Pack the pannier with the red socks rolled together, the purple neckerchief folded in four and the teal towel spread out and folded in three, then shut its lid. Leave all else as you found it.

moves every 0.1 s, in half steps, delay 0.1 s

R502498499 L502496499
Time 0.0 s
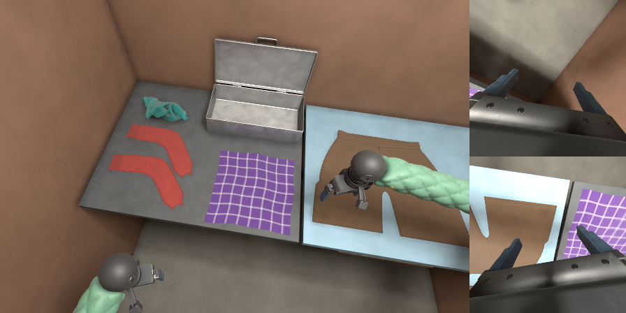C559 R595712333500600500402500480110e713674292 L435731266500600500402500480110e393694148

R502494499 L502494499
R502486499e492494506 L502486499e500488510
R503476497e492482506 L502476499e500476510
R503466497e492472506 L503466497e500466510
R503460497e490464506 L503458497e500458510
R502450499e490458506 L502448499e499452512
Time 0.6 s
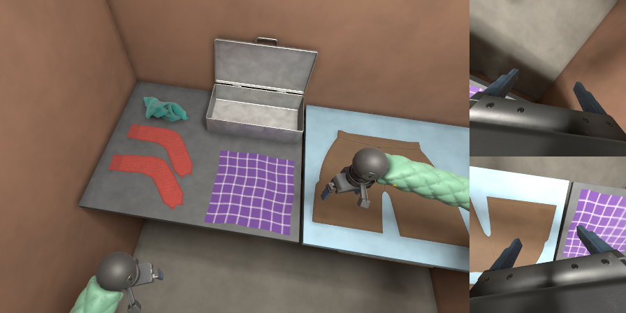C559 R595707333500600500402500480110e714667292 L435726266500600500402500480110e393688148

R502442499e490454506 L502440499e500450515
R502440499e490454506 L502440499e500450515
R502446499e490456506 L502446499e499452512
R502452499e490458506 L502452499e499452512
R502456499e490462506 L502454499e499454512
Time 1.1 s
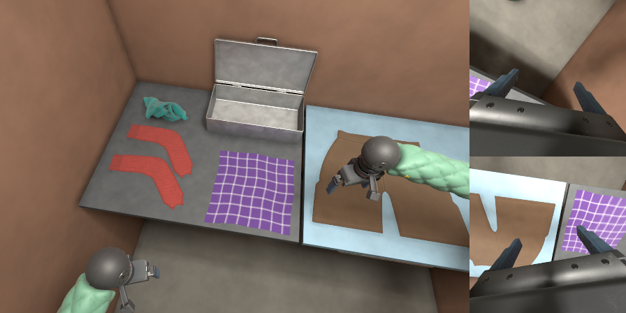C559 R595693333500600500402500480110e713655292 L435712266500600500402500480110e393676148

R502456499e490464506 L502454499e499456512
R503464497e492468506 L502462499e499462512
R503460497e492464506 L502458499e499458512
R502454499e490460506 L502452499e499454512
R502452499e490462506 L503452497e499456512
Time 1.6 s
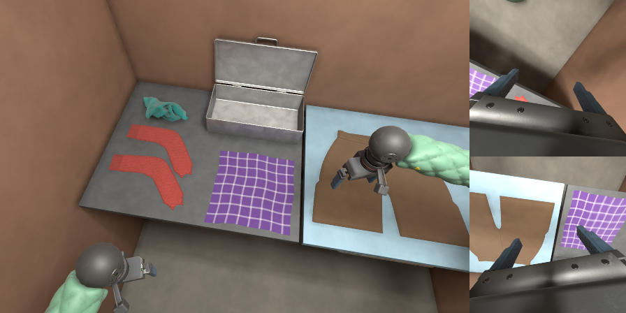C559 R595683333500600500402500480110e713644292 L435701266500600500402500480110e393665148

R503458497e490466508 L503458497e499460512
R502456499e490462508 L502456499e499454512
R502456499e490460506 L502454499e499450512
R502458499e490462506 L502454499e499456512
R503458497e490466506 L502456499e499460512
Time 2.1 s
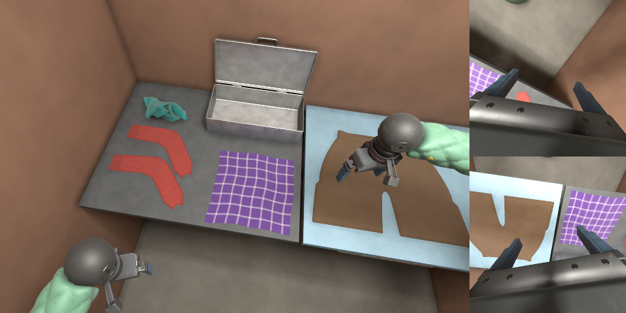C559 R595672333500600500402500480110e713633292 L435690266500600500402500480110e393654148

R503460497e490468508 L502462499e499462514
R502458499e490464508 L502456499e499458514
R502454499e490460506 L503454497e499452512
R502456499e490462506 L503454497e499456512
R503458497e490466506 L503456497e499458514
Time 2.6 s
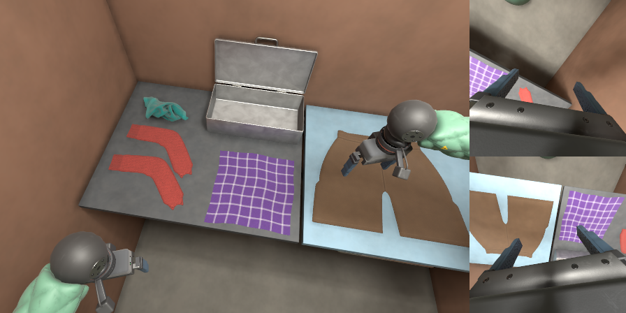C559 R595661333500600500402500480110e713623292 L435680266500600500402500480110e393644148

R503462497e490468508 L504462499e500460515
R502468499e492470508 L504468499e499460514
R502480499e492478508 L502478499e499468512
hold
hold
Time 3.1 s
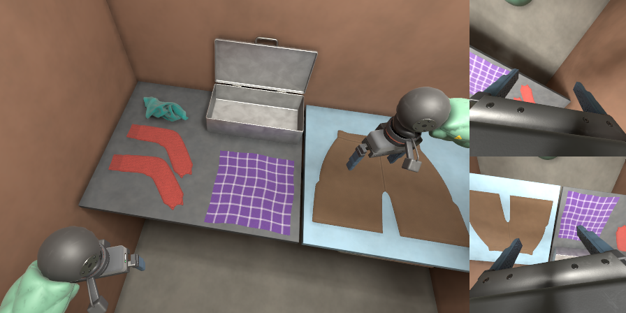C559 R594654333500600500402500480110e714616292 L435673266500600500402500480110e393636148

R504496499
hold
hold
R503496497
B502501500
B505501500
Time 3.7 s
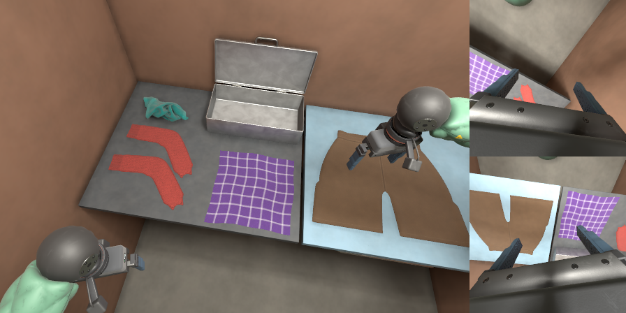C559 R595654333500600500402500480110e713616293 L435673266500600500402500480110e392636148

B509502500
B513504500
B517505500
B520506500
B524507500
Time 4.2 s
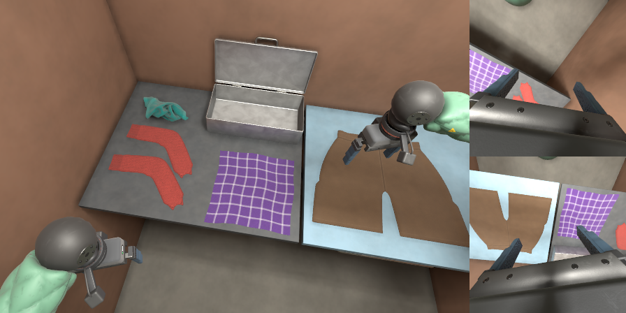C559 R592654338500600500402500480110e711616297 L432673271500600500402500480110e390636153

B527508500
B529508501
B531508501
B534509500
B535510500
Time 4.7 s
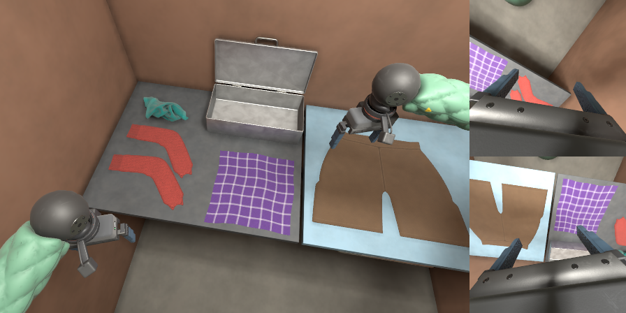C559 R584654353500600500402500480110e702616314 L425673285500600500402500480110e382636169

B536510500
B538511500
B537511500
B537510501
B537510501
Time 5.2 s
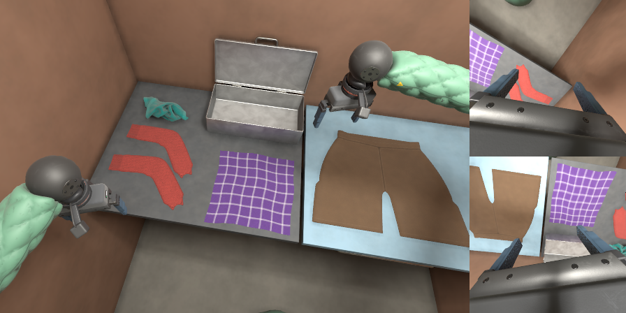C559 R575654371500600500402500480110e693616332 L415673303500600500402500480110e372636186

B536510500
B535510500
B533509500
B530509500
B529508500
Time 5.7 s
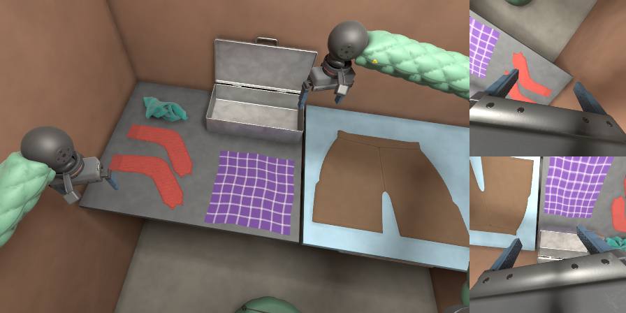C559 R566654387500600500402500479110e685615348 L406673320500600500402500479110e364636202

B527507500
B523506500
B519506500
B516505500
B513504500
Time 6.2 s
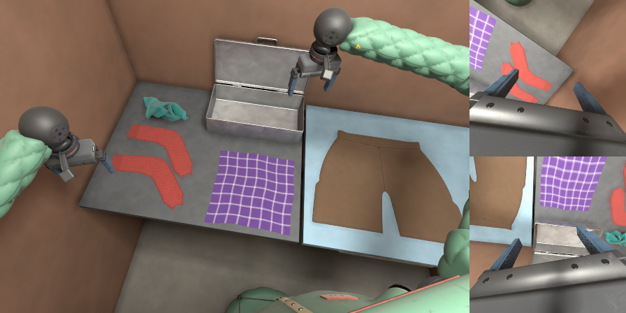C559 R560654399500600500402500479110e679615358 L400673331500600500402500479110e358636213

B509502501
hold
hold
hold
hold
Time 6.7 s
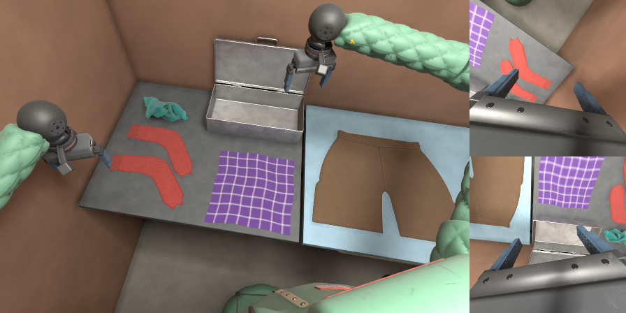C559 R558654401500600500402500479110e678615361 L399673333500600500402500479110e357636215

hold
hold
R461528492500514500460 L497520536500504500460
R421556485500528500460 L494540573500508500460
R399572483500532500460e410516548 L489554592500508500460
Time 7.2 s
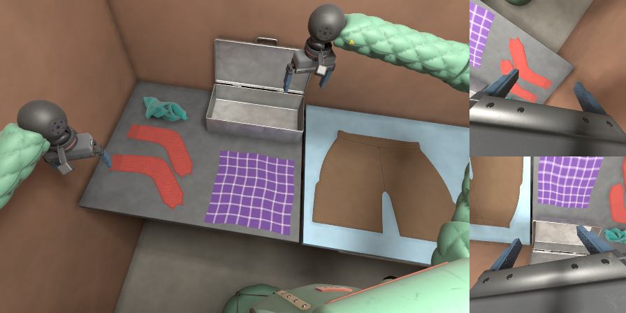C559 R556655401500600500401500483110e675616362 L399674336500600500402500480107e357636217

R397574483500534500460 L489556594500510500460
R402570480502534500465 L490552588502510500466
R405568476501534502500 L493548587501510502500e511496596
R405566476501532502500 L495548585501508502500e514494594
R404568478500532502500 L495548587502508500500e517500597
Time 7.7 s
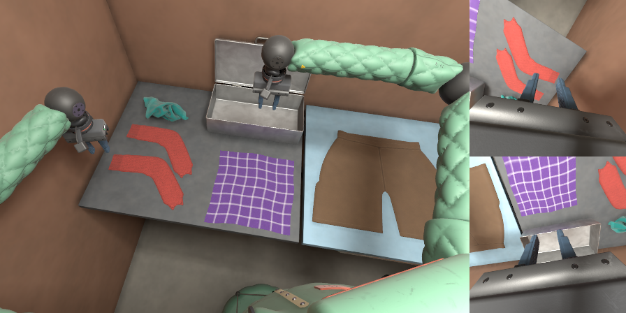C559 R526677396501600500401501516036e649622374 L395691362500600499401500490036e359634243

R402572480500534500500 L492554591502510500500e522506602
R400574481500534500500 L490558590502510500500e524512601
R402574482501534502500 L490556588502510500500e527514597
R402572482501534502500 L492554589502510500500
R406574481501534502500 L493554587501508502500
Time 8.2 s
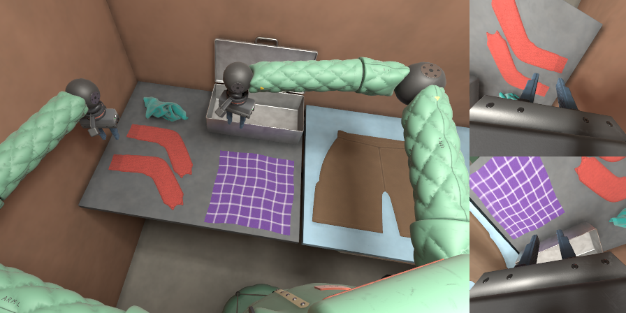C559 R500696392501600500411501545036e623630380 L392706386501600499400501498036e364636265

R406572481502534500500 L493554587501508502500
R408574481500532500500e388546503 L493556587502510500500e547526602
R406576481500532502500 L493558585502510500500
R408576481501534502500 L492558582502510500500
R410578482502534500500 L492560581502508500500
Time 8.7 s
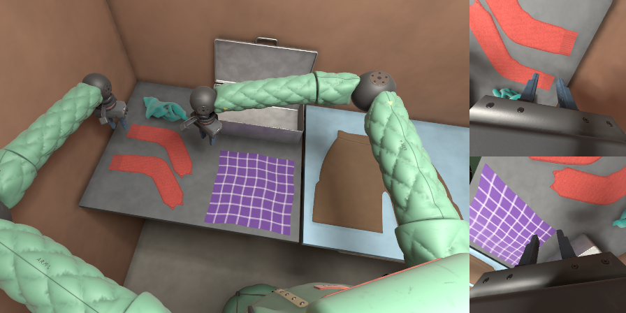C559 R474717387500600499429501570036e597641381 L389722409501600499400501506036e374643287

R412580482502532500500 L492564581501508502500
R416584483501532502500 L493568577501510502500e572552598
R425594486501534502500 L495576569502510500500e577556597
R441592489502532500500 L495574552502508500500e572560584
R465558491500520500500 L499550529e555546561
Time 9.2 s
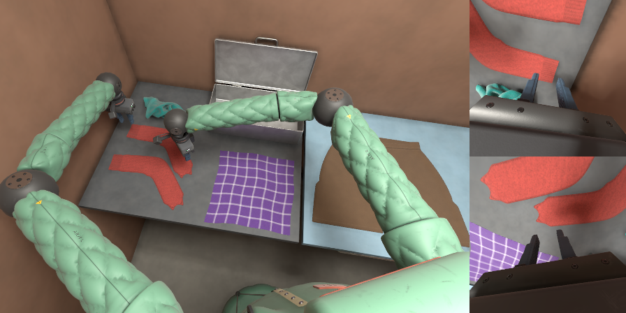C559 R452740383500600500453501588036e574656376 L386741429501600499401501514036e388653306

R489520495 L502514509e534528535
R502496499501502502500
hold
R504496499
L502498500
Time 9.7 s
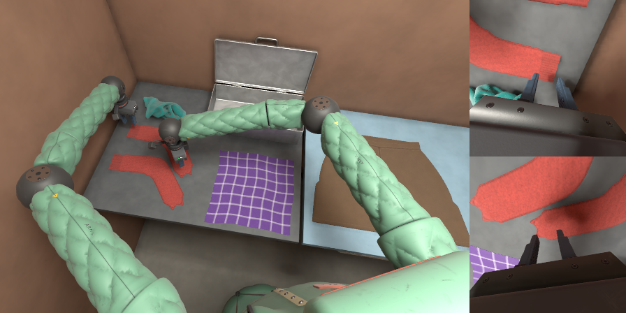C559 R449746382500600500459500591036e572658375 L386746431500600500401500515036e389654308

hold
L502496500
R504494499
hold
hold
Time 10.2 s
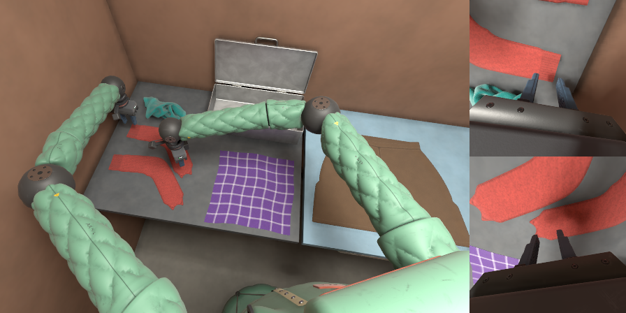C559 R449746383500600500459500591036e572657375 L386746432500600500401500515036e389655308

hold
hold
R505528497 L509526498500502500500
R509556496 L513554497
R509572496 L511570497
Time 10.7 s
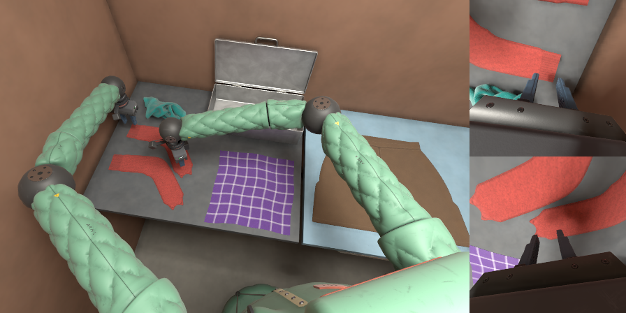C559 R449750383500600500459500591036e572661374 L387750431500600500401501516036e391658309

R507566498 L507566498
R505548497 L505548497e537540532
R503530497 L503530497
R503510497 L503508497
hold
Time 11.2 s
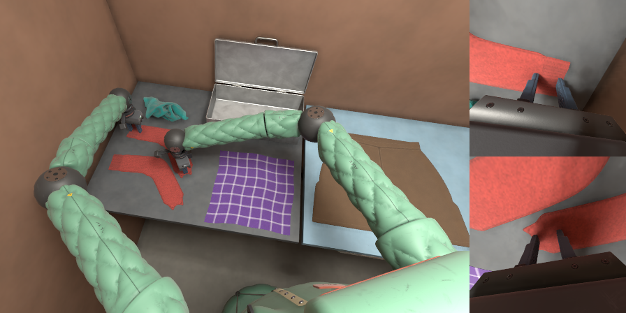C559 R450762383500600500459500591036e571667373 L388762432500600500401500516036e393663311

R500508498500500500490 L500508498500500500490
R500508498498500500490 L500508498500500500490
R502508499498500500490 L501508496500500500490
R502508499500500500490
R502508499500500500490 L501508496498500500490
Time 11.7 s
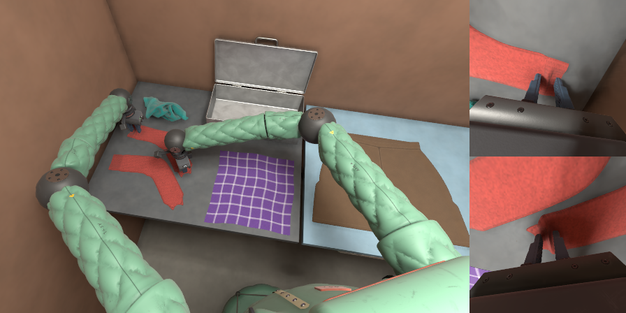C559 R450762382500600500459500591017e571667373 L388762432500600501401500516027e393663311

R502508499500500500491 L501508496498500500490
R502508499500500500494 L503508497500500500491
L503508497500500500491
L501508496500500500495
hold
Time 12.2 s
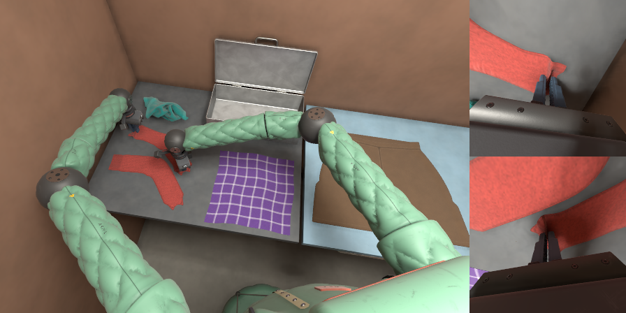C559 R450762382499600500459499591005e571667373 L388762432500600500401500516004e394663311

hold
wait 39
R502492500 L503492495
R501464504 L508464494
R498436508498500500495 L512436495
R499416506 L516416494
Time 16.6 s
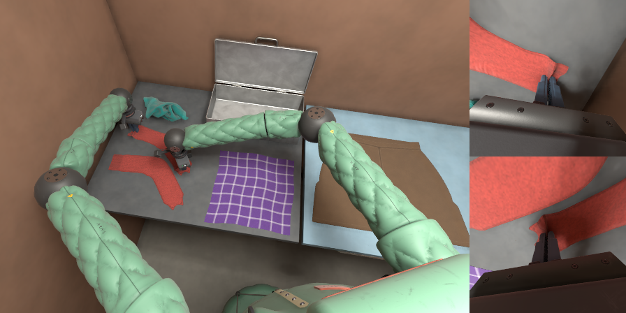C559 R450758384500600500459500591004e572664374 L388759432500600500401500516004e391660309

R501434502 L515432491e509484515
R502464500 L509462496e519494521
Le526514529
L502500500
hold
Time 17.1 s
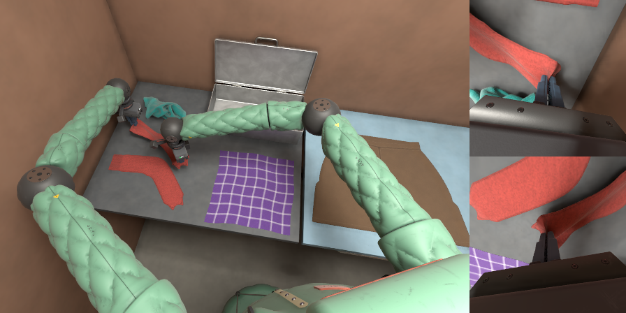C559 R449748384500600499459500591002e572660375 L390748431500600500401500516004e389656308

hold
hold
R505496497
hold
hold
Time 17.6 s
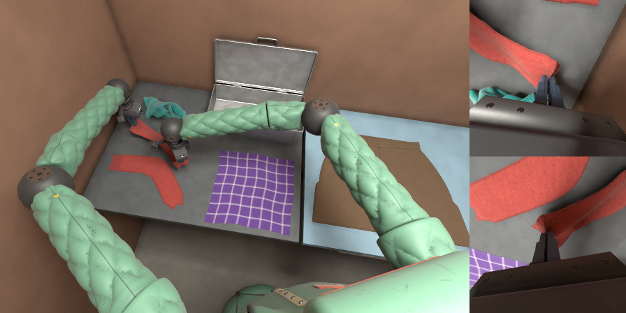C559 R449748385500600499459500591002e572659375 L390748431500600500401500516004e389655307

hold
hold
R503496497 L503496497
R503496495
hold
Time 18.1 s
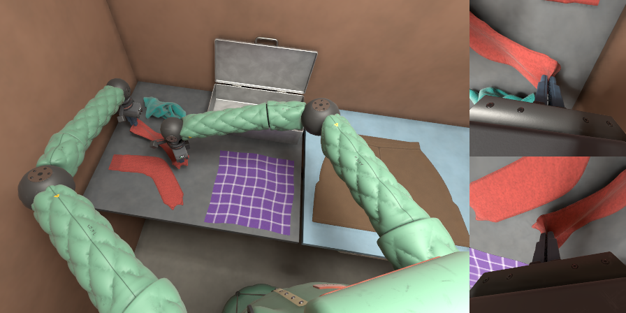C559 R449748385500600499459501591002e572659375 L390748431500600500401500516004e389655307

hold
hold
R500470490500498500500 L502466482
R499446477502496500500 L503442464500498500500
R499452454502494500500 L497448437500494500500e470482464
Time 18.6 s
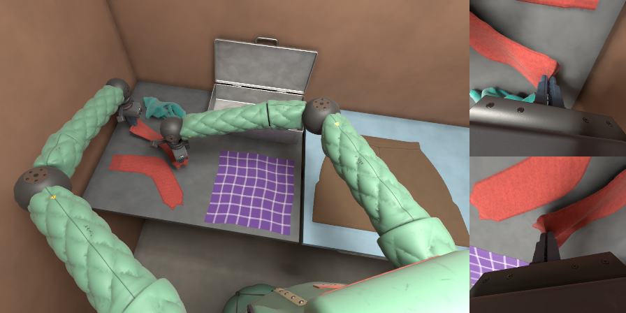C559 R449743383500600500457500590002e573656375 L390743428500600500401500515004e385652303

R498484434 L495482420e468492455
R496512427498496500500 L490508415498496500500
R495526431498494500500 L489526421499494498500
R493538436500494500500 L486536422
R491540438500496500500 L486538424500496500500
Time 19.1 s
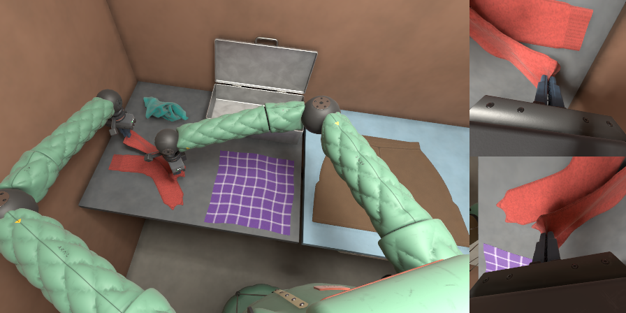C559 R447746366500600500453500588002e570658374 L387746407500600500401500511004e374651286

R489540437500496500500 L483538428500496500500e481516460
R487540437500494500500 L481542427500494500500
R483542442 L478542431500494500500
R481540446500496500540 L475544436500496500540
R486524466500496500540 L483528461500498500500
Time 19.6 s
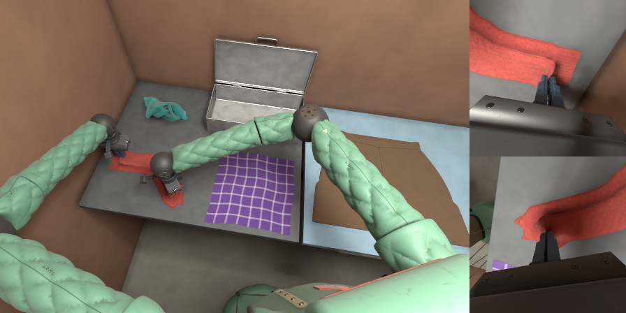C559 R443757351500600500450500587002e563665371 L382757390500600500400500507004e367654272

R497508487500498500540
R504498499500500502540
R506498501500500502521
R502496499
hold
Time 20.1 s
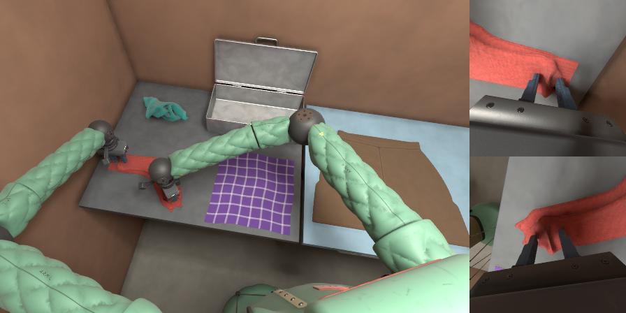C559 R442759349500600500449500586043e562666370 L381759388500600500400500506043e367654271

L501496496
R504490499 L501496496500500500506
R517452506500490500500 L502490499
R535414515500480500500 L502486499
R561406528500474500500 L502482499
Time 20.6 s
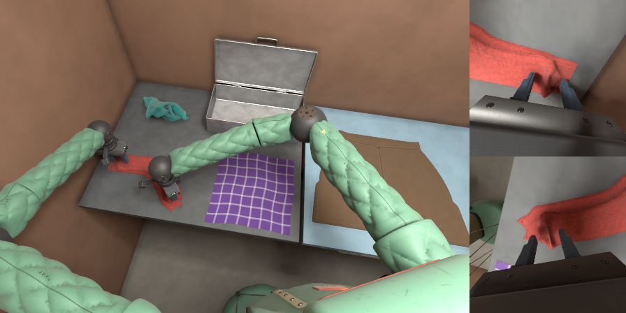C559 R445750351500600500443500582044e566660372 L380758388500600500400500506050e367654270

R583420537500474500500 L500484498
R598440547500474500500 L500484498
R601456548500474500500e587466524 L499486498
R605470551500472500500e592474519 L499486498e506500516
R605476551500474500496 L499484498
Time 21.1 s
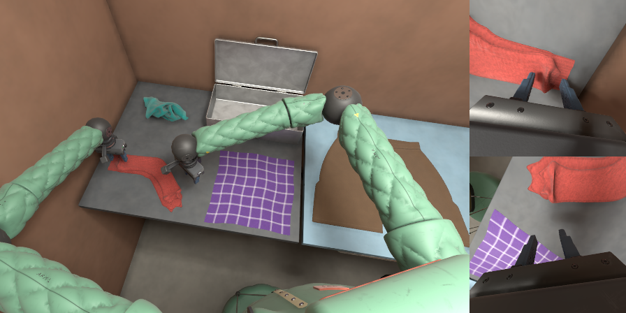C559 R466737361499600500427499568044e586650379 L380755388500600500400500506050e366654269

R609482552500474498500 L498480500
R613490551500474498500 L499486498
R609492550500474500500 L500484498
R611494552498474500500 L500484498
R611498552498474500500 L500484498
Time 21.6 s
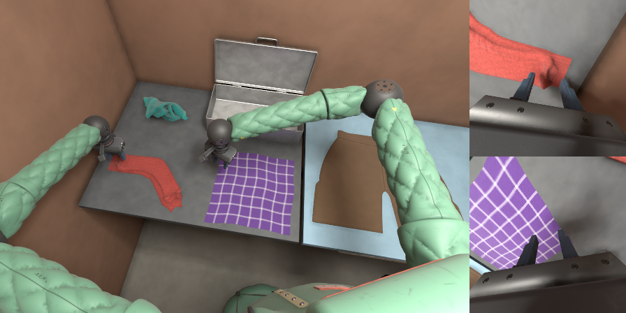C559 R497734376499600500412500547040e620645381 L380752388500600500400500506050e366651269

R611500552500474498500e587496491 L499484498
R609502552500474498500e583494488 L499484498
R609502552500474500500e589498483 L499486498
R609504552500474500500e587502481 L500484500
R604506546500476500500e575504480 L502484500
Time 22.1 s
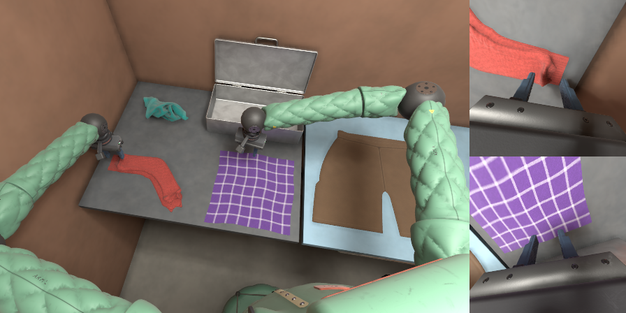C559 R522734389500600500404500527040e642643378 L379749388500600500400500506050e366651268

R569506530500484500500
hold
hold
hold
hold
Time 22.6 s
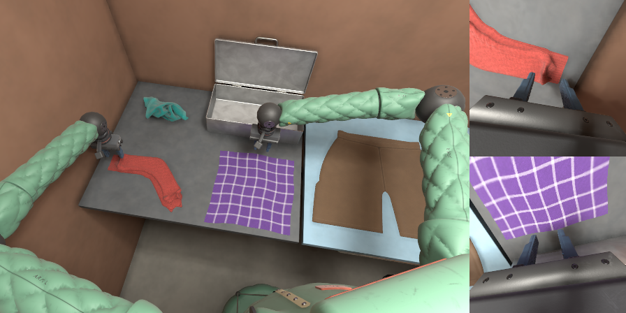C559 R533736394500600500402500518040e653642375 L379748388500600500400500506050e366650268

hold
R506496500 L505490497
L505490497
R503496497
hold
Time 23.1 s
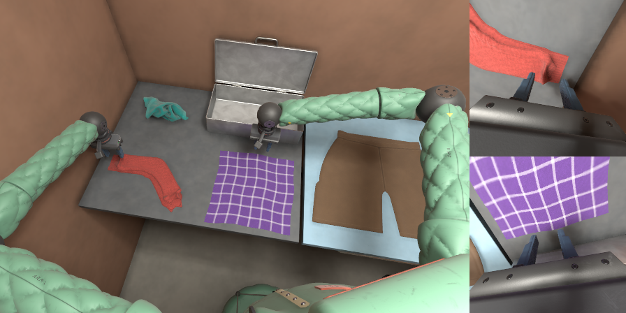C559 R534735394500600500402500518040e654642375 L379747388500600500400500506050e366650268

hold
hold
L503520497
L503546497
L503560497500502500500
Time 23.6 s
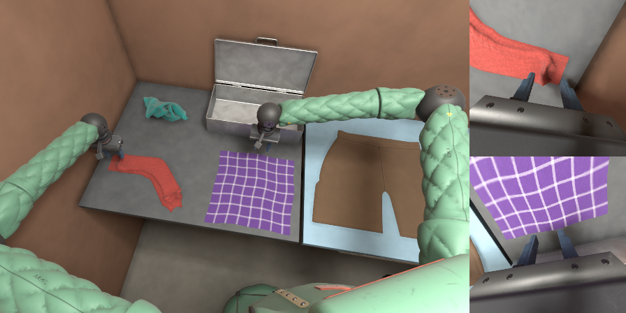C559 R534735394500600500402500518040e654642375 L379752388500600500400500506050e366652268

L500560498e517528533
L500544498
L501528496500500502460
L503510497500500500460
L503508497500500500460
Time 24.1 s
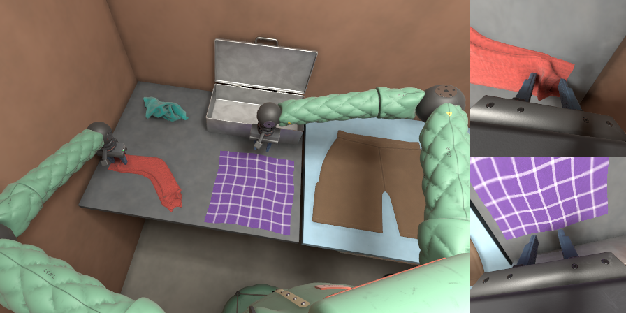C559 R534735394500600500402500518040e654642375 L379762388501600500400501507023e367655271

L500508498500500502490
L500508498500500502495
hold
L503508497500500502493
L503508497500500502494
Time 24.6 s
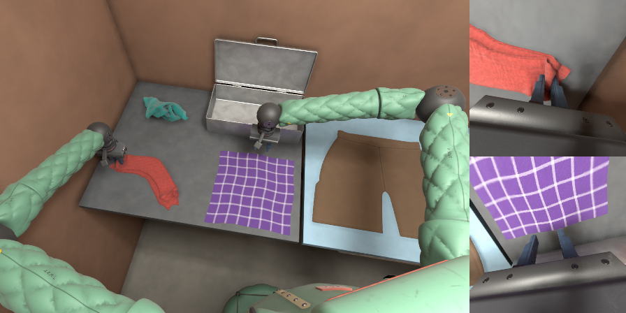C559 R534736394500600500402500518040e653642375 L379762388501600500400501507006e367656271

L503504497501500504500
L505482497501500519500
L509460496502500533500
L522444495504500542500
L535442492503500544500e512470534
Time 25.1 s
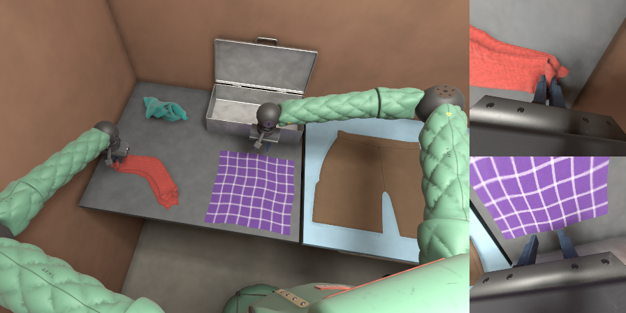C559 R534736394500600500402500518040e654642375 L380756388481598501402481507007e367652271

L549456492503498544500
L558476492503498544500
L558502492501500544500
R500498500 L555518493501500544500
L551530492501498544500e548522588
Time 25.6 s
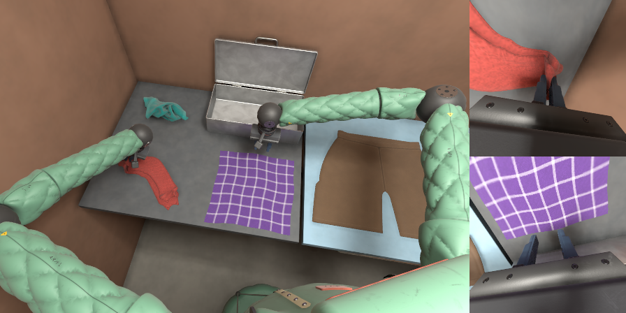C559 R534735394500600500402500518040e654642375 L394752386445583504417444506006e372649283

L548534491502498540523e551526585
L528518495502500525500
L512504495501500511500
hold
L501498496
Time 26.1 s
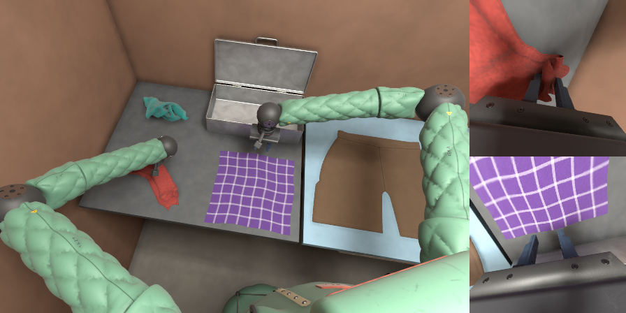C559 R534735394500600500402500518040e653642375 L400757385429570504430429504029e378652292

hold
L504498499499500496500
L513486499498500477500
L519472497497500454500
L516458496496500441500
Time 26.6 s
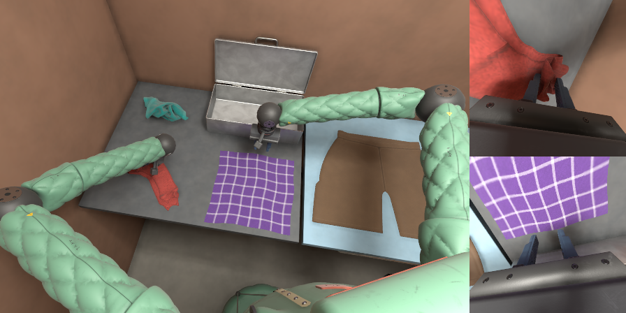C559 R534736395500600499402500518040e653642375 L402755385441581503419441505030e375651287

L507454496497500439512e470486445
L494454499497500439500
L483460502498500442500
L470468505496500441500
L466478504496500441500
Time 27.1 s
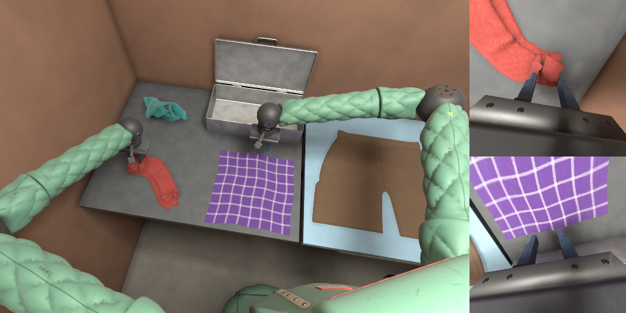C559 R534735394500600500402500518040e654642375 L399746385490599500401490506042e367648271

L465494501497500439500
L469508501499500444500
L485508500500500465500
hold
L505494497
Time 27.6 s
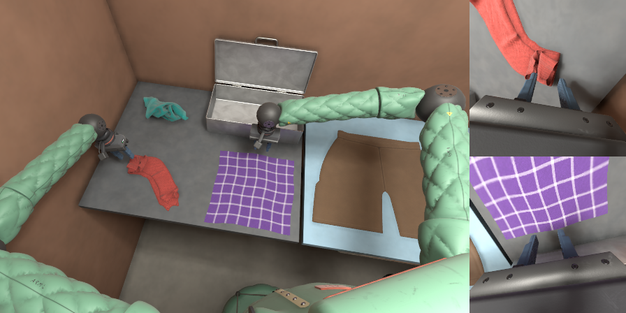C559 R534735394500600500402500518040e654642375 L393746386528596499404528506042e365654265

hold
hold
hold
L500500498
L500502498
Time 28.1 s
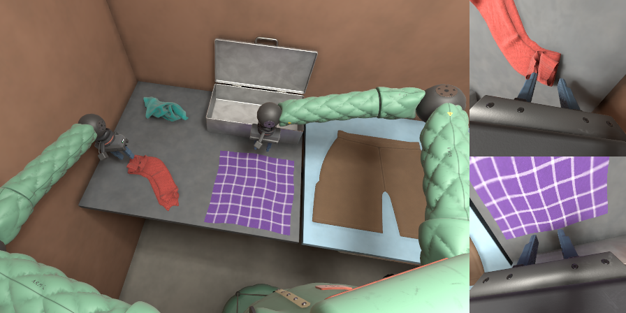C559 R534735394500600500402500518040e654642375 L393746386527596499404527506042e365654265

hold
hold
L502494499
hold
L504506499
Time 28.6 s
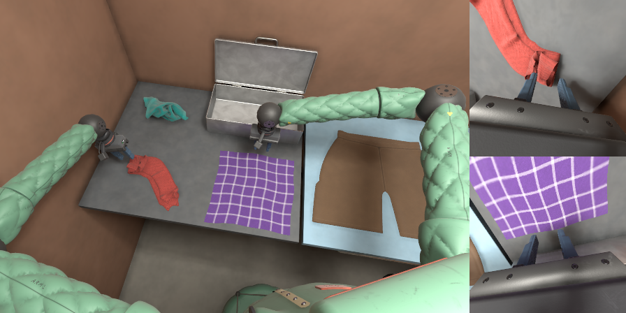C559 R534735394500600500402500518040e654642375 L393747386527596499404527506042e365654265

L510530500500498500500
L513550499
L513560499500498500500
L508552500500498500500
L506536500
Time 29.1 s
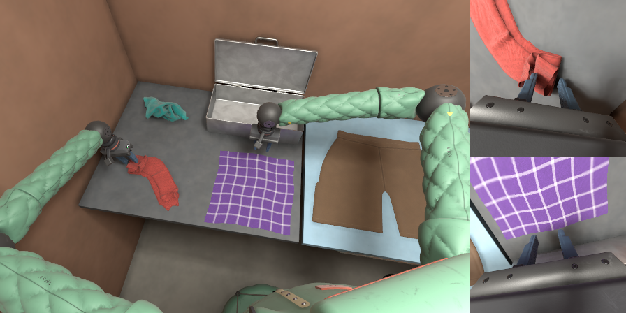C559 R534735394500600500402500518040e654642375 L395759386527596499404527504041e367659268

L502518499500498502460
L503510497500500502460
L503510497500500500500
Le509506521
hold
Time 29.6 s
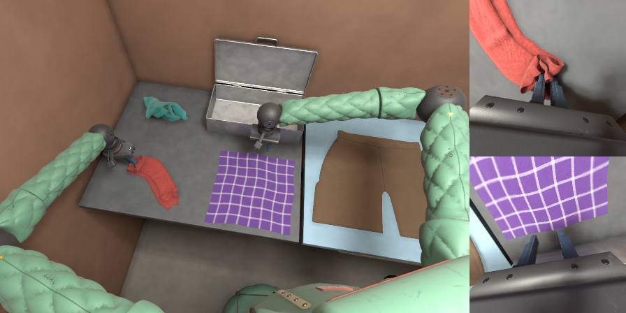C559 R534735394500600500402500518040e653642375 L395761386527596499404527504010e367660269

hold
L501496496501500513500
L503474497502500533500
L511456497502500552500
L524446496503502561500
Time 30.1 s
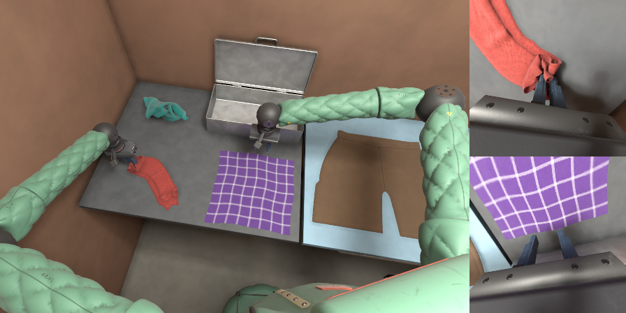C559 R533736394500600500402500518040e653642375 L395757386508600500400508504008e367655270

L538450495503502561500
L550466496503500561500e528476569
L556486498502500560500e540486588
L554506497502500558500e550500599
L552520497502502558500e557518601
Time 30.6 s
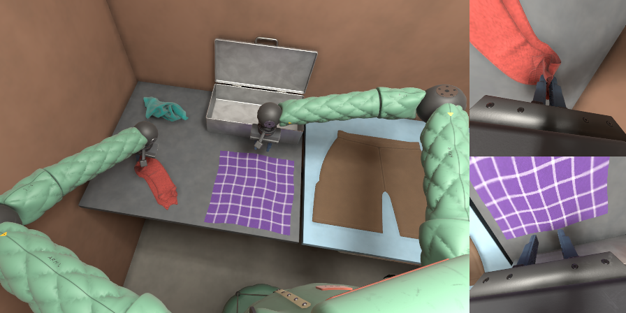C559 R534735394500600500402500518040e654642375 L407751385456590503410456504008e373649284

L549528496502502558500e568530608
L538524495502500548526e560528589
L522514495501500527500e541522558
L507498498
hold
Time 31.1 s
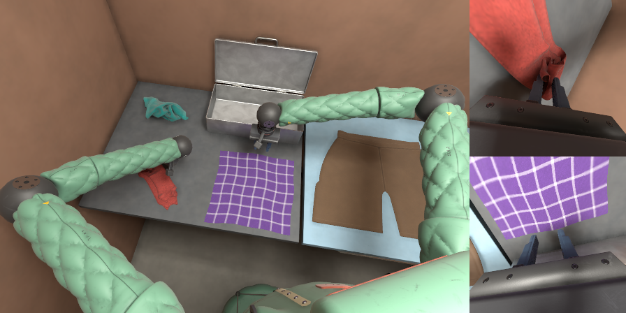C559 R534735395500600500402500518040e653642375 L414756385429571504429429504034e382652299

L501498496500500500500
hold
L506492500499500489500
L516476500498500467500
L517462498498500448500
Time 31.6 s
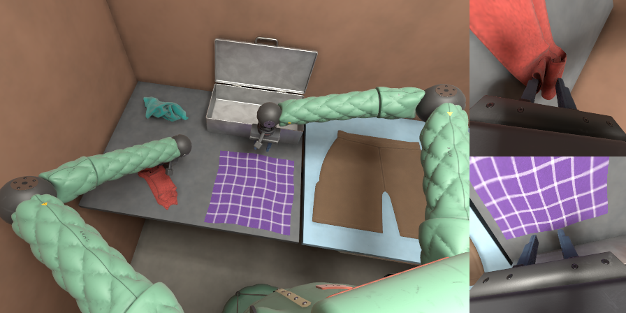C559 R534735394500600500402500518040e653642375 L415756385434575504425434505034e382652298

L509454496498500442500e462488439
L495456497497500439510e464490437
L482462500497500439500e467494440
L471472499497500439500
L463478501497500439500
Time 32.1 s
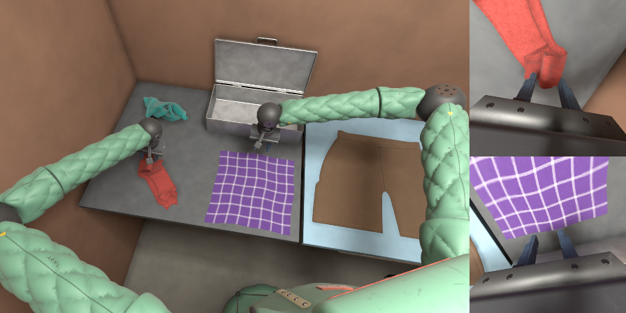C559 R534736394500600500402500518040e653642375 L414746385485599501401485506044e369649276

L460488502497500439500
L465508500497500439500
L475512500498500450500
L486506499
L500498500500500492500
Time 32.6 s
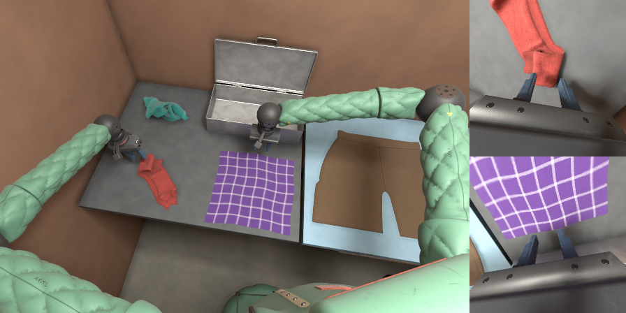C559 R534735394500600500402500518040e654642375 L405747385529596498405529506044e366655267

hold
hold
L504520491
L504546484500498502500e510520519
L504562483e511524521
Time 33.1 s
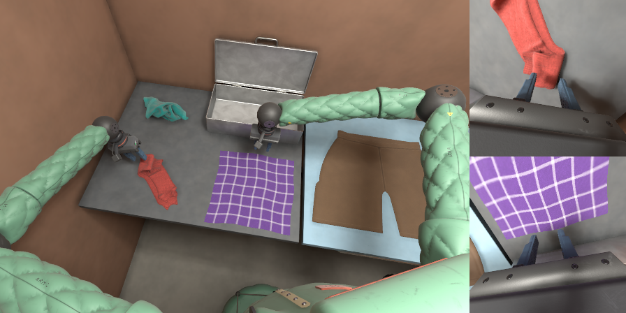C559 R534735394500600500402500518040e654642375 L406751384530595498405530505044e366657266

L505558489500498500500e513524524
L504542493
L503526497502498500460
L502510499502500500460
L502510499500500500460
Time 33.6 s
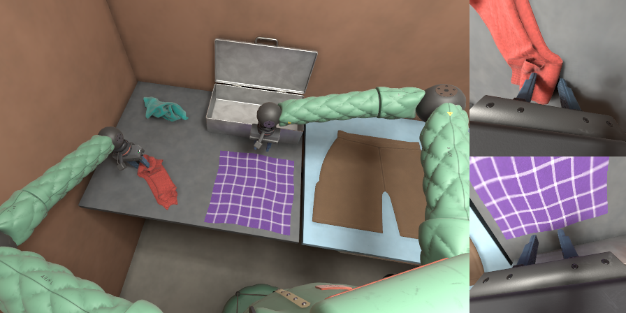C559 R534735394500600500402500518040e654642375 L406760383530596499405530505033e367659267

L502508499498500500466
hold
hold
L501504496503502505500
L503484495512518519500
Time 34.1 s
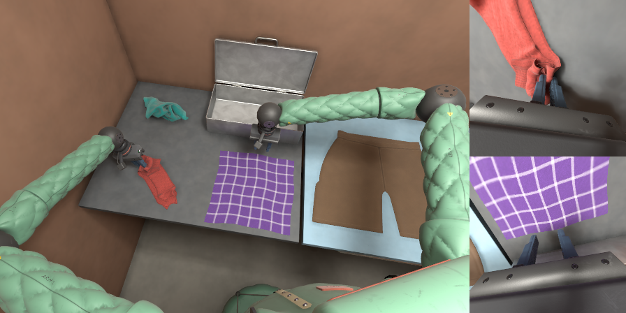C559 R534735394500600500402500518040e653642375 L406760383530595499405530505009e367660268

L506462493522534534500
L513446491528544544500
L520440484530546545500
L531446477530546545500
L538460470530546545500e494484484
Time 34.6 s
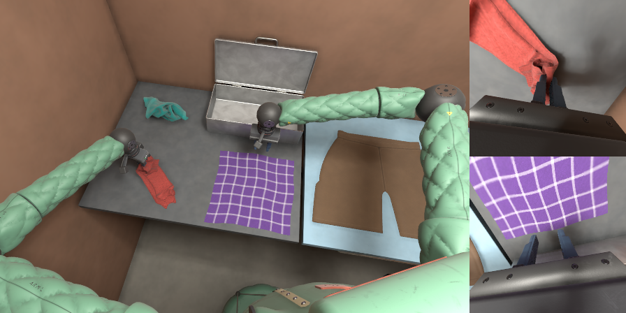C559 R534735394500600500402500518040e654642375 L410749380498598517410490542008e363652260

L543482467530546545500e495494486
L543500467529546542500e498506491
L544516466528546544500
L541524467530546545500
L540534471530546545500
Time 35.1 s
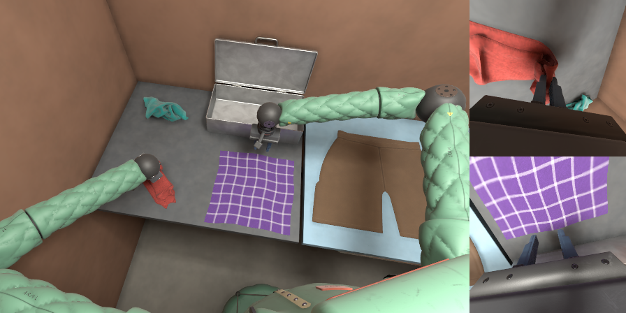C559 R534735394500600500402500518040e653642375 L420750372474584548445446564008e362654254

L532534477529542540528
L522524485518528527500
hold
hold
L502494499499498498500
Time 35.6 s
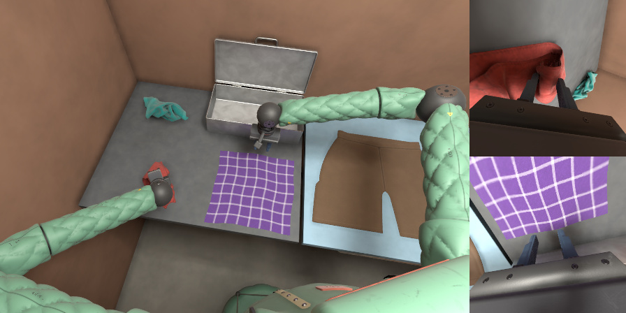C559 R534735394500600500402500518040e653642375 L425756369471571564471430565036e362659253

L505482489483490485500
L505468481464482472500e499460514
L500458484453478464500
L492454490451478463510
L483460502450478463500
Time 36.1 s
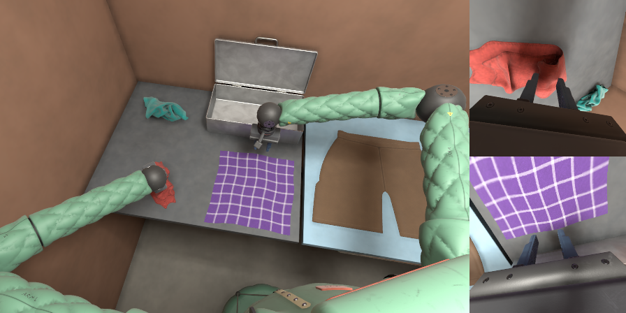C559 R534735394500600500402500518040e653642375 L424750366480589540450455574036e361652254

L476466515450478463500
L471474524450476461500
L471484526452476461500
L474502522452476461500
L481512518455480466500e528518577
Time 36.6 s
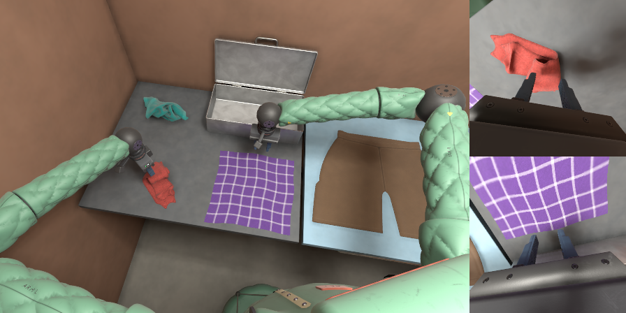C559 R534735394500600500402500518040e653642375 L417745371513599493428515568046e364648264

L489510510470488478500
L499498504490494491500
hold
hold
hold
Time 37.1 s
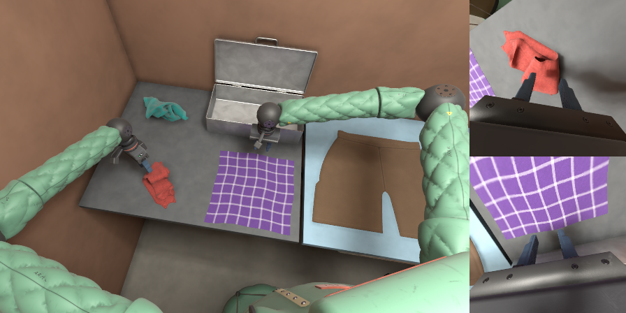C559 R534735394500600500402500518040e654642375 L415746373524595481426531560046e366649269

hold
L500500500
L500500500
hold
hold
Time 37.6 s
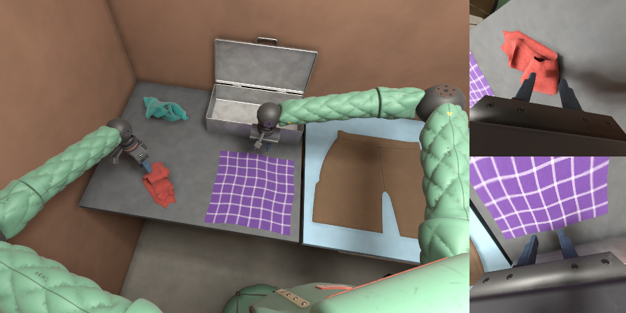C559 R534735394500600500402500518040e654642375 L415747373524595481426530560046e366649269

hold
L507520504500494500500
L512544509500486500500
L512558509500482502500
L509558506500482502500
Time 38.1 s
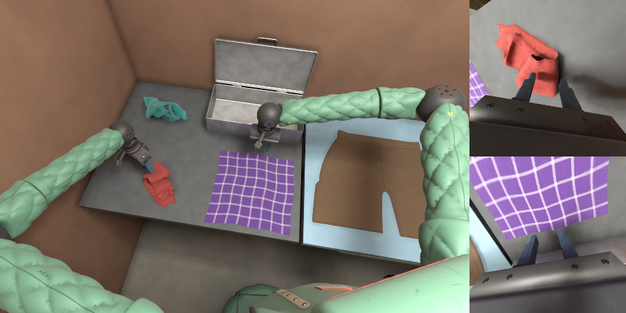C559 R534735394500600500402500518040e654642375 L416754375525595483422530554046e367653271

L506544501
L502526499500496500460e511514521
L500510498500500500460
L501510496500500500460
L500510498502500500490
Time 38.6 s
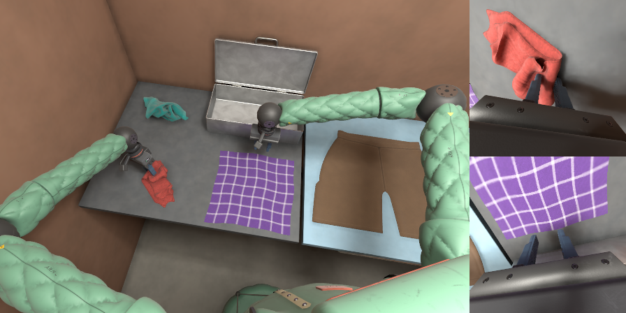C559 R534735394500600500402500518040e653642375 L417760375526595483420531551015e368655273

L500512498501500502494
L501510496500500502495
L503510495500500502492
L501510494501500502495
L501510494501500502494
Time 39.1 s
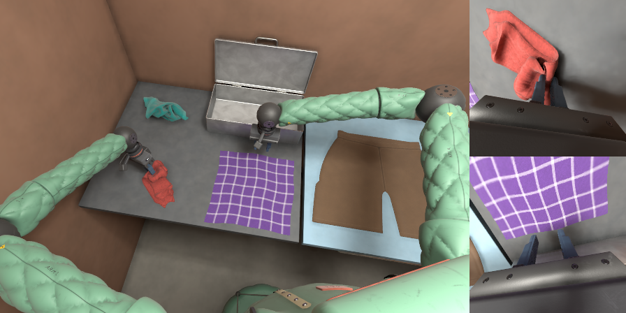C559 R534735394500600500402500518040e653642375 L417760376527595484419531550011e368655273

L501510496501500502494
L501506496503502505495
L504482493518510519495
L507456487534518535495
L514438477545524544500
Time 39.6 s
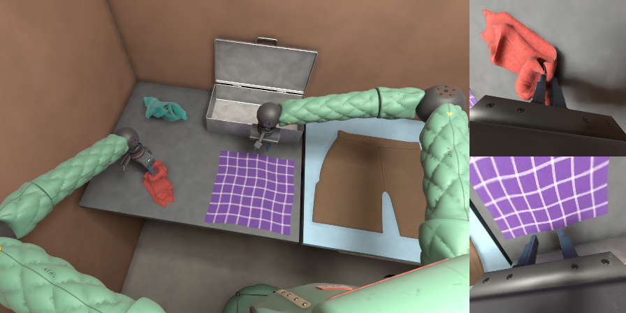C559 R533736395500600499402500518040e653642375 L417757375514599494420515558009e366652269

L525438467545524544500
L534456455545524544500e487484462
L542478449543524544500e491498471
L542502447543524542500e495512480
L541518450543524542500e499532489
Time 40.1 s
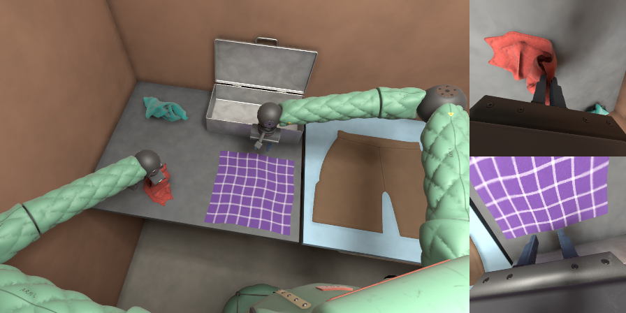C559 R534735394500600500402500518040e654642375 L425749363479592534439461569008e362648256

L536530455543524542500e504544501
L533534459541524541531
L523522473528516528500
hold
hold
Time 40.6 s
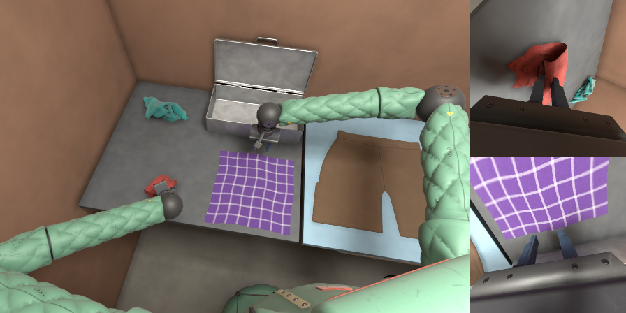C559 R534735394500600500402500518040e653642375 L432755355464571561464430561036e362657255

hold
hold
L502496499498500500500
L504482491482500489500
L508468484462500478500
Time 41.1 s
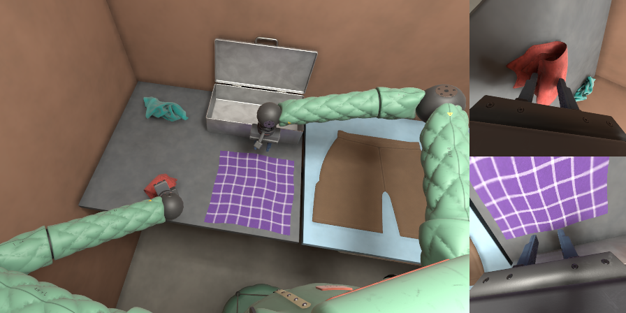C559 R534735394500600500402500518040e653642375 L432754355466575557462434565039e362656254

L503456488451500471500
L494456499448500469506
L484458515446500468500e502452523
L477470525448500469500
L473478533446500468500
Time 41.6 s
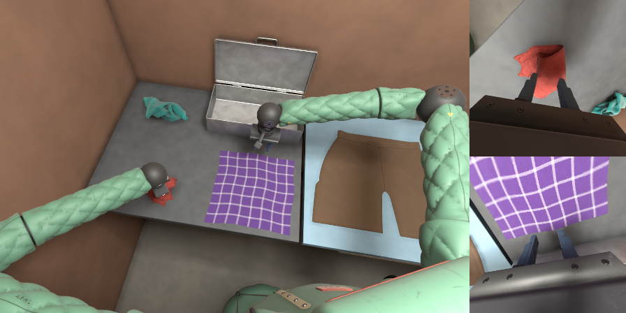C559 R534735394500600500402500518040e654642375 L429745356490598517451480585045e361644255

L473488533446500470500
L476500529446500470500
L482512524451498471500
L490510514468498480500
hold
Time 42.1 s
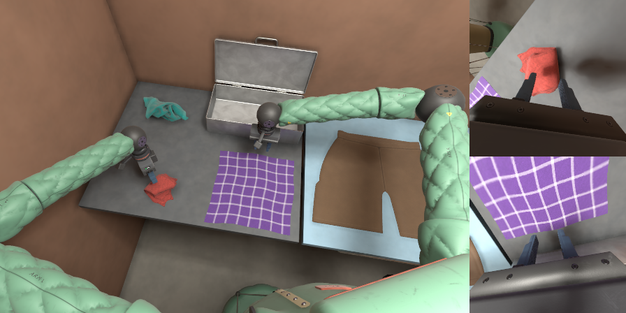C559 R534736395500600500402500518040e653642375 L423747363515596475451530582045e366645270

L503496497
hold
L503496497500500500500
hold
L504510501500498500500e510504525
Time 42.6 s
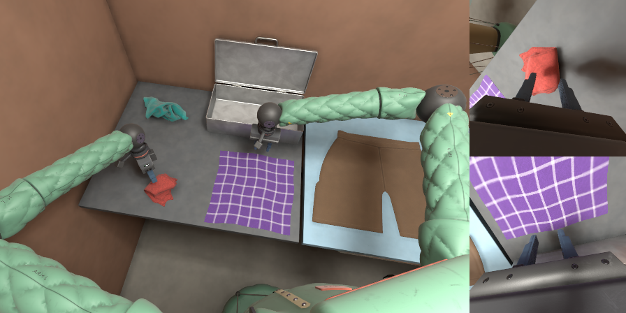C559 R534735394500600500402500518040e654642375 L423746363516595474452531582045e366645270

L508532502500490500500
L510550502500484500500
L508558500500482502500
L506552500501486502500
L504536499502492500500
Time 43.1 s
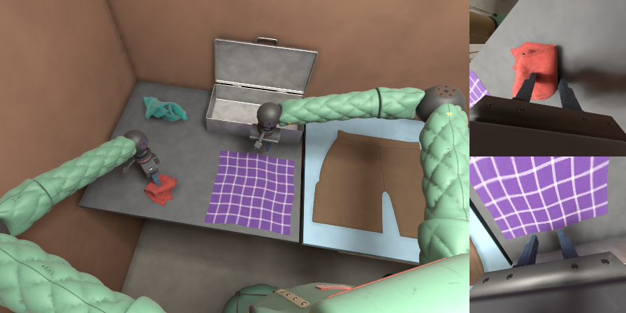C559 R534735394500600500402500518040e654642375 L425759364518595476442530576045e368650273

L502520499500498500460
L502510499500500500460
L503510497502500500460
L499510498502500500490e507504514
L499516498501500502492
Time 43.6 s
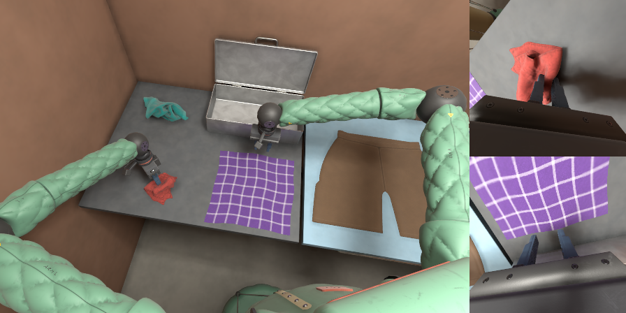C559 R534735394500600500402500518040e653642375 L425759364520595476442531575014e368651273

L499514498501500502493
L501512494501500502490
L499514496501500502493
L502500492510500509492
L505472489530504522492
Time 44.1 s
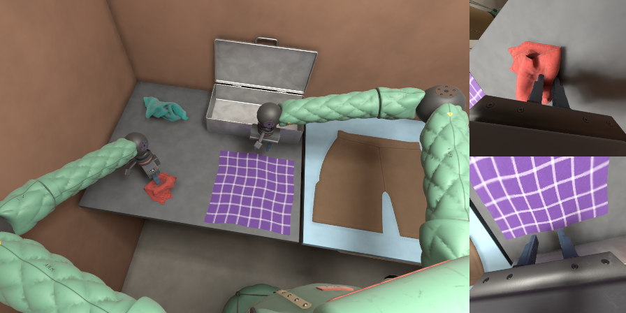C559 R534736394500600500402500518040e653642375 L425759364518596477441529576013e368650273

L509450482546506532493
L517436471552508538493
L529442460553506536494
L537462450551506535494e486496455
L541488442549506535494e491512469
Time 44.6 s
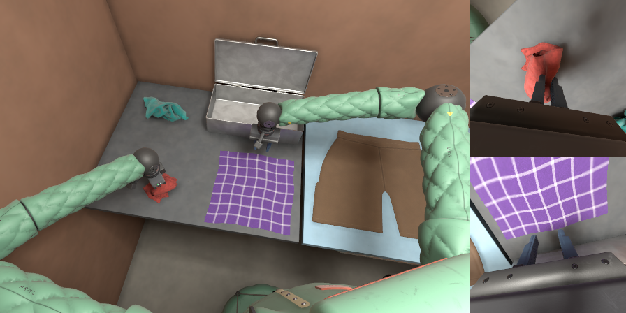C559 R534735394500600500402500518040e654642375 L430748356488597520444477580011e362644255

L540506446547508534494e496528484
L538522448550508533500e502542499
L534532453550506533500e505556512
L529532460544506530531e513560524
L518520476526504519500
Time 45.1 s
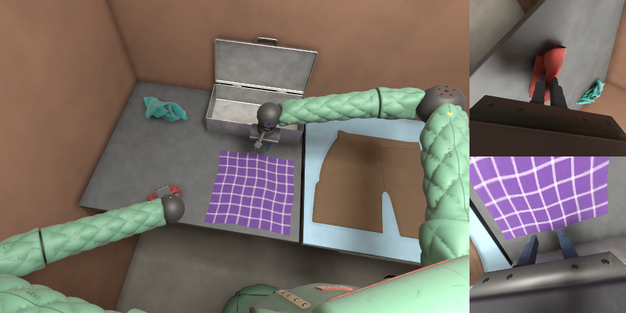C559 R534735394500600500402500518040e653642375 L439754343466574557462433564011e362655254

L508502494511502507500
hold
hold
hold
L503494497493500496500
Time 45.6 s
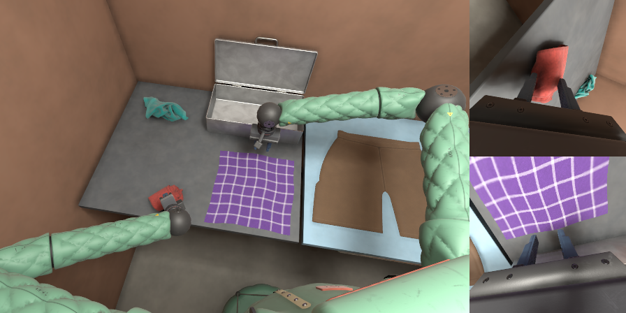C559 R534735394500600500402500518040e653642375 L439754342464571561464429561042e362657254

L507478489475500485500
L508464485457500475500
L501454494450500471500
L494458507448500470504
Re491506502 L486462523446500468500e502452523
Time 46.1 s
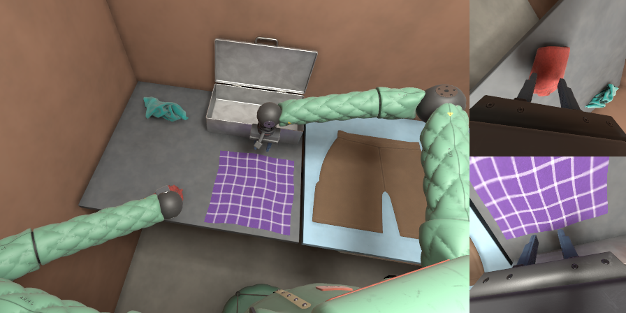C559 R534735394500600500402500518040e653642375 L439747341480593532453462580042e360647250

L479474534446500468500
L476482539446500468500
L476494537448500469500
L480506532448500469500
L485514525453500472500
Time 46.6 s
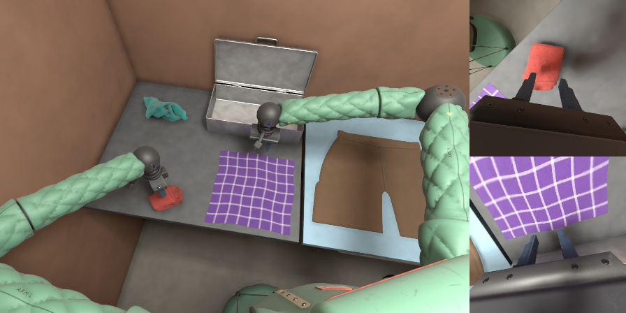C559 R534735394500600500402500518040e653642375 L433745351508599485450517585046e363642261

L497508512473498483500
hold
L501496494
hold
hold
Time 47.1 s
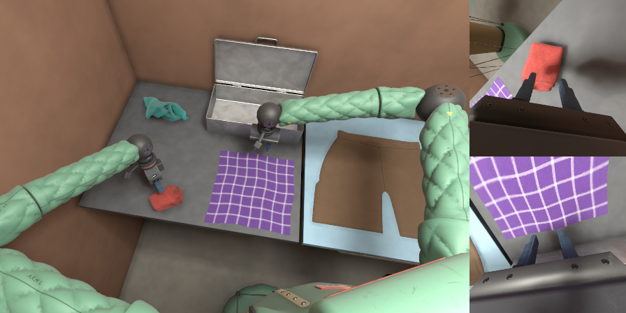C559 R534735394500600500402500518040e654642375 L432746352516595474452531582046e365643265

L507498487516514508540e500492500
L514496477531526516540
L520492470539530518540
L519496472537528515540
L513524481524518510540
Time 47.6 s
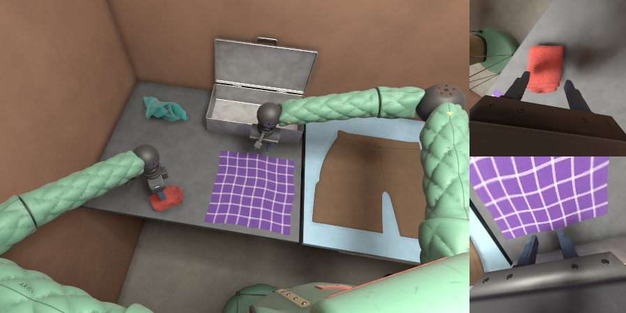C559 R534735394500600500402500518040e653641375 L435746347502600496467504594087e362642257

L506558493509506504523
L502578500e513526540
L501574502500500500460
L502542499500500500460
L503514495500500500460
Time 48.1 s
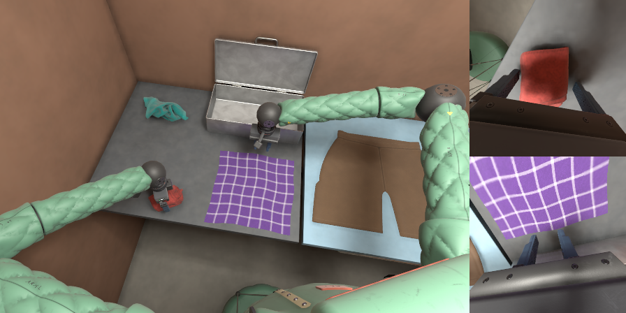C559 R534736395500600499402500518040e653641375 L435762347500600500470500595085e363647261

L501494496500500500460
L503494497500500500490
L502496499500500500490
L502498500500500500490
hold
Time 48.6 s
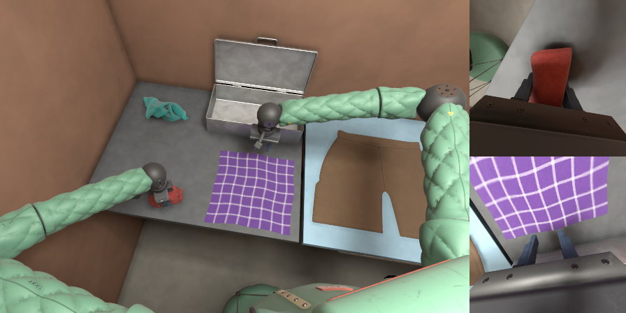C559 R534735394500600500402500518040e653641375 L435762347500600500470500595057e363647261

hold
L503496497
hold
hold
L502498499500500500496
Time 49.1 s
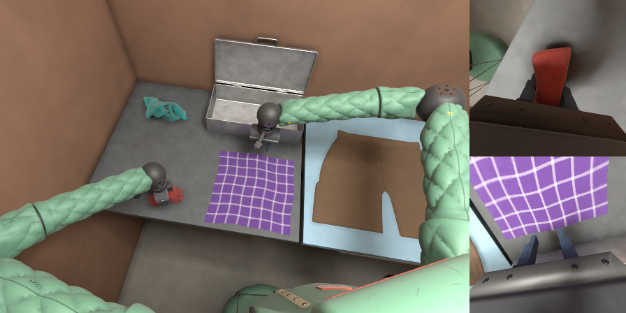C559 R534735394500600500402500518040e653641375 L435762347500600500470500595036e363647261

hold
L502492499
L500460498
L500426498
L502410499e495468488
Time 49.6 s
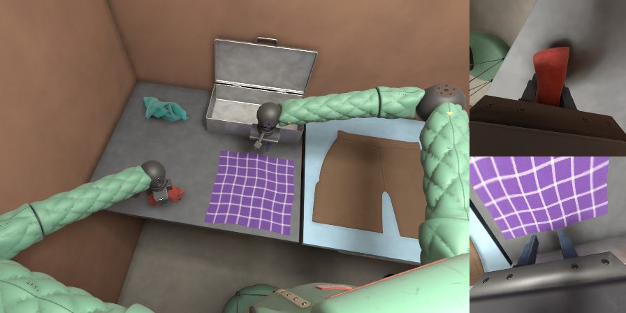C559 R534736394500600500402500518040e653641375 L435755347501600500470500595033e362645258

L505414497
L502444499
L502478499
hold
hold
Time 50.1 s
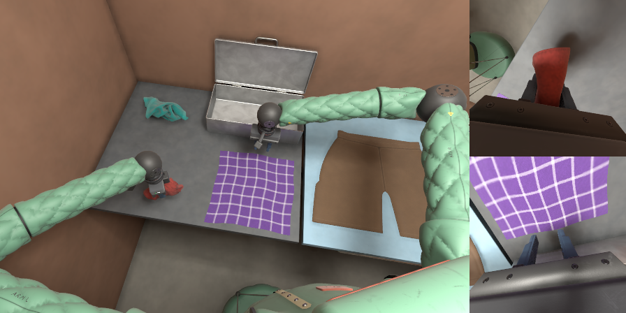C559 R534735394500600500402500518040e653641375 L435743347501600500470500595033e361641255

hold
hold
hold
hold
hold
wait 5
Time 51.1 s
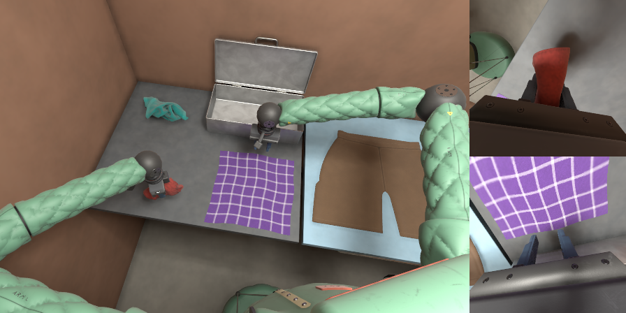C559 R534735394500600500402500518040e653641375 L435743347501600500470500595033e361641255

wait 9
L511450513500490502500
L521406532500480502500
L534394556500476500500e516464553
L544408573500474500500e526466579
L552424587500474500500e537466600
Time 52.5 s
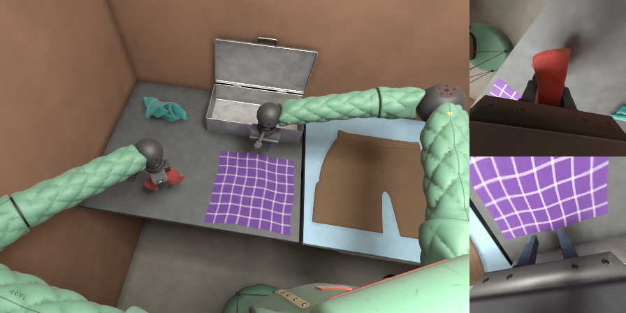C559 R534735394500600500402500518040e653641375 L439729353500600500459500591033e363636259

L555440594500474500500e545474608
L557448601500474500500e549476609
L558458599500474500500e558484613
L561464604502474500500e563488612
L561470604502474500500e568492610
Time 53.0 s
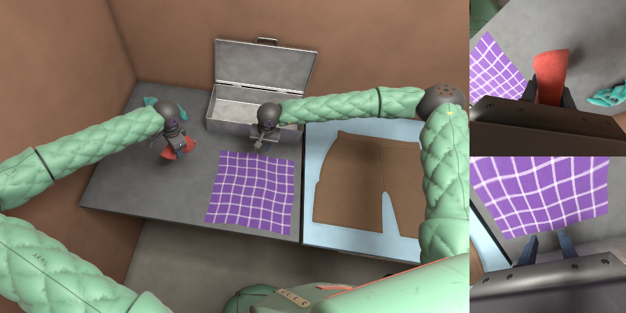C559 R534735395500600500402500518040e653641375 L452714378500600499439501579033e373629284

L561478602502474500500e572498607
L564482607502474500500e580504609
L564490609502474500500e585510606
L562498606500476500500e592512603
L562506606500476500500e597520600
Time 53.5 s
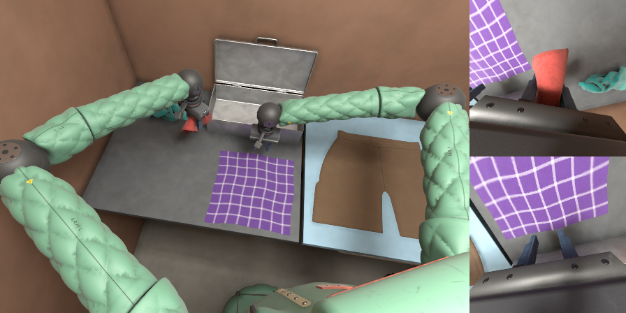C559 R534735394500600500402500518040e653641375 L469710410500600500420500560033e395626314

L560510606502474500500e600524595
L559518603502474500500e602532587
L559526601502474500500e609540585
L558540599502474500500e616552582
L553552594502474500500e621558578
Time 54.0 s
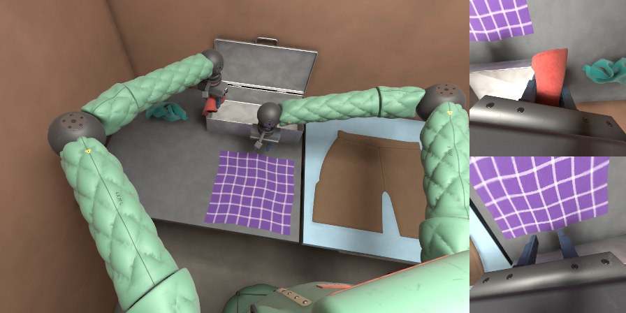C559 R534735394500600500402500518040e653641375 L485715438500600499409501541033e420632335

L547572584502476500500e619572569
L538584571504476501500e615576560
L527600550502474500500
L515608531502476500500
L503592511502484500500
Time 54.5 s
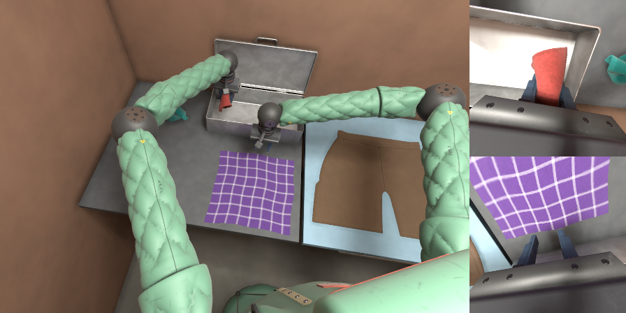C559 R534736395500600500402500518040e653641375 L496736457500600499402501518033e442648347

L496572501
L497554497e541550508
L497554495e543550509
L499552498e547550510
L497552495500500500534
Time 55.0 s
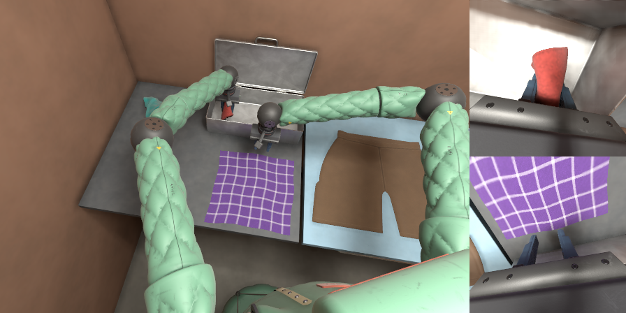C559 R534735394500600500402500518040e653641375 L497753458500600500401500514033e446656347

L499530498
L499510498502500500500
hold
hold
hold
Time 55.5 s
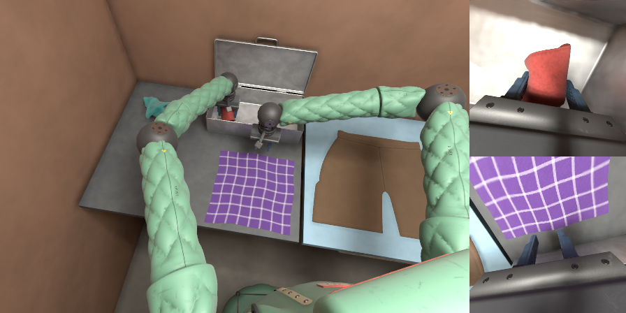C559 R534735394500600500402500518040e653641375 L496760458500600500401500514067e448661347

hold
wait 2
L499496496
L499472496
L499428498
L499392498e502458507
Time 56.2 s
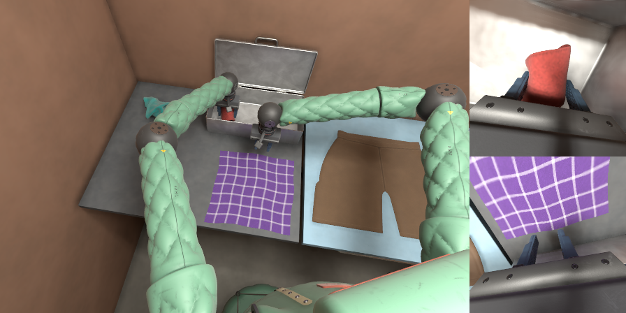C559 R534736395500600500402500518040e653641375 L497757458500600500401500514067e446657347

L497380497e502452507
R499498496 L493380486500500500473e493448502
R499504498e489508503 L484388465e469450490
R499508498e489518503 L470400439e442448475
R497506497e491522504 L462424412498502500500e421460460
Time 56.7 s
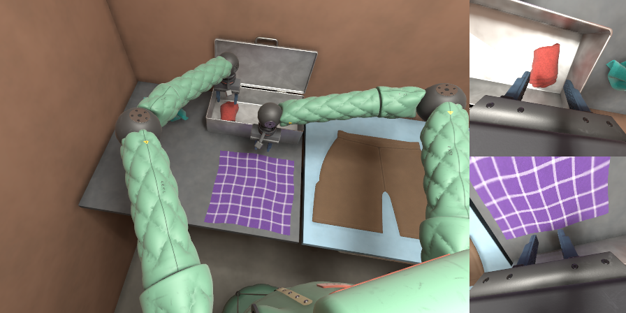C559 R534736394499600500402500518040e653641375 L495728454500600501401500514051e433639343

R499506498 L459444391e413468452
R499506498 L465464382e418476449
R500508498 L472476373e421480445
R500508498 L480488373e427492445
R500508498 L485496370e433498446
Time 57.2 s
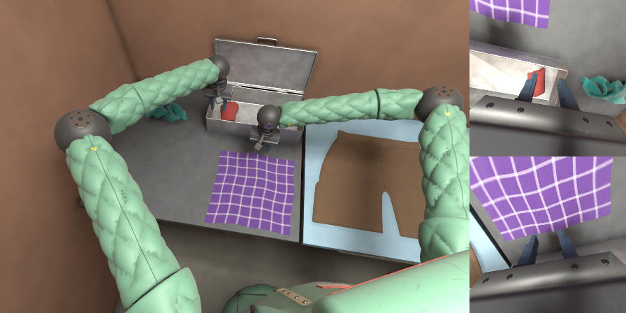C559 R534739394500600500402500518040e653644375 L486717425500600501401500515040e408628326

R500508498 L493504370498502500500e442502451
R500508498 L500510368e446506452
R500508498 L506516370e457506458
R500508498 L514522370
R502508499 L522524371
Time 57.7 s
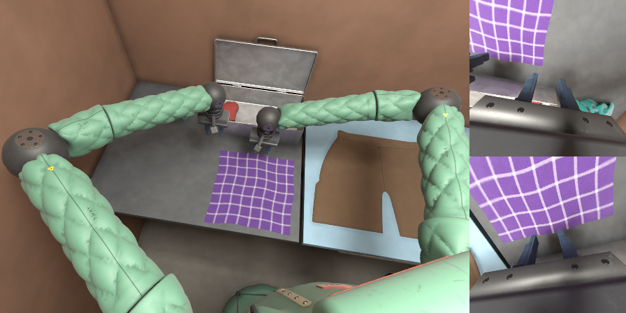C559 R534742394500600500402500518040e652645375 L485719392500600501401500516040e393627311

R502506500 L527528375498502500500e475518475
R502506499 L533532376e483518484
R500506498 L540534380e491518494
R502508499 L547538384
R502508499 L552540391
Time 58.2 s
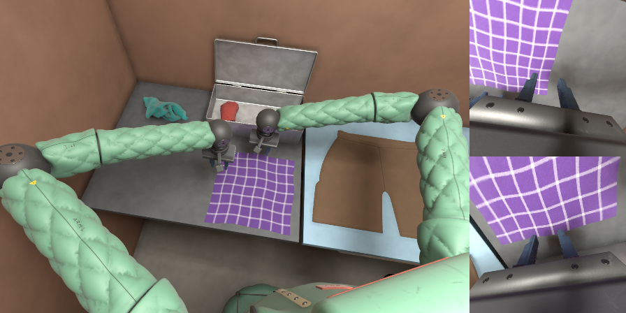C559 R534744394500600500402500518040e652646375 L493727360500600500401500516040e388630306

R502508499 L559542395e522534528
R500506498 L568546400500502500500
R500506498 L575550407
R502508499 L582556417
R502508499 L591558432e575560572
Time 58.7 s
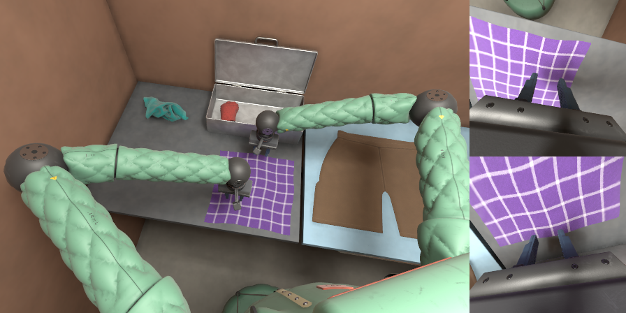C559 R534746394500600500402500518040e651647375 L508738337500600500401500517040e393638313

R502506499 L576548453e567550560
L540524479
L510502494
hold
hold
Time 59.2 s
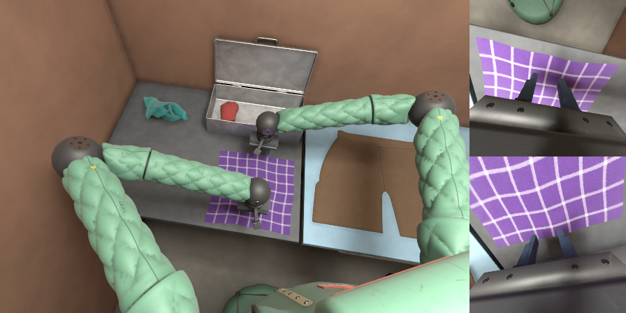C559 R534748394500600500402500518040e651649375 L522748328500600500401500517040e405648324

hold
R499498498
R498500500
R498498500 L499496498
hold
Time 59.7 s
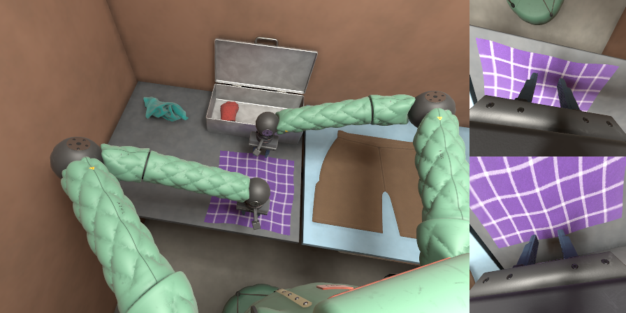C559 R534748395500600500402500518040e651649375 L522748328500600500401500517040e405648324

hold
hold
R499522496500498500500 L504524499
R498548493 L508548502500498500500
R498564493500498500500 L506562500
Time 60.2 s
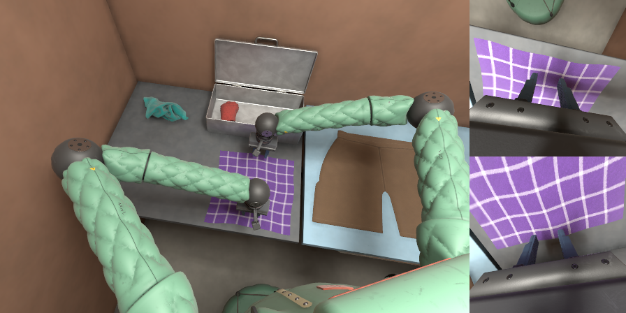C559 R533753394500600499401500517040e650652375 L522753328500600500401500517040e406652325

R497558495500496500500 L504558501500498500500e509538504
R499544496 L503544497500498500500
R501526496 L503528497
R501510496 L501512496
hold
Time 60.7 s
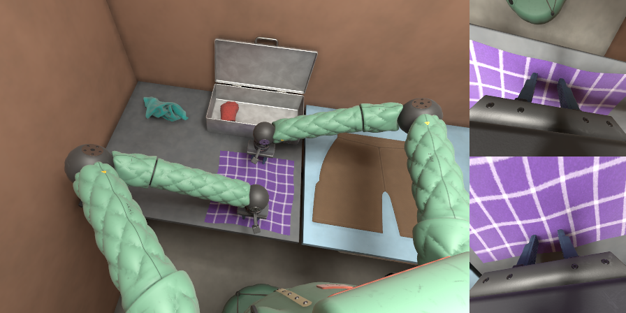C559 R533762394500600500401500515040e648657376 L523762328500600500401500515040e408658325

R500506498500500500490 L500506498500500500490
R500506498500500500490 L500506498500500500490
R500506498500500500490 L499506498500500500490
R500506498500500500490 L499506498500500500490
R502506499500500500490 L499506498500500500490
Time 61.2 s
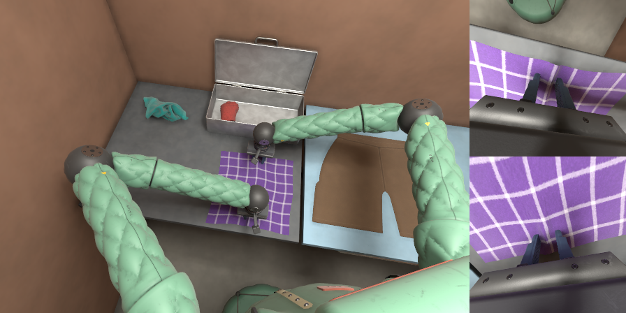C559 R533762394500600500401500515030e648657376 L523762328500600500401500515021e408658325

R502506499500500500490 L500506498500500500490
R500506498500500500490 L500506498500500500490
R500506498500500500490 L499506498500500500494
R501506496500500500490 L499506498500500500494
R503506497500500500494 L499506498500500500495
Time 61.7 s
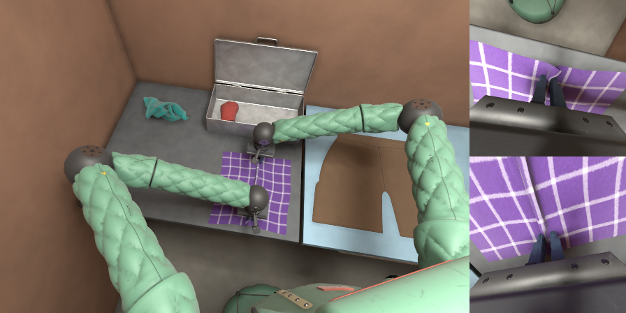C559 R533762394500600500401500515011e648657376 L523762328500600500401500515009e408658325

R503506497500500500495 L499506498500500500495
L500506498500500500495
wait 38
R500500498 L500500498
R502472499e495486503 L500472498
R505436497 L502436499
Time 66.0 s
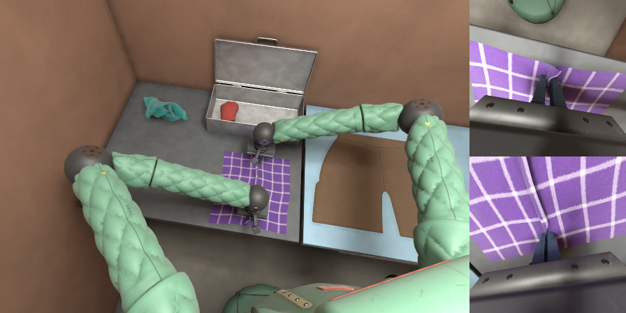C559 R533761394500600500401500515002e648656376 L523761328500600500401500515009e408657325

R505410497500500500495 L505412497e494444500
R510408494 L510410492e501442504
R512410493 L514410493e503444505
R517414496e505480497 L518416494e505450505
R519416497e505496497 L521416497e508452508
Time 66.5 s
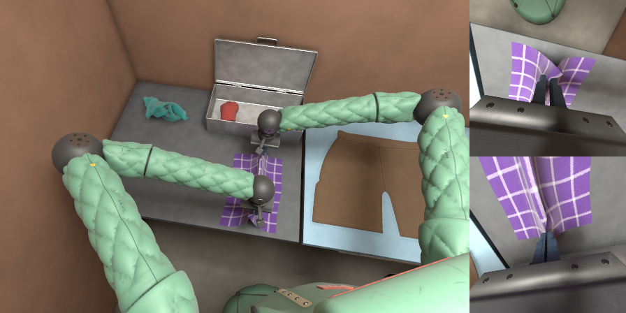C559 R536738393500600500401500515002e655644374 L526738327500600501401500515009e407642326

R526420494e527460490 L526418494e514456510
R534420494e532444487 L532420494e523458514
R537420493 L535426492e523456516
R525454492 L525456492e516480510
L509482496
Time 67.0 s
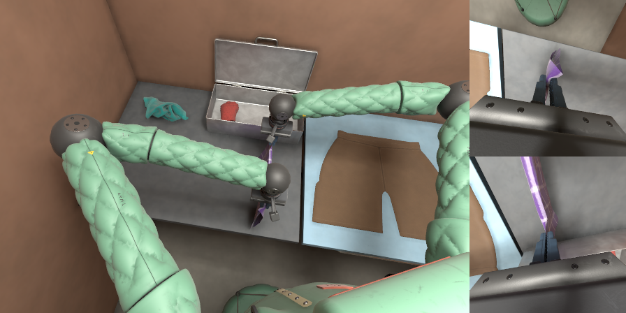C559 R543720392500600500401500515002e664633371 L533720326500600500401500515009e413631330

hold
hold
hold
hold
L501498494
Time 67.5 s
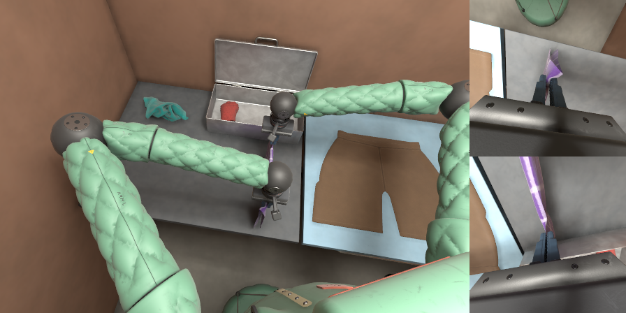C559 R543720392500600500401500515002e664633371 L533720327500600500401500515009e413631330

R501496494 L501500494
hold
R499498498
L499498498
hold
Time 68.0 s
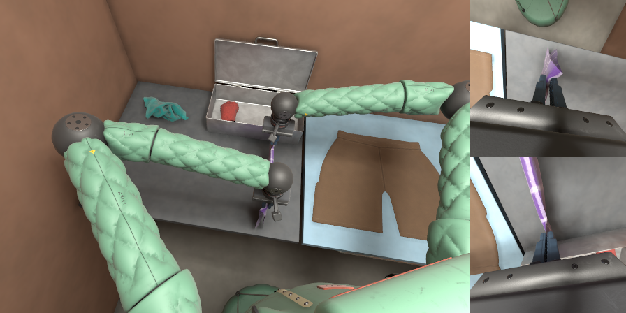C559 R544720392500600500401500515002e664633370 L533720326500600500401500515009e413631330

hold
R467504502 L467504502
R435510506 L435510506
R416514508 L416516508
R413516509 L415518510e426510434
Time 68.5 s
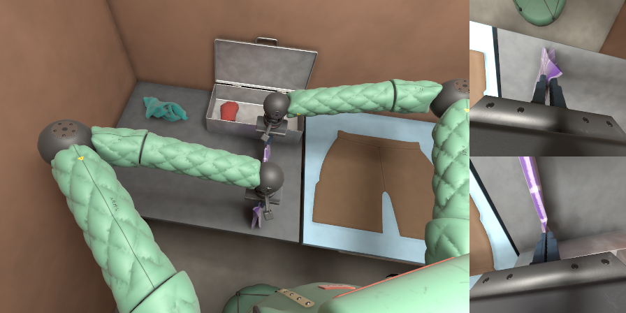C559 R533722393500600499401500515002e653635375 L523722328500600500401500515009e402633321

R421520509501500496500e407516526 L423520510499500496500e427512430
R425524510500500490500 L427524511498500491500e419520418
R427526511500500485500 L428528509497500487500e421526410
R430536507498500483500 L430536507498500485500e428532410
R432538508498500483500 L432540510498500483500e431536406
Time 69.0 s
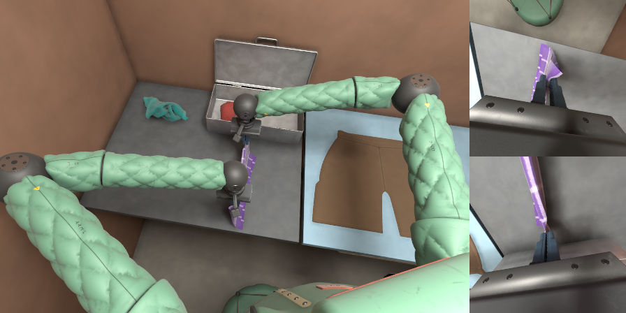C559 R513730397510599498402510515002e627638380 L503730331510600498402510516009e382637300

R436542509498500483500 L436544509498500483500e441536413
R442550508498500483500 L440548508498498483500e452534420
R445550507498500483500 L444548509498500483500e462532429
R447550507498500485500 L447554507498500483500e467530434
R447552507498500485500 L449556506498500483500
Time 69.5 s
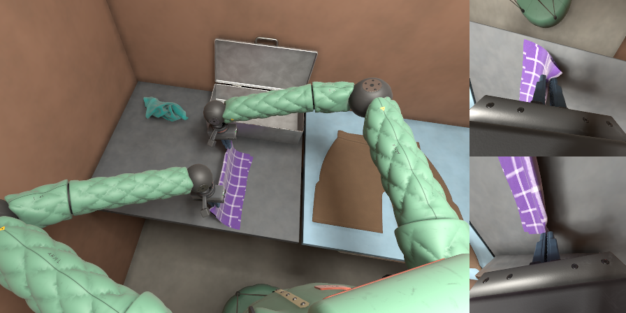C559 R496743399526597495405526515002e600645381 L486743333526597496405526515009e370645278

R451558506500500484500 L449556506498500483500
R449560506500500484500 L449558508498500483500
R449556506498500483500 L449556508498498483500
R453552507498500483520 L453554507498500485513
R472532503 L472532503498500491500
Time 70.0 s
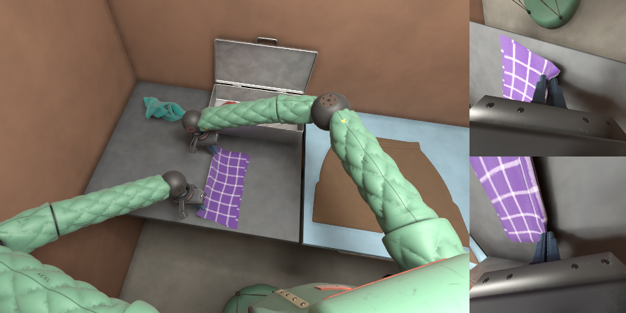C559 R482759401541591493410541514010e573658375 L472759335540591493410541514009e365653264

L492510500
R506498500
R504496499 L502496499
R501480496500504500500 L491482502501504502500
R504462493500512502500 L480464507501512502500e498484500
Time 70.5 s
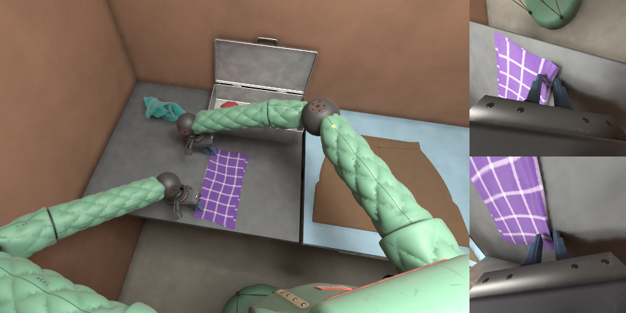C559 R481759401541591493411542515022e571658374 L470759336541591493410542515022e364653263

R526452480500532508500 L467452518504530507500e501470513
R552452466500552515500 L459450531507548512500
R569452455501562519500 L467452541511558515500
R571456448503562519530 L481456545511560515530
R568462443506562516500 L495462544514558512500
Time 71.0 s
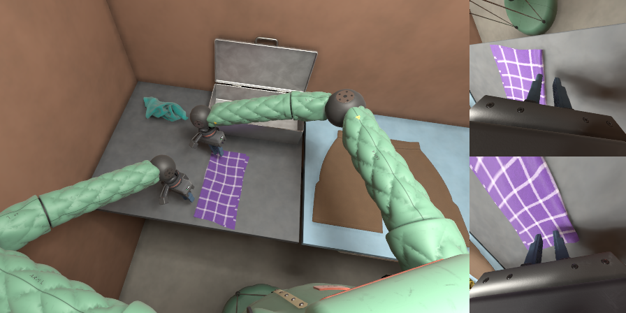C559 R492748393524595481420531552023e597653380 L461748344528595486421531552022e366646268

R565468438507562514500 L505468547514558510500e525482564
R557474436507562514500 L516474545515558508500e532482572
R555480435509562515500 L526480546516558508500e534488572
R553486437511562513500 L538488545517558506500e537496573
R548496438514562512500 L547496543517560504500e538502571
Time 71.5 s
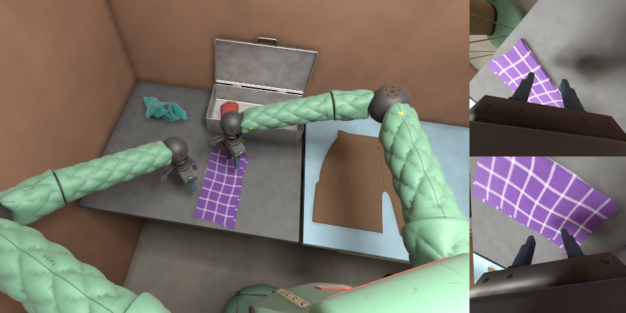C559 R507743377501598482458516589052e628649380 L466743357514598488457517589052e372642283

R539506442514562510500 L553506542518560500500
R528518445515560508500 L552518538519558499500
R511526449515560506500e513518497 L547528536517560496500e536520554
R498534458515556506500e492524500 L537534532516556496500e532520547
R496522476510536502500 L522522518511534497500
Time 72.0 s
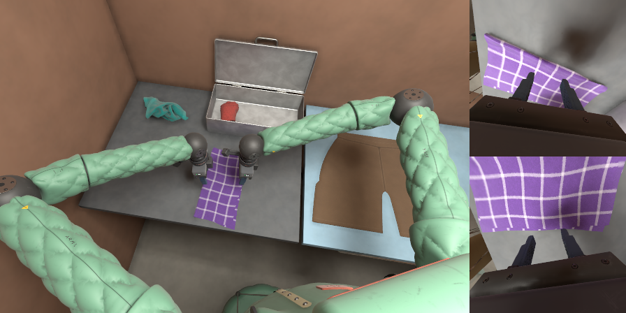C559 R512748364488599500509501600052e637651379 L478748367512599497510502600052e380644296

R500508490
L504496499502502500500
hold
R502496499500500502500
hold
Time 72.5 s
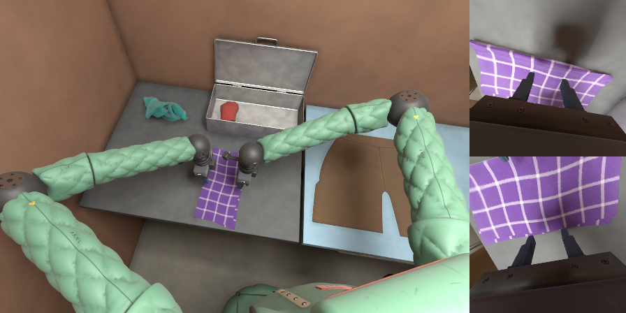C559 R512749363488599502515500599052e637652379 L479749368512599498516500599052e381645298

hold
L500498498
R502498499
hold
R504498499
hold
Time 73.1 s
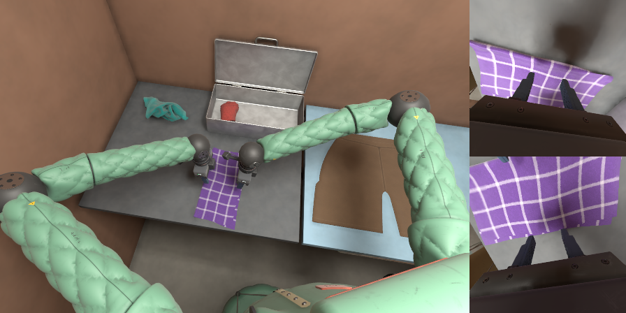C559 R512749363488599502515500599052e637652379 L479749368512599498515500599052e381645297

hold
hold
R498520493500502500500 L501518496
R495542488 L500542492500502500500
R495554488500502500500 L500554492500504500500
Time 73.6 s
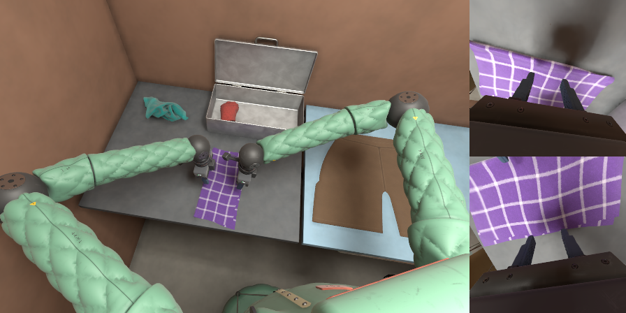C559 R512752362488599501516500599052e636653379 L479752368512599498516500599052e381646297

R497550495500504500500 L501550496500504500500e513530516
R499540496 L503540497e513524516
R501528496 L503528497e511520513
R503514497 L501512496e510514511
L501510496e508508510
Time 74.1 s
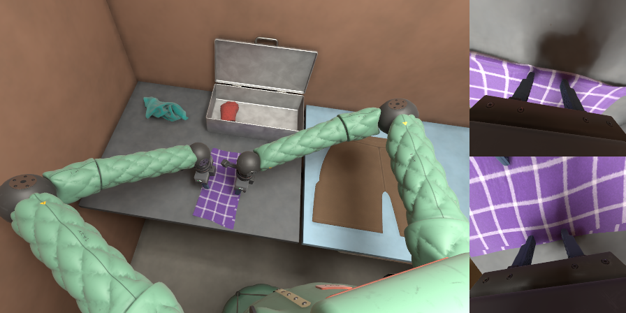C559 R511762361488599502518500598052e633661378 L479762367512599498518500598052e382651299

R502510499500500500490 L501510496500500500490e506510508
R502510499500500500490 L501510496500500500490
R502510499500500500490 L501510496498500500490
R502510499500500500490 L500510498500500500490
R502510499500500500490 L500510498500500500490
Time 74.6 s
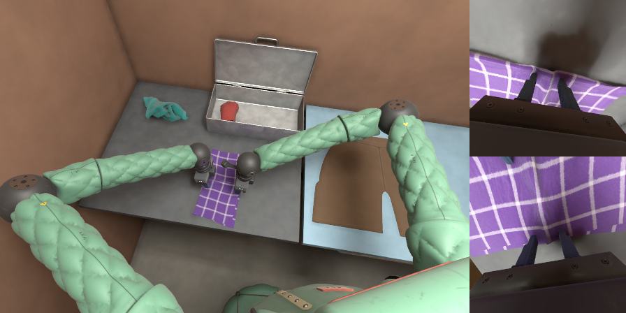C559 R511762361488599502518500598034e633661378 L479762367512599498518500598033e383651300

R502510499500500500490 L501510496500500500490
R502510499500500500490 L501510496500500500490
R504510499500500500490 L501510496498500500490
R504510499500500500490 L501510496498500500490
R504510499500500500492 L501510496500500500492
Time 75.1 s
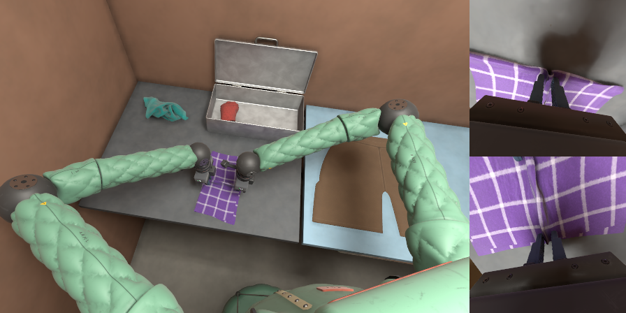C559 R511762361488599502518500598015e633661378 L478762367512599498518500598015e383651300

R504510499500500500492 L501510494500500500493
L501510494500500500495
L501510496500500500495
L501510496498498500495
hold
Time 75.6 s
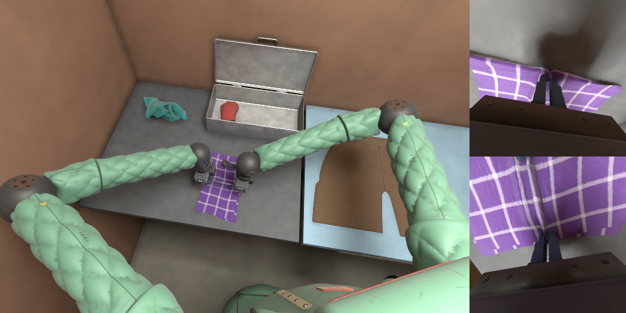C559 R511762361488599503518500598006e633661378 L479762367512599498518500598008e383651299

L501510496500500500500
hold
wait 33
R505502497 L501502496
R505486497 L501486496
R502470499 L501470496
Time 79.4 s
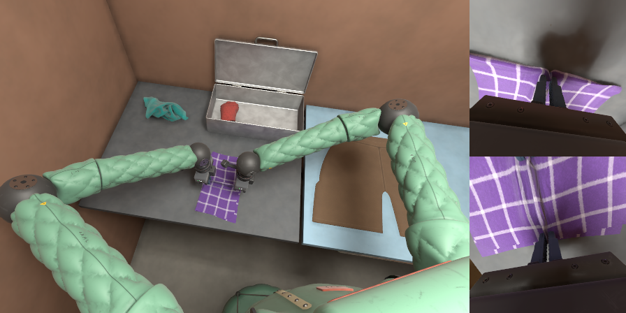C559 R511762361488599502518500598005e633661378 L478762367512599498518500598008e382651299

R502456499500500500495e503476503 L501456496
R503462495e501480502 L503462495
Re498494501
L502494499
R502500500
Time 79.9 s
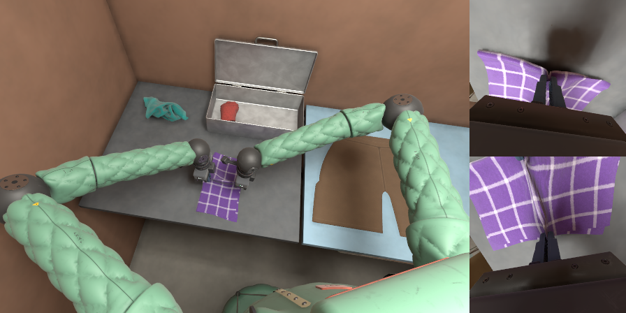C559 R511755361488599502518500598003e634656379 L479755367512599498518500598008e381648297

hold
hold
L503498497
hold
hold
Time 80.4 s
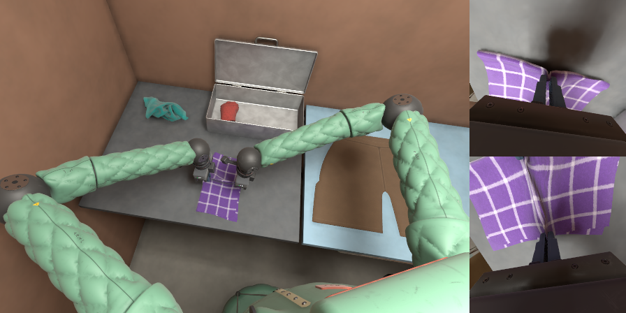C559 R511755362488599502518500598003e634656379 L478755367512599498518500598008e381648297

hold
hold
hold
R502498499 L504498501
hold
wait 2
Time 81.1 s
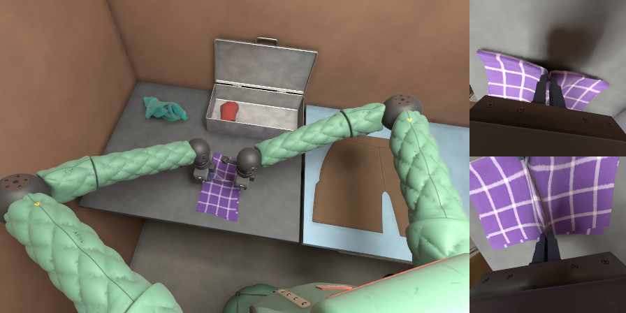C559 R511755362488599502518500598003e634656379 L479755367512599498518500598008e381648298

R502462499 L502460499e503484505
R502424499 L502424499e497466497
R502402499 L502402499e495460495
R503406497e502474499 L503406497e496464493
R503410497e508456500 L501408496e494466490
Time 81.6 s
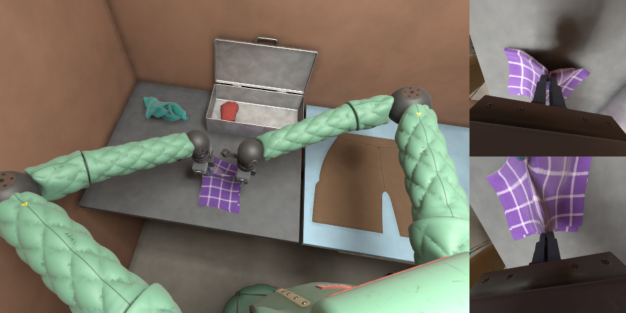C559 R511740362488599503518500598003e636649379 L479740367512599498518500598008e380641296

R504406501e506442501 L504404501e499464496
R512396509e521438497 L515396508e507458506
R527390515e535444490 L527390517e517456521
R548390532e556446483 L546390532e530454538
R563402547500498500500e567456478 L561402544500498500500e544460556
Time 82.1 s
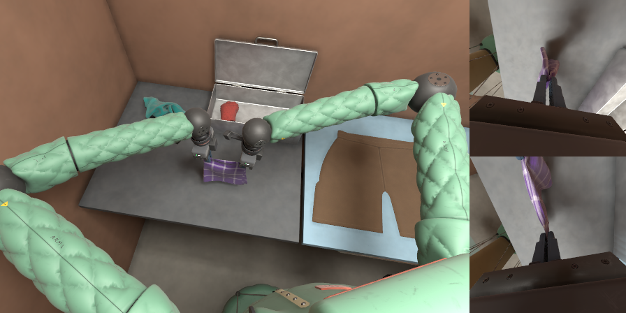C559 R516711365488599502518500598003e646630377 L483711371512599498518500598008e381627296

R576414560e577468472 L574414558e556470572
R578426567e577476472 L579426565500498500500e569472579
R581440574500498500500e571484470 L581438574500498500500e576478583
R581448580e567492469 L582446578e582482584
R580456586500498500500e561498472 L581456582500498500500e586490583
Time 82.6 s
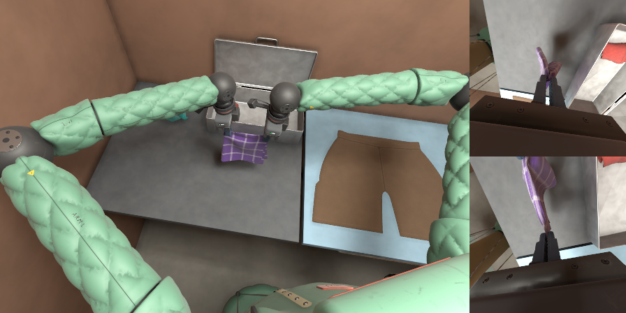C559 R536694384488599502516500599003e667623368 L503693389512599497516501599008e397618314

R579462590e551502476 L577462587e591494580
R575470595e540506481 L576470593502498500500e598502580
R572480600500498498500e528510486 L572480598e602510579
R565492605e514514495 L563494602502498499500e600518572
R554506606e499520504 L554508606e600528568
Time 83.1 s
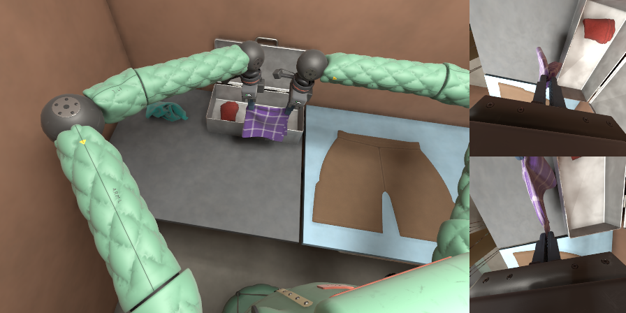C559 R555688410488599501514501599003e679623362 L523687414512599497514501599008e421616333

R540530603e487530511 L538532602e596542563
R529554592e477540519 L527554591
R513570555e475538518 L511570556
R503574521 L502576523
R497576497 L494580499
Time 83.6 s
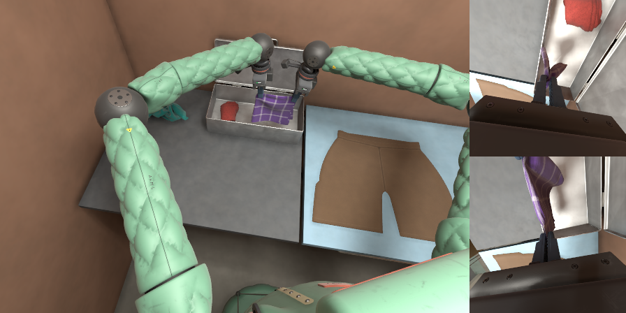C559 R563700429488599501514501599003e678628363 L530700434512599498514501599008e436623342

R495572488 L495574488e516550512
R495576478 L495574480
R497574481 L497574481
R500564508 L500564508
R504548542 L504548542
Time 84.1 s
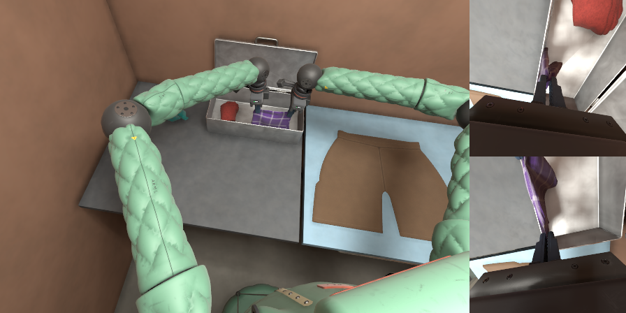C559 R562721428488599501514500599003e676639365 L530721432512599498514500599008e436637344

R507544555 L507544555e571548530
R509548556e460530521 L507548555e573546529
R506546551 L506546551
R505546547 L505548547
R505552545506500500500 L503552544506500500500
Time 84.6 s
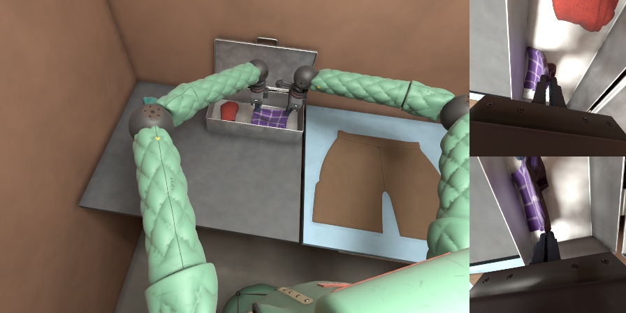C559 R564735442488599501514501599003e670646368 L532735447512599498514500599008e450646349

R505552547513500499500 L505552547511500499500
R507554547515500498500 L505554547515500500500
R507556547515500498500 L507556547515500500500e569556511
R507554547513500497500 L507554547515500498500e570556509
R505550545513500499519 L505548545513500497514e572558508
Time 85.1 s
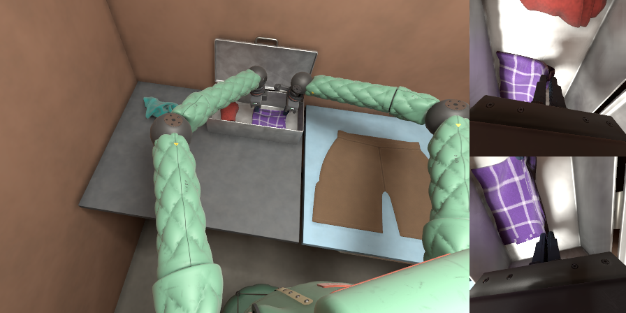C559 R566750455490599511514490599003e664653370 L534750460514599508514490598008e461657352

R503526528508500500500 L502530525508500500500
R500506506504500499500
hold
R497494497504500499500 L497494497504498499500
R500502508515500498500 L498502508515498498500
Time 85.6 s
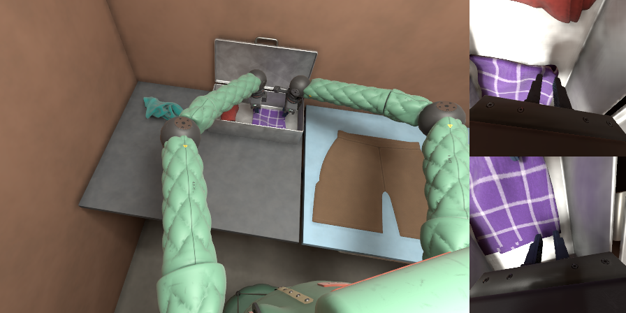C559 R567754459490598516514486598022e662655371 L534754464514598512514486598022e463660352

R501510519526500496500 L501510519526500496500
R502514523532500496500 L502514523532500496500
R503510521530500495500 L503508521532500496500
R501504511519500497500 L503502511521500497500
R500498502509500498500
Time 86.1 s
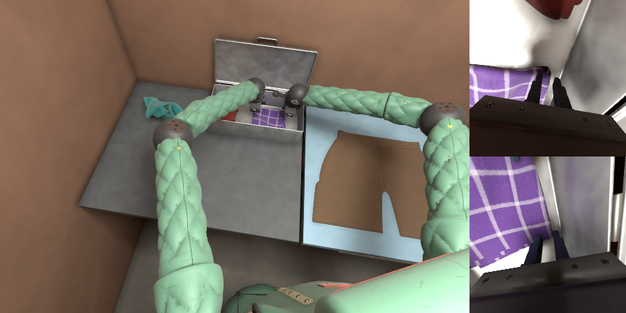C559 R567757465493592537513464592022e663655370 L535757469517592534513463592022e458661350

hold
hold
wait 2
R497496495
R495494495
hold
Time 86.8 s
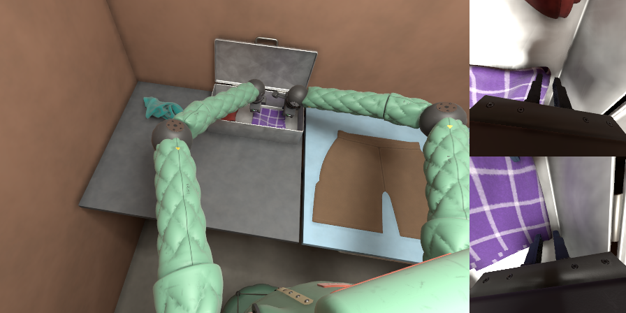C559 R567757464493592538513463592022e663655370 L535757469517592535513463592022e458661350

hold
hold
R500456490e493486504 L494456490e507492504
R502416482e508464500 L492416484e486464499
R501392478e513458497 L488392481e483452502
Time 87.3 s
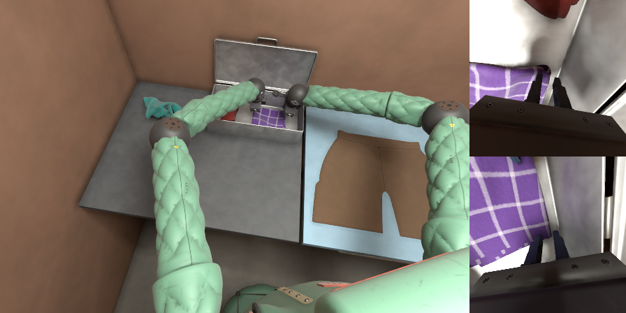C559 R567749463493592538513463592022e666650370 L534750468517592535513463592022e454655350

R500396475500500502524e513464497 L489394479500500500534e486456499
R490394475498500510500 L479394484497500505500e496454501
R478390472494498517500 L464396489493498513500e503452503
R459402457491498520500 L439410487490498516500e496460499
R442414442493500521500 L416430483490498516500e483468494
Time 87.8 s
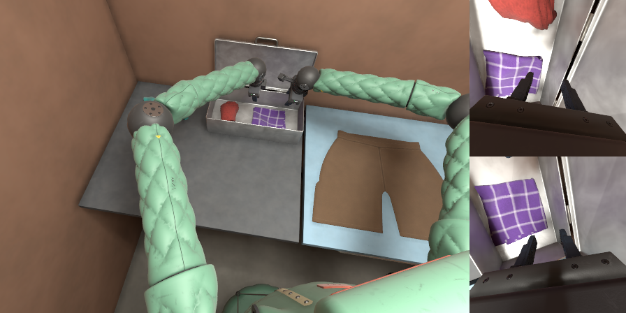C559 R563722456483592535516467593046e674639366 L526723464510594532515467593056e446637348

R427432428493498521500 L393452482490496516500e476478490
R423442421493498521500 L388466478490498514500e470486486
R421450419492498523500 L386476480490498514500e474494489
R421460412492498523500 L384488479490498516500e478498490
R419470412492498523500 L385498482489496518500e484506492
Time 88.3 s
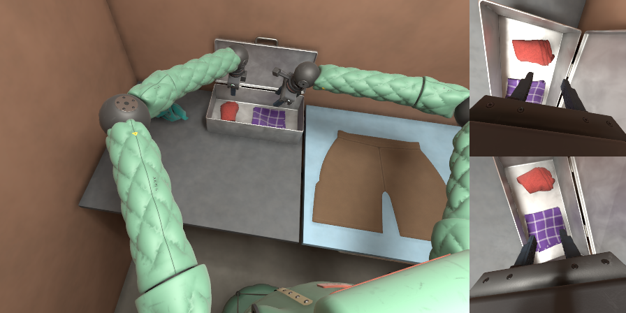C559 R546709438467590530520476595046e676637365 L501716460498597524516477596056e436630343

R418472414493500521500 L388500485492496516500e485510494
R416476413493498521500 L386510484490498516500e487518495
R416478413492498523500 L384514486490498516500e492518498
R415482411492498523500 L384518487490496516500
R417484411493498521500 L389522491492496516500
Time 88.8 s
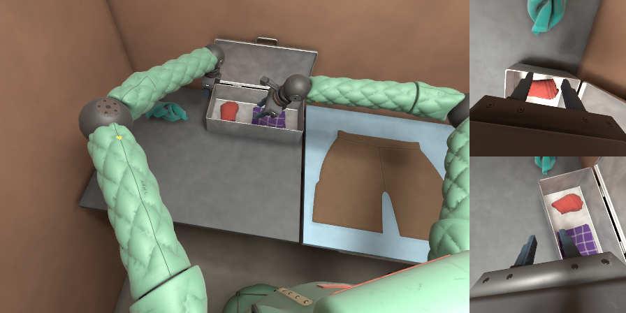C559 R523703414448582523523488596046e672641367 L468719457482597514516489598056e425628338

R416488409492498523500e460532519 L386530492492498516500e504536507
R415488411492498523500e458532518 L392534494492498516500e512540511
R414490408492498523500e452538519 L391540500492498516500e519546513
R422492417493498521500e454542518 L403542503492498515500e530552522
R450496444 L438526501495498511500
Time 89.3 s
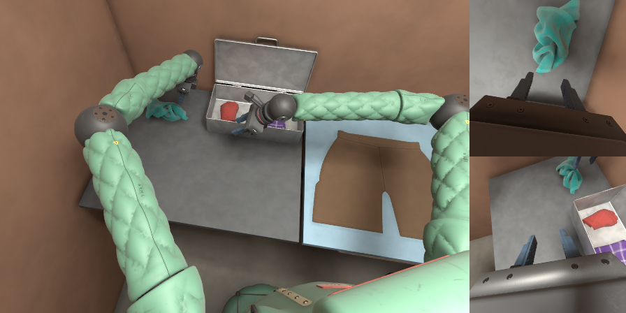C559 R501700391433572517523499597046e663648371 L440729457468595506515499599056e423634337

R483496477499500506500
hold
L505492497500500500500
hold
hold
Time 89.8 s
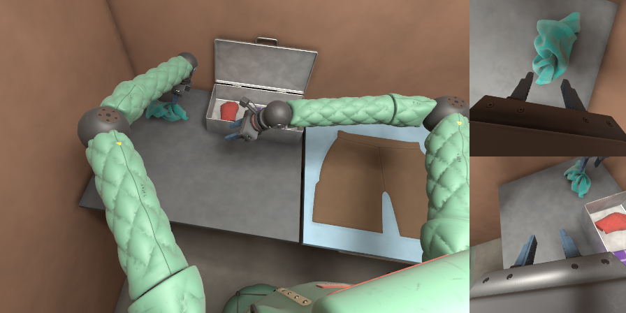C559 R499700388431570516523500597046e662650371 L437730457466594505514500599056e424634337

hold
R499498498
R499498498 L499496498
hold
hold
hold
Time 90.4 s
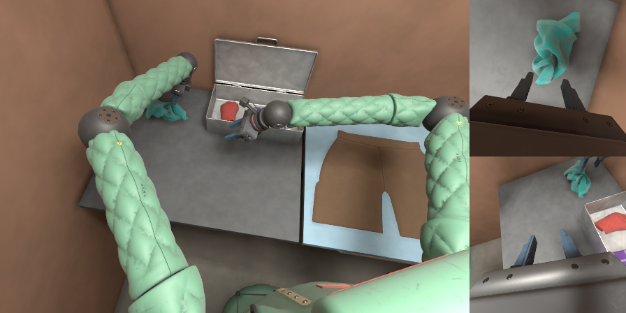C559 R499700389431571516523500597046e662650371 L437731457466594505514500599056e424634337

hold
L510524494499500489500
L519552490497500481500
L517570488498500477500
L517570490498500477500e522572512
L513570489498500477500
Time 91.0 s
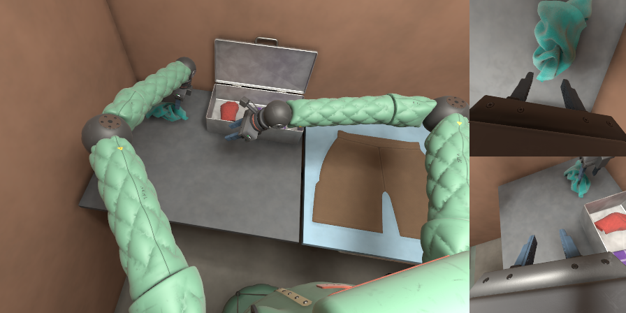C559 R499700389431571516523500597046e662650371 L440742456479598503515500599056e422645337

R501498496 L515566491498500477500
L508570492498500477500
L505566495498500477500
L503550497498500485500
L503528497500500494460
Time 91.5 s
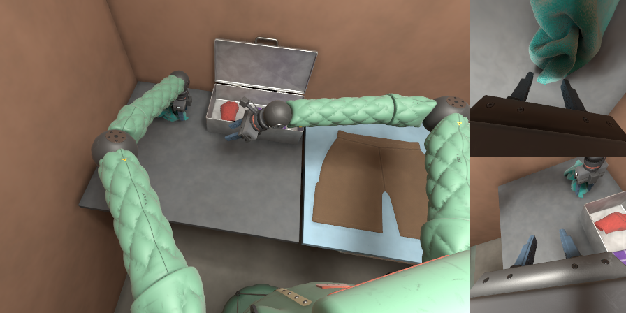C559 R499700389431571516523500597046e662650371 L443759455498600500514500599056e423658336

L503508497500500500460
L501506494500500502460
L501506496500500502490
L499506496500500500490
L499504496498500500492e535518515
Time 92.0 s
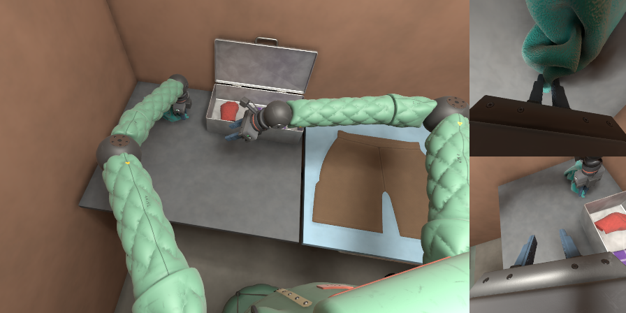C559 R499700389431570516523500597046e662650371 L443762455500600501514499599019e424661336

L499504496498500500490
L501506496498500501490
R499496498 L501496494498500500494
R492496498501500504500 L501454494498500500492
R484494496502500509500 L498404491500500500494e495464505
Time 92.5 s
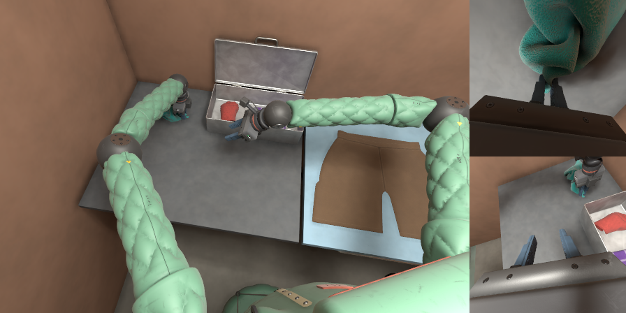C559 R498700389431570516523500597046e662650371 L443761455500600500514500599011e423658336

R481492493503500511500 L497370489500500500494e488438499
R481490493503500511500 L498362485500500500495
R481492495503500511500 L499364481
R482494498501500511500e489520503 L497374479e491450494
R482496500501500511500e487524503 L492374475e490444491
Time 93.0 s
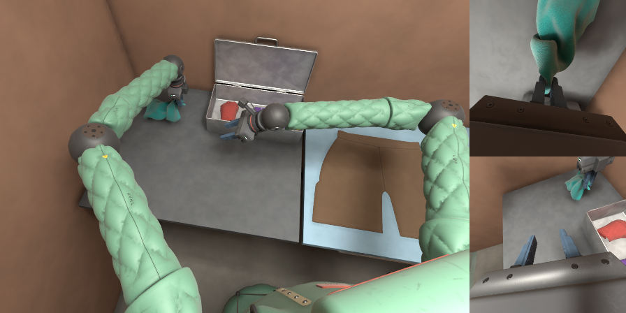C559 R494699388425564518523500597046e661654371 L442733452500600500514499599011e414642331

R482496500503500511500 L493374471e488446489
R482496498503500511500 L490376465e483454484
R482492498503500511500 L490378458e483452479
R483494496503500511500 L487380452e481452477
R482494498503500511500 L486380447e478456472
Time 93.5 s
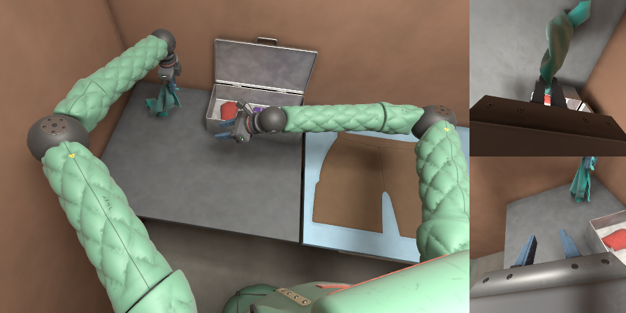C559 R489699389419556519523500597046e659660371 L440702445500600500514500599011e404624322

R482492498501500511500 L485386443e479458470
R482494498501500511500 L485388436e476460465
R482494498503500511500 L481394429e471462458
R482496498503500511500 L479400420e468466453
R482494498503500511500 L477408412e464472446
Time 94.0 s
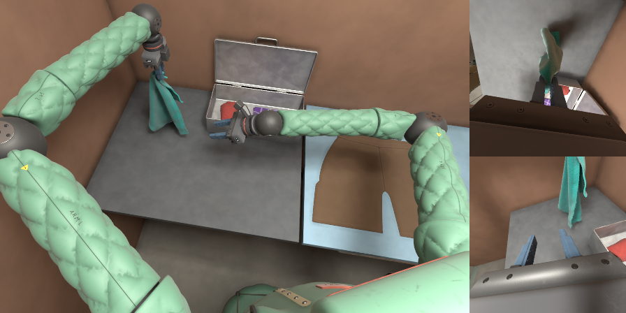C559 R484698389414548520523500597046e657668371 L435673429500600501514499599011e393610308

R484494498503500511500 L475418403e461480441
R484494498503500511500 L472434396e457486432
R484494498501500511500 L472448396e459492432
L484472432e478502466
R498496500501500504500 L497488472
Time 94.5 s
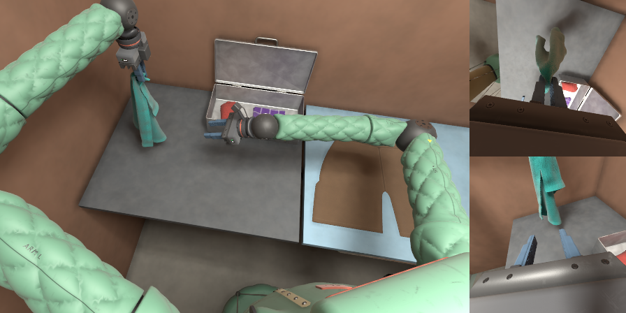C559 R478697389410538521523500597046e654677370 L427653403500600501514499599011e379603283

L504500499
hold
hold
R501496494
R502496492 L502494492
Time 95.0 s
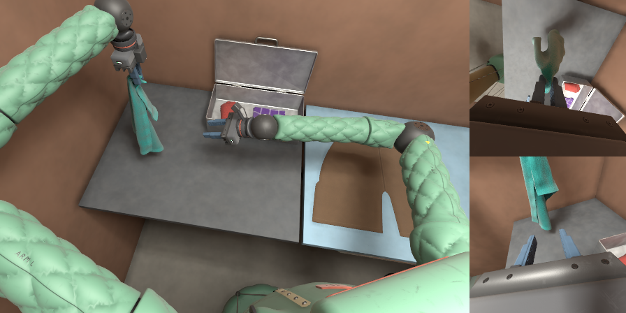C559 R478697389410537521523500597046e654678369 L427653402500600500514500599011e378603283

R504494491 L504494493
L505494495
hold
hold
hold
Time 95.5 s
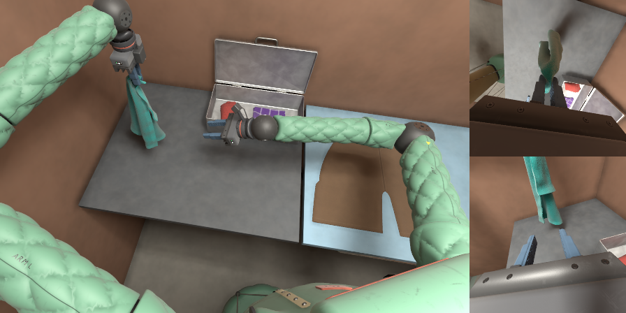C559 R478696388410537521523500597046e654678369 L427653401500600500514500599011e378603283

hold
hold
hold
hold
hold
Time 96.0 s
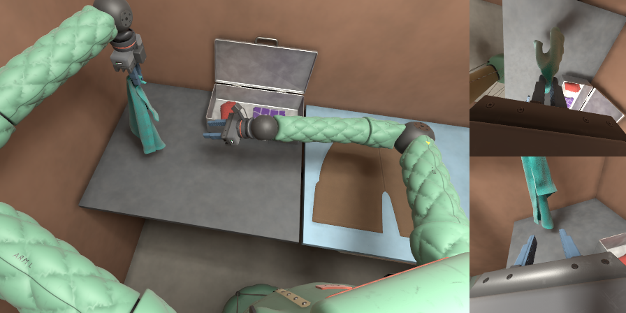C559 R478696389410537521523500597046e654678369 L427653401500600500514500599011e378603283

hold
hold
hold
hold
hold
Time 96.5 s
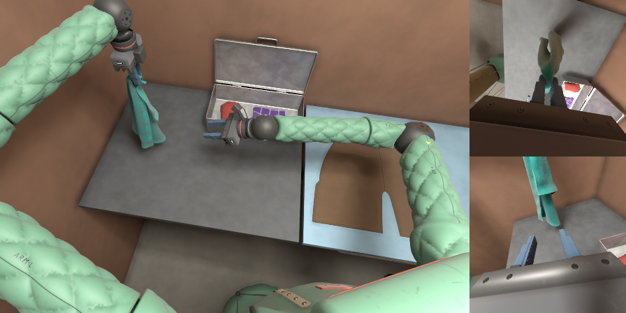C559 R479696389410537521523500597046e654678369 L427653401500600500514500599011e378603283

hold
hold
hold
hold
hold
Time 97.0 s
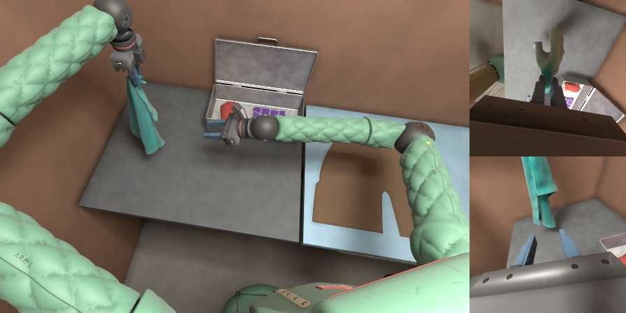C559 R478696389410537521523500597046e654678369 L427653401500600500514500599011e378603283

hold
hold
hold
hold
hold
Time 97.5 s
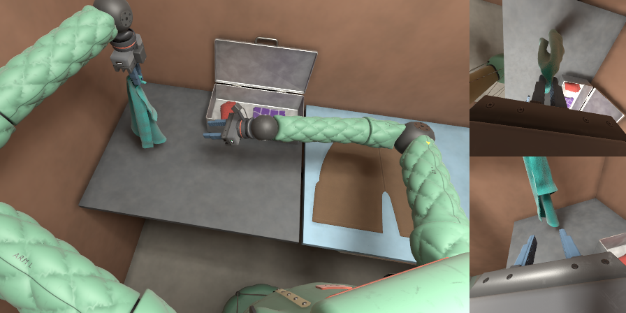C559 R478696389410537521523500597046e654678369 L427653401500600500514500599011e378603283

hold
hold
hold
hold
hold
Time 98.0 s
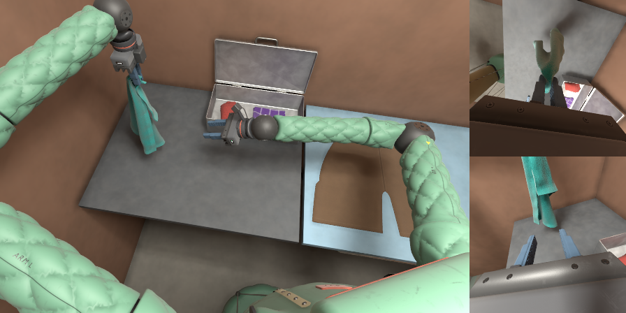C559 R478696389410537521523500597046e654678369 L427653401500600500514500599011e378603283

hold
hold
hold
hold
hold
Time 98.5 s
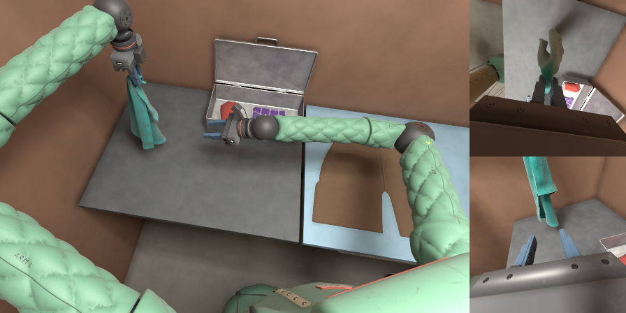C559 R478696389410537521523500597046e654678369 L427653401500600500514500599011e378603283

hold
hold
hold
hold
hold
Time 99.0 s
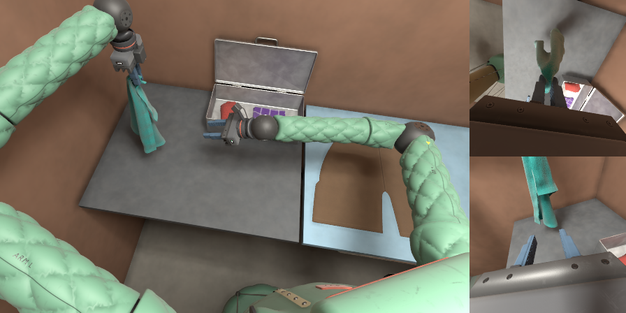C559 R478696389410537521523500597046e654678369 L427653401500600500514500599011e378603283

hold
hold
hold
hold
hold
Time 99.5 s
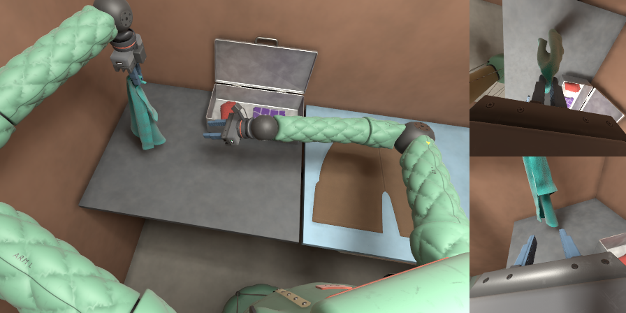C559 R478696389410537521523500597046e654678369 L427653401500600500514500599011e378603283

hold
hold
hold
hold
hold
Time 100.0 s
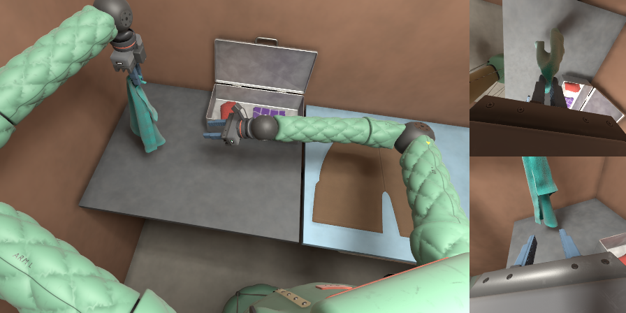C559 R478696389410537521523500597046e654678369 L427653401500600500514500599011e378603283

hold
hold
hold
hold
hold
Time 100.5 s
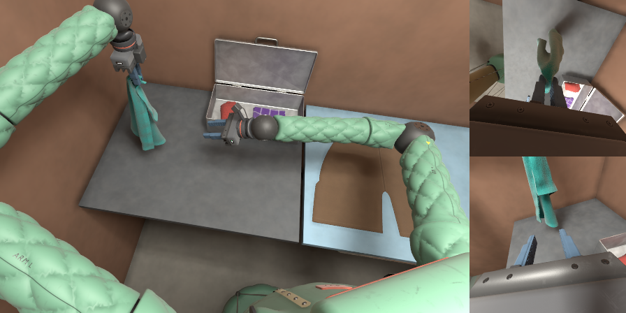C559 R478696389410537521523500597046e654678369 L427653401500600500514500599011e378603283

hold
hold
hold
hold
hold
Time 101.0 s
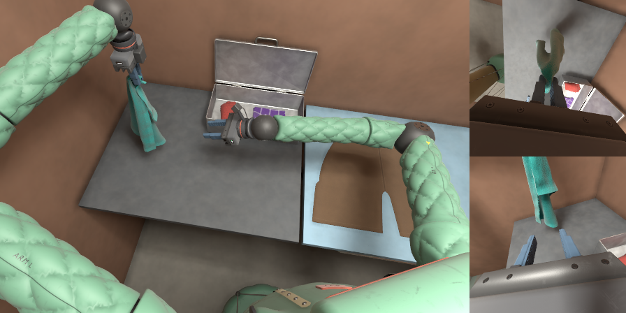C559 R478696389410537521523500597046e654678369 L427653401500600500514500599011e378603283

hold
hold
hold
hold
hold
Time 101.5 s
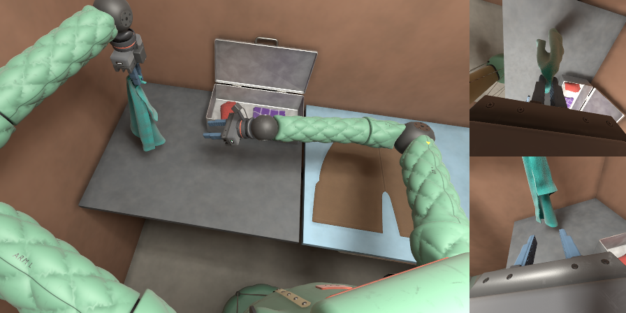C559 R478696389410537521523500597046e654678369 L427653401500600500514500599011e378603283

hold
hold
hold
hold
hold
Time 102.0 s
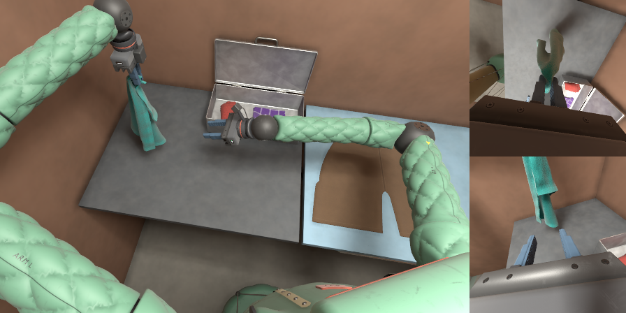C559 R478696389410537521523500597046e654678369 L427653401500600500514500599011e378603283

hold
hold
hold
hold
hold
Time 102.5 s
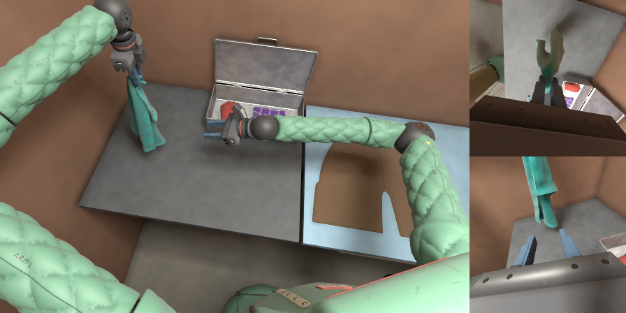C559 R478696389410537521523500597046e654678369 L427653401500600500514500599011e378603283

hold
hold
hold
hold
hold
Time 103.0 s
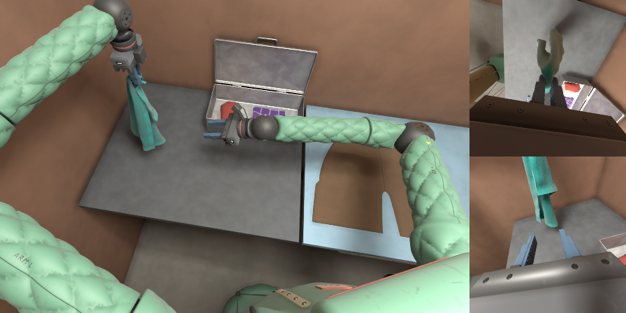C559 R478696389410537521523500597046e654678369 L427653401500600500514500599011e378603283

hold
hold
hold
hold
hold
hold
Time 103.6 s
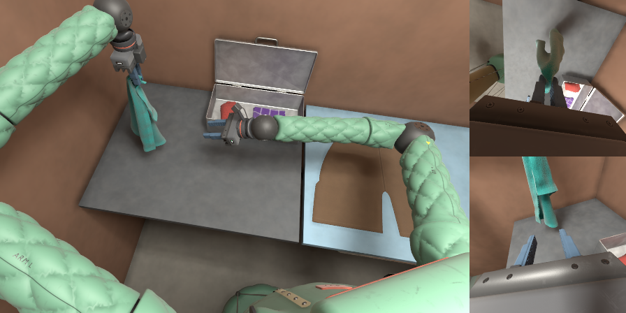C559 R478696389410537521523500597046e654678369 L427653401500600500514500599011e378603283

hold
hold
hold
hold
R470486486499520498482e446552501
R441472479497542495500e395592501
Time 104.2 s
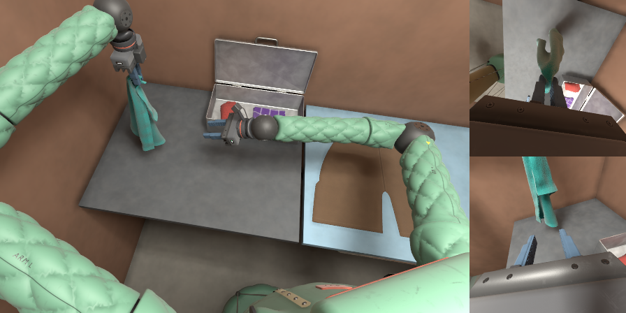C559 R477696388411538525527500596046e651681369 L427653401500600500514500599011e378603283

R420464474495556495500e351598502
R421458478497558497500e338570503
R434466482499550498500e357544502
R455476489498536500500e399498510
R469480492498528500500e427440527
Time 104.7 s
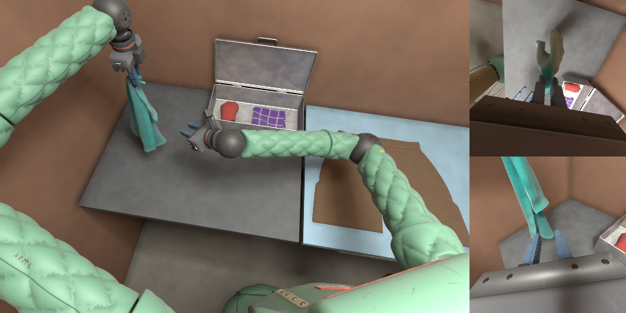C559 R458689384430542558565502576028e618695370 L427653401501600500514500599011e379603283

R473480493498524500500e434390541
R467482492499526498500e425394535
R445480497499536496500e384416519
R424480500497548495500e342422504
R418488515495556495500e330402495
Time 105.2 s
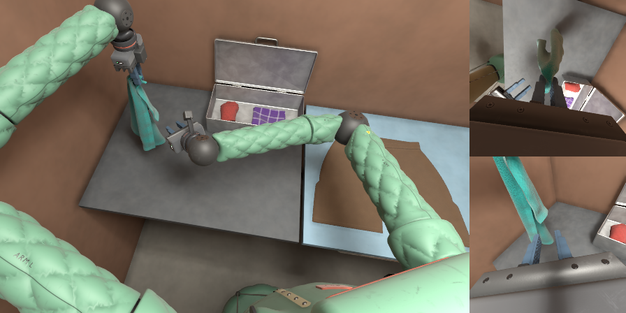C559 R446684383452544575584501554028e592670377 L427653401500600500514500599011e378603283

R434502533495556495500e351396486
R464502530499538498500e401434484
Re459480490
hold
hold
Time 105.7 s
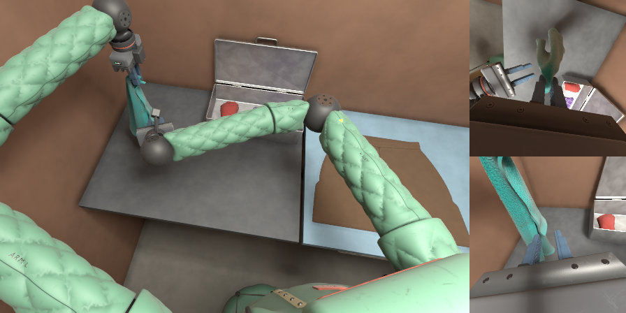C559 R436685388475547585596500529028e573655375 L427653401500600500514500599011e379602284

hold
hold
R496498499
R496498499
R500496500
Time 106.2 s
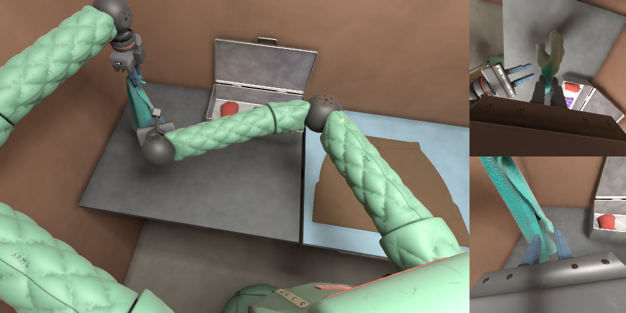C559 R435685388474547585596500529028e572655375 L427653401501600500514500599011e378603283

R504496499
hold
hold
hold
hold
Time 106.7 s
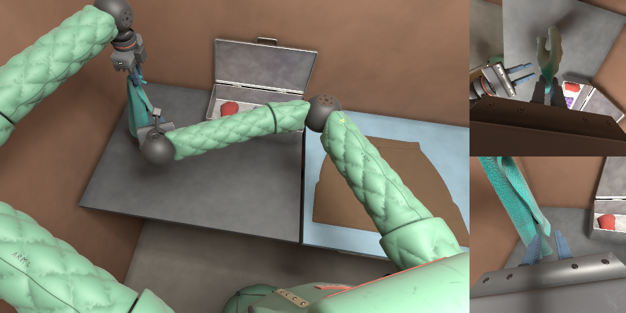C559 R436685389474547585596500529028e572655375 L427653401500600500514500599011e379603284

hold
hold
hold
hold
hold
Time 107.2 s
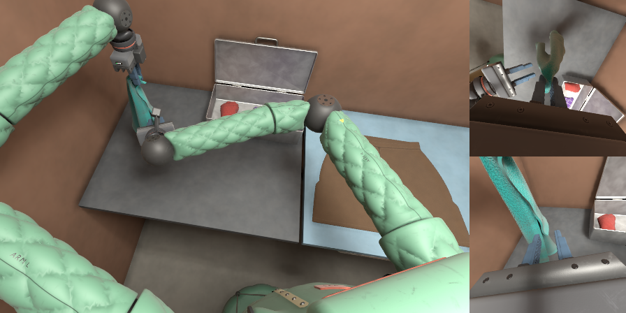C559 R436685389474547585596500529028e572655375 L427653401500600500514500599011e379603284

hold
hold
hold
hold
hold
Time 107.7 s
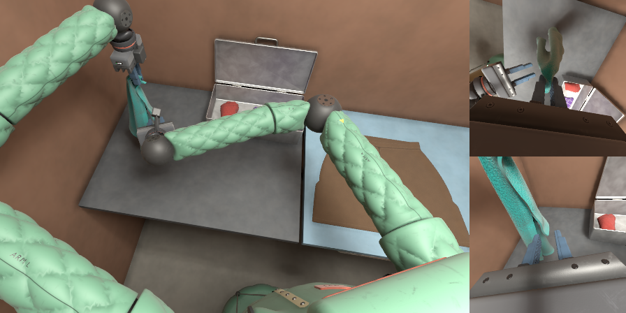C559 R436685389474547585596500529028e572655375 L427653401500600500514500599011e379603283

hold
hold
hold
hold
hold
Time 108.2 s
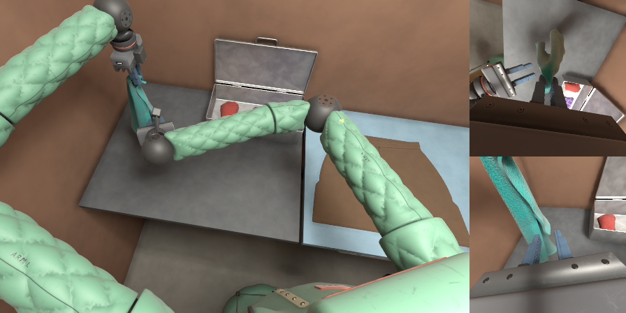C559 R436685389474547585596500529028e572655375 L427653401500600500514500599011e379603284

hold
hold
hold
hold
hold
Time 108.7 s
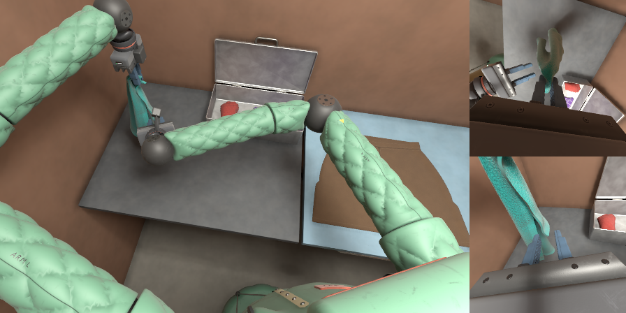C559 R436685389474547585596500529028e572655375 L427653401500600500514500599011e379603284

hold
hold
hold
hold
hold
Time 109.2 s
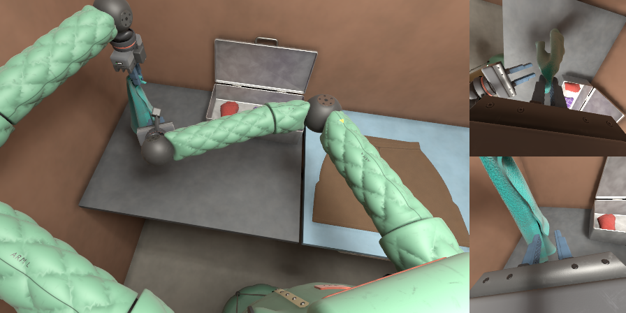C559 R436685389474547585596500529028e572655375 L427653401500600500514500599011e379603284

hold
hold
hold
hold
hold
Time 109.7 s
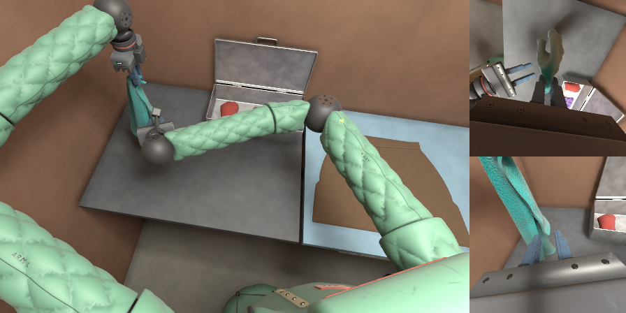C559 R436685389474547585596500529028e572655375 L427653401500600500514500599011e379603284

hold
hold
hold
hold
hold
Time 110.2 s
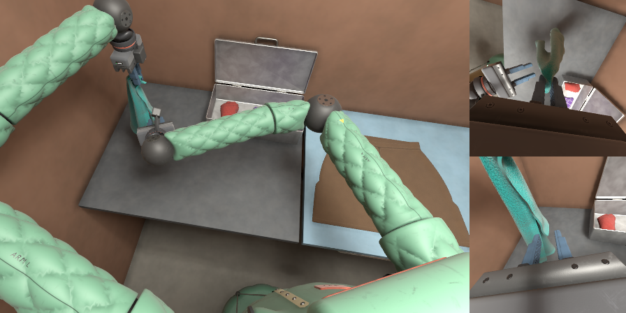C559 R436685389474547585596500529028e572655375 L427653401500600500514500599011e379603284

hold
hold
hold
hold
hold
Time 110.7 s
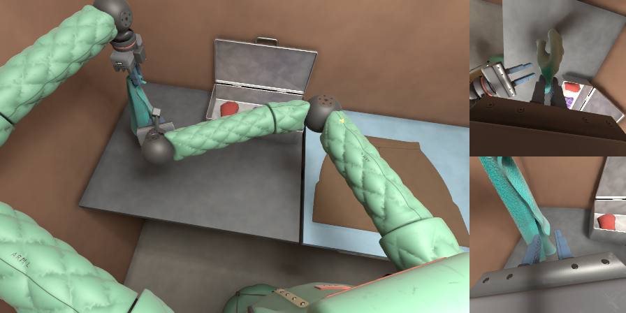C559 R436685389474547585596500529028e572655375 L427653401500600500514500599011e379603284

hold
hold
hold
hold
hold
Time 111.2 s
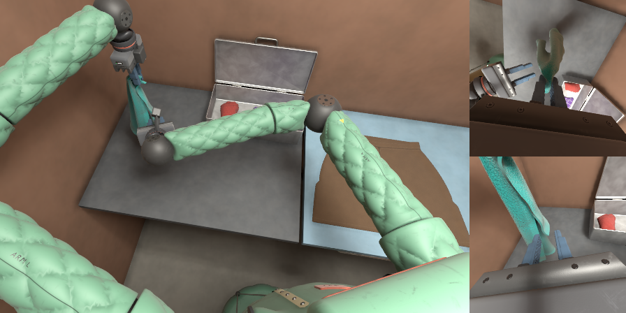C559 R436685389474547585596500529028e572655375 L427653401500600500514500599011e379603284

hold
R499502512e490482500
R497510530e489460501
R494514540e488458499
R492518541e482460498
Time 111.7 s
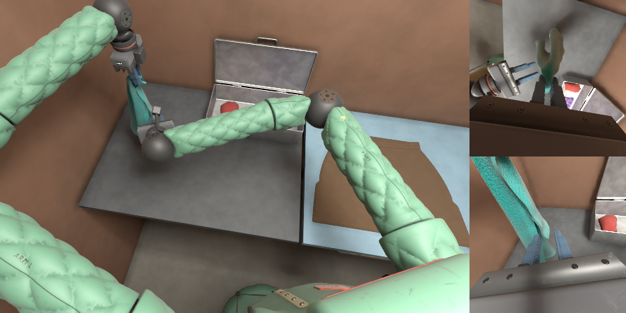C559 R434688394474547585596500529028e571648375 L427653401500600500514500599011e379603284

R490520541e479458495
R491522537e475474494
R494504525e481484495
Re484504496
hold
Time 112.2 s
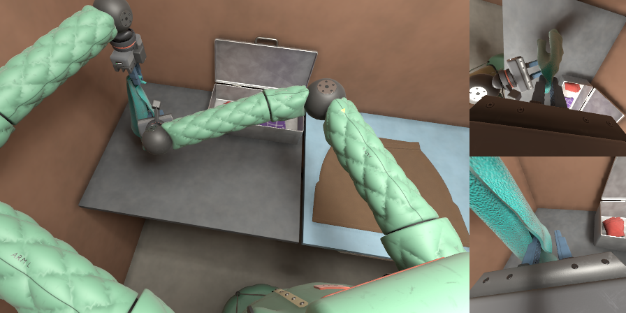C559 R432692402474547585596500529028e569640375 L427653401500600500514500599011e379603283

R505496497500500500472
hold
hold
hold
hold
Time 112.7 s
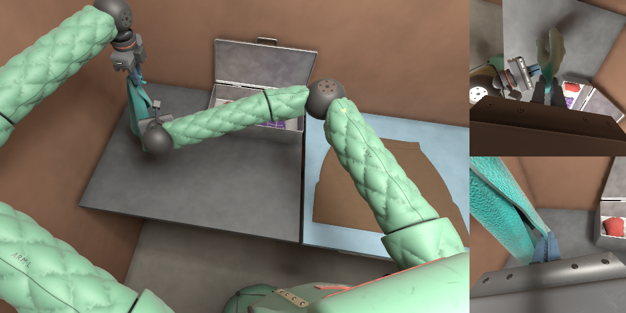C559 R432692402474547585596500529003e569640375 L427653401500600500514500599011e379603283

hold
hold
hold
hold
hold
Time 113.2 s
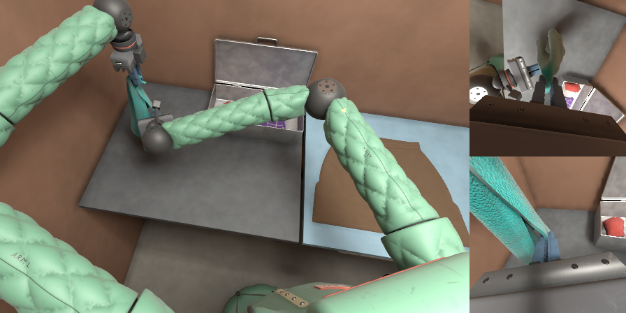C559 R432692402474547585596500529003e569640375 L427653401500600500514500599011e379603283

R507496498
hold
R506496500
hold
hold
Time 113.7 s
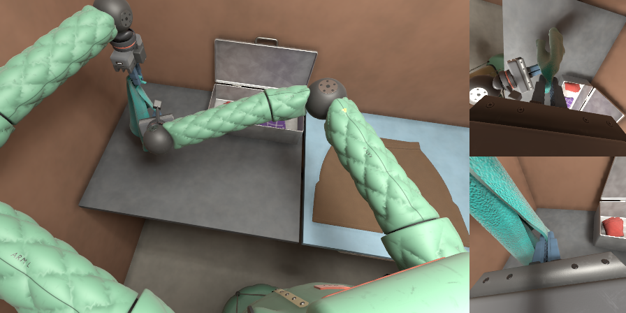C559 R433692402474547585596500529003e570640375 L427653401500600500514500599011e379603283

hold
hold
hold
hold
hold
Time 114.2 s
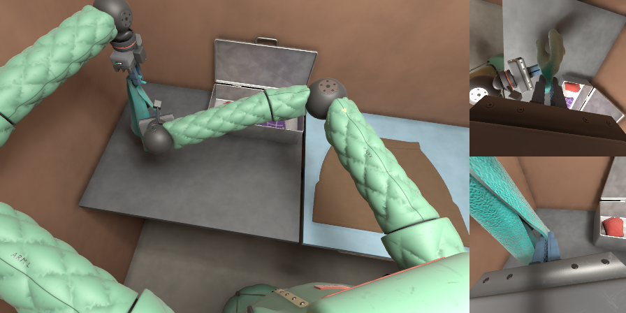C559 R433692402474547585596500529003e570640375 L427653401500600500514500599011e379603283

R509476504484516496500 L460508494499490489500
R514454510470532495500 L419520492498478477500
R513444507462540495500 L402528490499472469500e470552470
R513448507462540495500 L414530491499472469500e477546476
R518448509464538497500 L440526493501474471500e482542481
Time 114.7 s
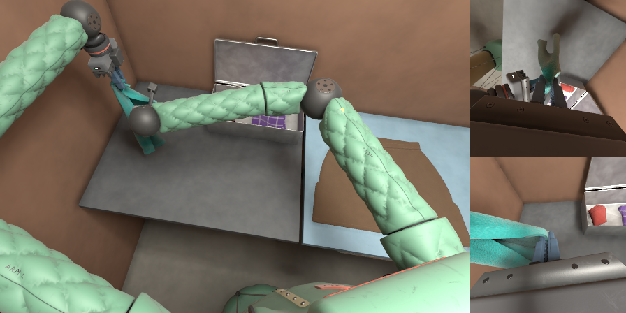C559 R435683404497567574600500504003e563638373 L409659400520598501497500600011e372612275

R524446512465540501500 L458524494503474472500
R524446512464540505500 L472524495505472472500
R520446509463540507500e455494481 L483526494505472470500
R520448511465540510500e463474483 L496526493507472471500
R518450511466540512500e467454484 L508526494509474473500
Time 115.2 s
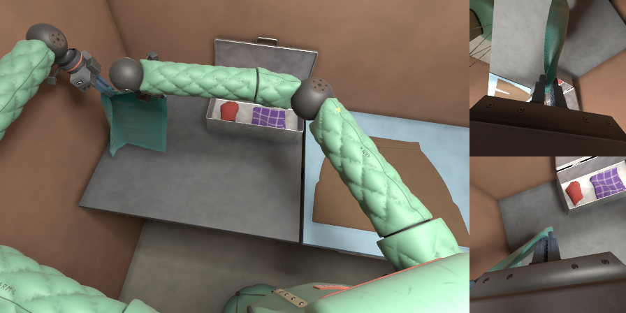C559 R439671407514586549596500473003e559636371 L402666399542590510476500597011e367620267

R519444513466542514500e473442483 L522526493511472474500
R521444514467542517500e481452485 L537528493511472474500
R523442514468542519500e486462488 L555528495513472474500
R523444516470542521500e496470491 L569530497513472474500
R523446516473542524500e499484498 L583530496515472475500
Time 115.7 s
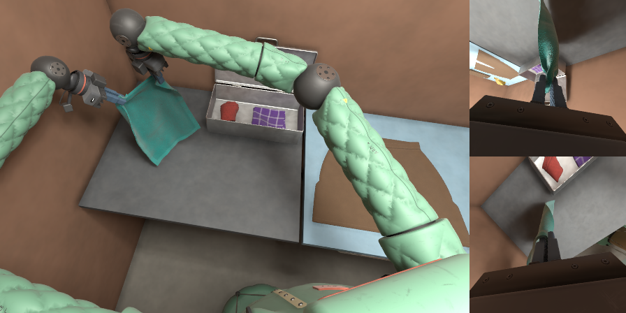C559 R442657410511599512579499439003e559621369 L413674399559574534450500587010e362630254

R521446516475540525500 L590530494514474477530
R516462510485526517500 L562518493510484486500
L526508494
hold
hold
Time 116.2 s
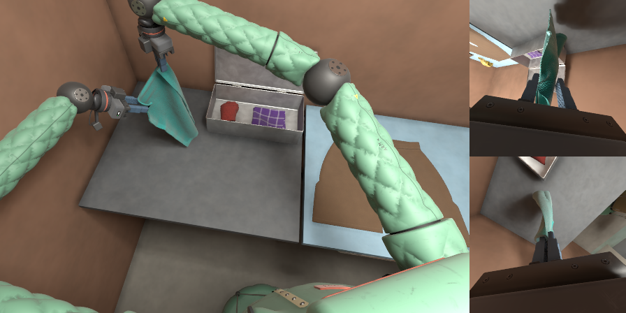C559 R445650413500600500566500425003e563620371 L425678398562564546440500580040e360634250

hold
R504500499 L503494495
R506510500 L484482480500490500500
R505524497 L464474462500480500500e492494457
R503530495 L461496451500476500500
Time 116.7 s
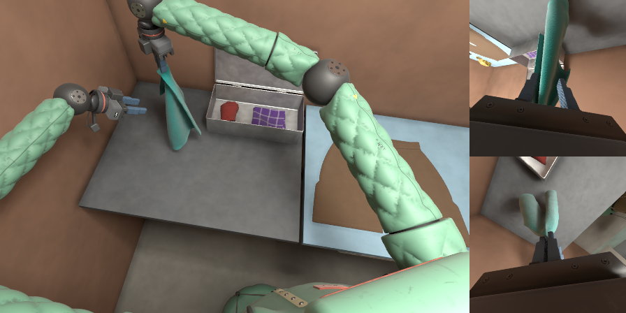C559 R445652413500600500566500425003e563621371 L422677396559564549436501577040e360634247

R501530494 L473528452500478500500
R502532499 L487558462500476500500
R502534500 L499572473500476502500
R504532501 L509578482500476502500
R506528500 L514570485500478500500
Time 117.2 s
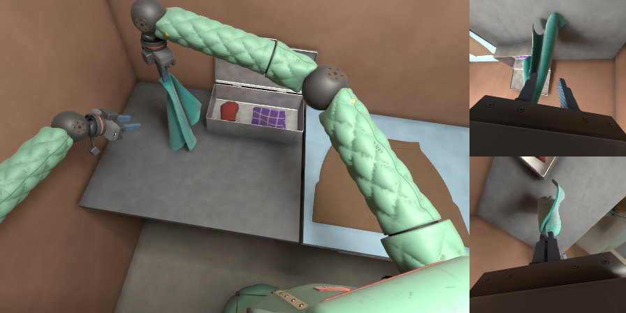C559 R444661413500600500566500425003e564626372 L417688386547564560421500562040e358636232

R505518497 L513544489500486500500
Le502498517
hold
hold
hold
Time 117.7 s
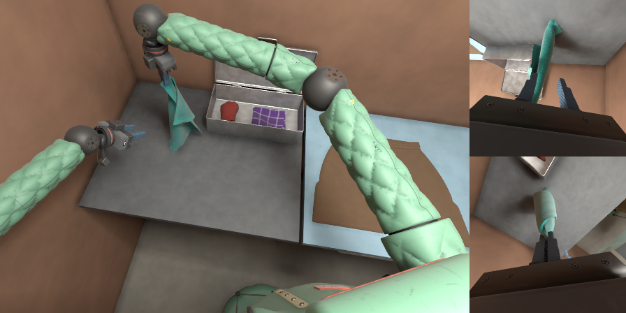C559 R444665412500600500566500425003e565628373 L418696385542564564416500555040e357637230

hold
L504498501
L504498501
L504498501
L504496499
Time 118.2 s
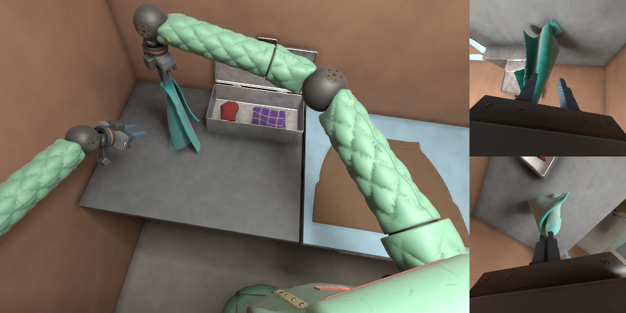C559 R444665413500600500566500425003e565628373 L418697385542564564417500555040e357637231

hold
hold
hold
hold
hold
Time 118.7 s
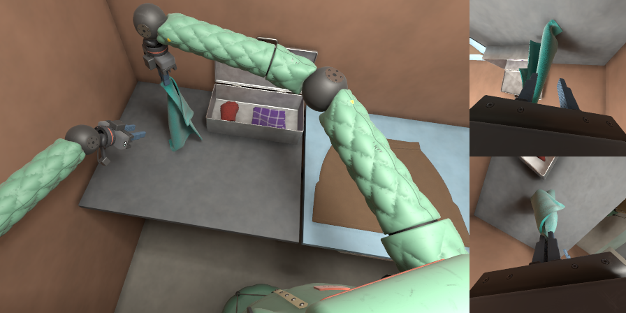C559 R444665413500600500566500425003e565628373 L418697385542564564417500555040e357637231

hold
hold
hold
hold
hold
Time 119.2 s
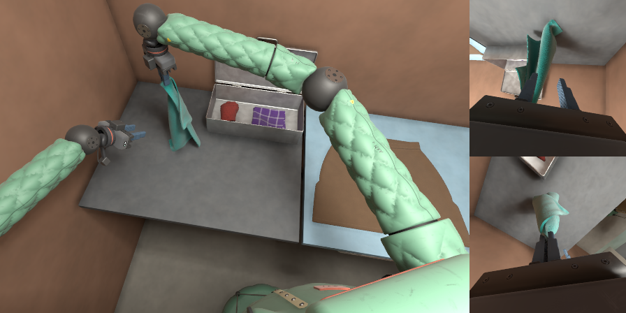C559 R444665413500600500566500425003e565628373 L419697385542564564417500555040e357637231

hold
hold
hold
hold
hold
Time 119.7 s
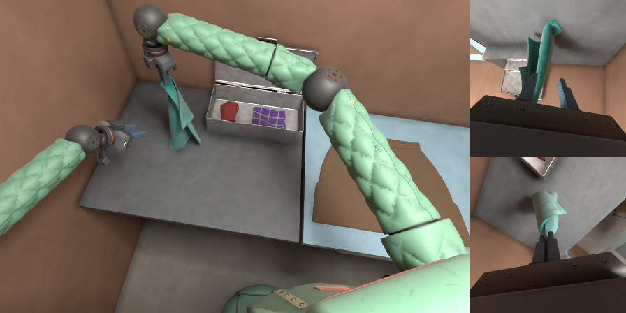C559 R444665413500600500566500425003e565628373 L419697385542564564417500555040e357637231

hold
hold
hold
hold
hold
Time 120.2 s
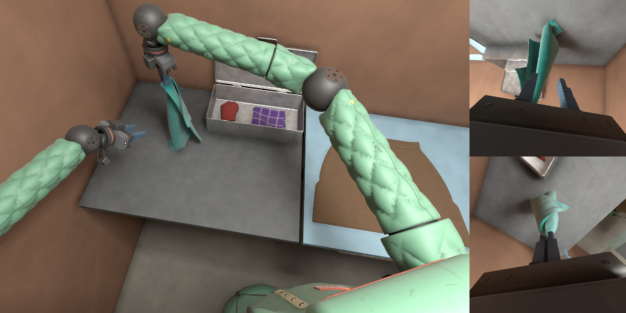C559 R444665413500600500566500425003e565628373 L419697385542564564417500555040e357637231

hold
hold
hold
hold
hold
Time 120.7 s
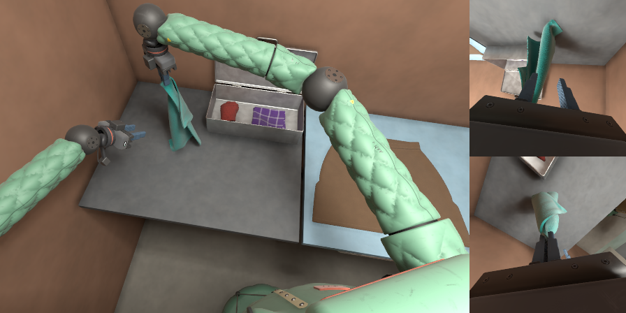C559 R444665413500600500566500425003e565628373 L419697385542564564417500555040e357637231

hold
hold
hold
hold
hold
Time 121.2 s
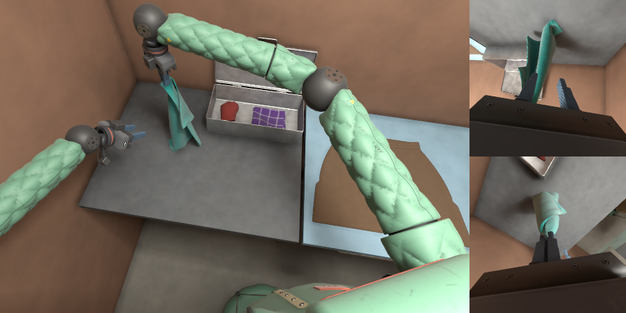C559 R444665413500600500566500425003e565628373 L419697385542564564417500555040e357637231

hold
hold
hold
hold
hold
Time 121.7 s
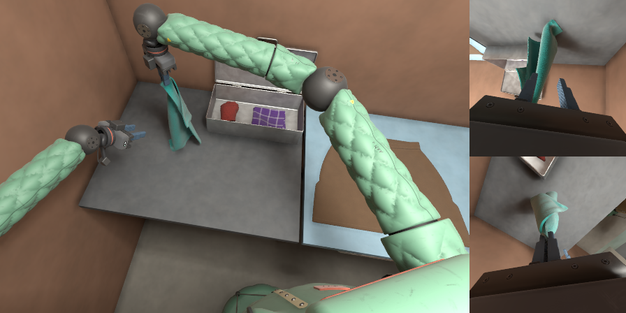C559 R444665413500600500566500425003e565628373 L419697385542564564417500555040e357637231

hold
hold
hold
hold
hold
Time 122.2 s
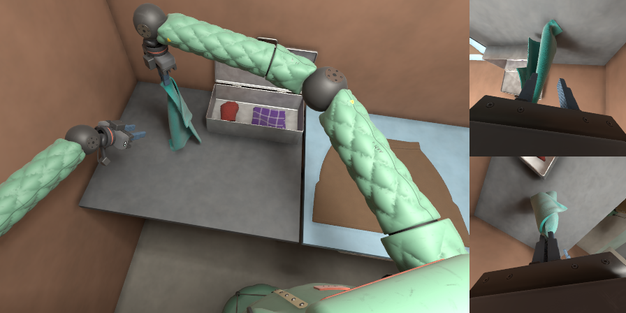C559 R444665413500600500566500425003e565628373 L419697385542564564417500555040e357637231

hold
hold
hold
hold
hold
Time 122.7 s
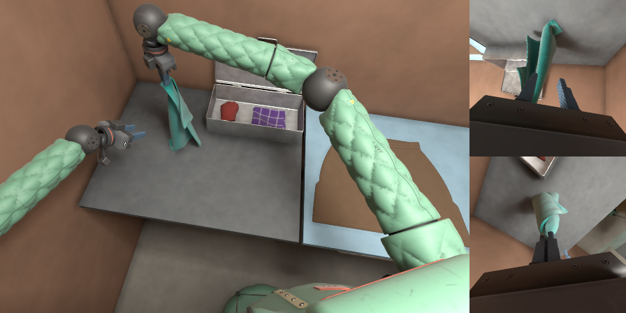C559 R444665413500600500566500425003e565628373 L419697385542564564417500555040e357637231

hold
hold
hold
hold
hold
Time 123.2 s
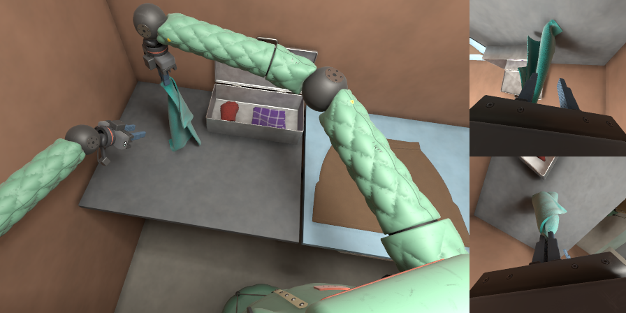C559 R444665413500600500566500425003e565628373 L419697385542564564417500555040e357637231

R504476499500468500500 L502496499500504500500
R504456499500436500500 L502496500500508500500
R503452497500422500500 L501496502502510500500
R503462497500418500500 L501496502502510500500
R503466497500418500500 L500496502500510500500
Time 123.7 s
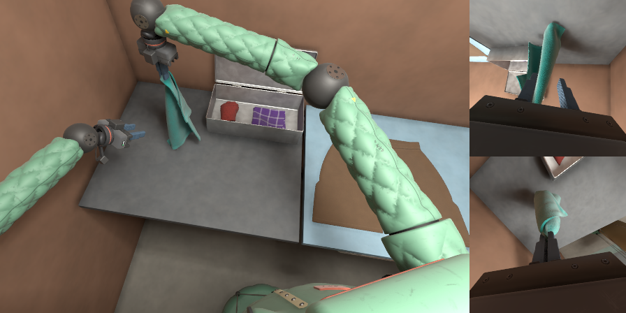C559 R444657413500600500595500467003e564624372 L418697386546564561420500560040e358638232

R504470499500418500500 L500496502500510500500
R503474497500418502500 L500496500500510500500
R503476497500418502500 L502496500500510500500
R503476497502418500500 L501496502500512500500
R505478497502418500500 L501498502500512500500
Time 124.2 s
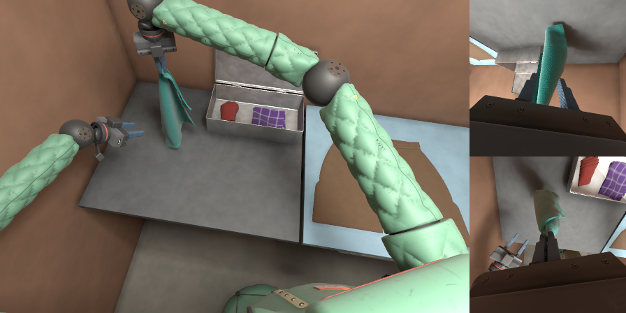C559 R444651413500600500592500539003e563620371 L417697387552564556426500568040e358639235

R503482497500420500500 L500498502500510502500
R503484497500418500500 L500496502500510502500
R503486497500418500500 L501496502500510500500
R505488497500420500500 L500496500500510500500
R505490497500420500500 L500496502500510500500
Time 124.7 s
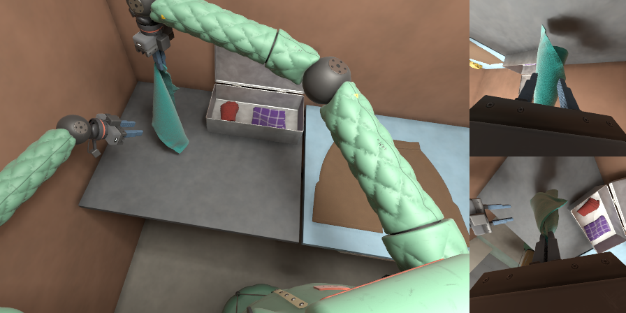C559 R444648413500600500542500591003e563618371 L417697388557564551433500574040e358640237

R503492497500420502500 L500496502500510500500
R503494497500418502500 L501496502500510500500
R504498499500418500500 L500496500500510500500
R504500499500420500500e472506489 L502496500500510500500e505500530
R503500497500420500500e469518490 L500496502500510500500
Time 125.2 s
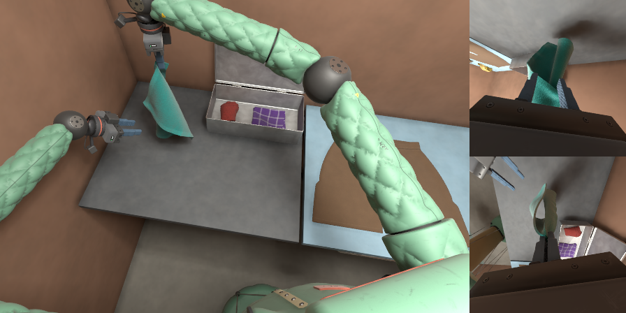C559 R444648413500600500470500595003e563618371 L416697389562564545440501580040e358640240

R503500497500420500500 L500496502502510500500
R503504497500420500500 L500498502500510500500
R503504497500420500500 L500498502500510500500
R503506497500420500500 L501496502500510502500
R505510497500418500500 L502496500500512502500
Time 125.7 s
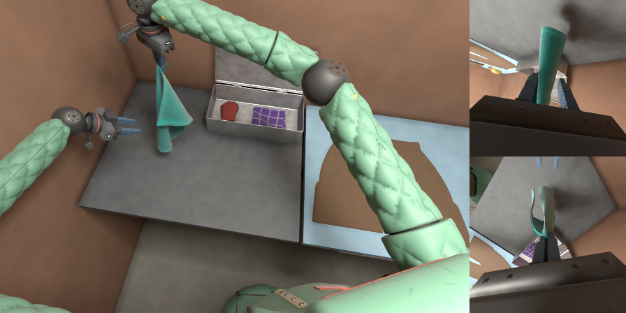C559 R444649413500600500419500558003e563620371 L415697390565564540447500585040e359640243

R505512497500418500500 L502496500500512500500
R505514497500420500500 L500496502500510500500
R503516497500418500500 L500496502500510500500
R503518497500418500500 L500496502500510500500
R502520499500420502500 L500498502500510500500
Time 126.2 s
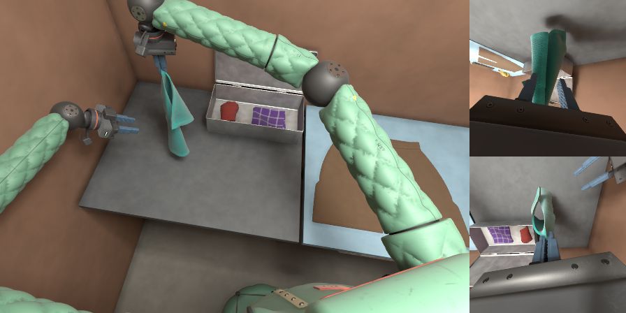C559 R444654413500600500402500481003e564623372 L414697391569564533457500590040e360641248

R504524499500420502500 L501496502500510500500
R505528497500420500500 L500496502500510500500
R505534497500420500500 L500496500500510500500
R503538497500424500500 L500496500502510500500
R503526497500452500500 L502496500
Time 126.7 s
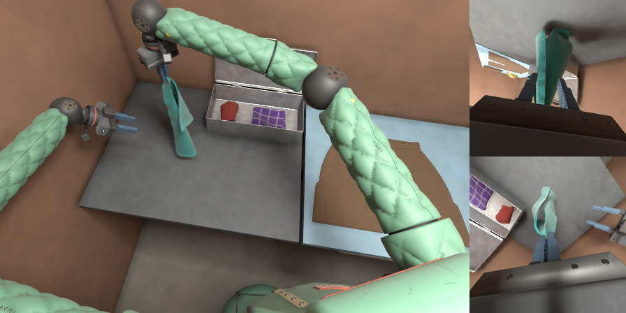C559 R445663413500600500438500421003e565628373 L413697392572564527465500594040e361641252

R503508497500482500500
R503496497500496500500
hold
hold
L502496499
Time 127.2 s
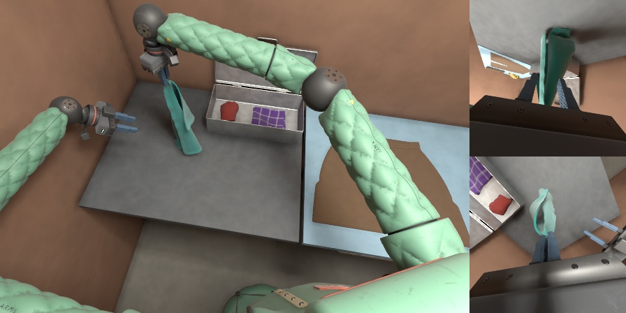C559 R445665413500600500445500416003e565628373 L414697392572564526466500594040e361642252

hold
hold
hold
hold
hold
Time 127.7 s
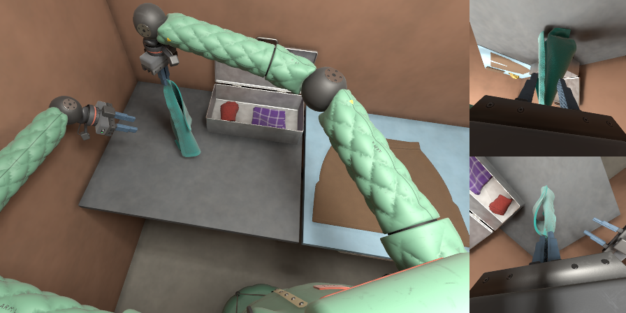C559 R444665413500600500445500416003e565628373 L413697392572564526466500594040e361642252

hold
hold
hold
hold
hold
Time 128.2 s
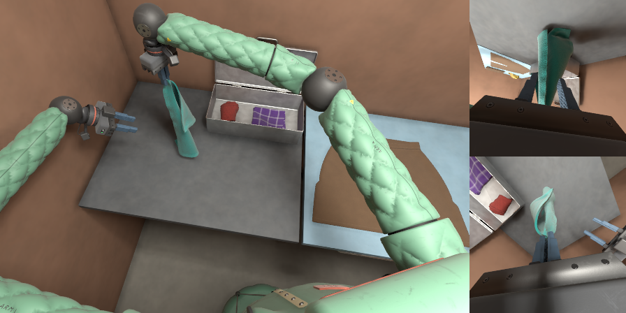C559 R444665413500600500445500416003e565628373 L413697392572564526466500594040e361642252

hold
hold
hold
hold
hold
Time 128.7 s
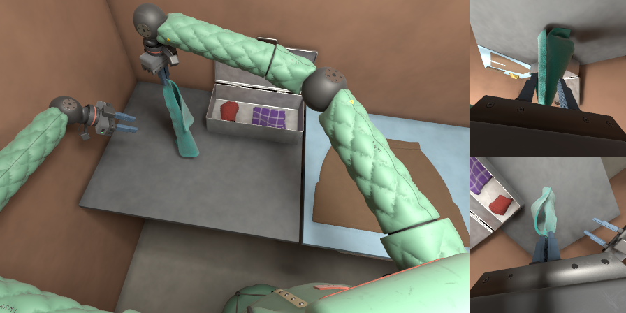C559 R444665413500600500445500416003e565628373 L414697392572564526466500594040e361642252

hold
hold
hold
hold
hold
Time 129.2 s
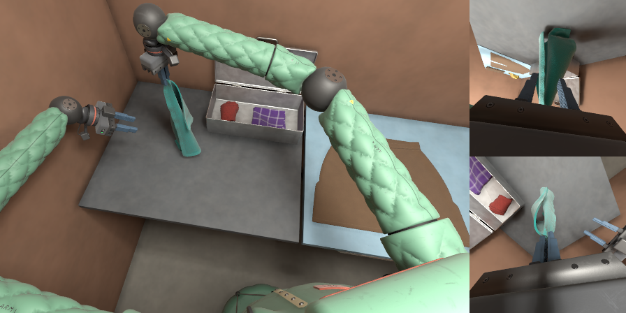C559 R444665413500600500445500416003e565628373 L413697392572564526466500594040e361642252

hold
hold
hold
hold
hold
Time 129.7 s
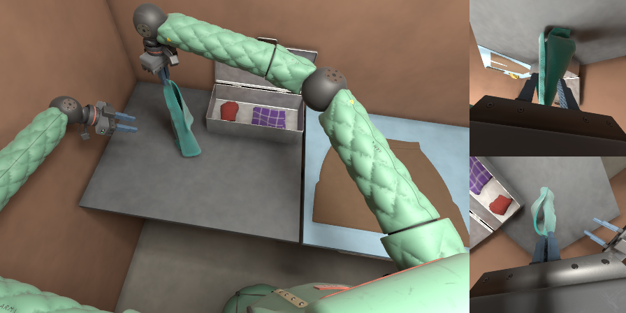C559 R444665413500600500445500416003e565628373 L413697392572564526466500594040e361642252

hold
hold
hold
hold
hold
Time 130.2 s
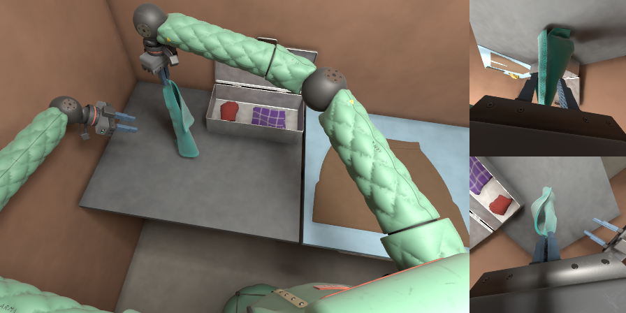C559 R444665413500600500445500416003e565628373 L413697392572564526466500594040e361642252

hold
hold
L528496478495482511492
L553492460489462518500e493474463
L568484451489452520500
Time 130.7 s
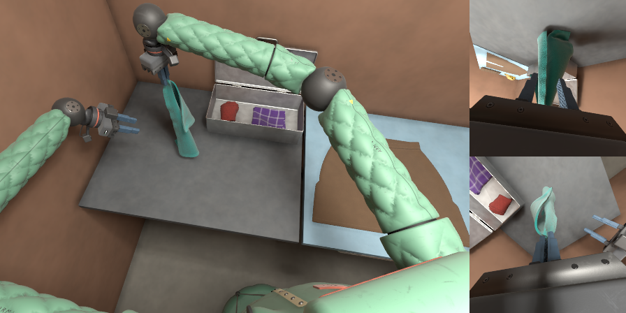C559 R444665413500600499445500416003e565628373 L418698389564569533454501589032e359639246

L572482458489452518500
L576486467490454514500
L576488478492454508500
L574490485497452503500e505474520
L570490493500454500500e507480531
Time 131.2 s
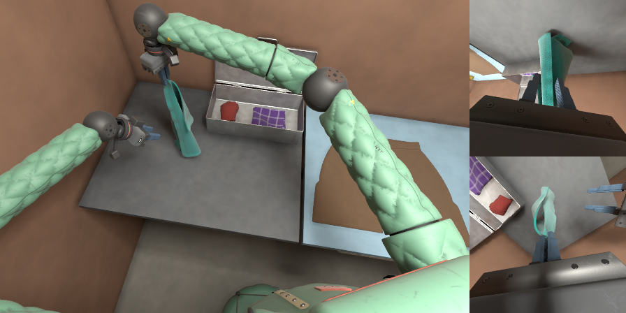C559 R445665413500600500445500417003e565628373 L437695381539578550422500562032e359631242

L570492499505454497500e507502539
L566496506510454494500e504530542
L560506515516452492500e508546551
L551512527522454493500e513548563
L542522539527468492500e514548561
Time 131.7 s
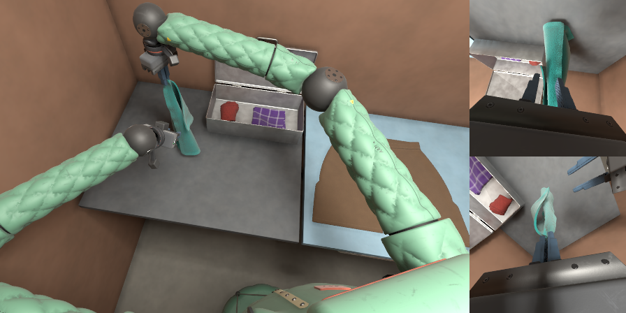C559 R445665413500600500445500416003e565628373 L452695383520571567404500529032e360635250

L533524549529484493500
L521528548520494495500
L512530542
L509526539
L509526537502500500468
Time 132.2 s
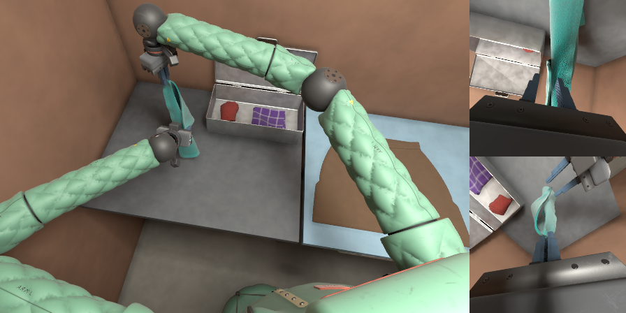C559 R444665413500600500445500416003e564629373 L458703396514559579402501517032e363645262

L509516523
L504504507
hold
hold
hold
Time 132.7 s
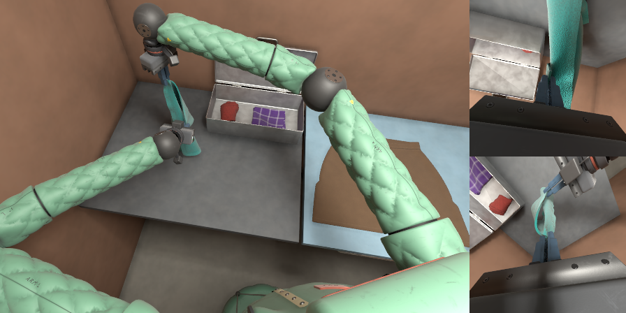C559 R444665413500600500445500416003e565628373 L458706400514558580402500517003e365647267

hold
hold
hold
hold
hold
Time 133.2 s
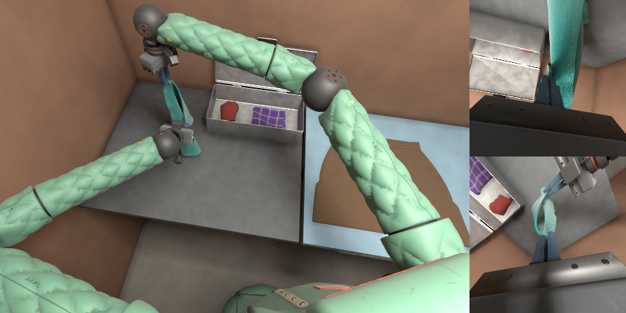C559 R445665413500600500445500416003e564629373 L458706400514558580402500517003e365647267

hold
hold
R508490502500528500500e475504492 L495486486496518501500e495472488
R511482507500556500500e475504492 L487472476493534502500
R510478509500568500500 L478460472491540504500
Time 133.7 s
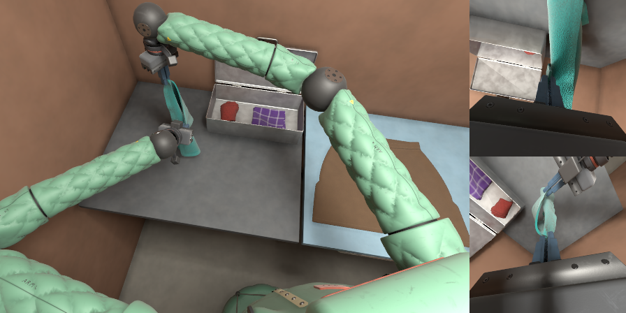C559 R445664414500600500430500428003e565628373 L457704398523561576404500528003e364642263

R509480506500568500500 L478462472491538504500
R511482507502564500500 L475466477488536505500
R512484509502562500500 L472466481488534507500
R512486511500564500500 L465464485487536509500
R510486509500566500500 L460466486485538511500
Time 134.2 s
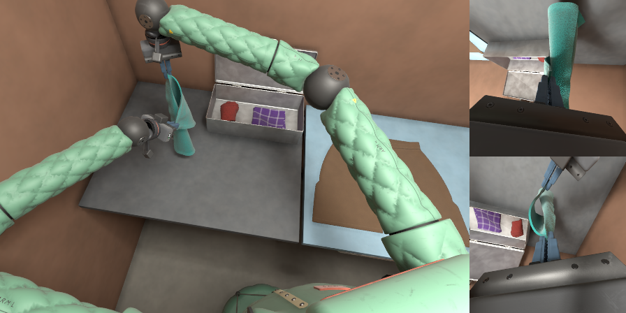C559 R447660416500600500404500474003e565626373 L450696393540568561416499555003e362631255

R510484509500568500500 L455464491484542513500
R510484509500570500500 L450462496484542515500
R512486509500574502500 L443464504484542517500e510492535
R513488507500574500500 L441466514485542519500e516482551
R512490509500572500500 L438466524486542521500
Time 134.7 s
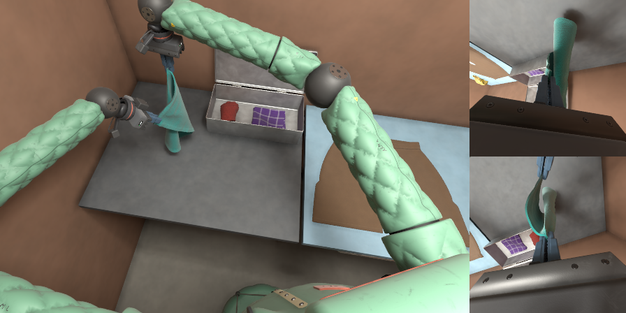C559 R449657420500600500409500542003e566625373 L433687393548582532445500583003e363626257

R510492509500570500500 L438468534488542524500
R510494509500570500500 L437468544489540526500
R512496509502572500500 L437468556491540529500
R512496509502572500500 L440470566492540531500e554474614
R512498509500572500500 L448470578494540532500e566468624
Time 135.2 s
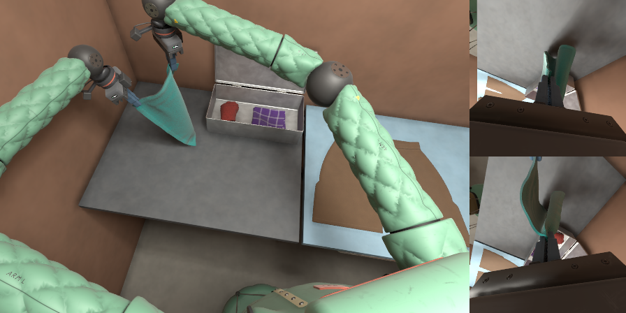C559 R451657422500600500447500585003e567624373 L418680404538592510475500597003e369621272

R511500507500574500500 L453468591496542534500e580468633
R511502507500572500500 L460468601500542535500e589478638
R512502509500564502500 L470468598501536535500e591482624
R512504509500548502500 L476466581503526538500
R511504507500528500500 L478464554505516538500
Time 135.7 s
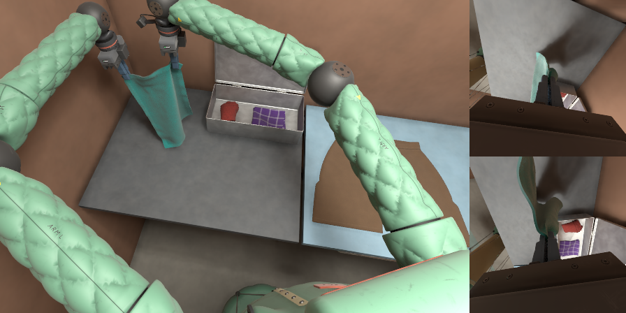C559 R453658426500600499509501600003e569625374 L406672430509600498511501599003e389610303

R509504504502512500500 L476460531507508539500
R509504504502504500500 L473456518507502539500
R511506507 L476452515507500539500e544472538
R508506508 L483460512506500532500
L492478506
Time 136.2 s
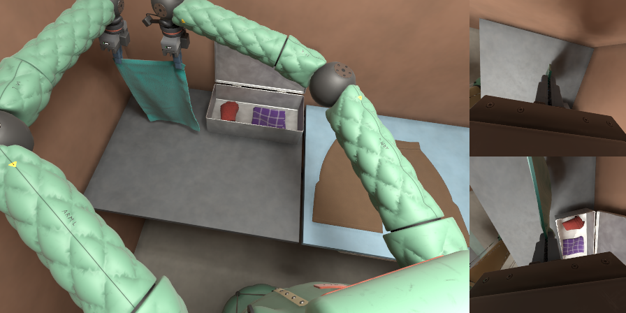C559 R455660428500600500514500599003e570625374 L400662436479598503514500599003e395602307

L500492502500500506500
hold
hold
hold
hold
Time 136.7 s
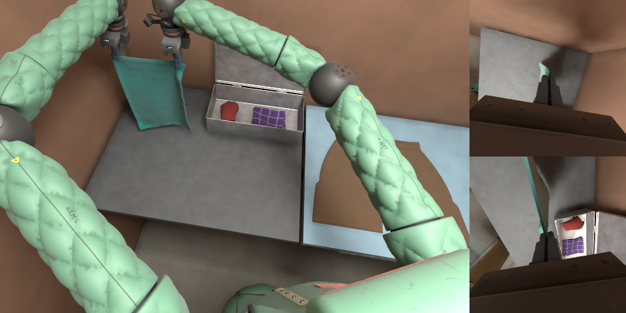C559 R455661429500600500514500599003e569626374 L399661437474597504514500599003e397600307

hold
hold
R505498497
hold
hold
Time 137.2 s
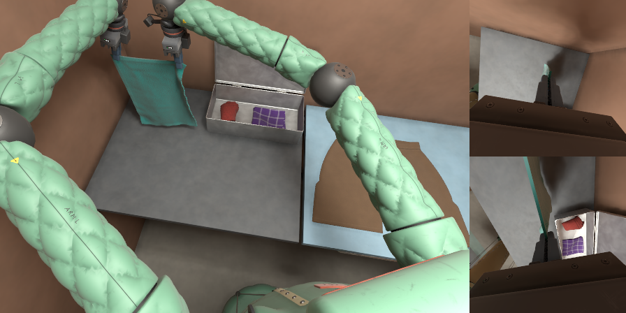C559 R455661429500600500514500599003e570626374 L399661437474597504514500599003e397600307

hold
hold
hold
hold
hold
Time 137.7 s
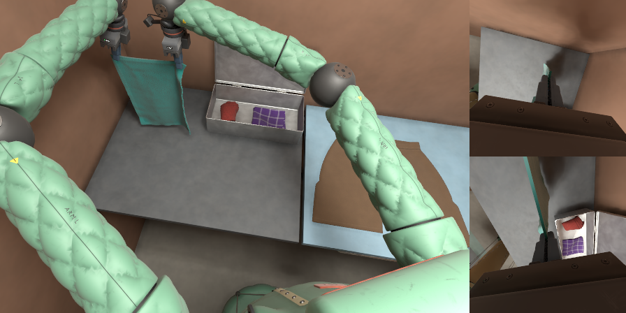C559 R455661429500600500514500599003e570626374 L399661437474597504514500599003e397600307

hold
hold
hold
hold
hold
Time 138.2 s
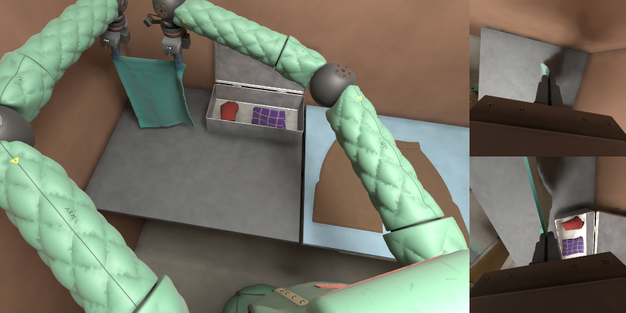C559 R455661429500600500514500599003e570626374 L399661437474597504514500599003e397600307

hold
hold
hold
hold
hold
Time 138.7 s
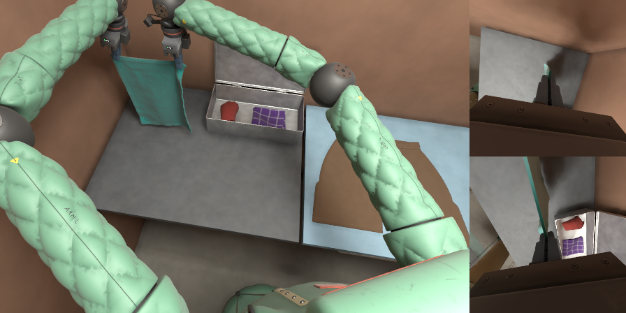C559 R455661429500600500514500599003e570626374 L399661437474597504514500599003e397600307

hold
hold
hold
hold
hold
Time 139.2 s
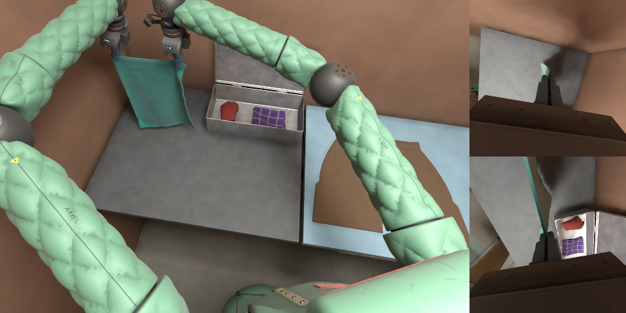C559 R455661429500600500514500599003e570626374 L399661437474597504514500599003e397600307

hold
hold
hold
hold
hold
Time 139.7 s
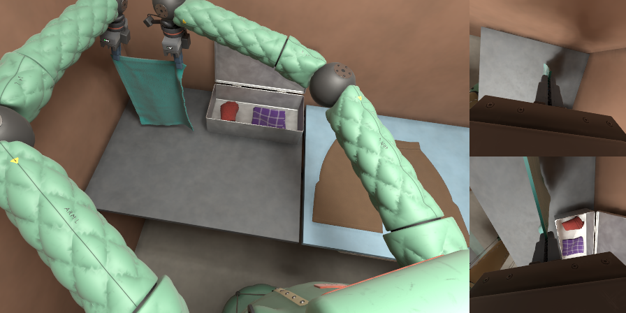C559 R455661429500600500514500599003e570626374 L399661437474597504514500599003e397600307

hold
hold
hold
hold
hold
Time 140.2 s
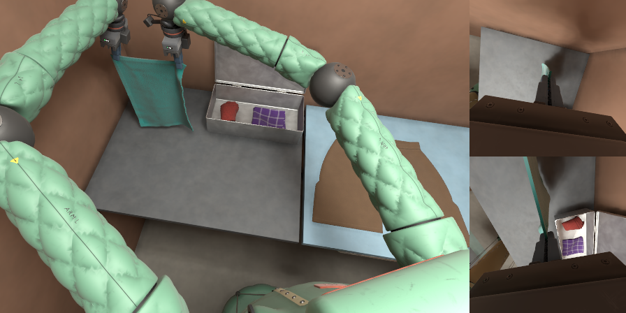C559 R455661429500600500514500599003e570626374 L399661437474597504514500599003e397600307

hold
hold
hold
hold
hold
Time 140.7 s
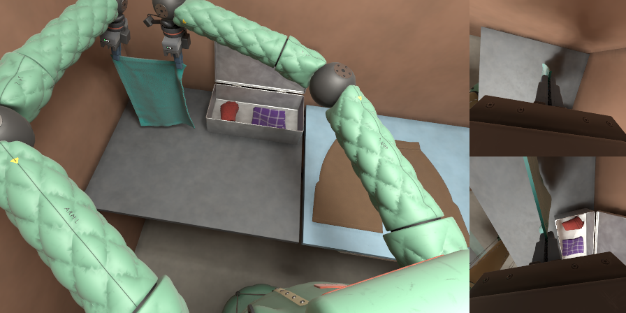C559 R455661429500600500514500599003e570626374 L399661437474597504514500599003e397600307

hold
hold
hold
hold
hold
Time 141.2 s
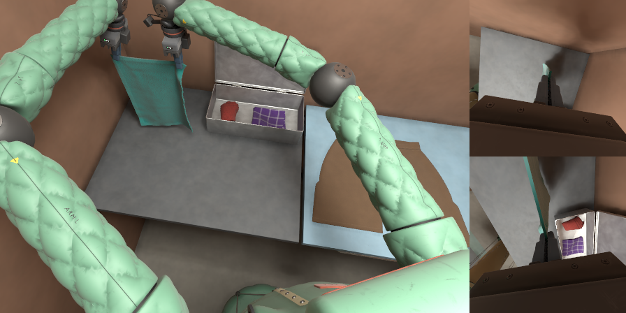C559 R455661429500600500514500599003e570626374 L399661437474597504514500599003e397600307

hold
hold
R498520452504500499500e490532500 L495522453506500500500
R490546409511500499500 L490548409511500499500
R485564387513500497500 L483564387513500497500e421536412
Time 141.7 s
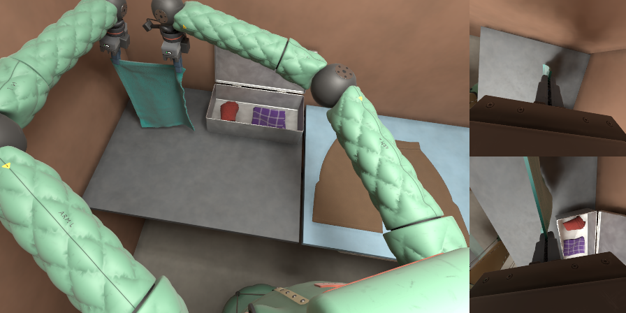C559 R454667420500600504514496599003e573630376 L398667428474596507514496599003e388602297

R485564393513500497500 L484564391513500497500e433534420
R490576399511500499500 L488574398513500497500e441542423
R491582403511500499500 L489584403513500497500e445552424
R494582410513502499500 L492584409513500499500e450554426
R492584409513500499500 L490586407513500499500e455554425
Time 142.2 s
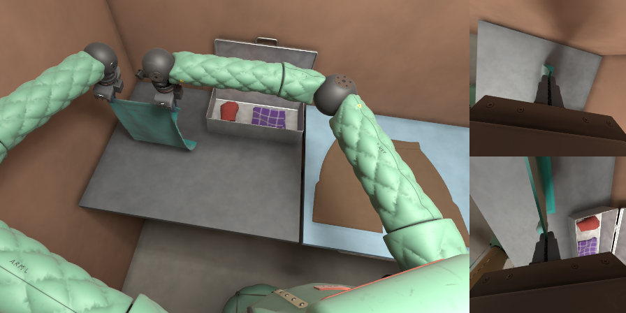C559 R450687394502599516514484598003e576639377 L394686403476595519514484598003e371611272

R490586409513500497500 L489588404513500497500e459558424
R488588406511500497500 L489588404513500497500e464560423
R488584408511500499500 L488586408511500499500e470554429
R490588407506500500500 L490590407506500500500e474552430
R493588414 L491588411504502499500e483548444
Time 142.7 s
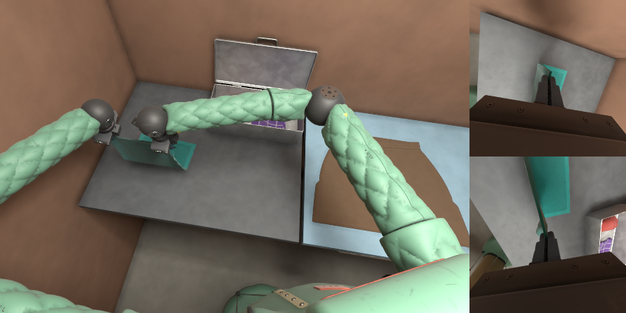C559 R446710370504597525514475596003e570650375 L391710379478593528514475596003e361624248

R493588414 L491590413e486544447
R491588411 L491590413500500500500e487542445
R491590411502500500500 L490590409e490540448
R490588409 L488588408
R490586409 L488586408
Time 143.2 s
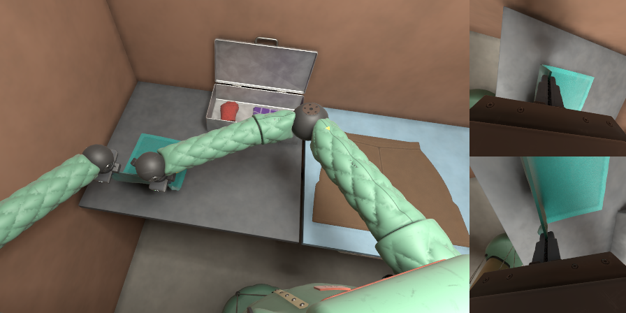C559 R443734348504597526514474595003e561664370 L387734356478593528514474596003e357635230

R490584409 L490584409
R490586407 L488586406
R488580406 L488580406
R490574409 L489574411
R496544441 L494544443
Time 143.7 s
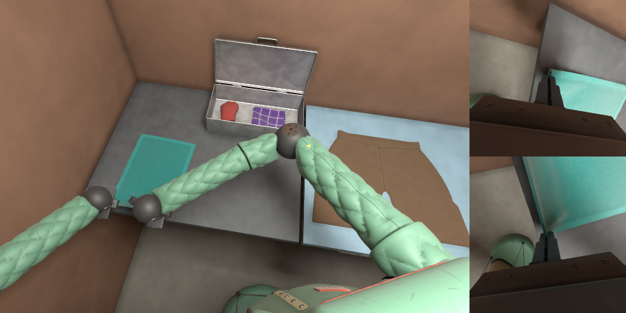C559 R440756324504597526514474595003e551678361 L384757332478593528514474596003e357644213

L499516477
R504498501
L504496501
hold
R503496497500500500500
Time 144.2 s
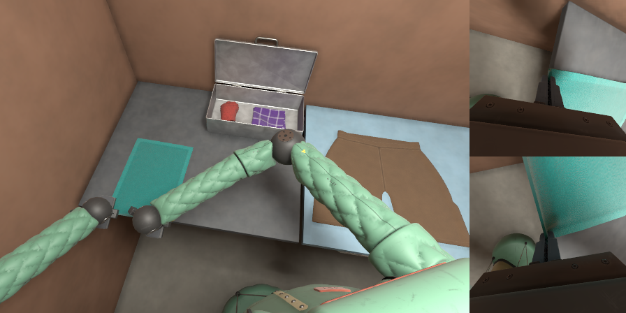C559 R439759321504597526514474596003e549680360 L384759329478593528514475596003e357644211

R504478507494500500500 L502478507496500501500
R506450524485500502500 L504450524485500502500
R510434544479502503500e517492513 L509432546478500505500e497490571
R514438553476502504500e542500521 L514436559476502504500
R513448563476502504500 L515448565474502504500
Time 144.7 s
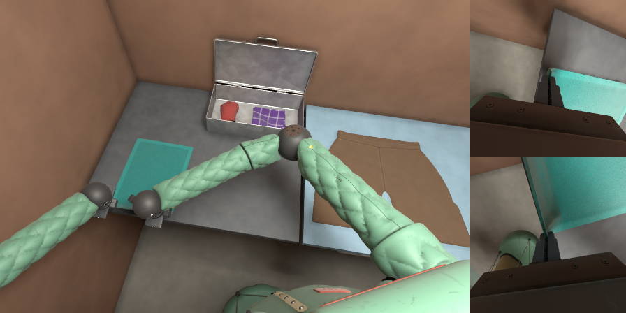C559 R441748329502599512515487598003e558678365 L385748337476596516515487598003e357643221

R514458569476500504500 L513456571476502504500e509474620
R513466571476500504500 L514464576476500504500
R515478572476502504500 L512476575476500504500
R514488576476502504500 L513486580476502504500
R514498576476502504500 L515496580476502504500
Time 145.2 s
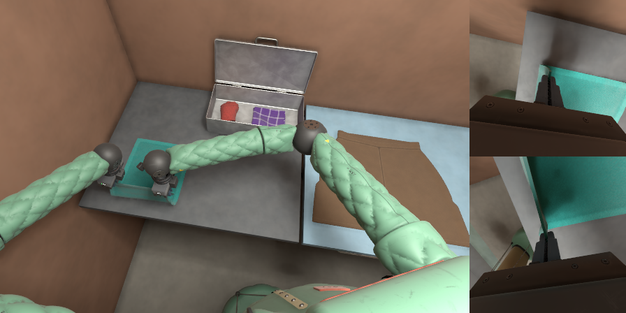C559 R443741348499600491516510598003e570679370 L388741357474596495516509598003e361637252

R516512576476500504500 L516510578476500504500e543498641
R515520574478500505500 L515520574478500505500e550504638
R514532569478502505500 L513530571478502507500e557514636
R513544563476502504500 L513542565476502506500e564528633
R511552554476502504500 L511552556476502504500e566540624
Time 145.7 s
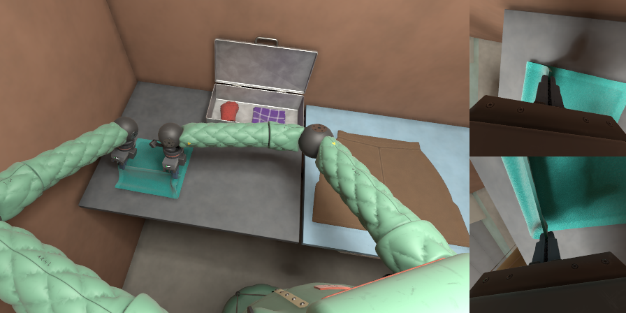C559 R447748368495595469516531594003e576687369 L391749377470592475516531594003e373638284

R510560544478502505540e483530484 L509558548478502505540e567550612
R507548529483500504540e473538477 L506546532484502504540e557546586
R503518511493500502540 L503518511493500502540
R501502496500500500540 L502500499500500502540
R503494495502500500540 L501494494500500500532
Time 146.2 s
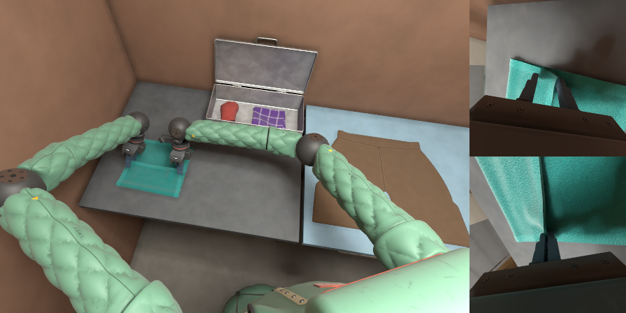C559 R448758375493591458516542589003e575693366 L392758385467588464516542589042e381643298

R503496497500500500540
R502498500500500500540
R500500502500500500531
hold
hold
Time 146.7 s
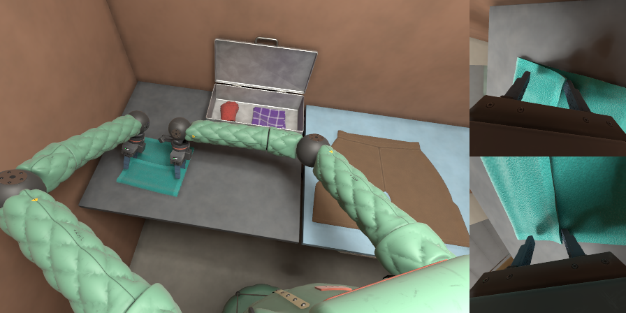C559 R448757374492591459516542589069e574693366 L392757385468588464516542589068e381643298

hold
R500500506509500498500 L506504501508498494500
R498496518522500495500 L512500511519494482500
R492496525530500495500 L515500516527492474500
R491496527534498494500 L516496518530492472500
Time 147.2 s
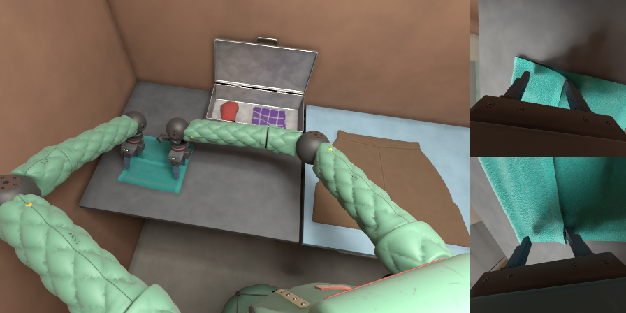C559 R447757377494595468517533593070e573691367 L393758387476593472517533593069e379644295

R492500523534498494500 L519500515532494471500
R493506521534498494500 L521506514532496471500e482528467
R497516514528500497500 L515516508524496479500e492528484
R499522506513500499460 L509522504511498490460e505524505
R504520501502500500460 L506522500503500497460
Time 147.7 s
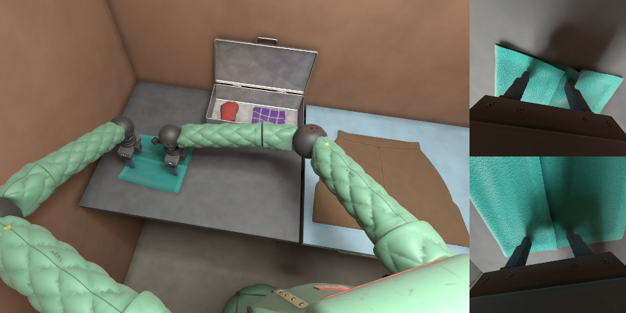C559 R444761383499600495517505598070e569683368 L397761391499600495516505598064e372648283

R504510501500500500460 L504510499500500498490
R502510499500500500490 L501508496498500500490
R500508498500500500490 L499510496498500500490
R500508498500500500490 L499510496500500500490
R502508499500500500490 L501508496500500502490
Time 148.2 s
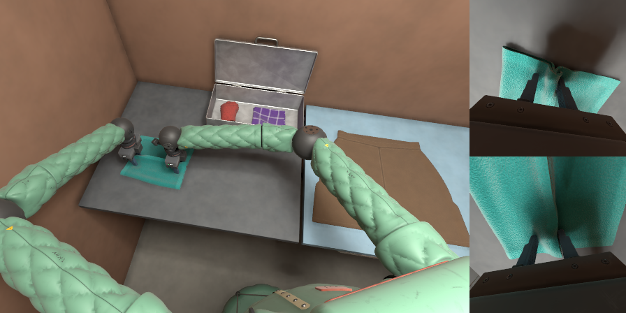C559 R444761383499600495516505599025e569684367 L397761391500600495516505599023e372649283

R502508499500500500490 L500508498500500502490
R504508499500500500490 L501508496500500500490
R505508497500500500490 L501508496500500500490
R504508499500500500493 L501508496498500501490
R504508499500500498493 L501508496498500501490
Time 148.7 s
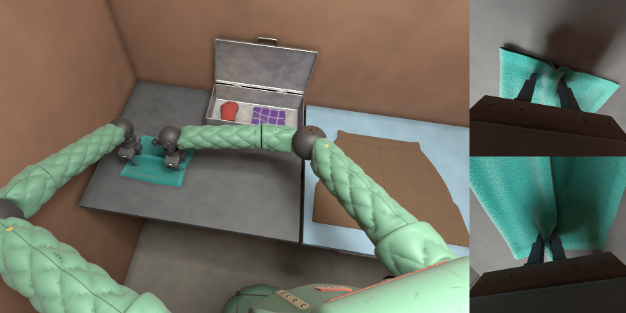C559 R444761383498600495516505598016e569684368 L397761391499600495516505599042e372649283

R504508499500500498492
R504508499500500500494 L501508494500500500490
R504508499500500500494 L501508494500500500490
R504508499500500500494 L501508496500500500490
L501508496500500500490
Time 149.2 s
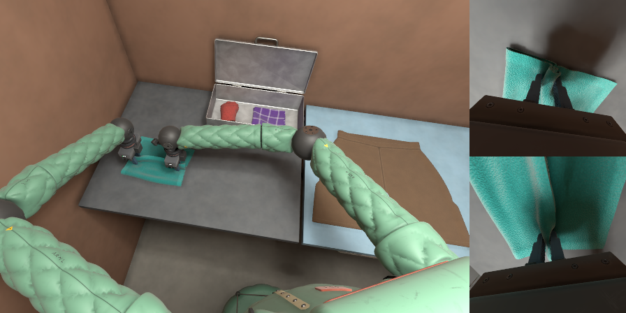C559 R444761383499600494516506598011e568684367 L397761391500600495516505599024e372649283

L501508496500500502490
L502508499500500502492
L502508499500502500492
L503508497500502500493
L501508496500500500493
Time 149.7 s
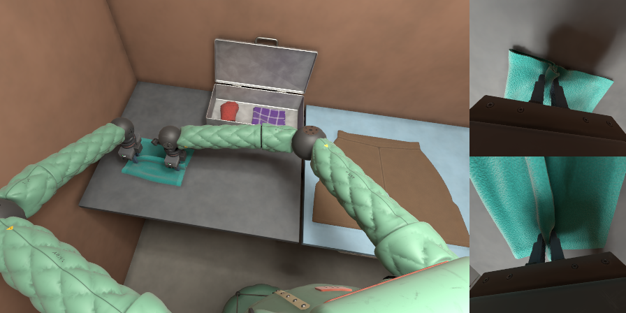C559 R444761383499600494516506598011e568684367 L397761391499600494517506598012e372649283

L501508496500500500494
R506484500 L501484496
R506446500 L501448496
R504412499 L503414497502498500495e495472495
R503394495 L503394497502498500495e495460495
R506396493 L503392495500500500495
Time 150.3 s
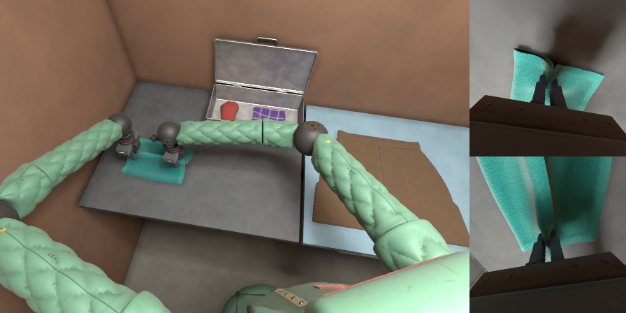C559 R444750383499600495517505598011e571676371 L397750391499600495516505599009e370642279

R503398497 L505396497
R502402499 L502400499
R500402500 L500404500e503472505
R500430498 L502430499
R502462500 L502462499
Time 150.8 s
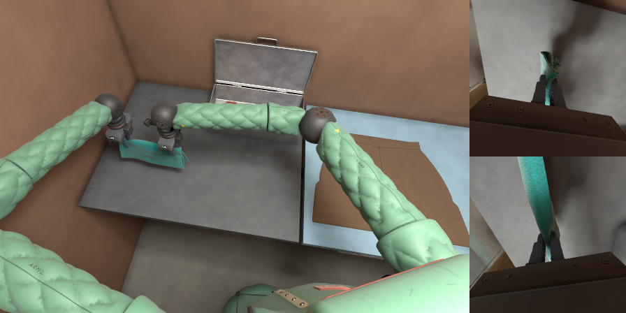C559 R444725383499600495517506598011e572664374 L397725391500600495516505598009e368633274

hold
hold
hold
hold
hold
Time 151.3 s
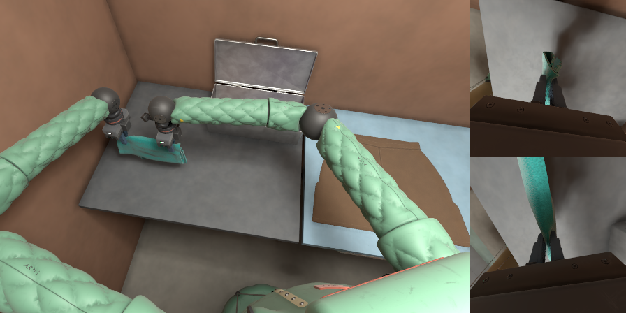C559 R444723383499600494517506598011e572664374 L397723391500600494516506598009e368633274

L503494497
hold
hold
hold
hold
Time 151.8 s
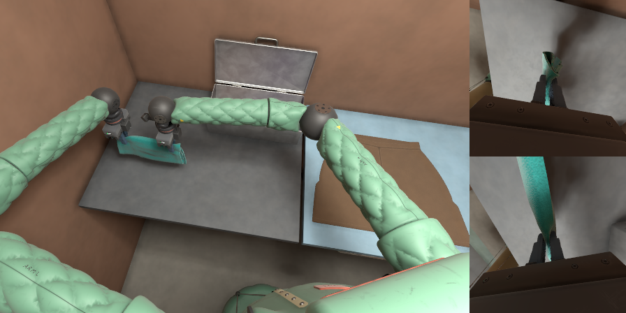C559 R444723383499600494517506598011e572664374 L397723391500600495516505598009e368633274

L503496497
hold
hold
hold
hold
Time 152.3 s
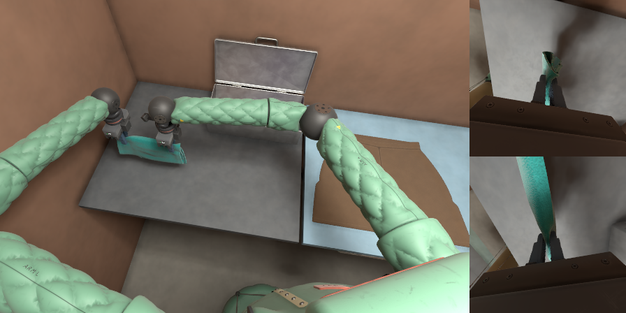C559 R444723383499600494517506598011e572664374 L397723390500600495516505598009e368633274

hold
hold
hold
hold
hold
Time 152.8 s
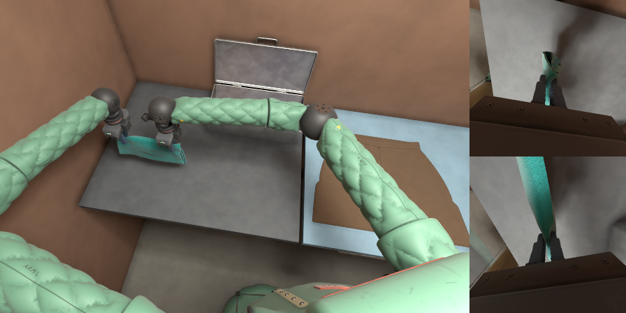C559 R444723383499600494517506598011e572664374 L397723390500600495516505598009e368633274

hold
hold
R530460514 L530458514
R558426531 L558424531
R589418547 L587418546e537472573
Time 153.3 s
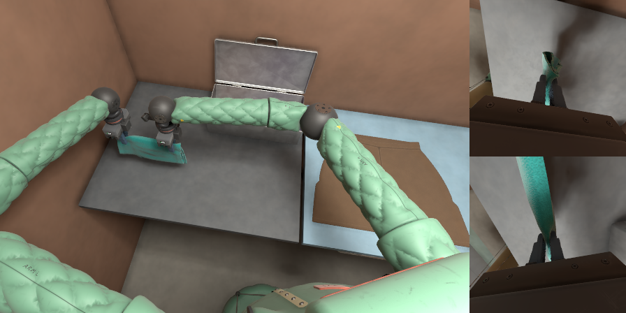C559 R448718385499600495517505598011e578660376 L400718393500600495516505599009e370631277

R602444552 L600442552e544480581
R609456558500500498500 L609456558502500500500e550488589
R607466558 L610468556e554494590
R608472554502498499500 L608474554e558494589
R610474554 L609474552502498500500e562498590
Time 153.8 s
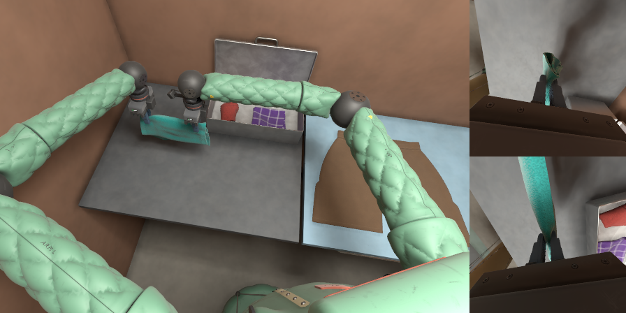C559 R474706400499600495516505599011e602654381 L427706407499600495516505599009e381625296

R611478550 L611476550e567498589
R615480551 L615480549e572502590
R619484552 L619484550502500499500e577504589
R617486550502498499500 L618486548e580506586
R616488547 L614486547502498499500e583506582
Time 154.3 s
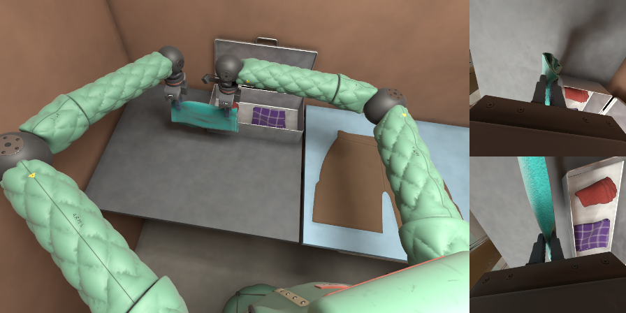C559 R500701412499600496516504599011e623652381 L453701420499600496516504599009e393623311

R618490546 L616490545e587514581
R619492544502500500500 L619492542e592512578
R618494540 L618494538504498501500
R621496536502500499500 L621496536
R622500532502498499500 L622500532e600522568
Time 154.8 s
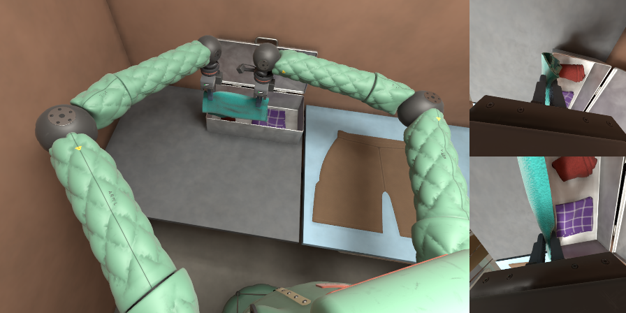C559 R534700426499600498515503599011e653650375 L486700433499600498514502599009e417622332

R623510529 L624508525502500499500e601522564
R621522520502500499500 L619520517504500499500e597524557
R598548502502500499500 L597548501e576540544
R575576488 L575576488e561556536
R540602481502498499500 L540604481e539568524
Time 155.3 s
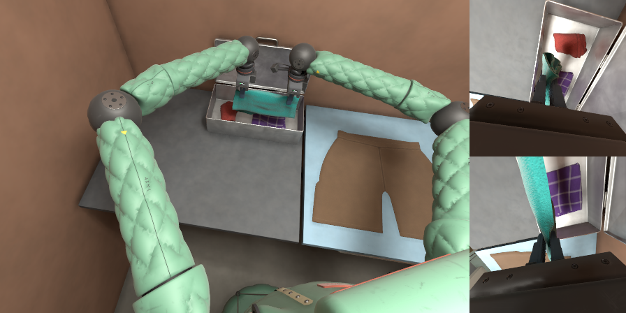C559 R561705431500600499515501599011e671652367 L514705438499600499514501599009e433625342

R512610484 L512612484e527574517
R501588511 L501588511502498499500e534570519
R504558540502500500500 L504560540e557560527
R509544556e478516507 L509546556504500499500e569554528
R509548554504500501500e462536513 L510548552
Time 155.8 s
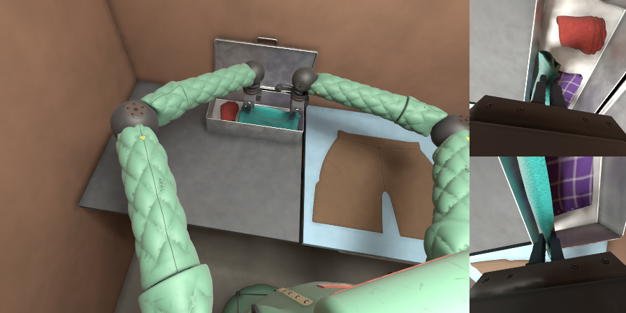C559 R567729433500600500514500599011e674662364 L520729440500600500514500599009e441638346

R506550549504500499500e457540514 L507550547
R505554545e455538514 L503550544
R503554544504500499500e455532514 L503556544504500499500
R503556544e453534513 L503556546
R505552547504500499500e451530515 L505554547
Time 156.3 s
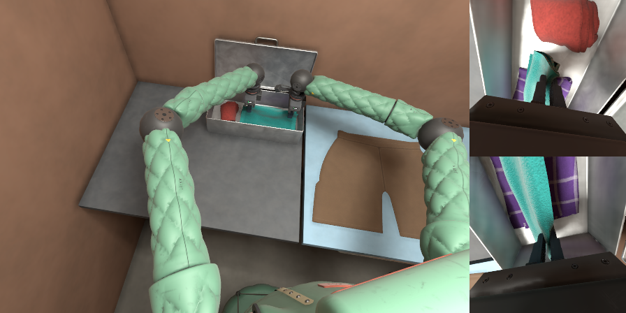C559 R570745448500600502514498599011e666670367 L523745455501600502514498599009e457652351

R505546547504500501533 L505548545504500501535
R505528528 L504528526
hold
L499492498
hold
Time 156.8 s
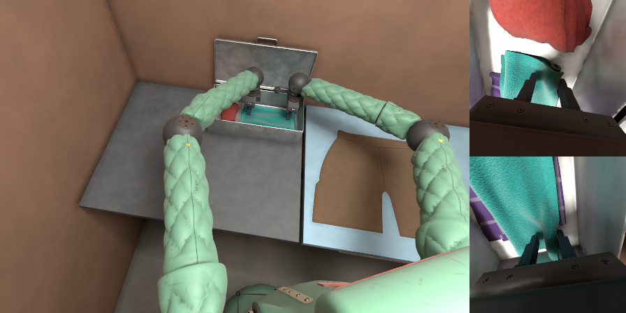C559 R571754456500600503514497599044e662672368 L524754462500600503514497599044e465658352

R497496497500500498500
R498496501 L498496500
R500490510507500498500 L500490508509500498500
R502474515515500498500 L500476515515500498500
R500440508513500499500 L500440508
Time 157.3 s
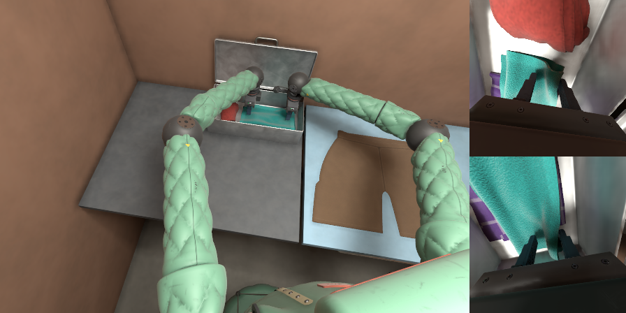C559 R571753457501600506514494599044e663671368 L524753464501600507514493599044e463657352

R499410498 L499408496e509466506
R498392493 L498392491e505456503
R498400491 L498400491e508464502
R498438493 L500440494
R499476498
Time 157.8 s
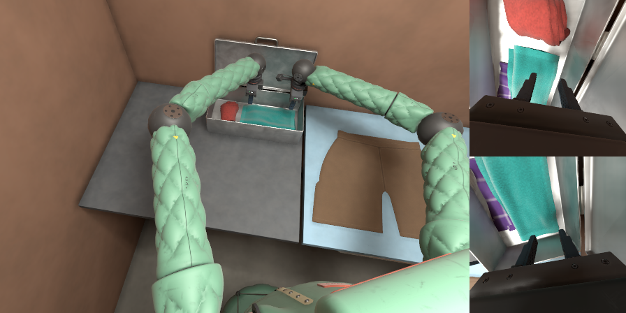C559 R571731457501599511514489598044e666662368 L524731464501599510514490598044e458644352

hold
hold
hold
L497492495
L495492495
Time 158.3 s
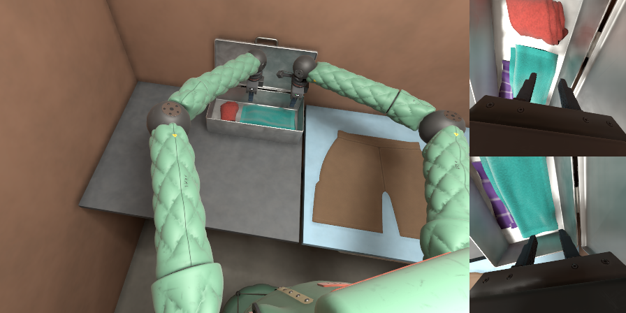C559 R571731457501599510514490599044e666662368 L524731464501600510514490599044e458644352

R495494495 L493492494
R495494495 L493494494
hold
L499496498
hold
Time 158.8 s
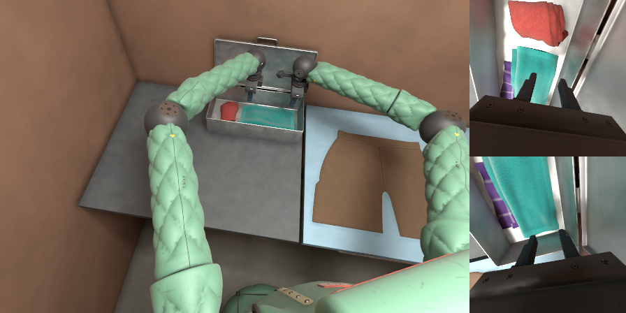C559 R571730457501599510514490598044e666662368 L523730464501600510514490598044e457644352

hold
R496454499519500497480 L464462479500494500506
R492410500541500494500 L429432462498488500500
R485382500551500492500 L401424440496486499500e417462471
R479386501549500494500 L403446424496486499500e419470470
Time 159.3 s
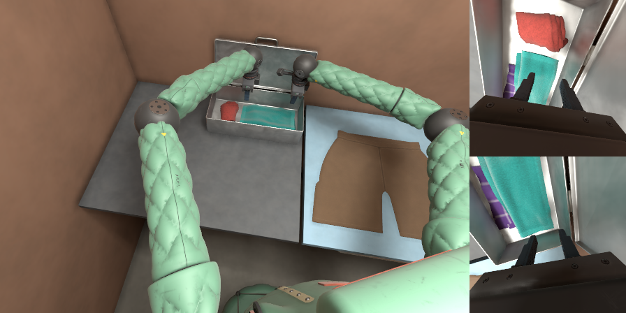C559 R570719458504596528513472595034e671655367 L514722459501600509509491599050e443636347

R475392508549500494500 L400464420496486501500e413480460
R469400517549500494500 L407480419494486499500e416488456
R459406523549500492500 L406492415494486499500
R449410524548500491500 L407498411494486500500
R440416526547500493500 L408502407494486500500e421502445
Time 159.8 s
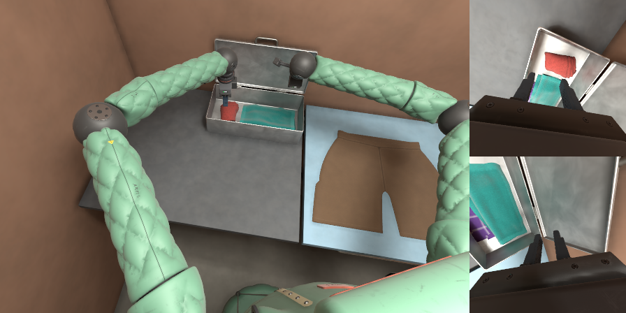C559 R562692461509574566510433574024e669646368 L490715438501600506497494600050e415629332

R431418528549500494500 L406504405494486500500e420504439
R424426533551500492500 L409506403496486499500e425504438
R422440532549500494500 L416510407496488499500e433510440
R428456532543500494500e417500529 L427512420496490501500e445510447
R442470527534500496500e421472526 L444510437496492501500e462512462
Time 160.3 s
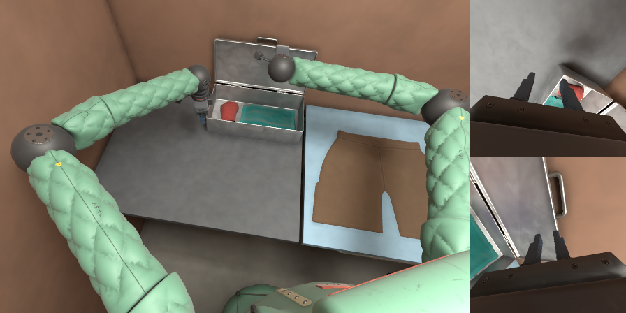C559 R543675470513539591506408538024e653643375 L467718414500600502485498599050e394627312

R451478523528500497500e419420521 L455508448496492501500e472510470
R465480518521500497500e422406516 L464506456496492499500
R485484509511500499500e451448508 L482500475498496500500
R500494500
R507500498500500500500
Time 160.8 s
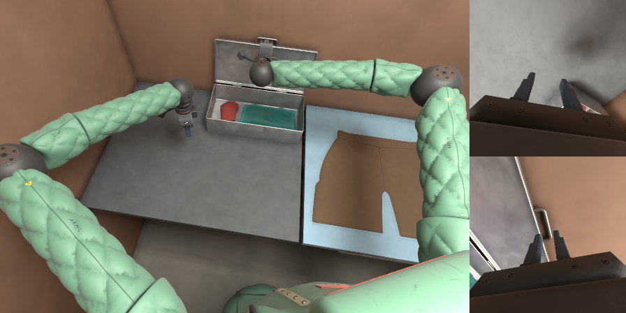C559 R533670475514521597503402521024e642627377 L457720404500600500479500598050e387627305

hold
R502498499 L502498499
hold
hold
R503496497 L502500499
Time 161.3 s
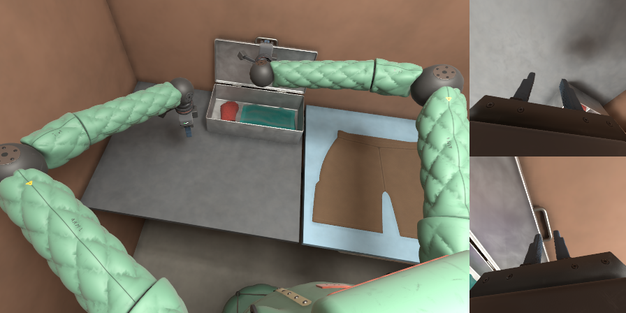C559 R534671475514521597503402521024e642627377 L458720405500600500479500598050e387627305

R504498499 L506502500
L506500500
hold
hold
hold
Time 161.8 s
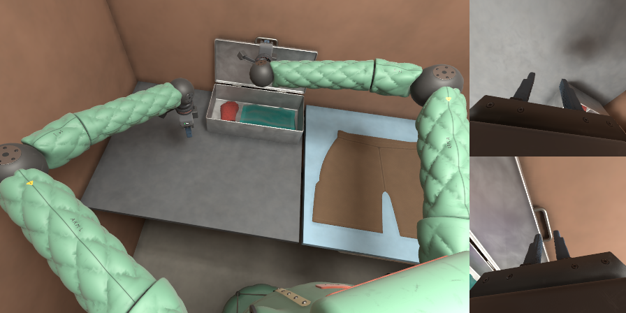C559 R534671475514521597503402521024e642627377 L458721405500600500479500598050e387628305

R506502524e470486505
R510506550e457484508
R513506565e459498508
R512510561
R510508550
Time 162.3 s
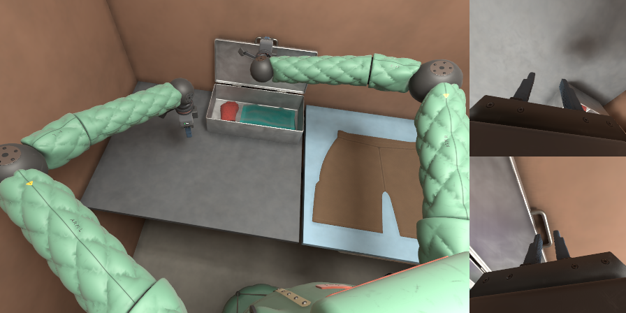C559 R535673486514521597503402521024e637624378 L458721405500600500479500598050e387628305

R510506533
R507502514
hold
R507498506500500500494
hold
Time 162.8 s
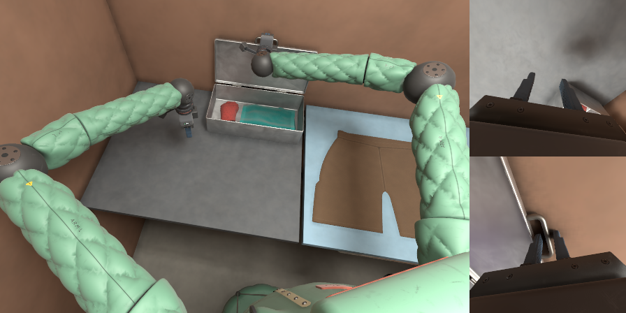C559 R536674491514521597503402520023e635626378 L458720404500600500479500598050e387628305

hold
R505502505498500500494
hold
R505500503500500502496
hold
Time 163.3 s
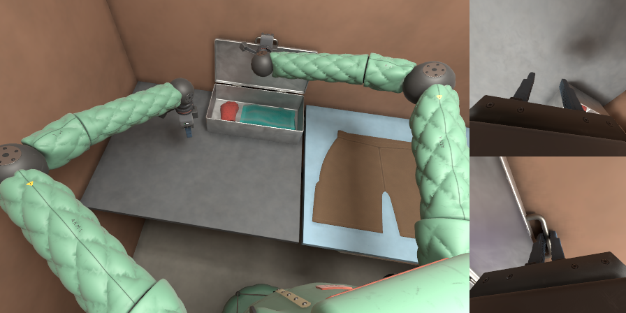C559 R536674491514521597503402521010e635626378 L458721405500600500479500598050e388628306

R505498503500500500497
hold
hold
R503498497498500500500
R499496461492500500500
R493494420485500500500
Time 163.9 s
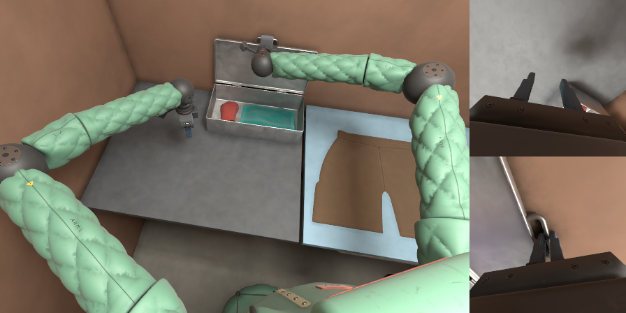C559 R536674491514521597504402521010e636625378 L458721405500600500479500598050e388628305

R488500390483500502500
R487510386481500501500e507494498
R488522390482498500500
R487532396482498500500
R488544400481500501500
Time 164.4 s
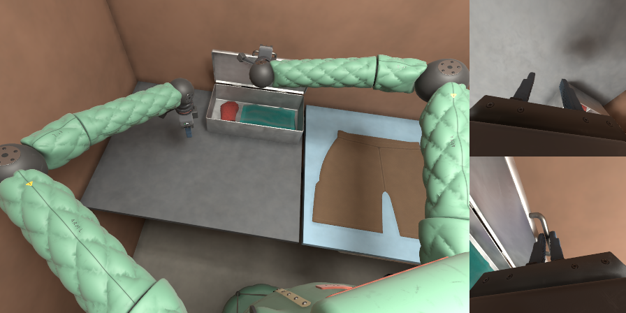C559 R532676464513535593505406534010e643622376 L458721404500600500479500598050e387628305

R487552402481500501500
R490562409481500501500e490526506
R489570413481500501500
R491576419481500501500
R492582426481498503500
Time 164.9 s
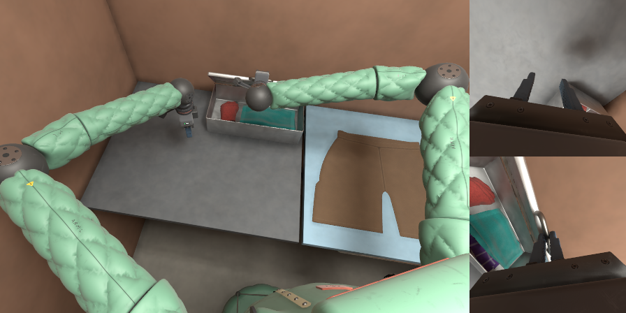C559 R529690440513548587507412548010e642628377 L458721405500600500479500598050e388628306

R492588434481498503500
R494592441481500501500
R494596449483500502500e480558507
R494600457483500504500e480558505
R496602466483500504500e481562503
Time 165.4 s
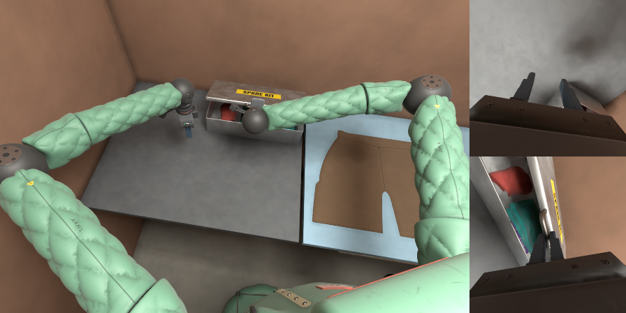C559 R527714425511562578508421561010e640640378 L458721405500600500479500598050e388627306

R499602473483500504500e483564502
R500574484487500503500
R500550490491500504500
R501520494
hold
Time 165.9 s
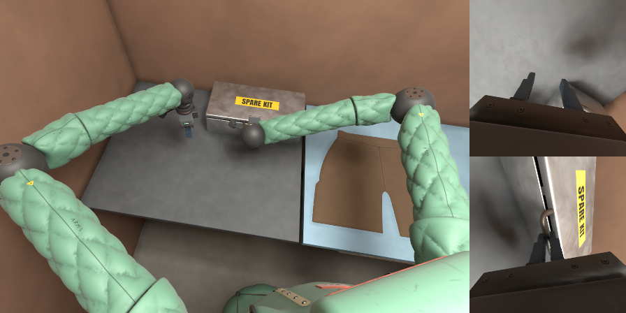C559 R526734421510571570509429570010e639650378 L458721405500600500479500598050e387628305

R501496496
hold
R501496496500502502514
hold
hold
hold
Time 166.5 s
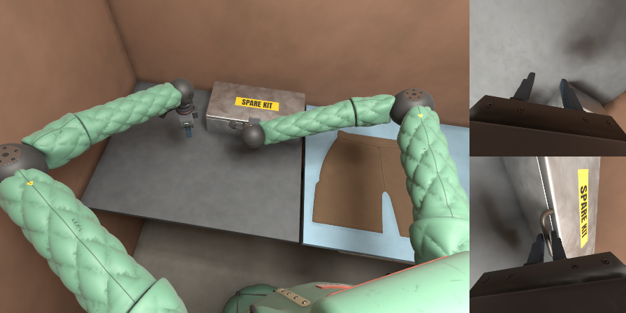C559 R526734420510571570510430570024e639650378 L458721405500600500479500598050e387628305

R502492492
R499468469
R496440443
R493426428
R492424424
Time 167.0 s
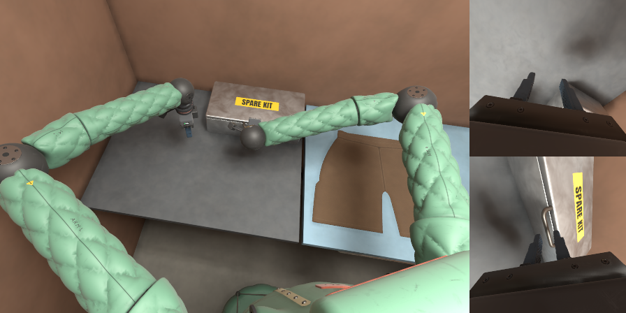C559 R525725411510571570510430570024e639646378 L458721405500600500479500598050e387628305

R492424426
R492430432e483468504 Le511512515
R495454455e487480503
hold
R502500499500500498500
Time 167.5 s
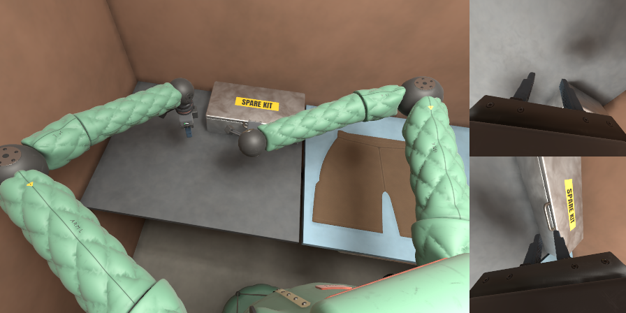C559 R523712397510571570510430570024e637640379 L458721405500600500479500598050e387629305

hold
hold
hold
hold
R503496497
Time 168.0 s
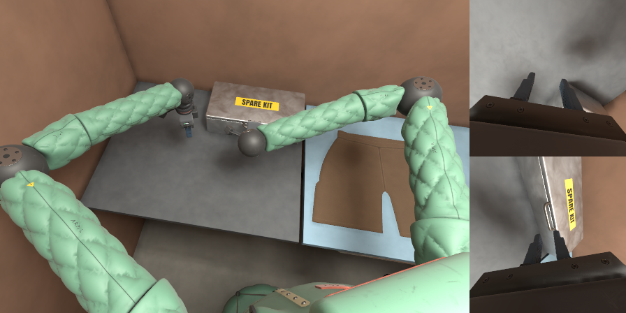C559 R523711398510571570510429570024e637639379 L458721405500600500479500598050e387629305

hold
hold
R502498499
hold
hold
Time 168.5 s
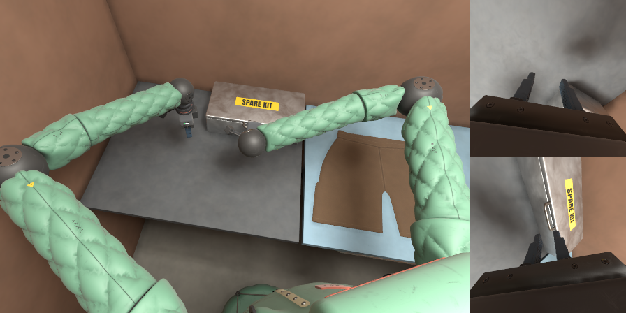C559 R523711398510571570510429570024e637639379 L458721405500600500479500598050e387629305

hold
hold
hold
hold
hold
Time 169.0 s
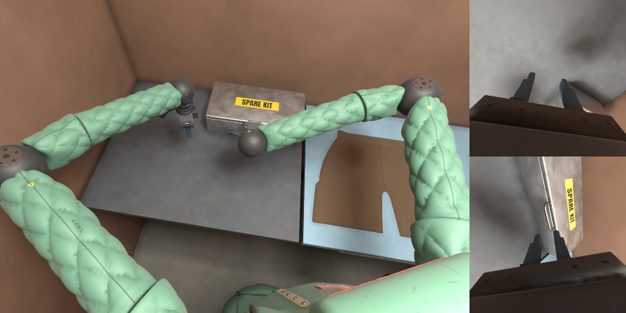C559 R523711398510571570510429570024e637639379 L458721405500600500479500598050e387629305

done
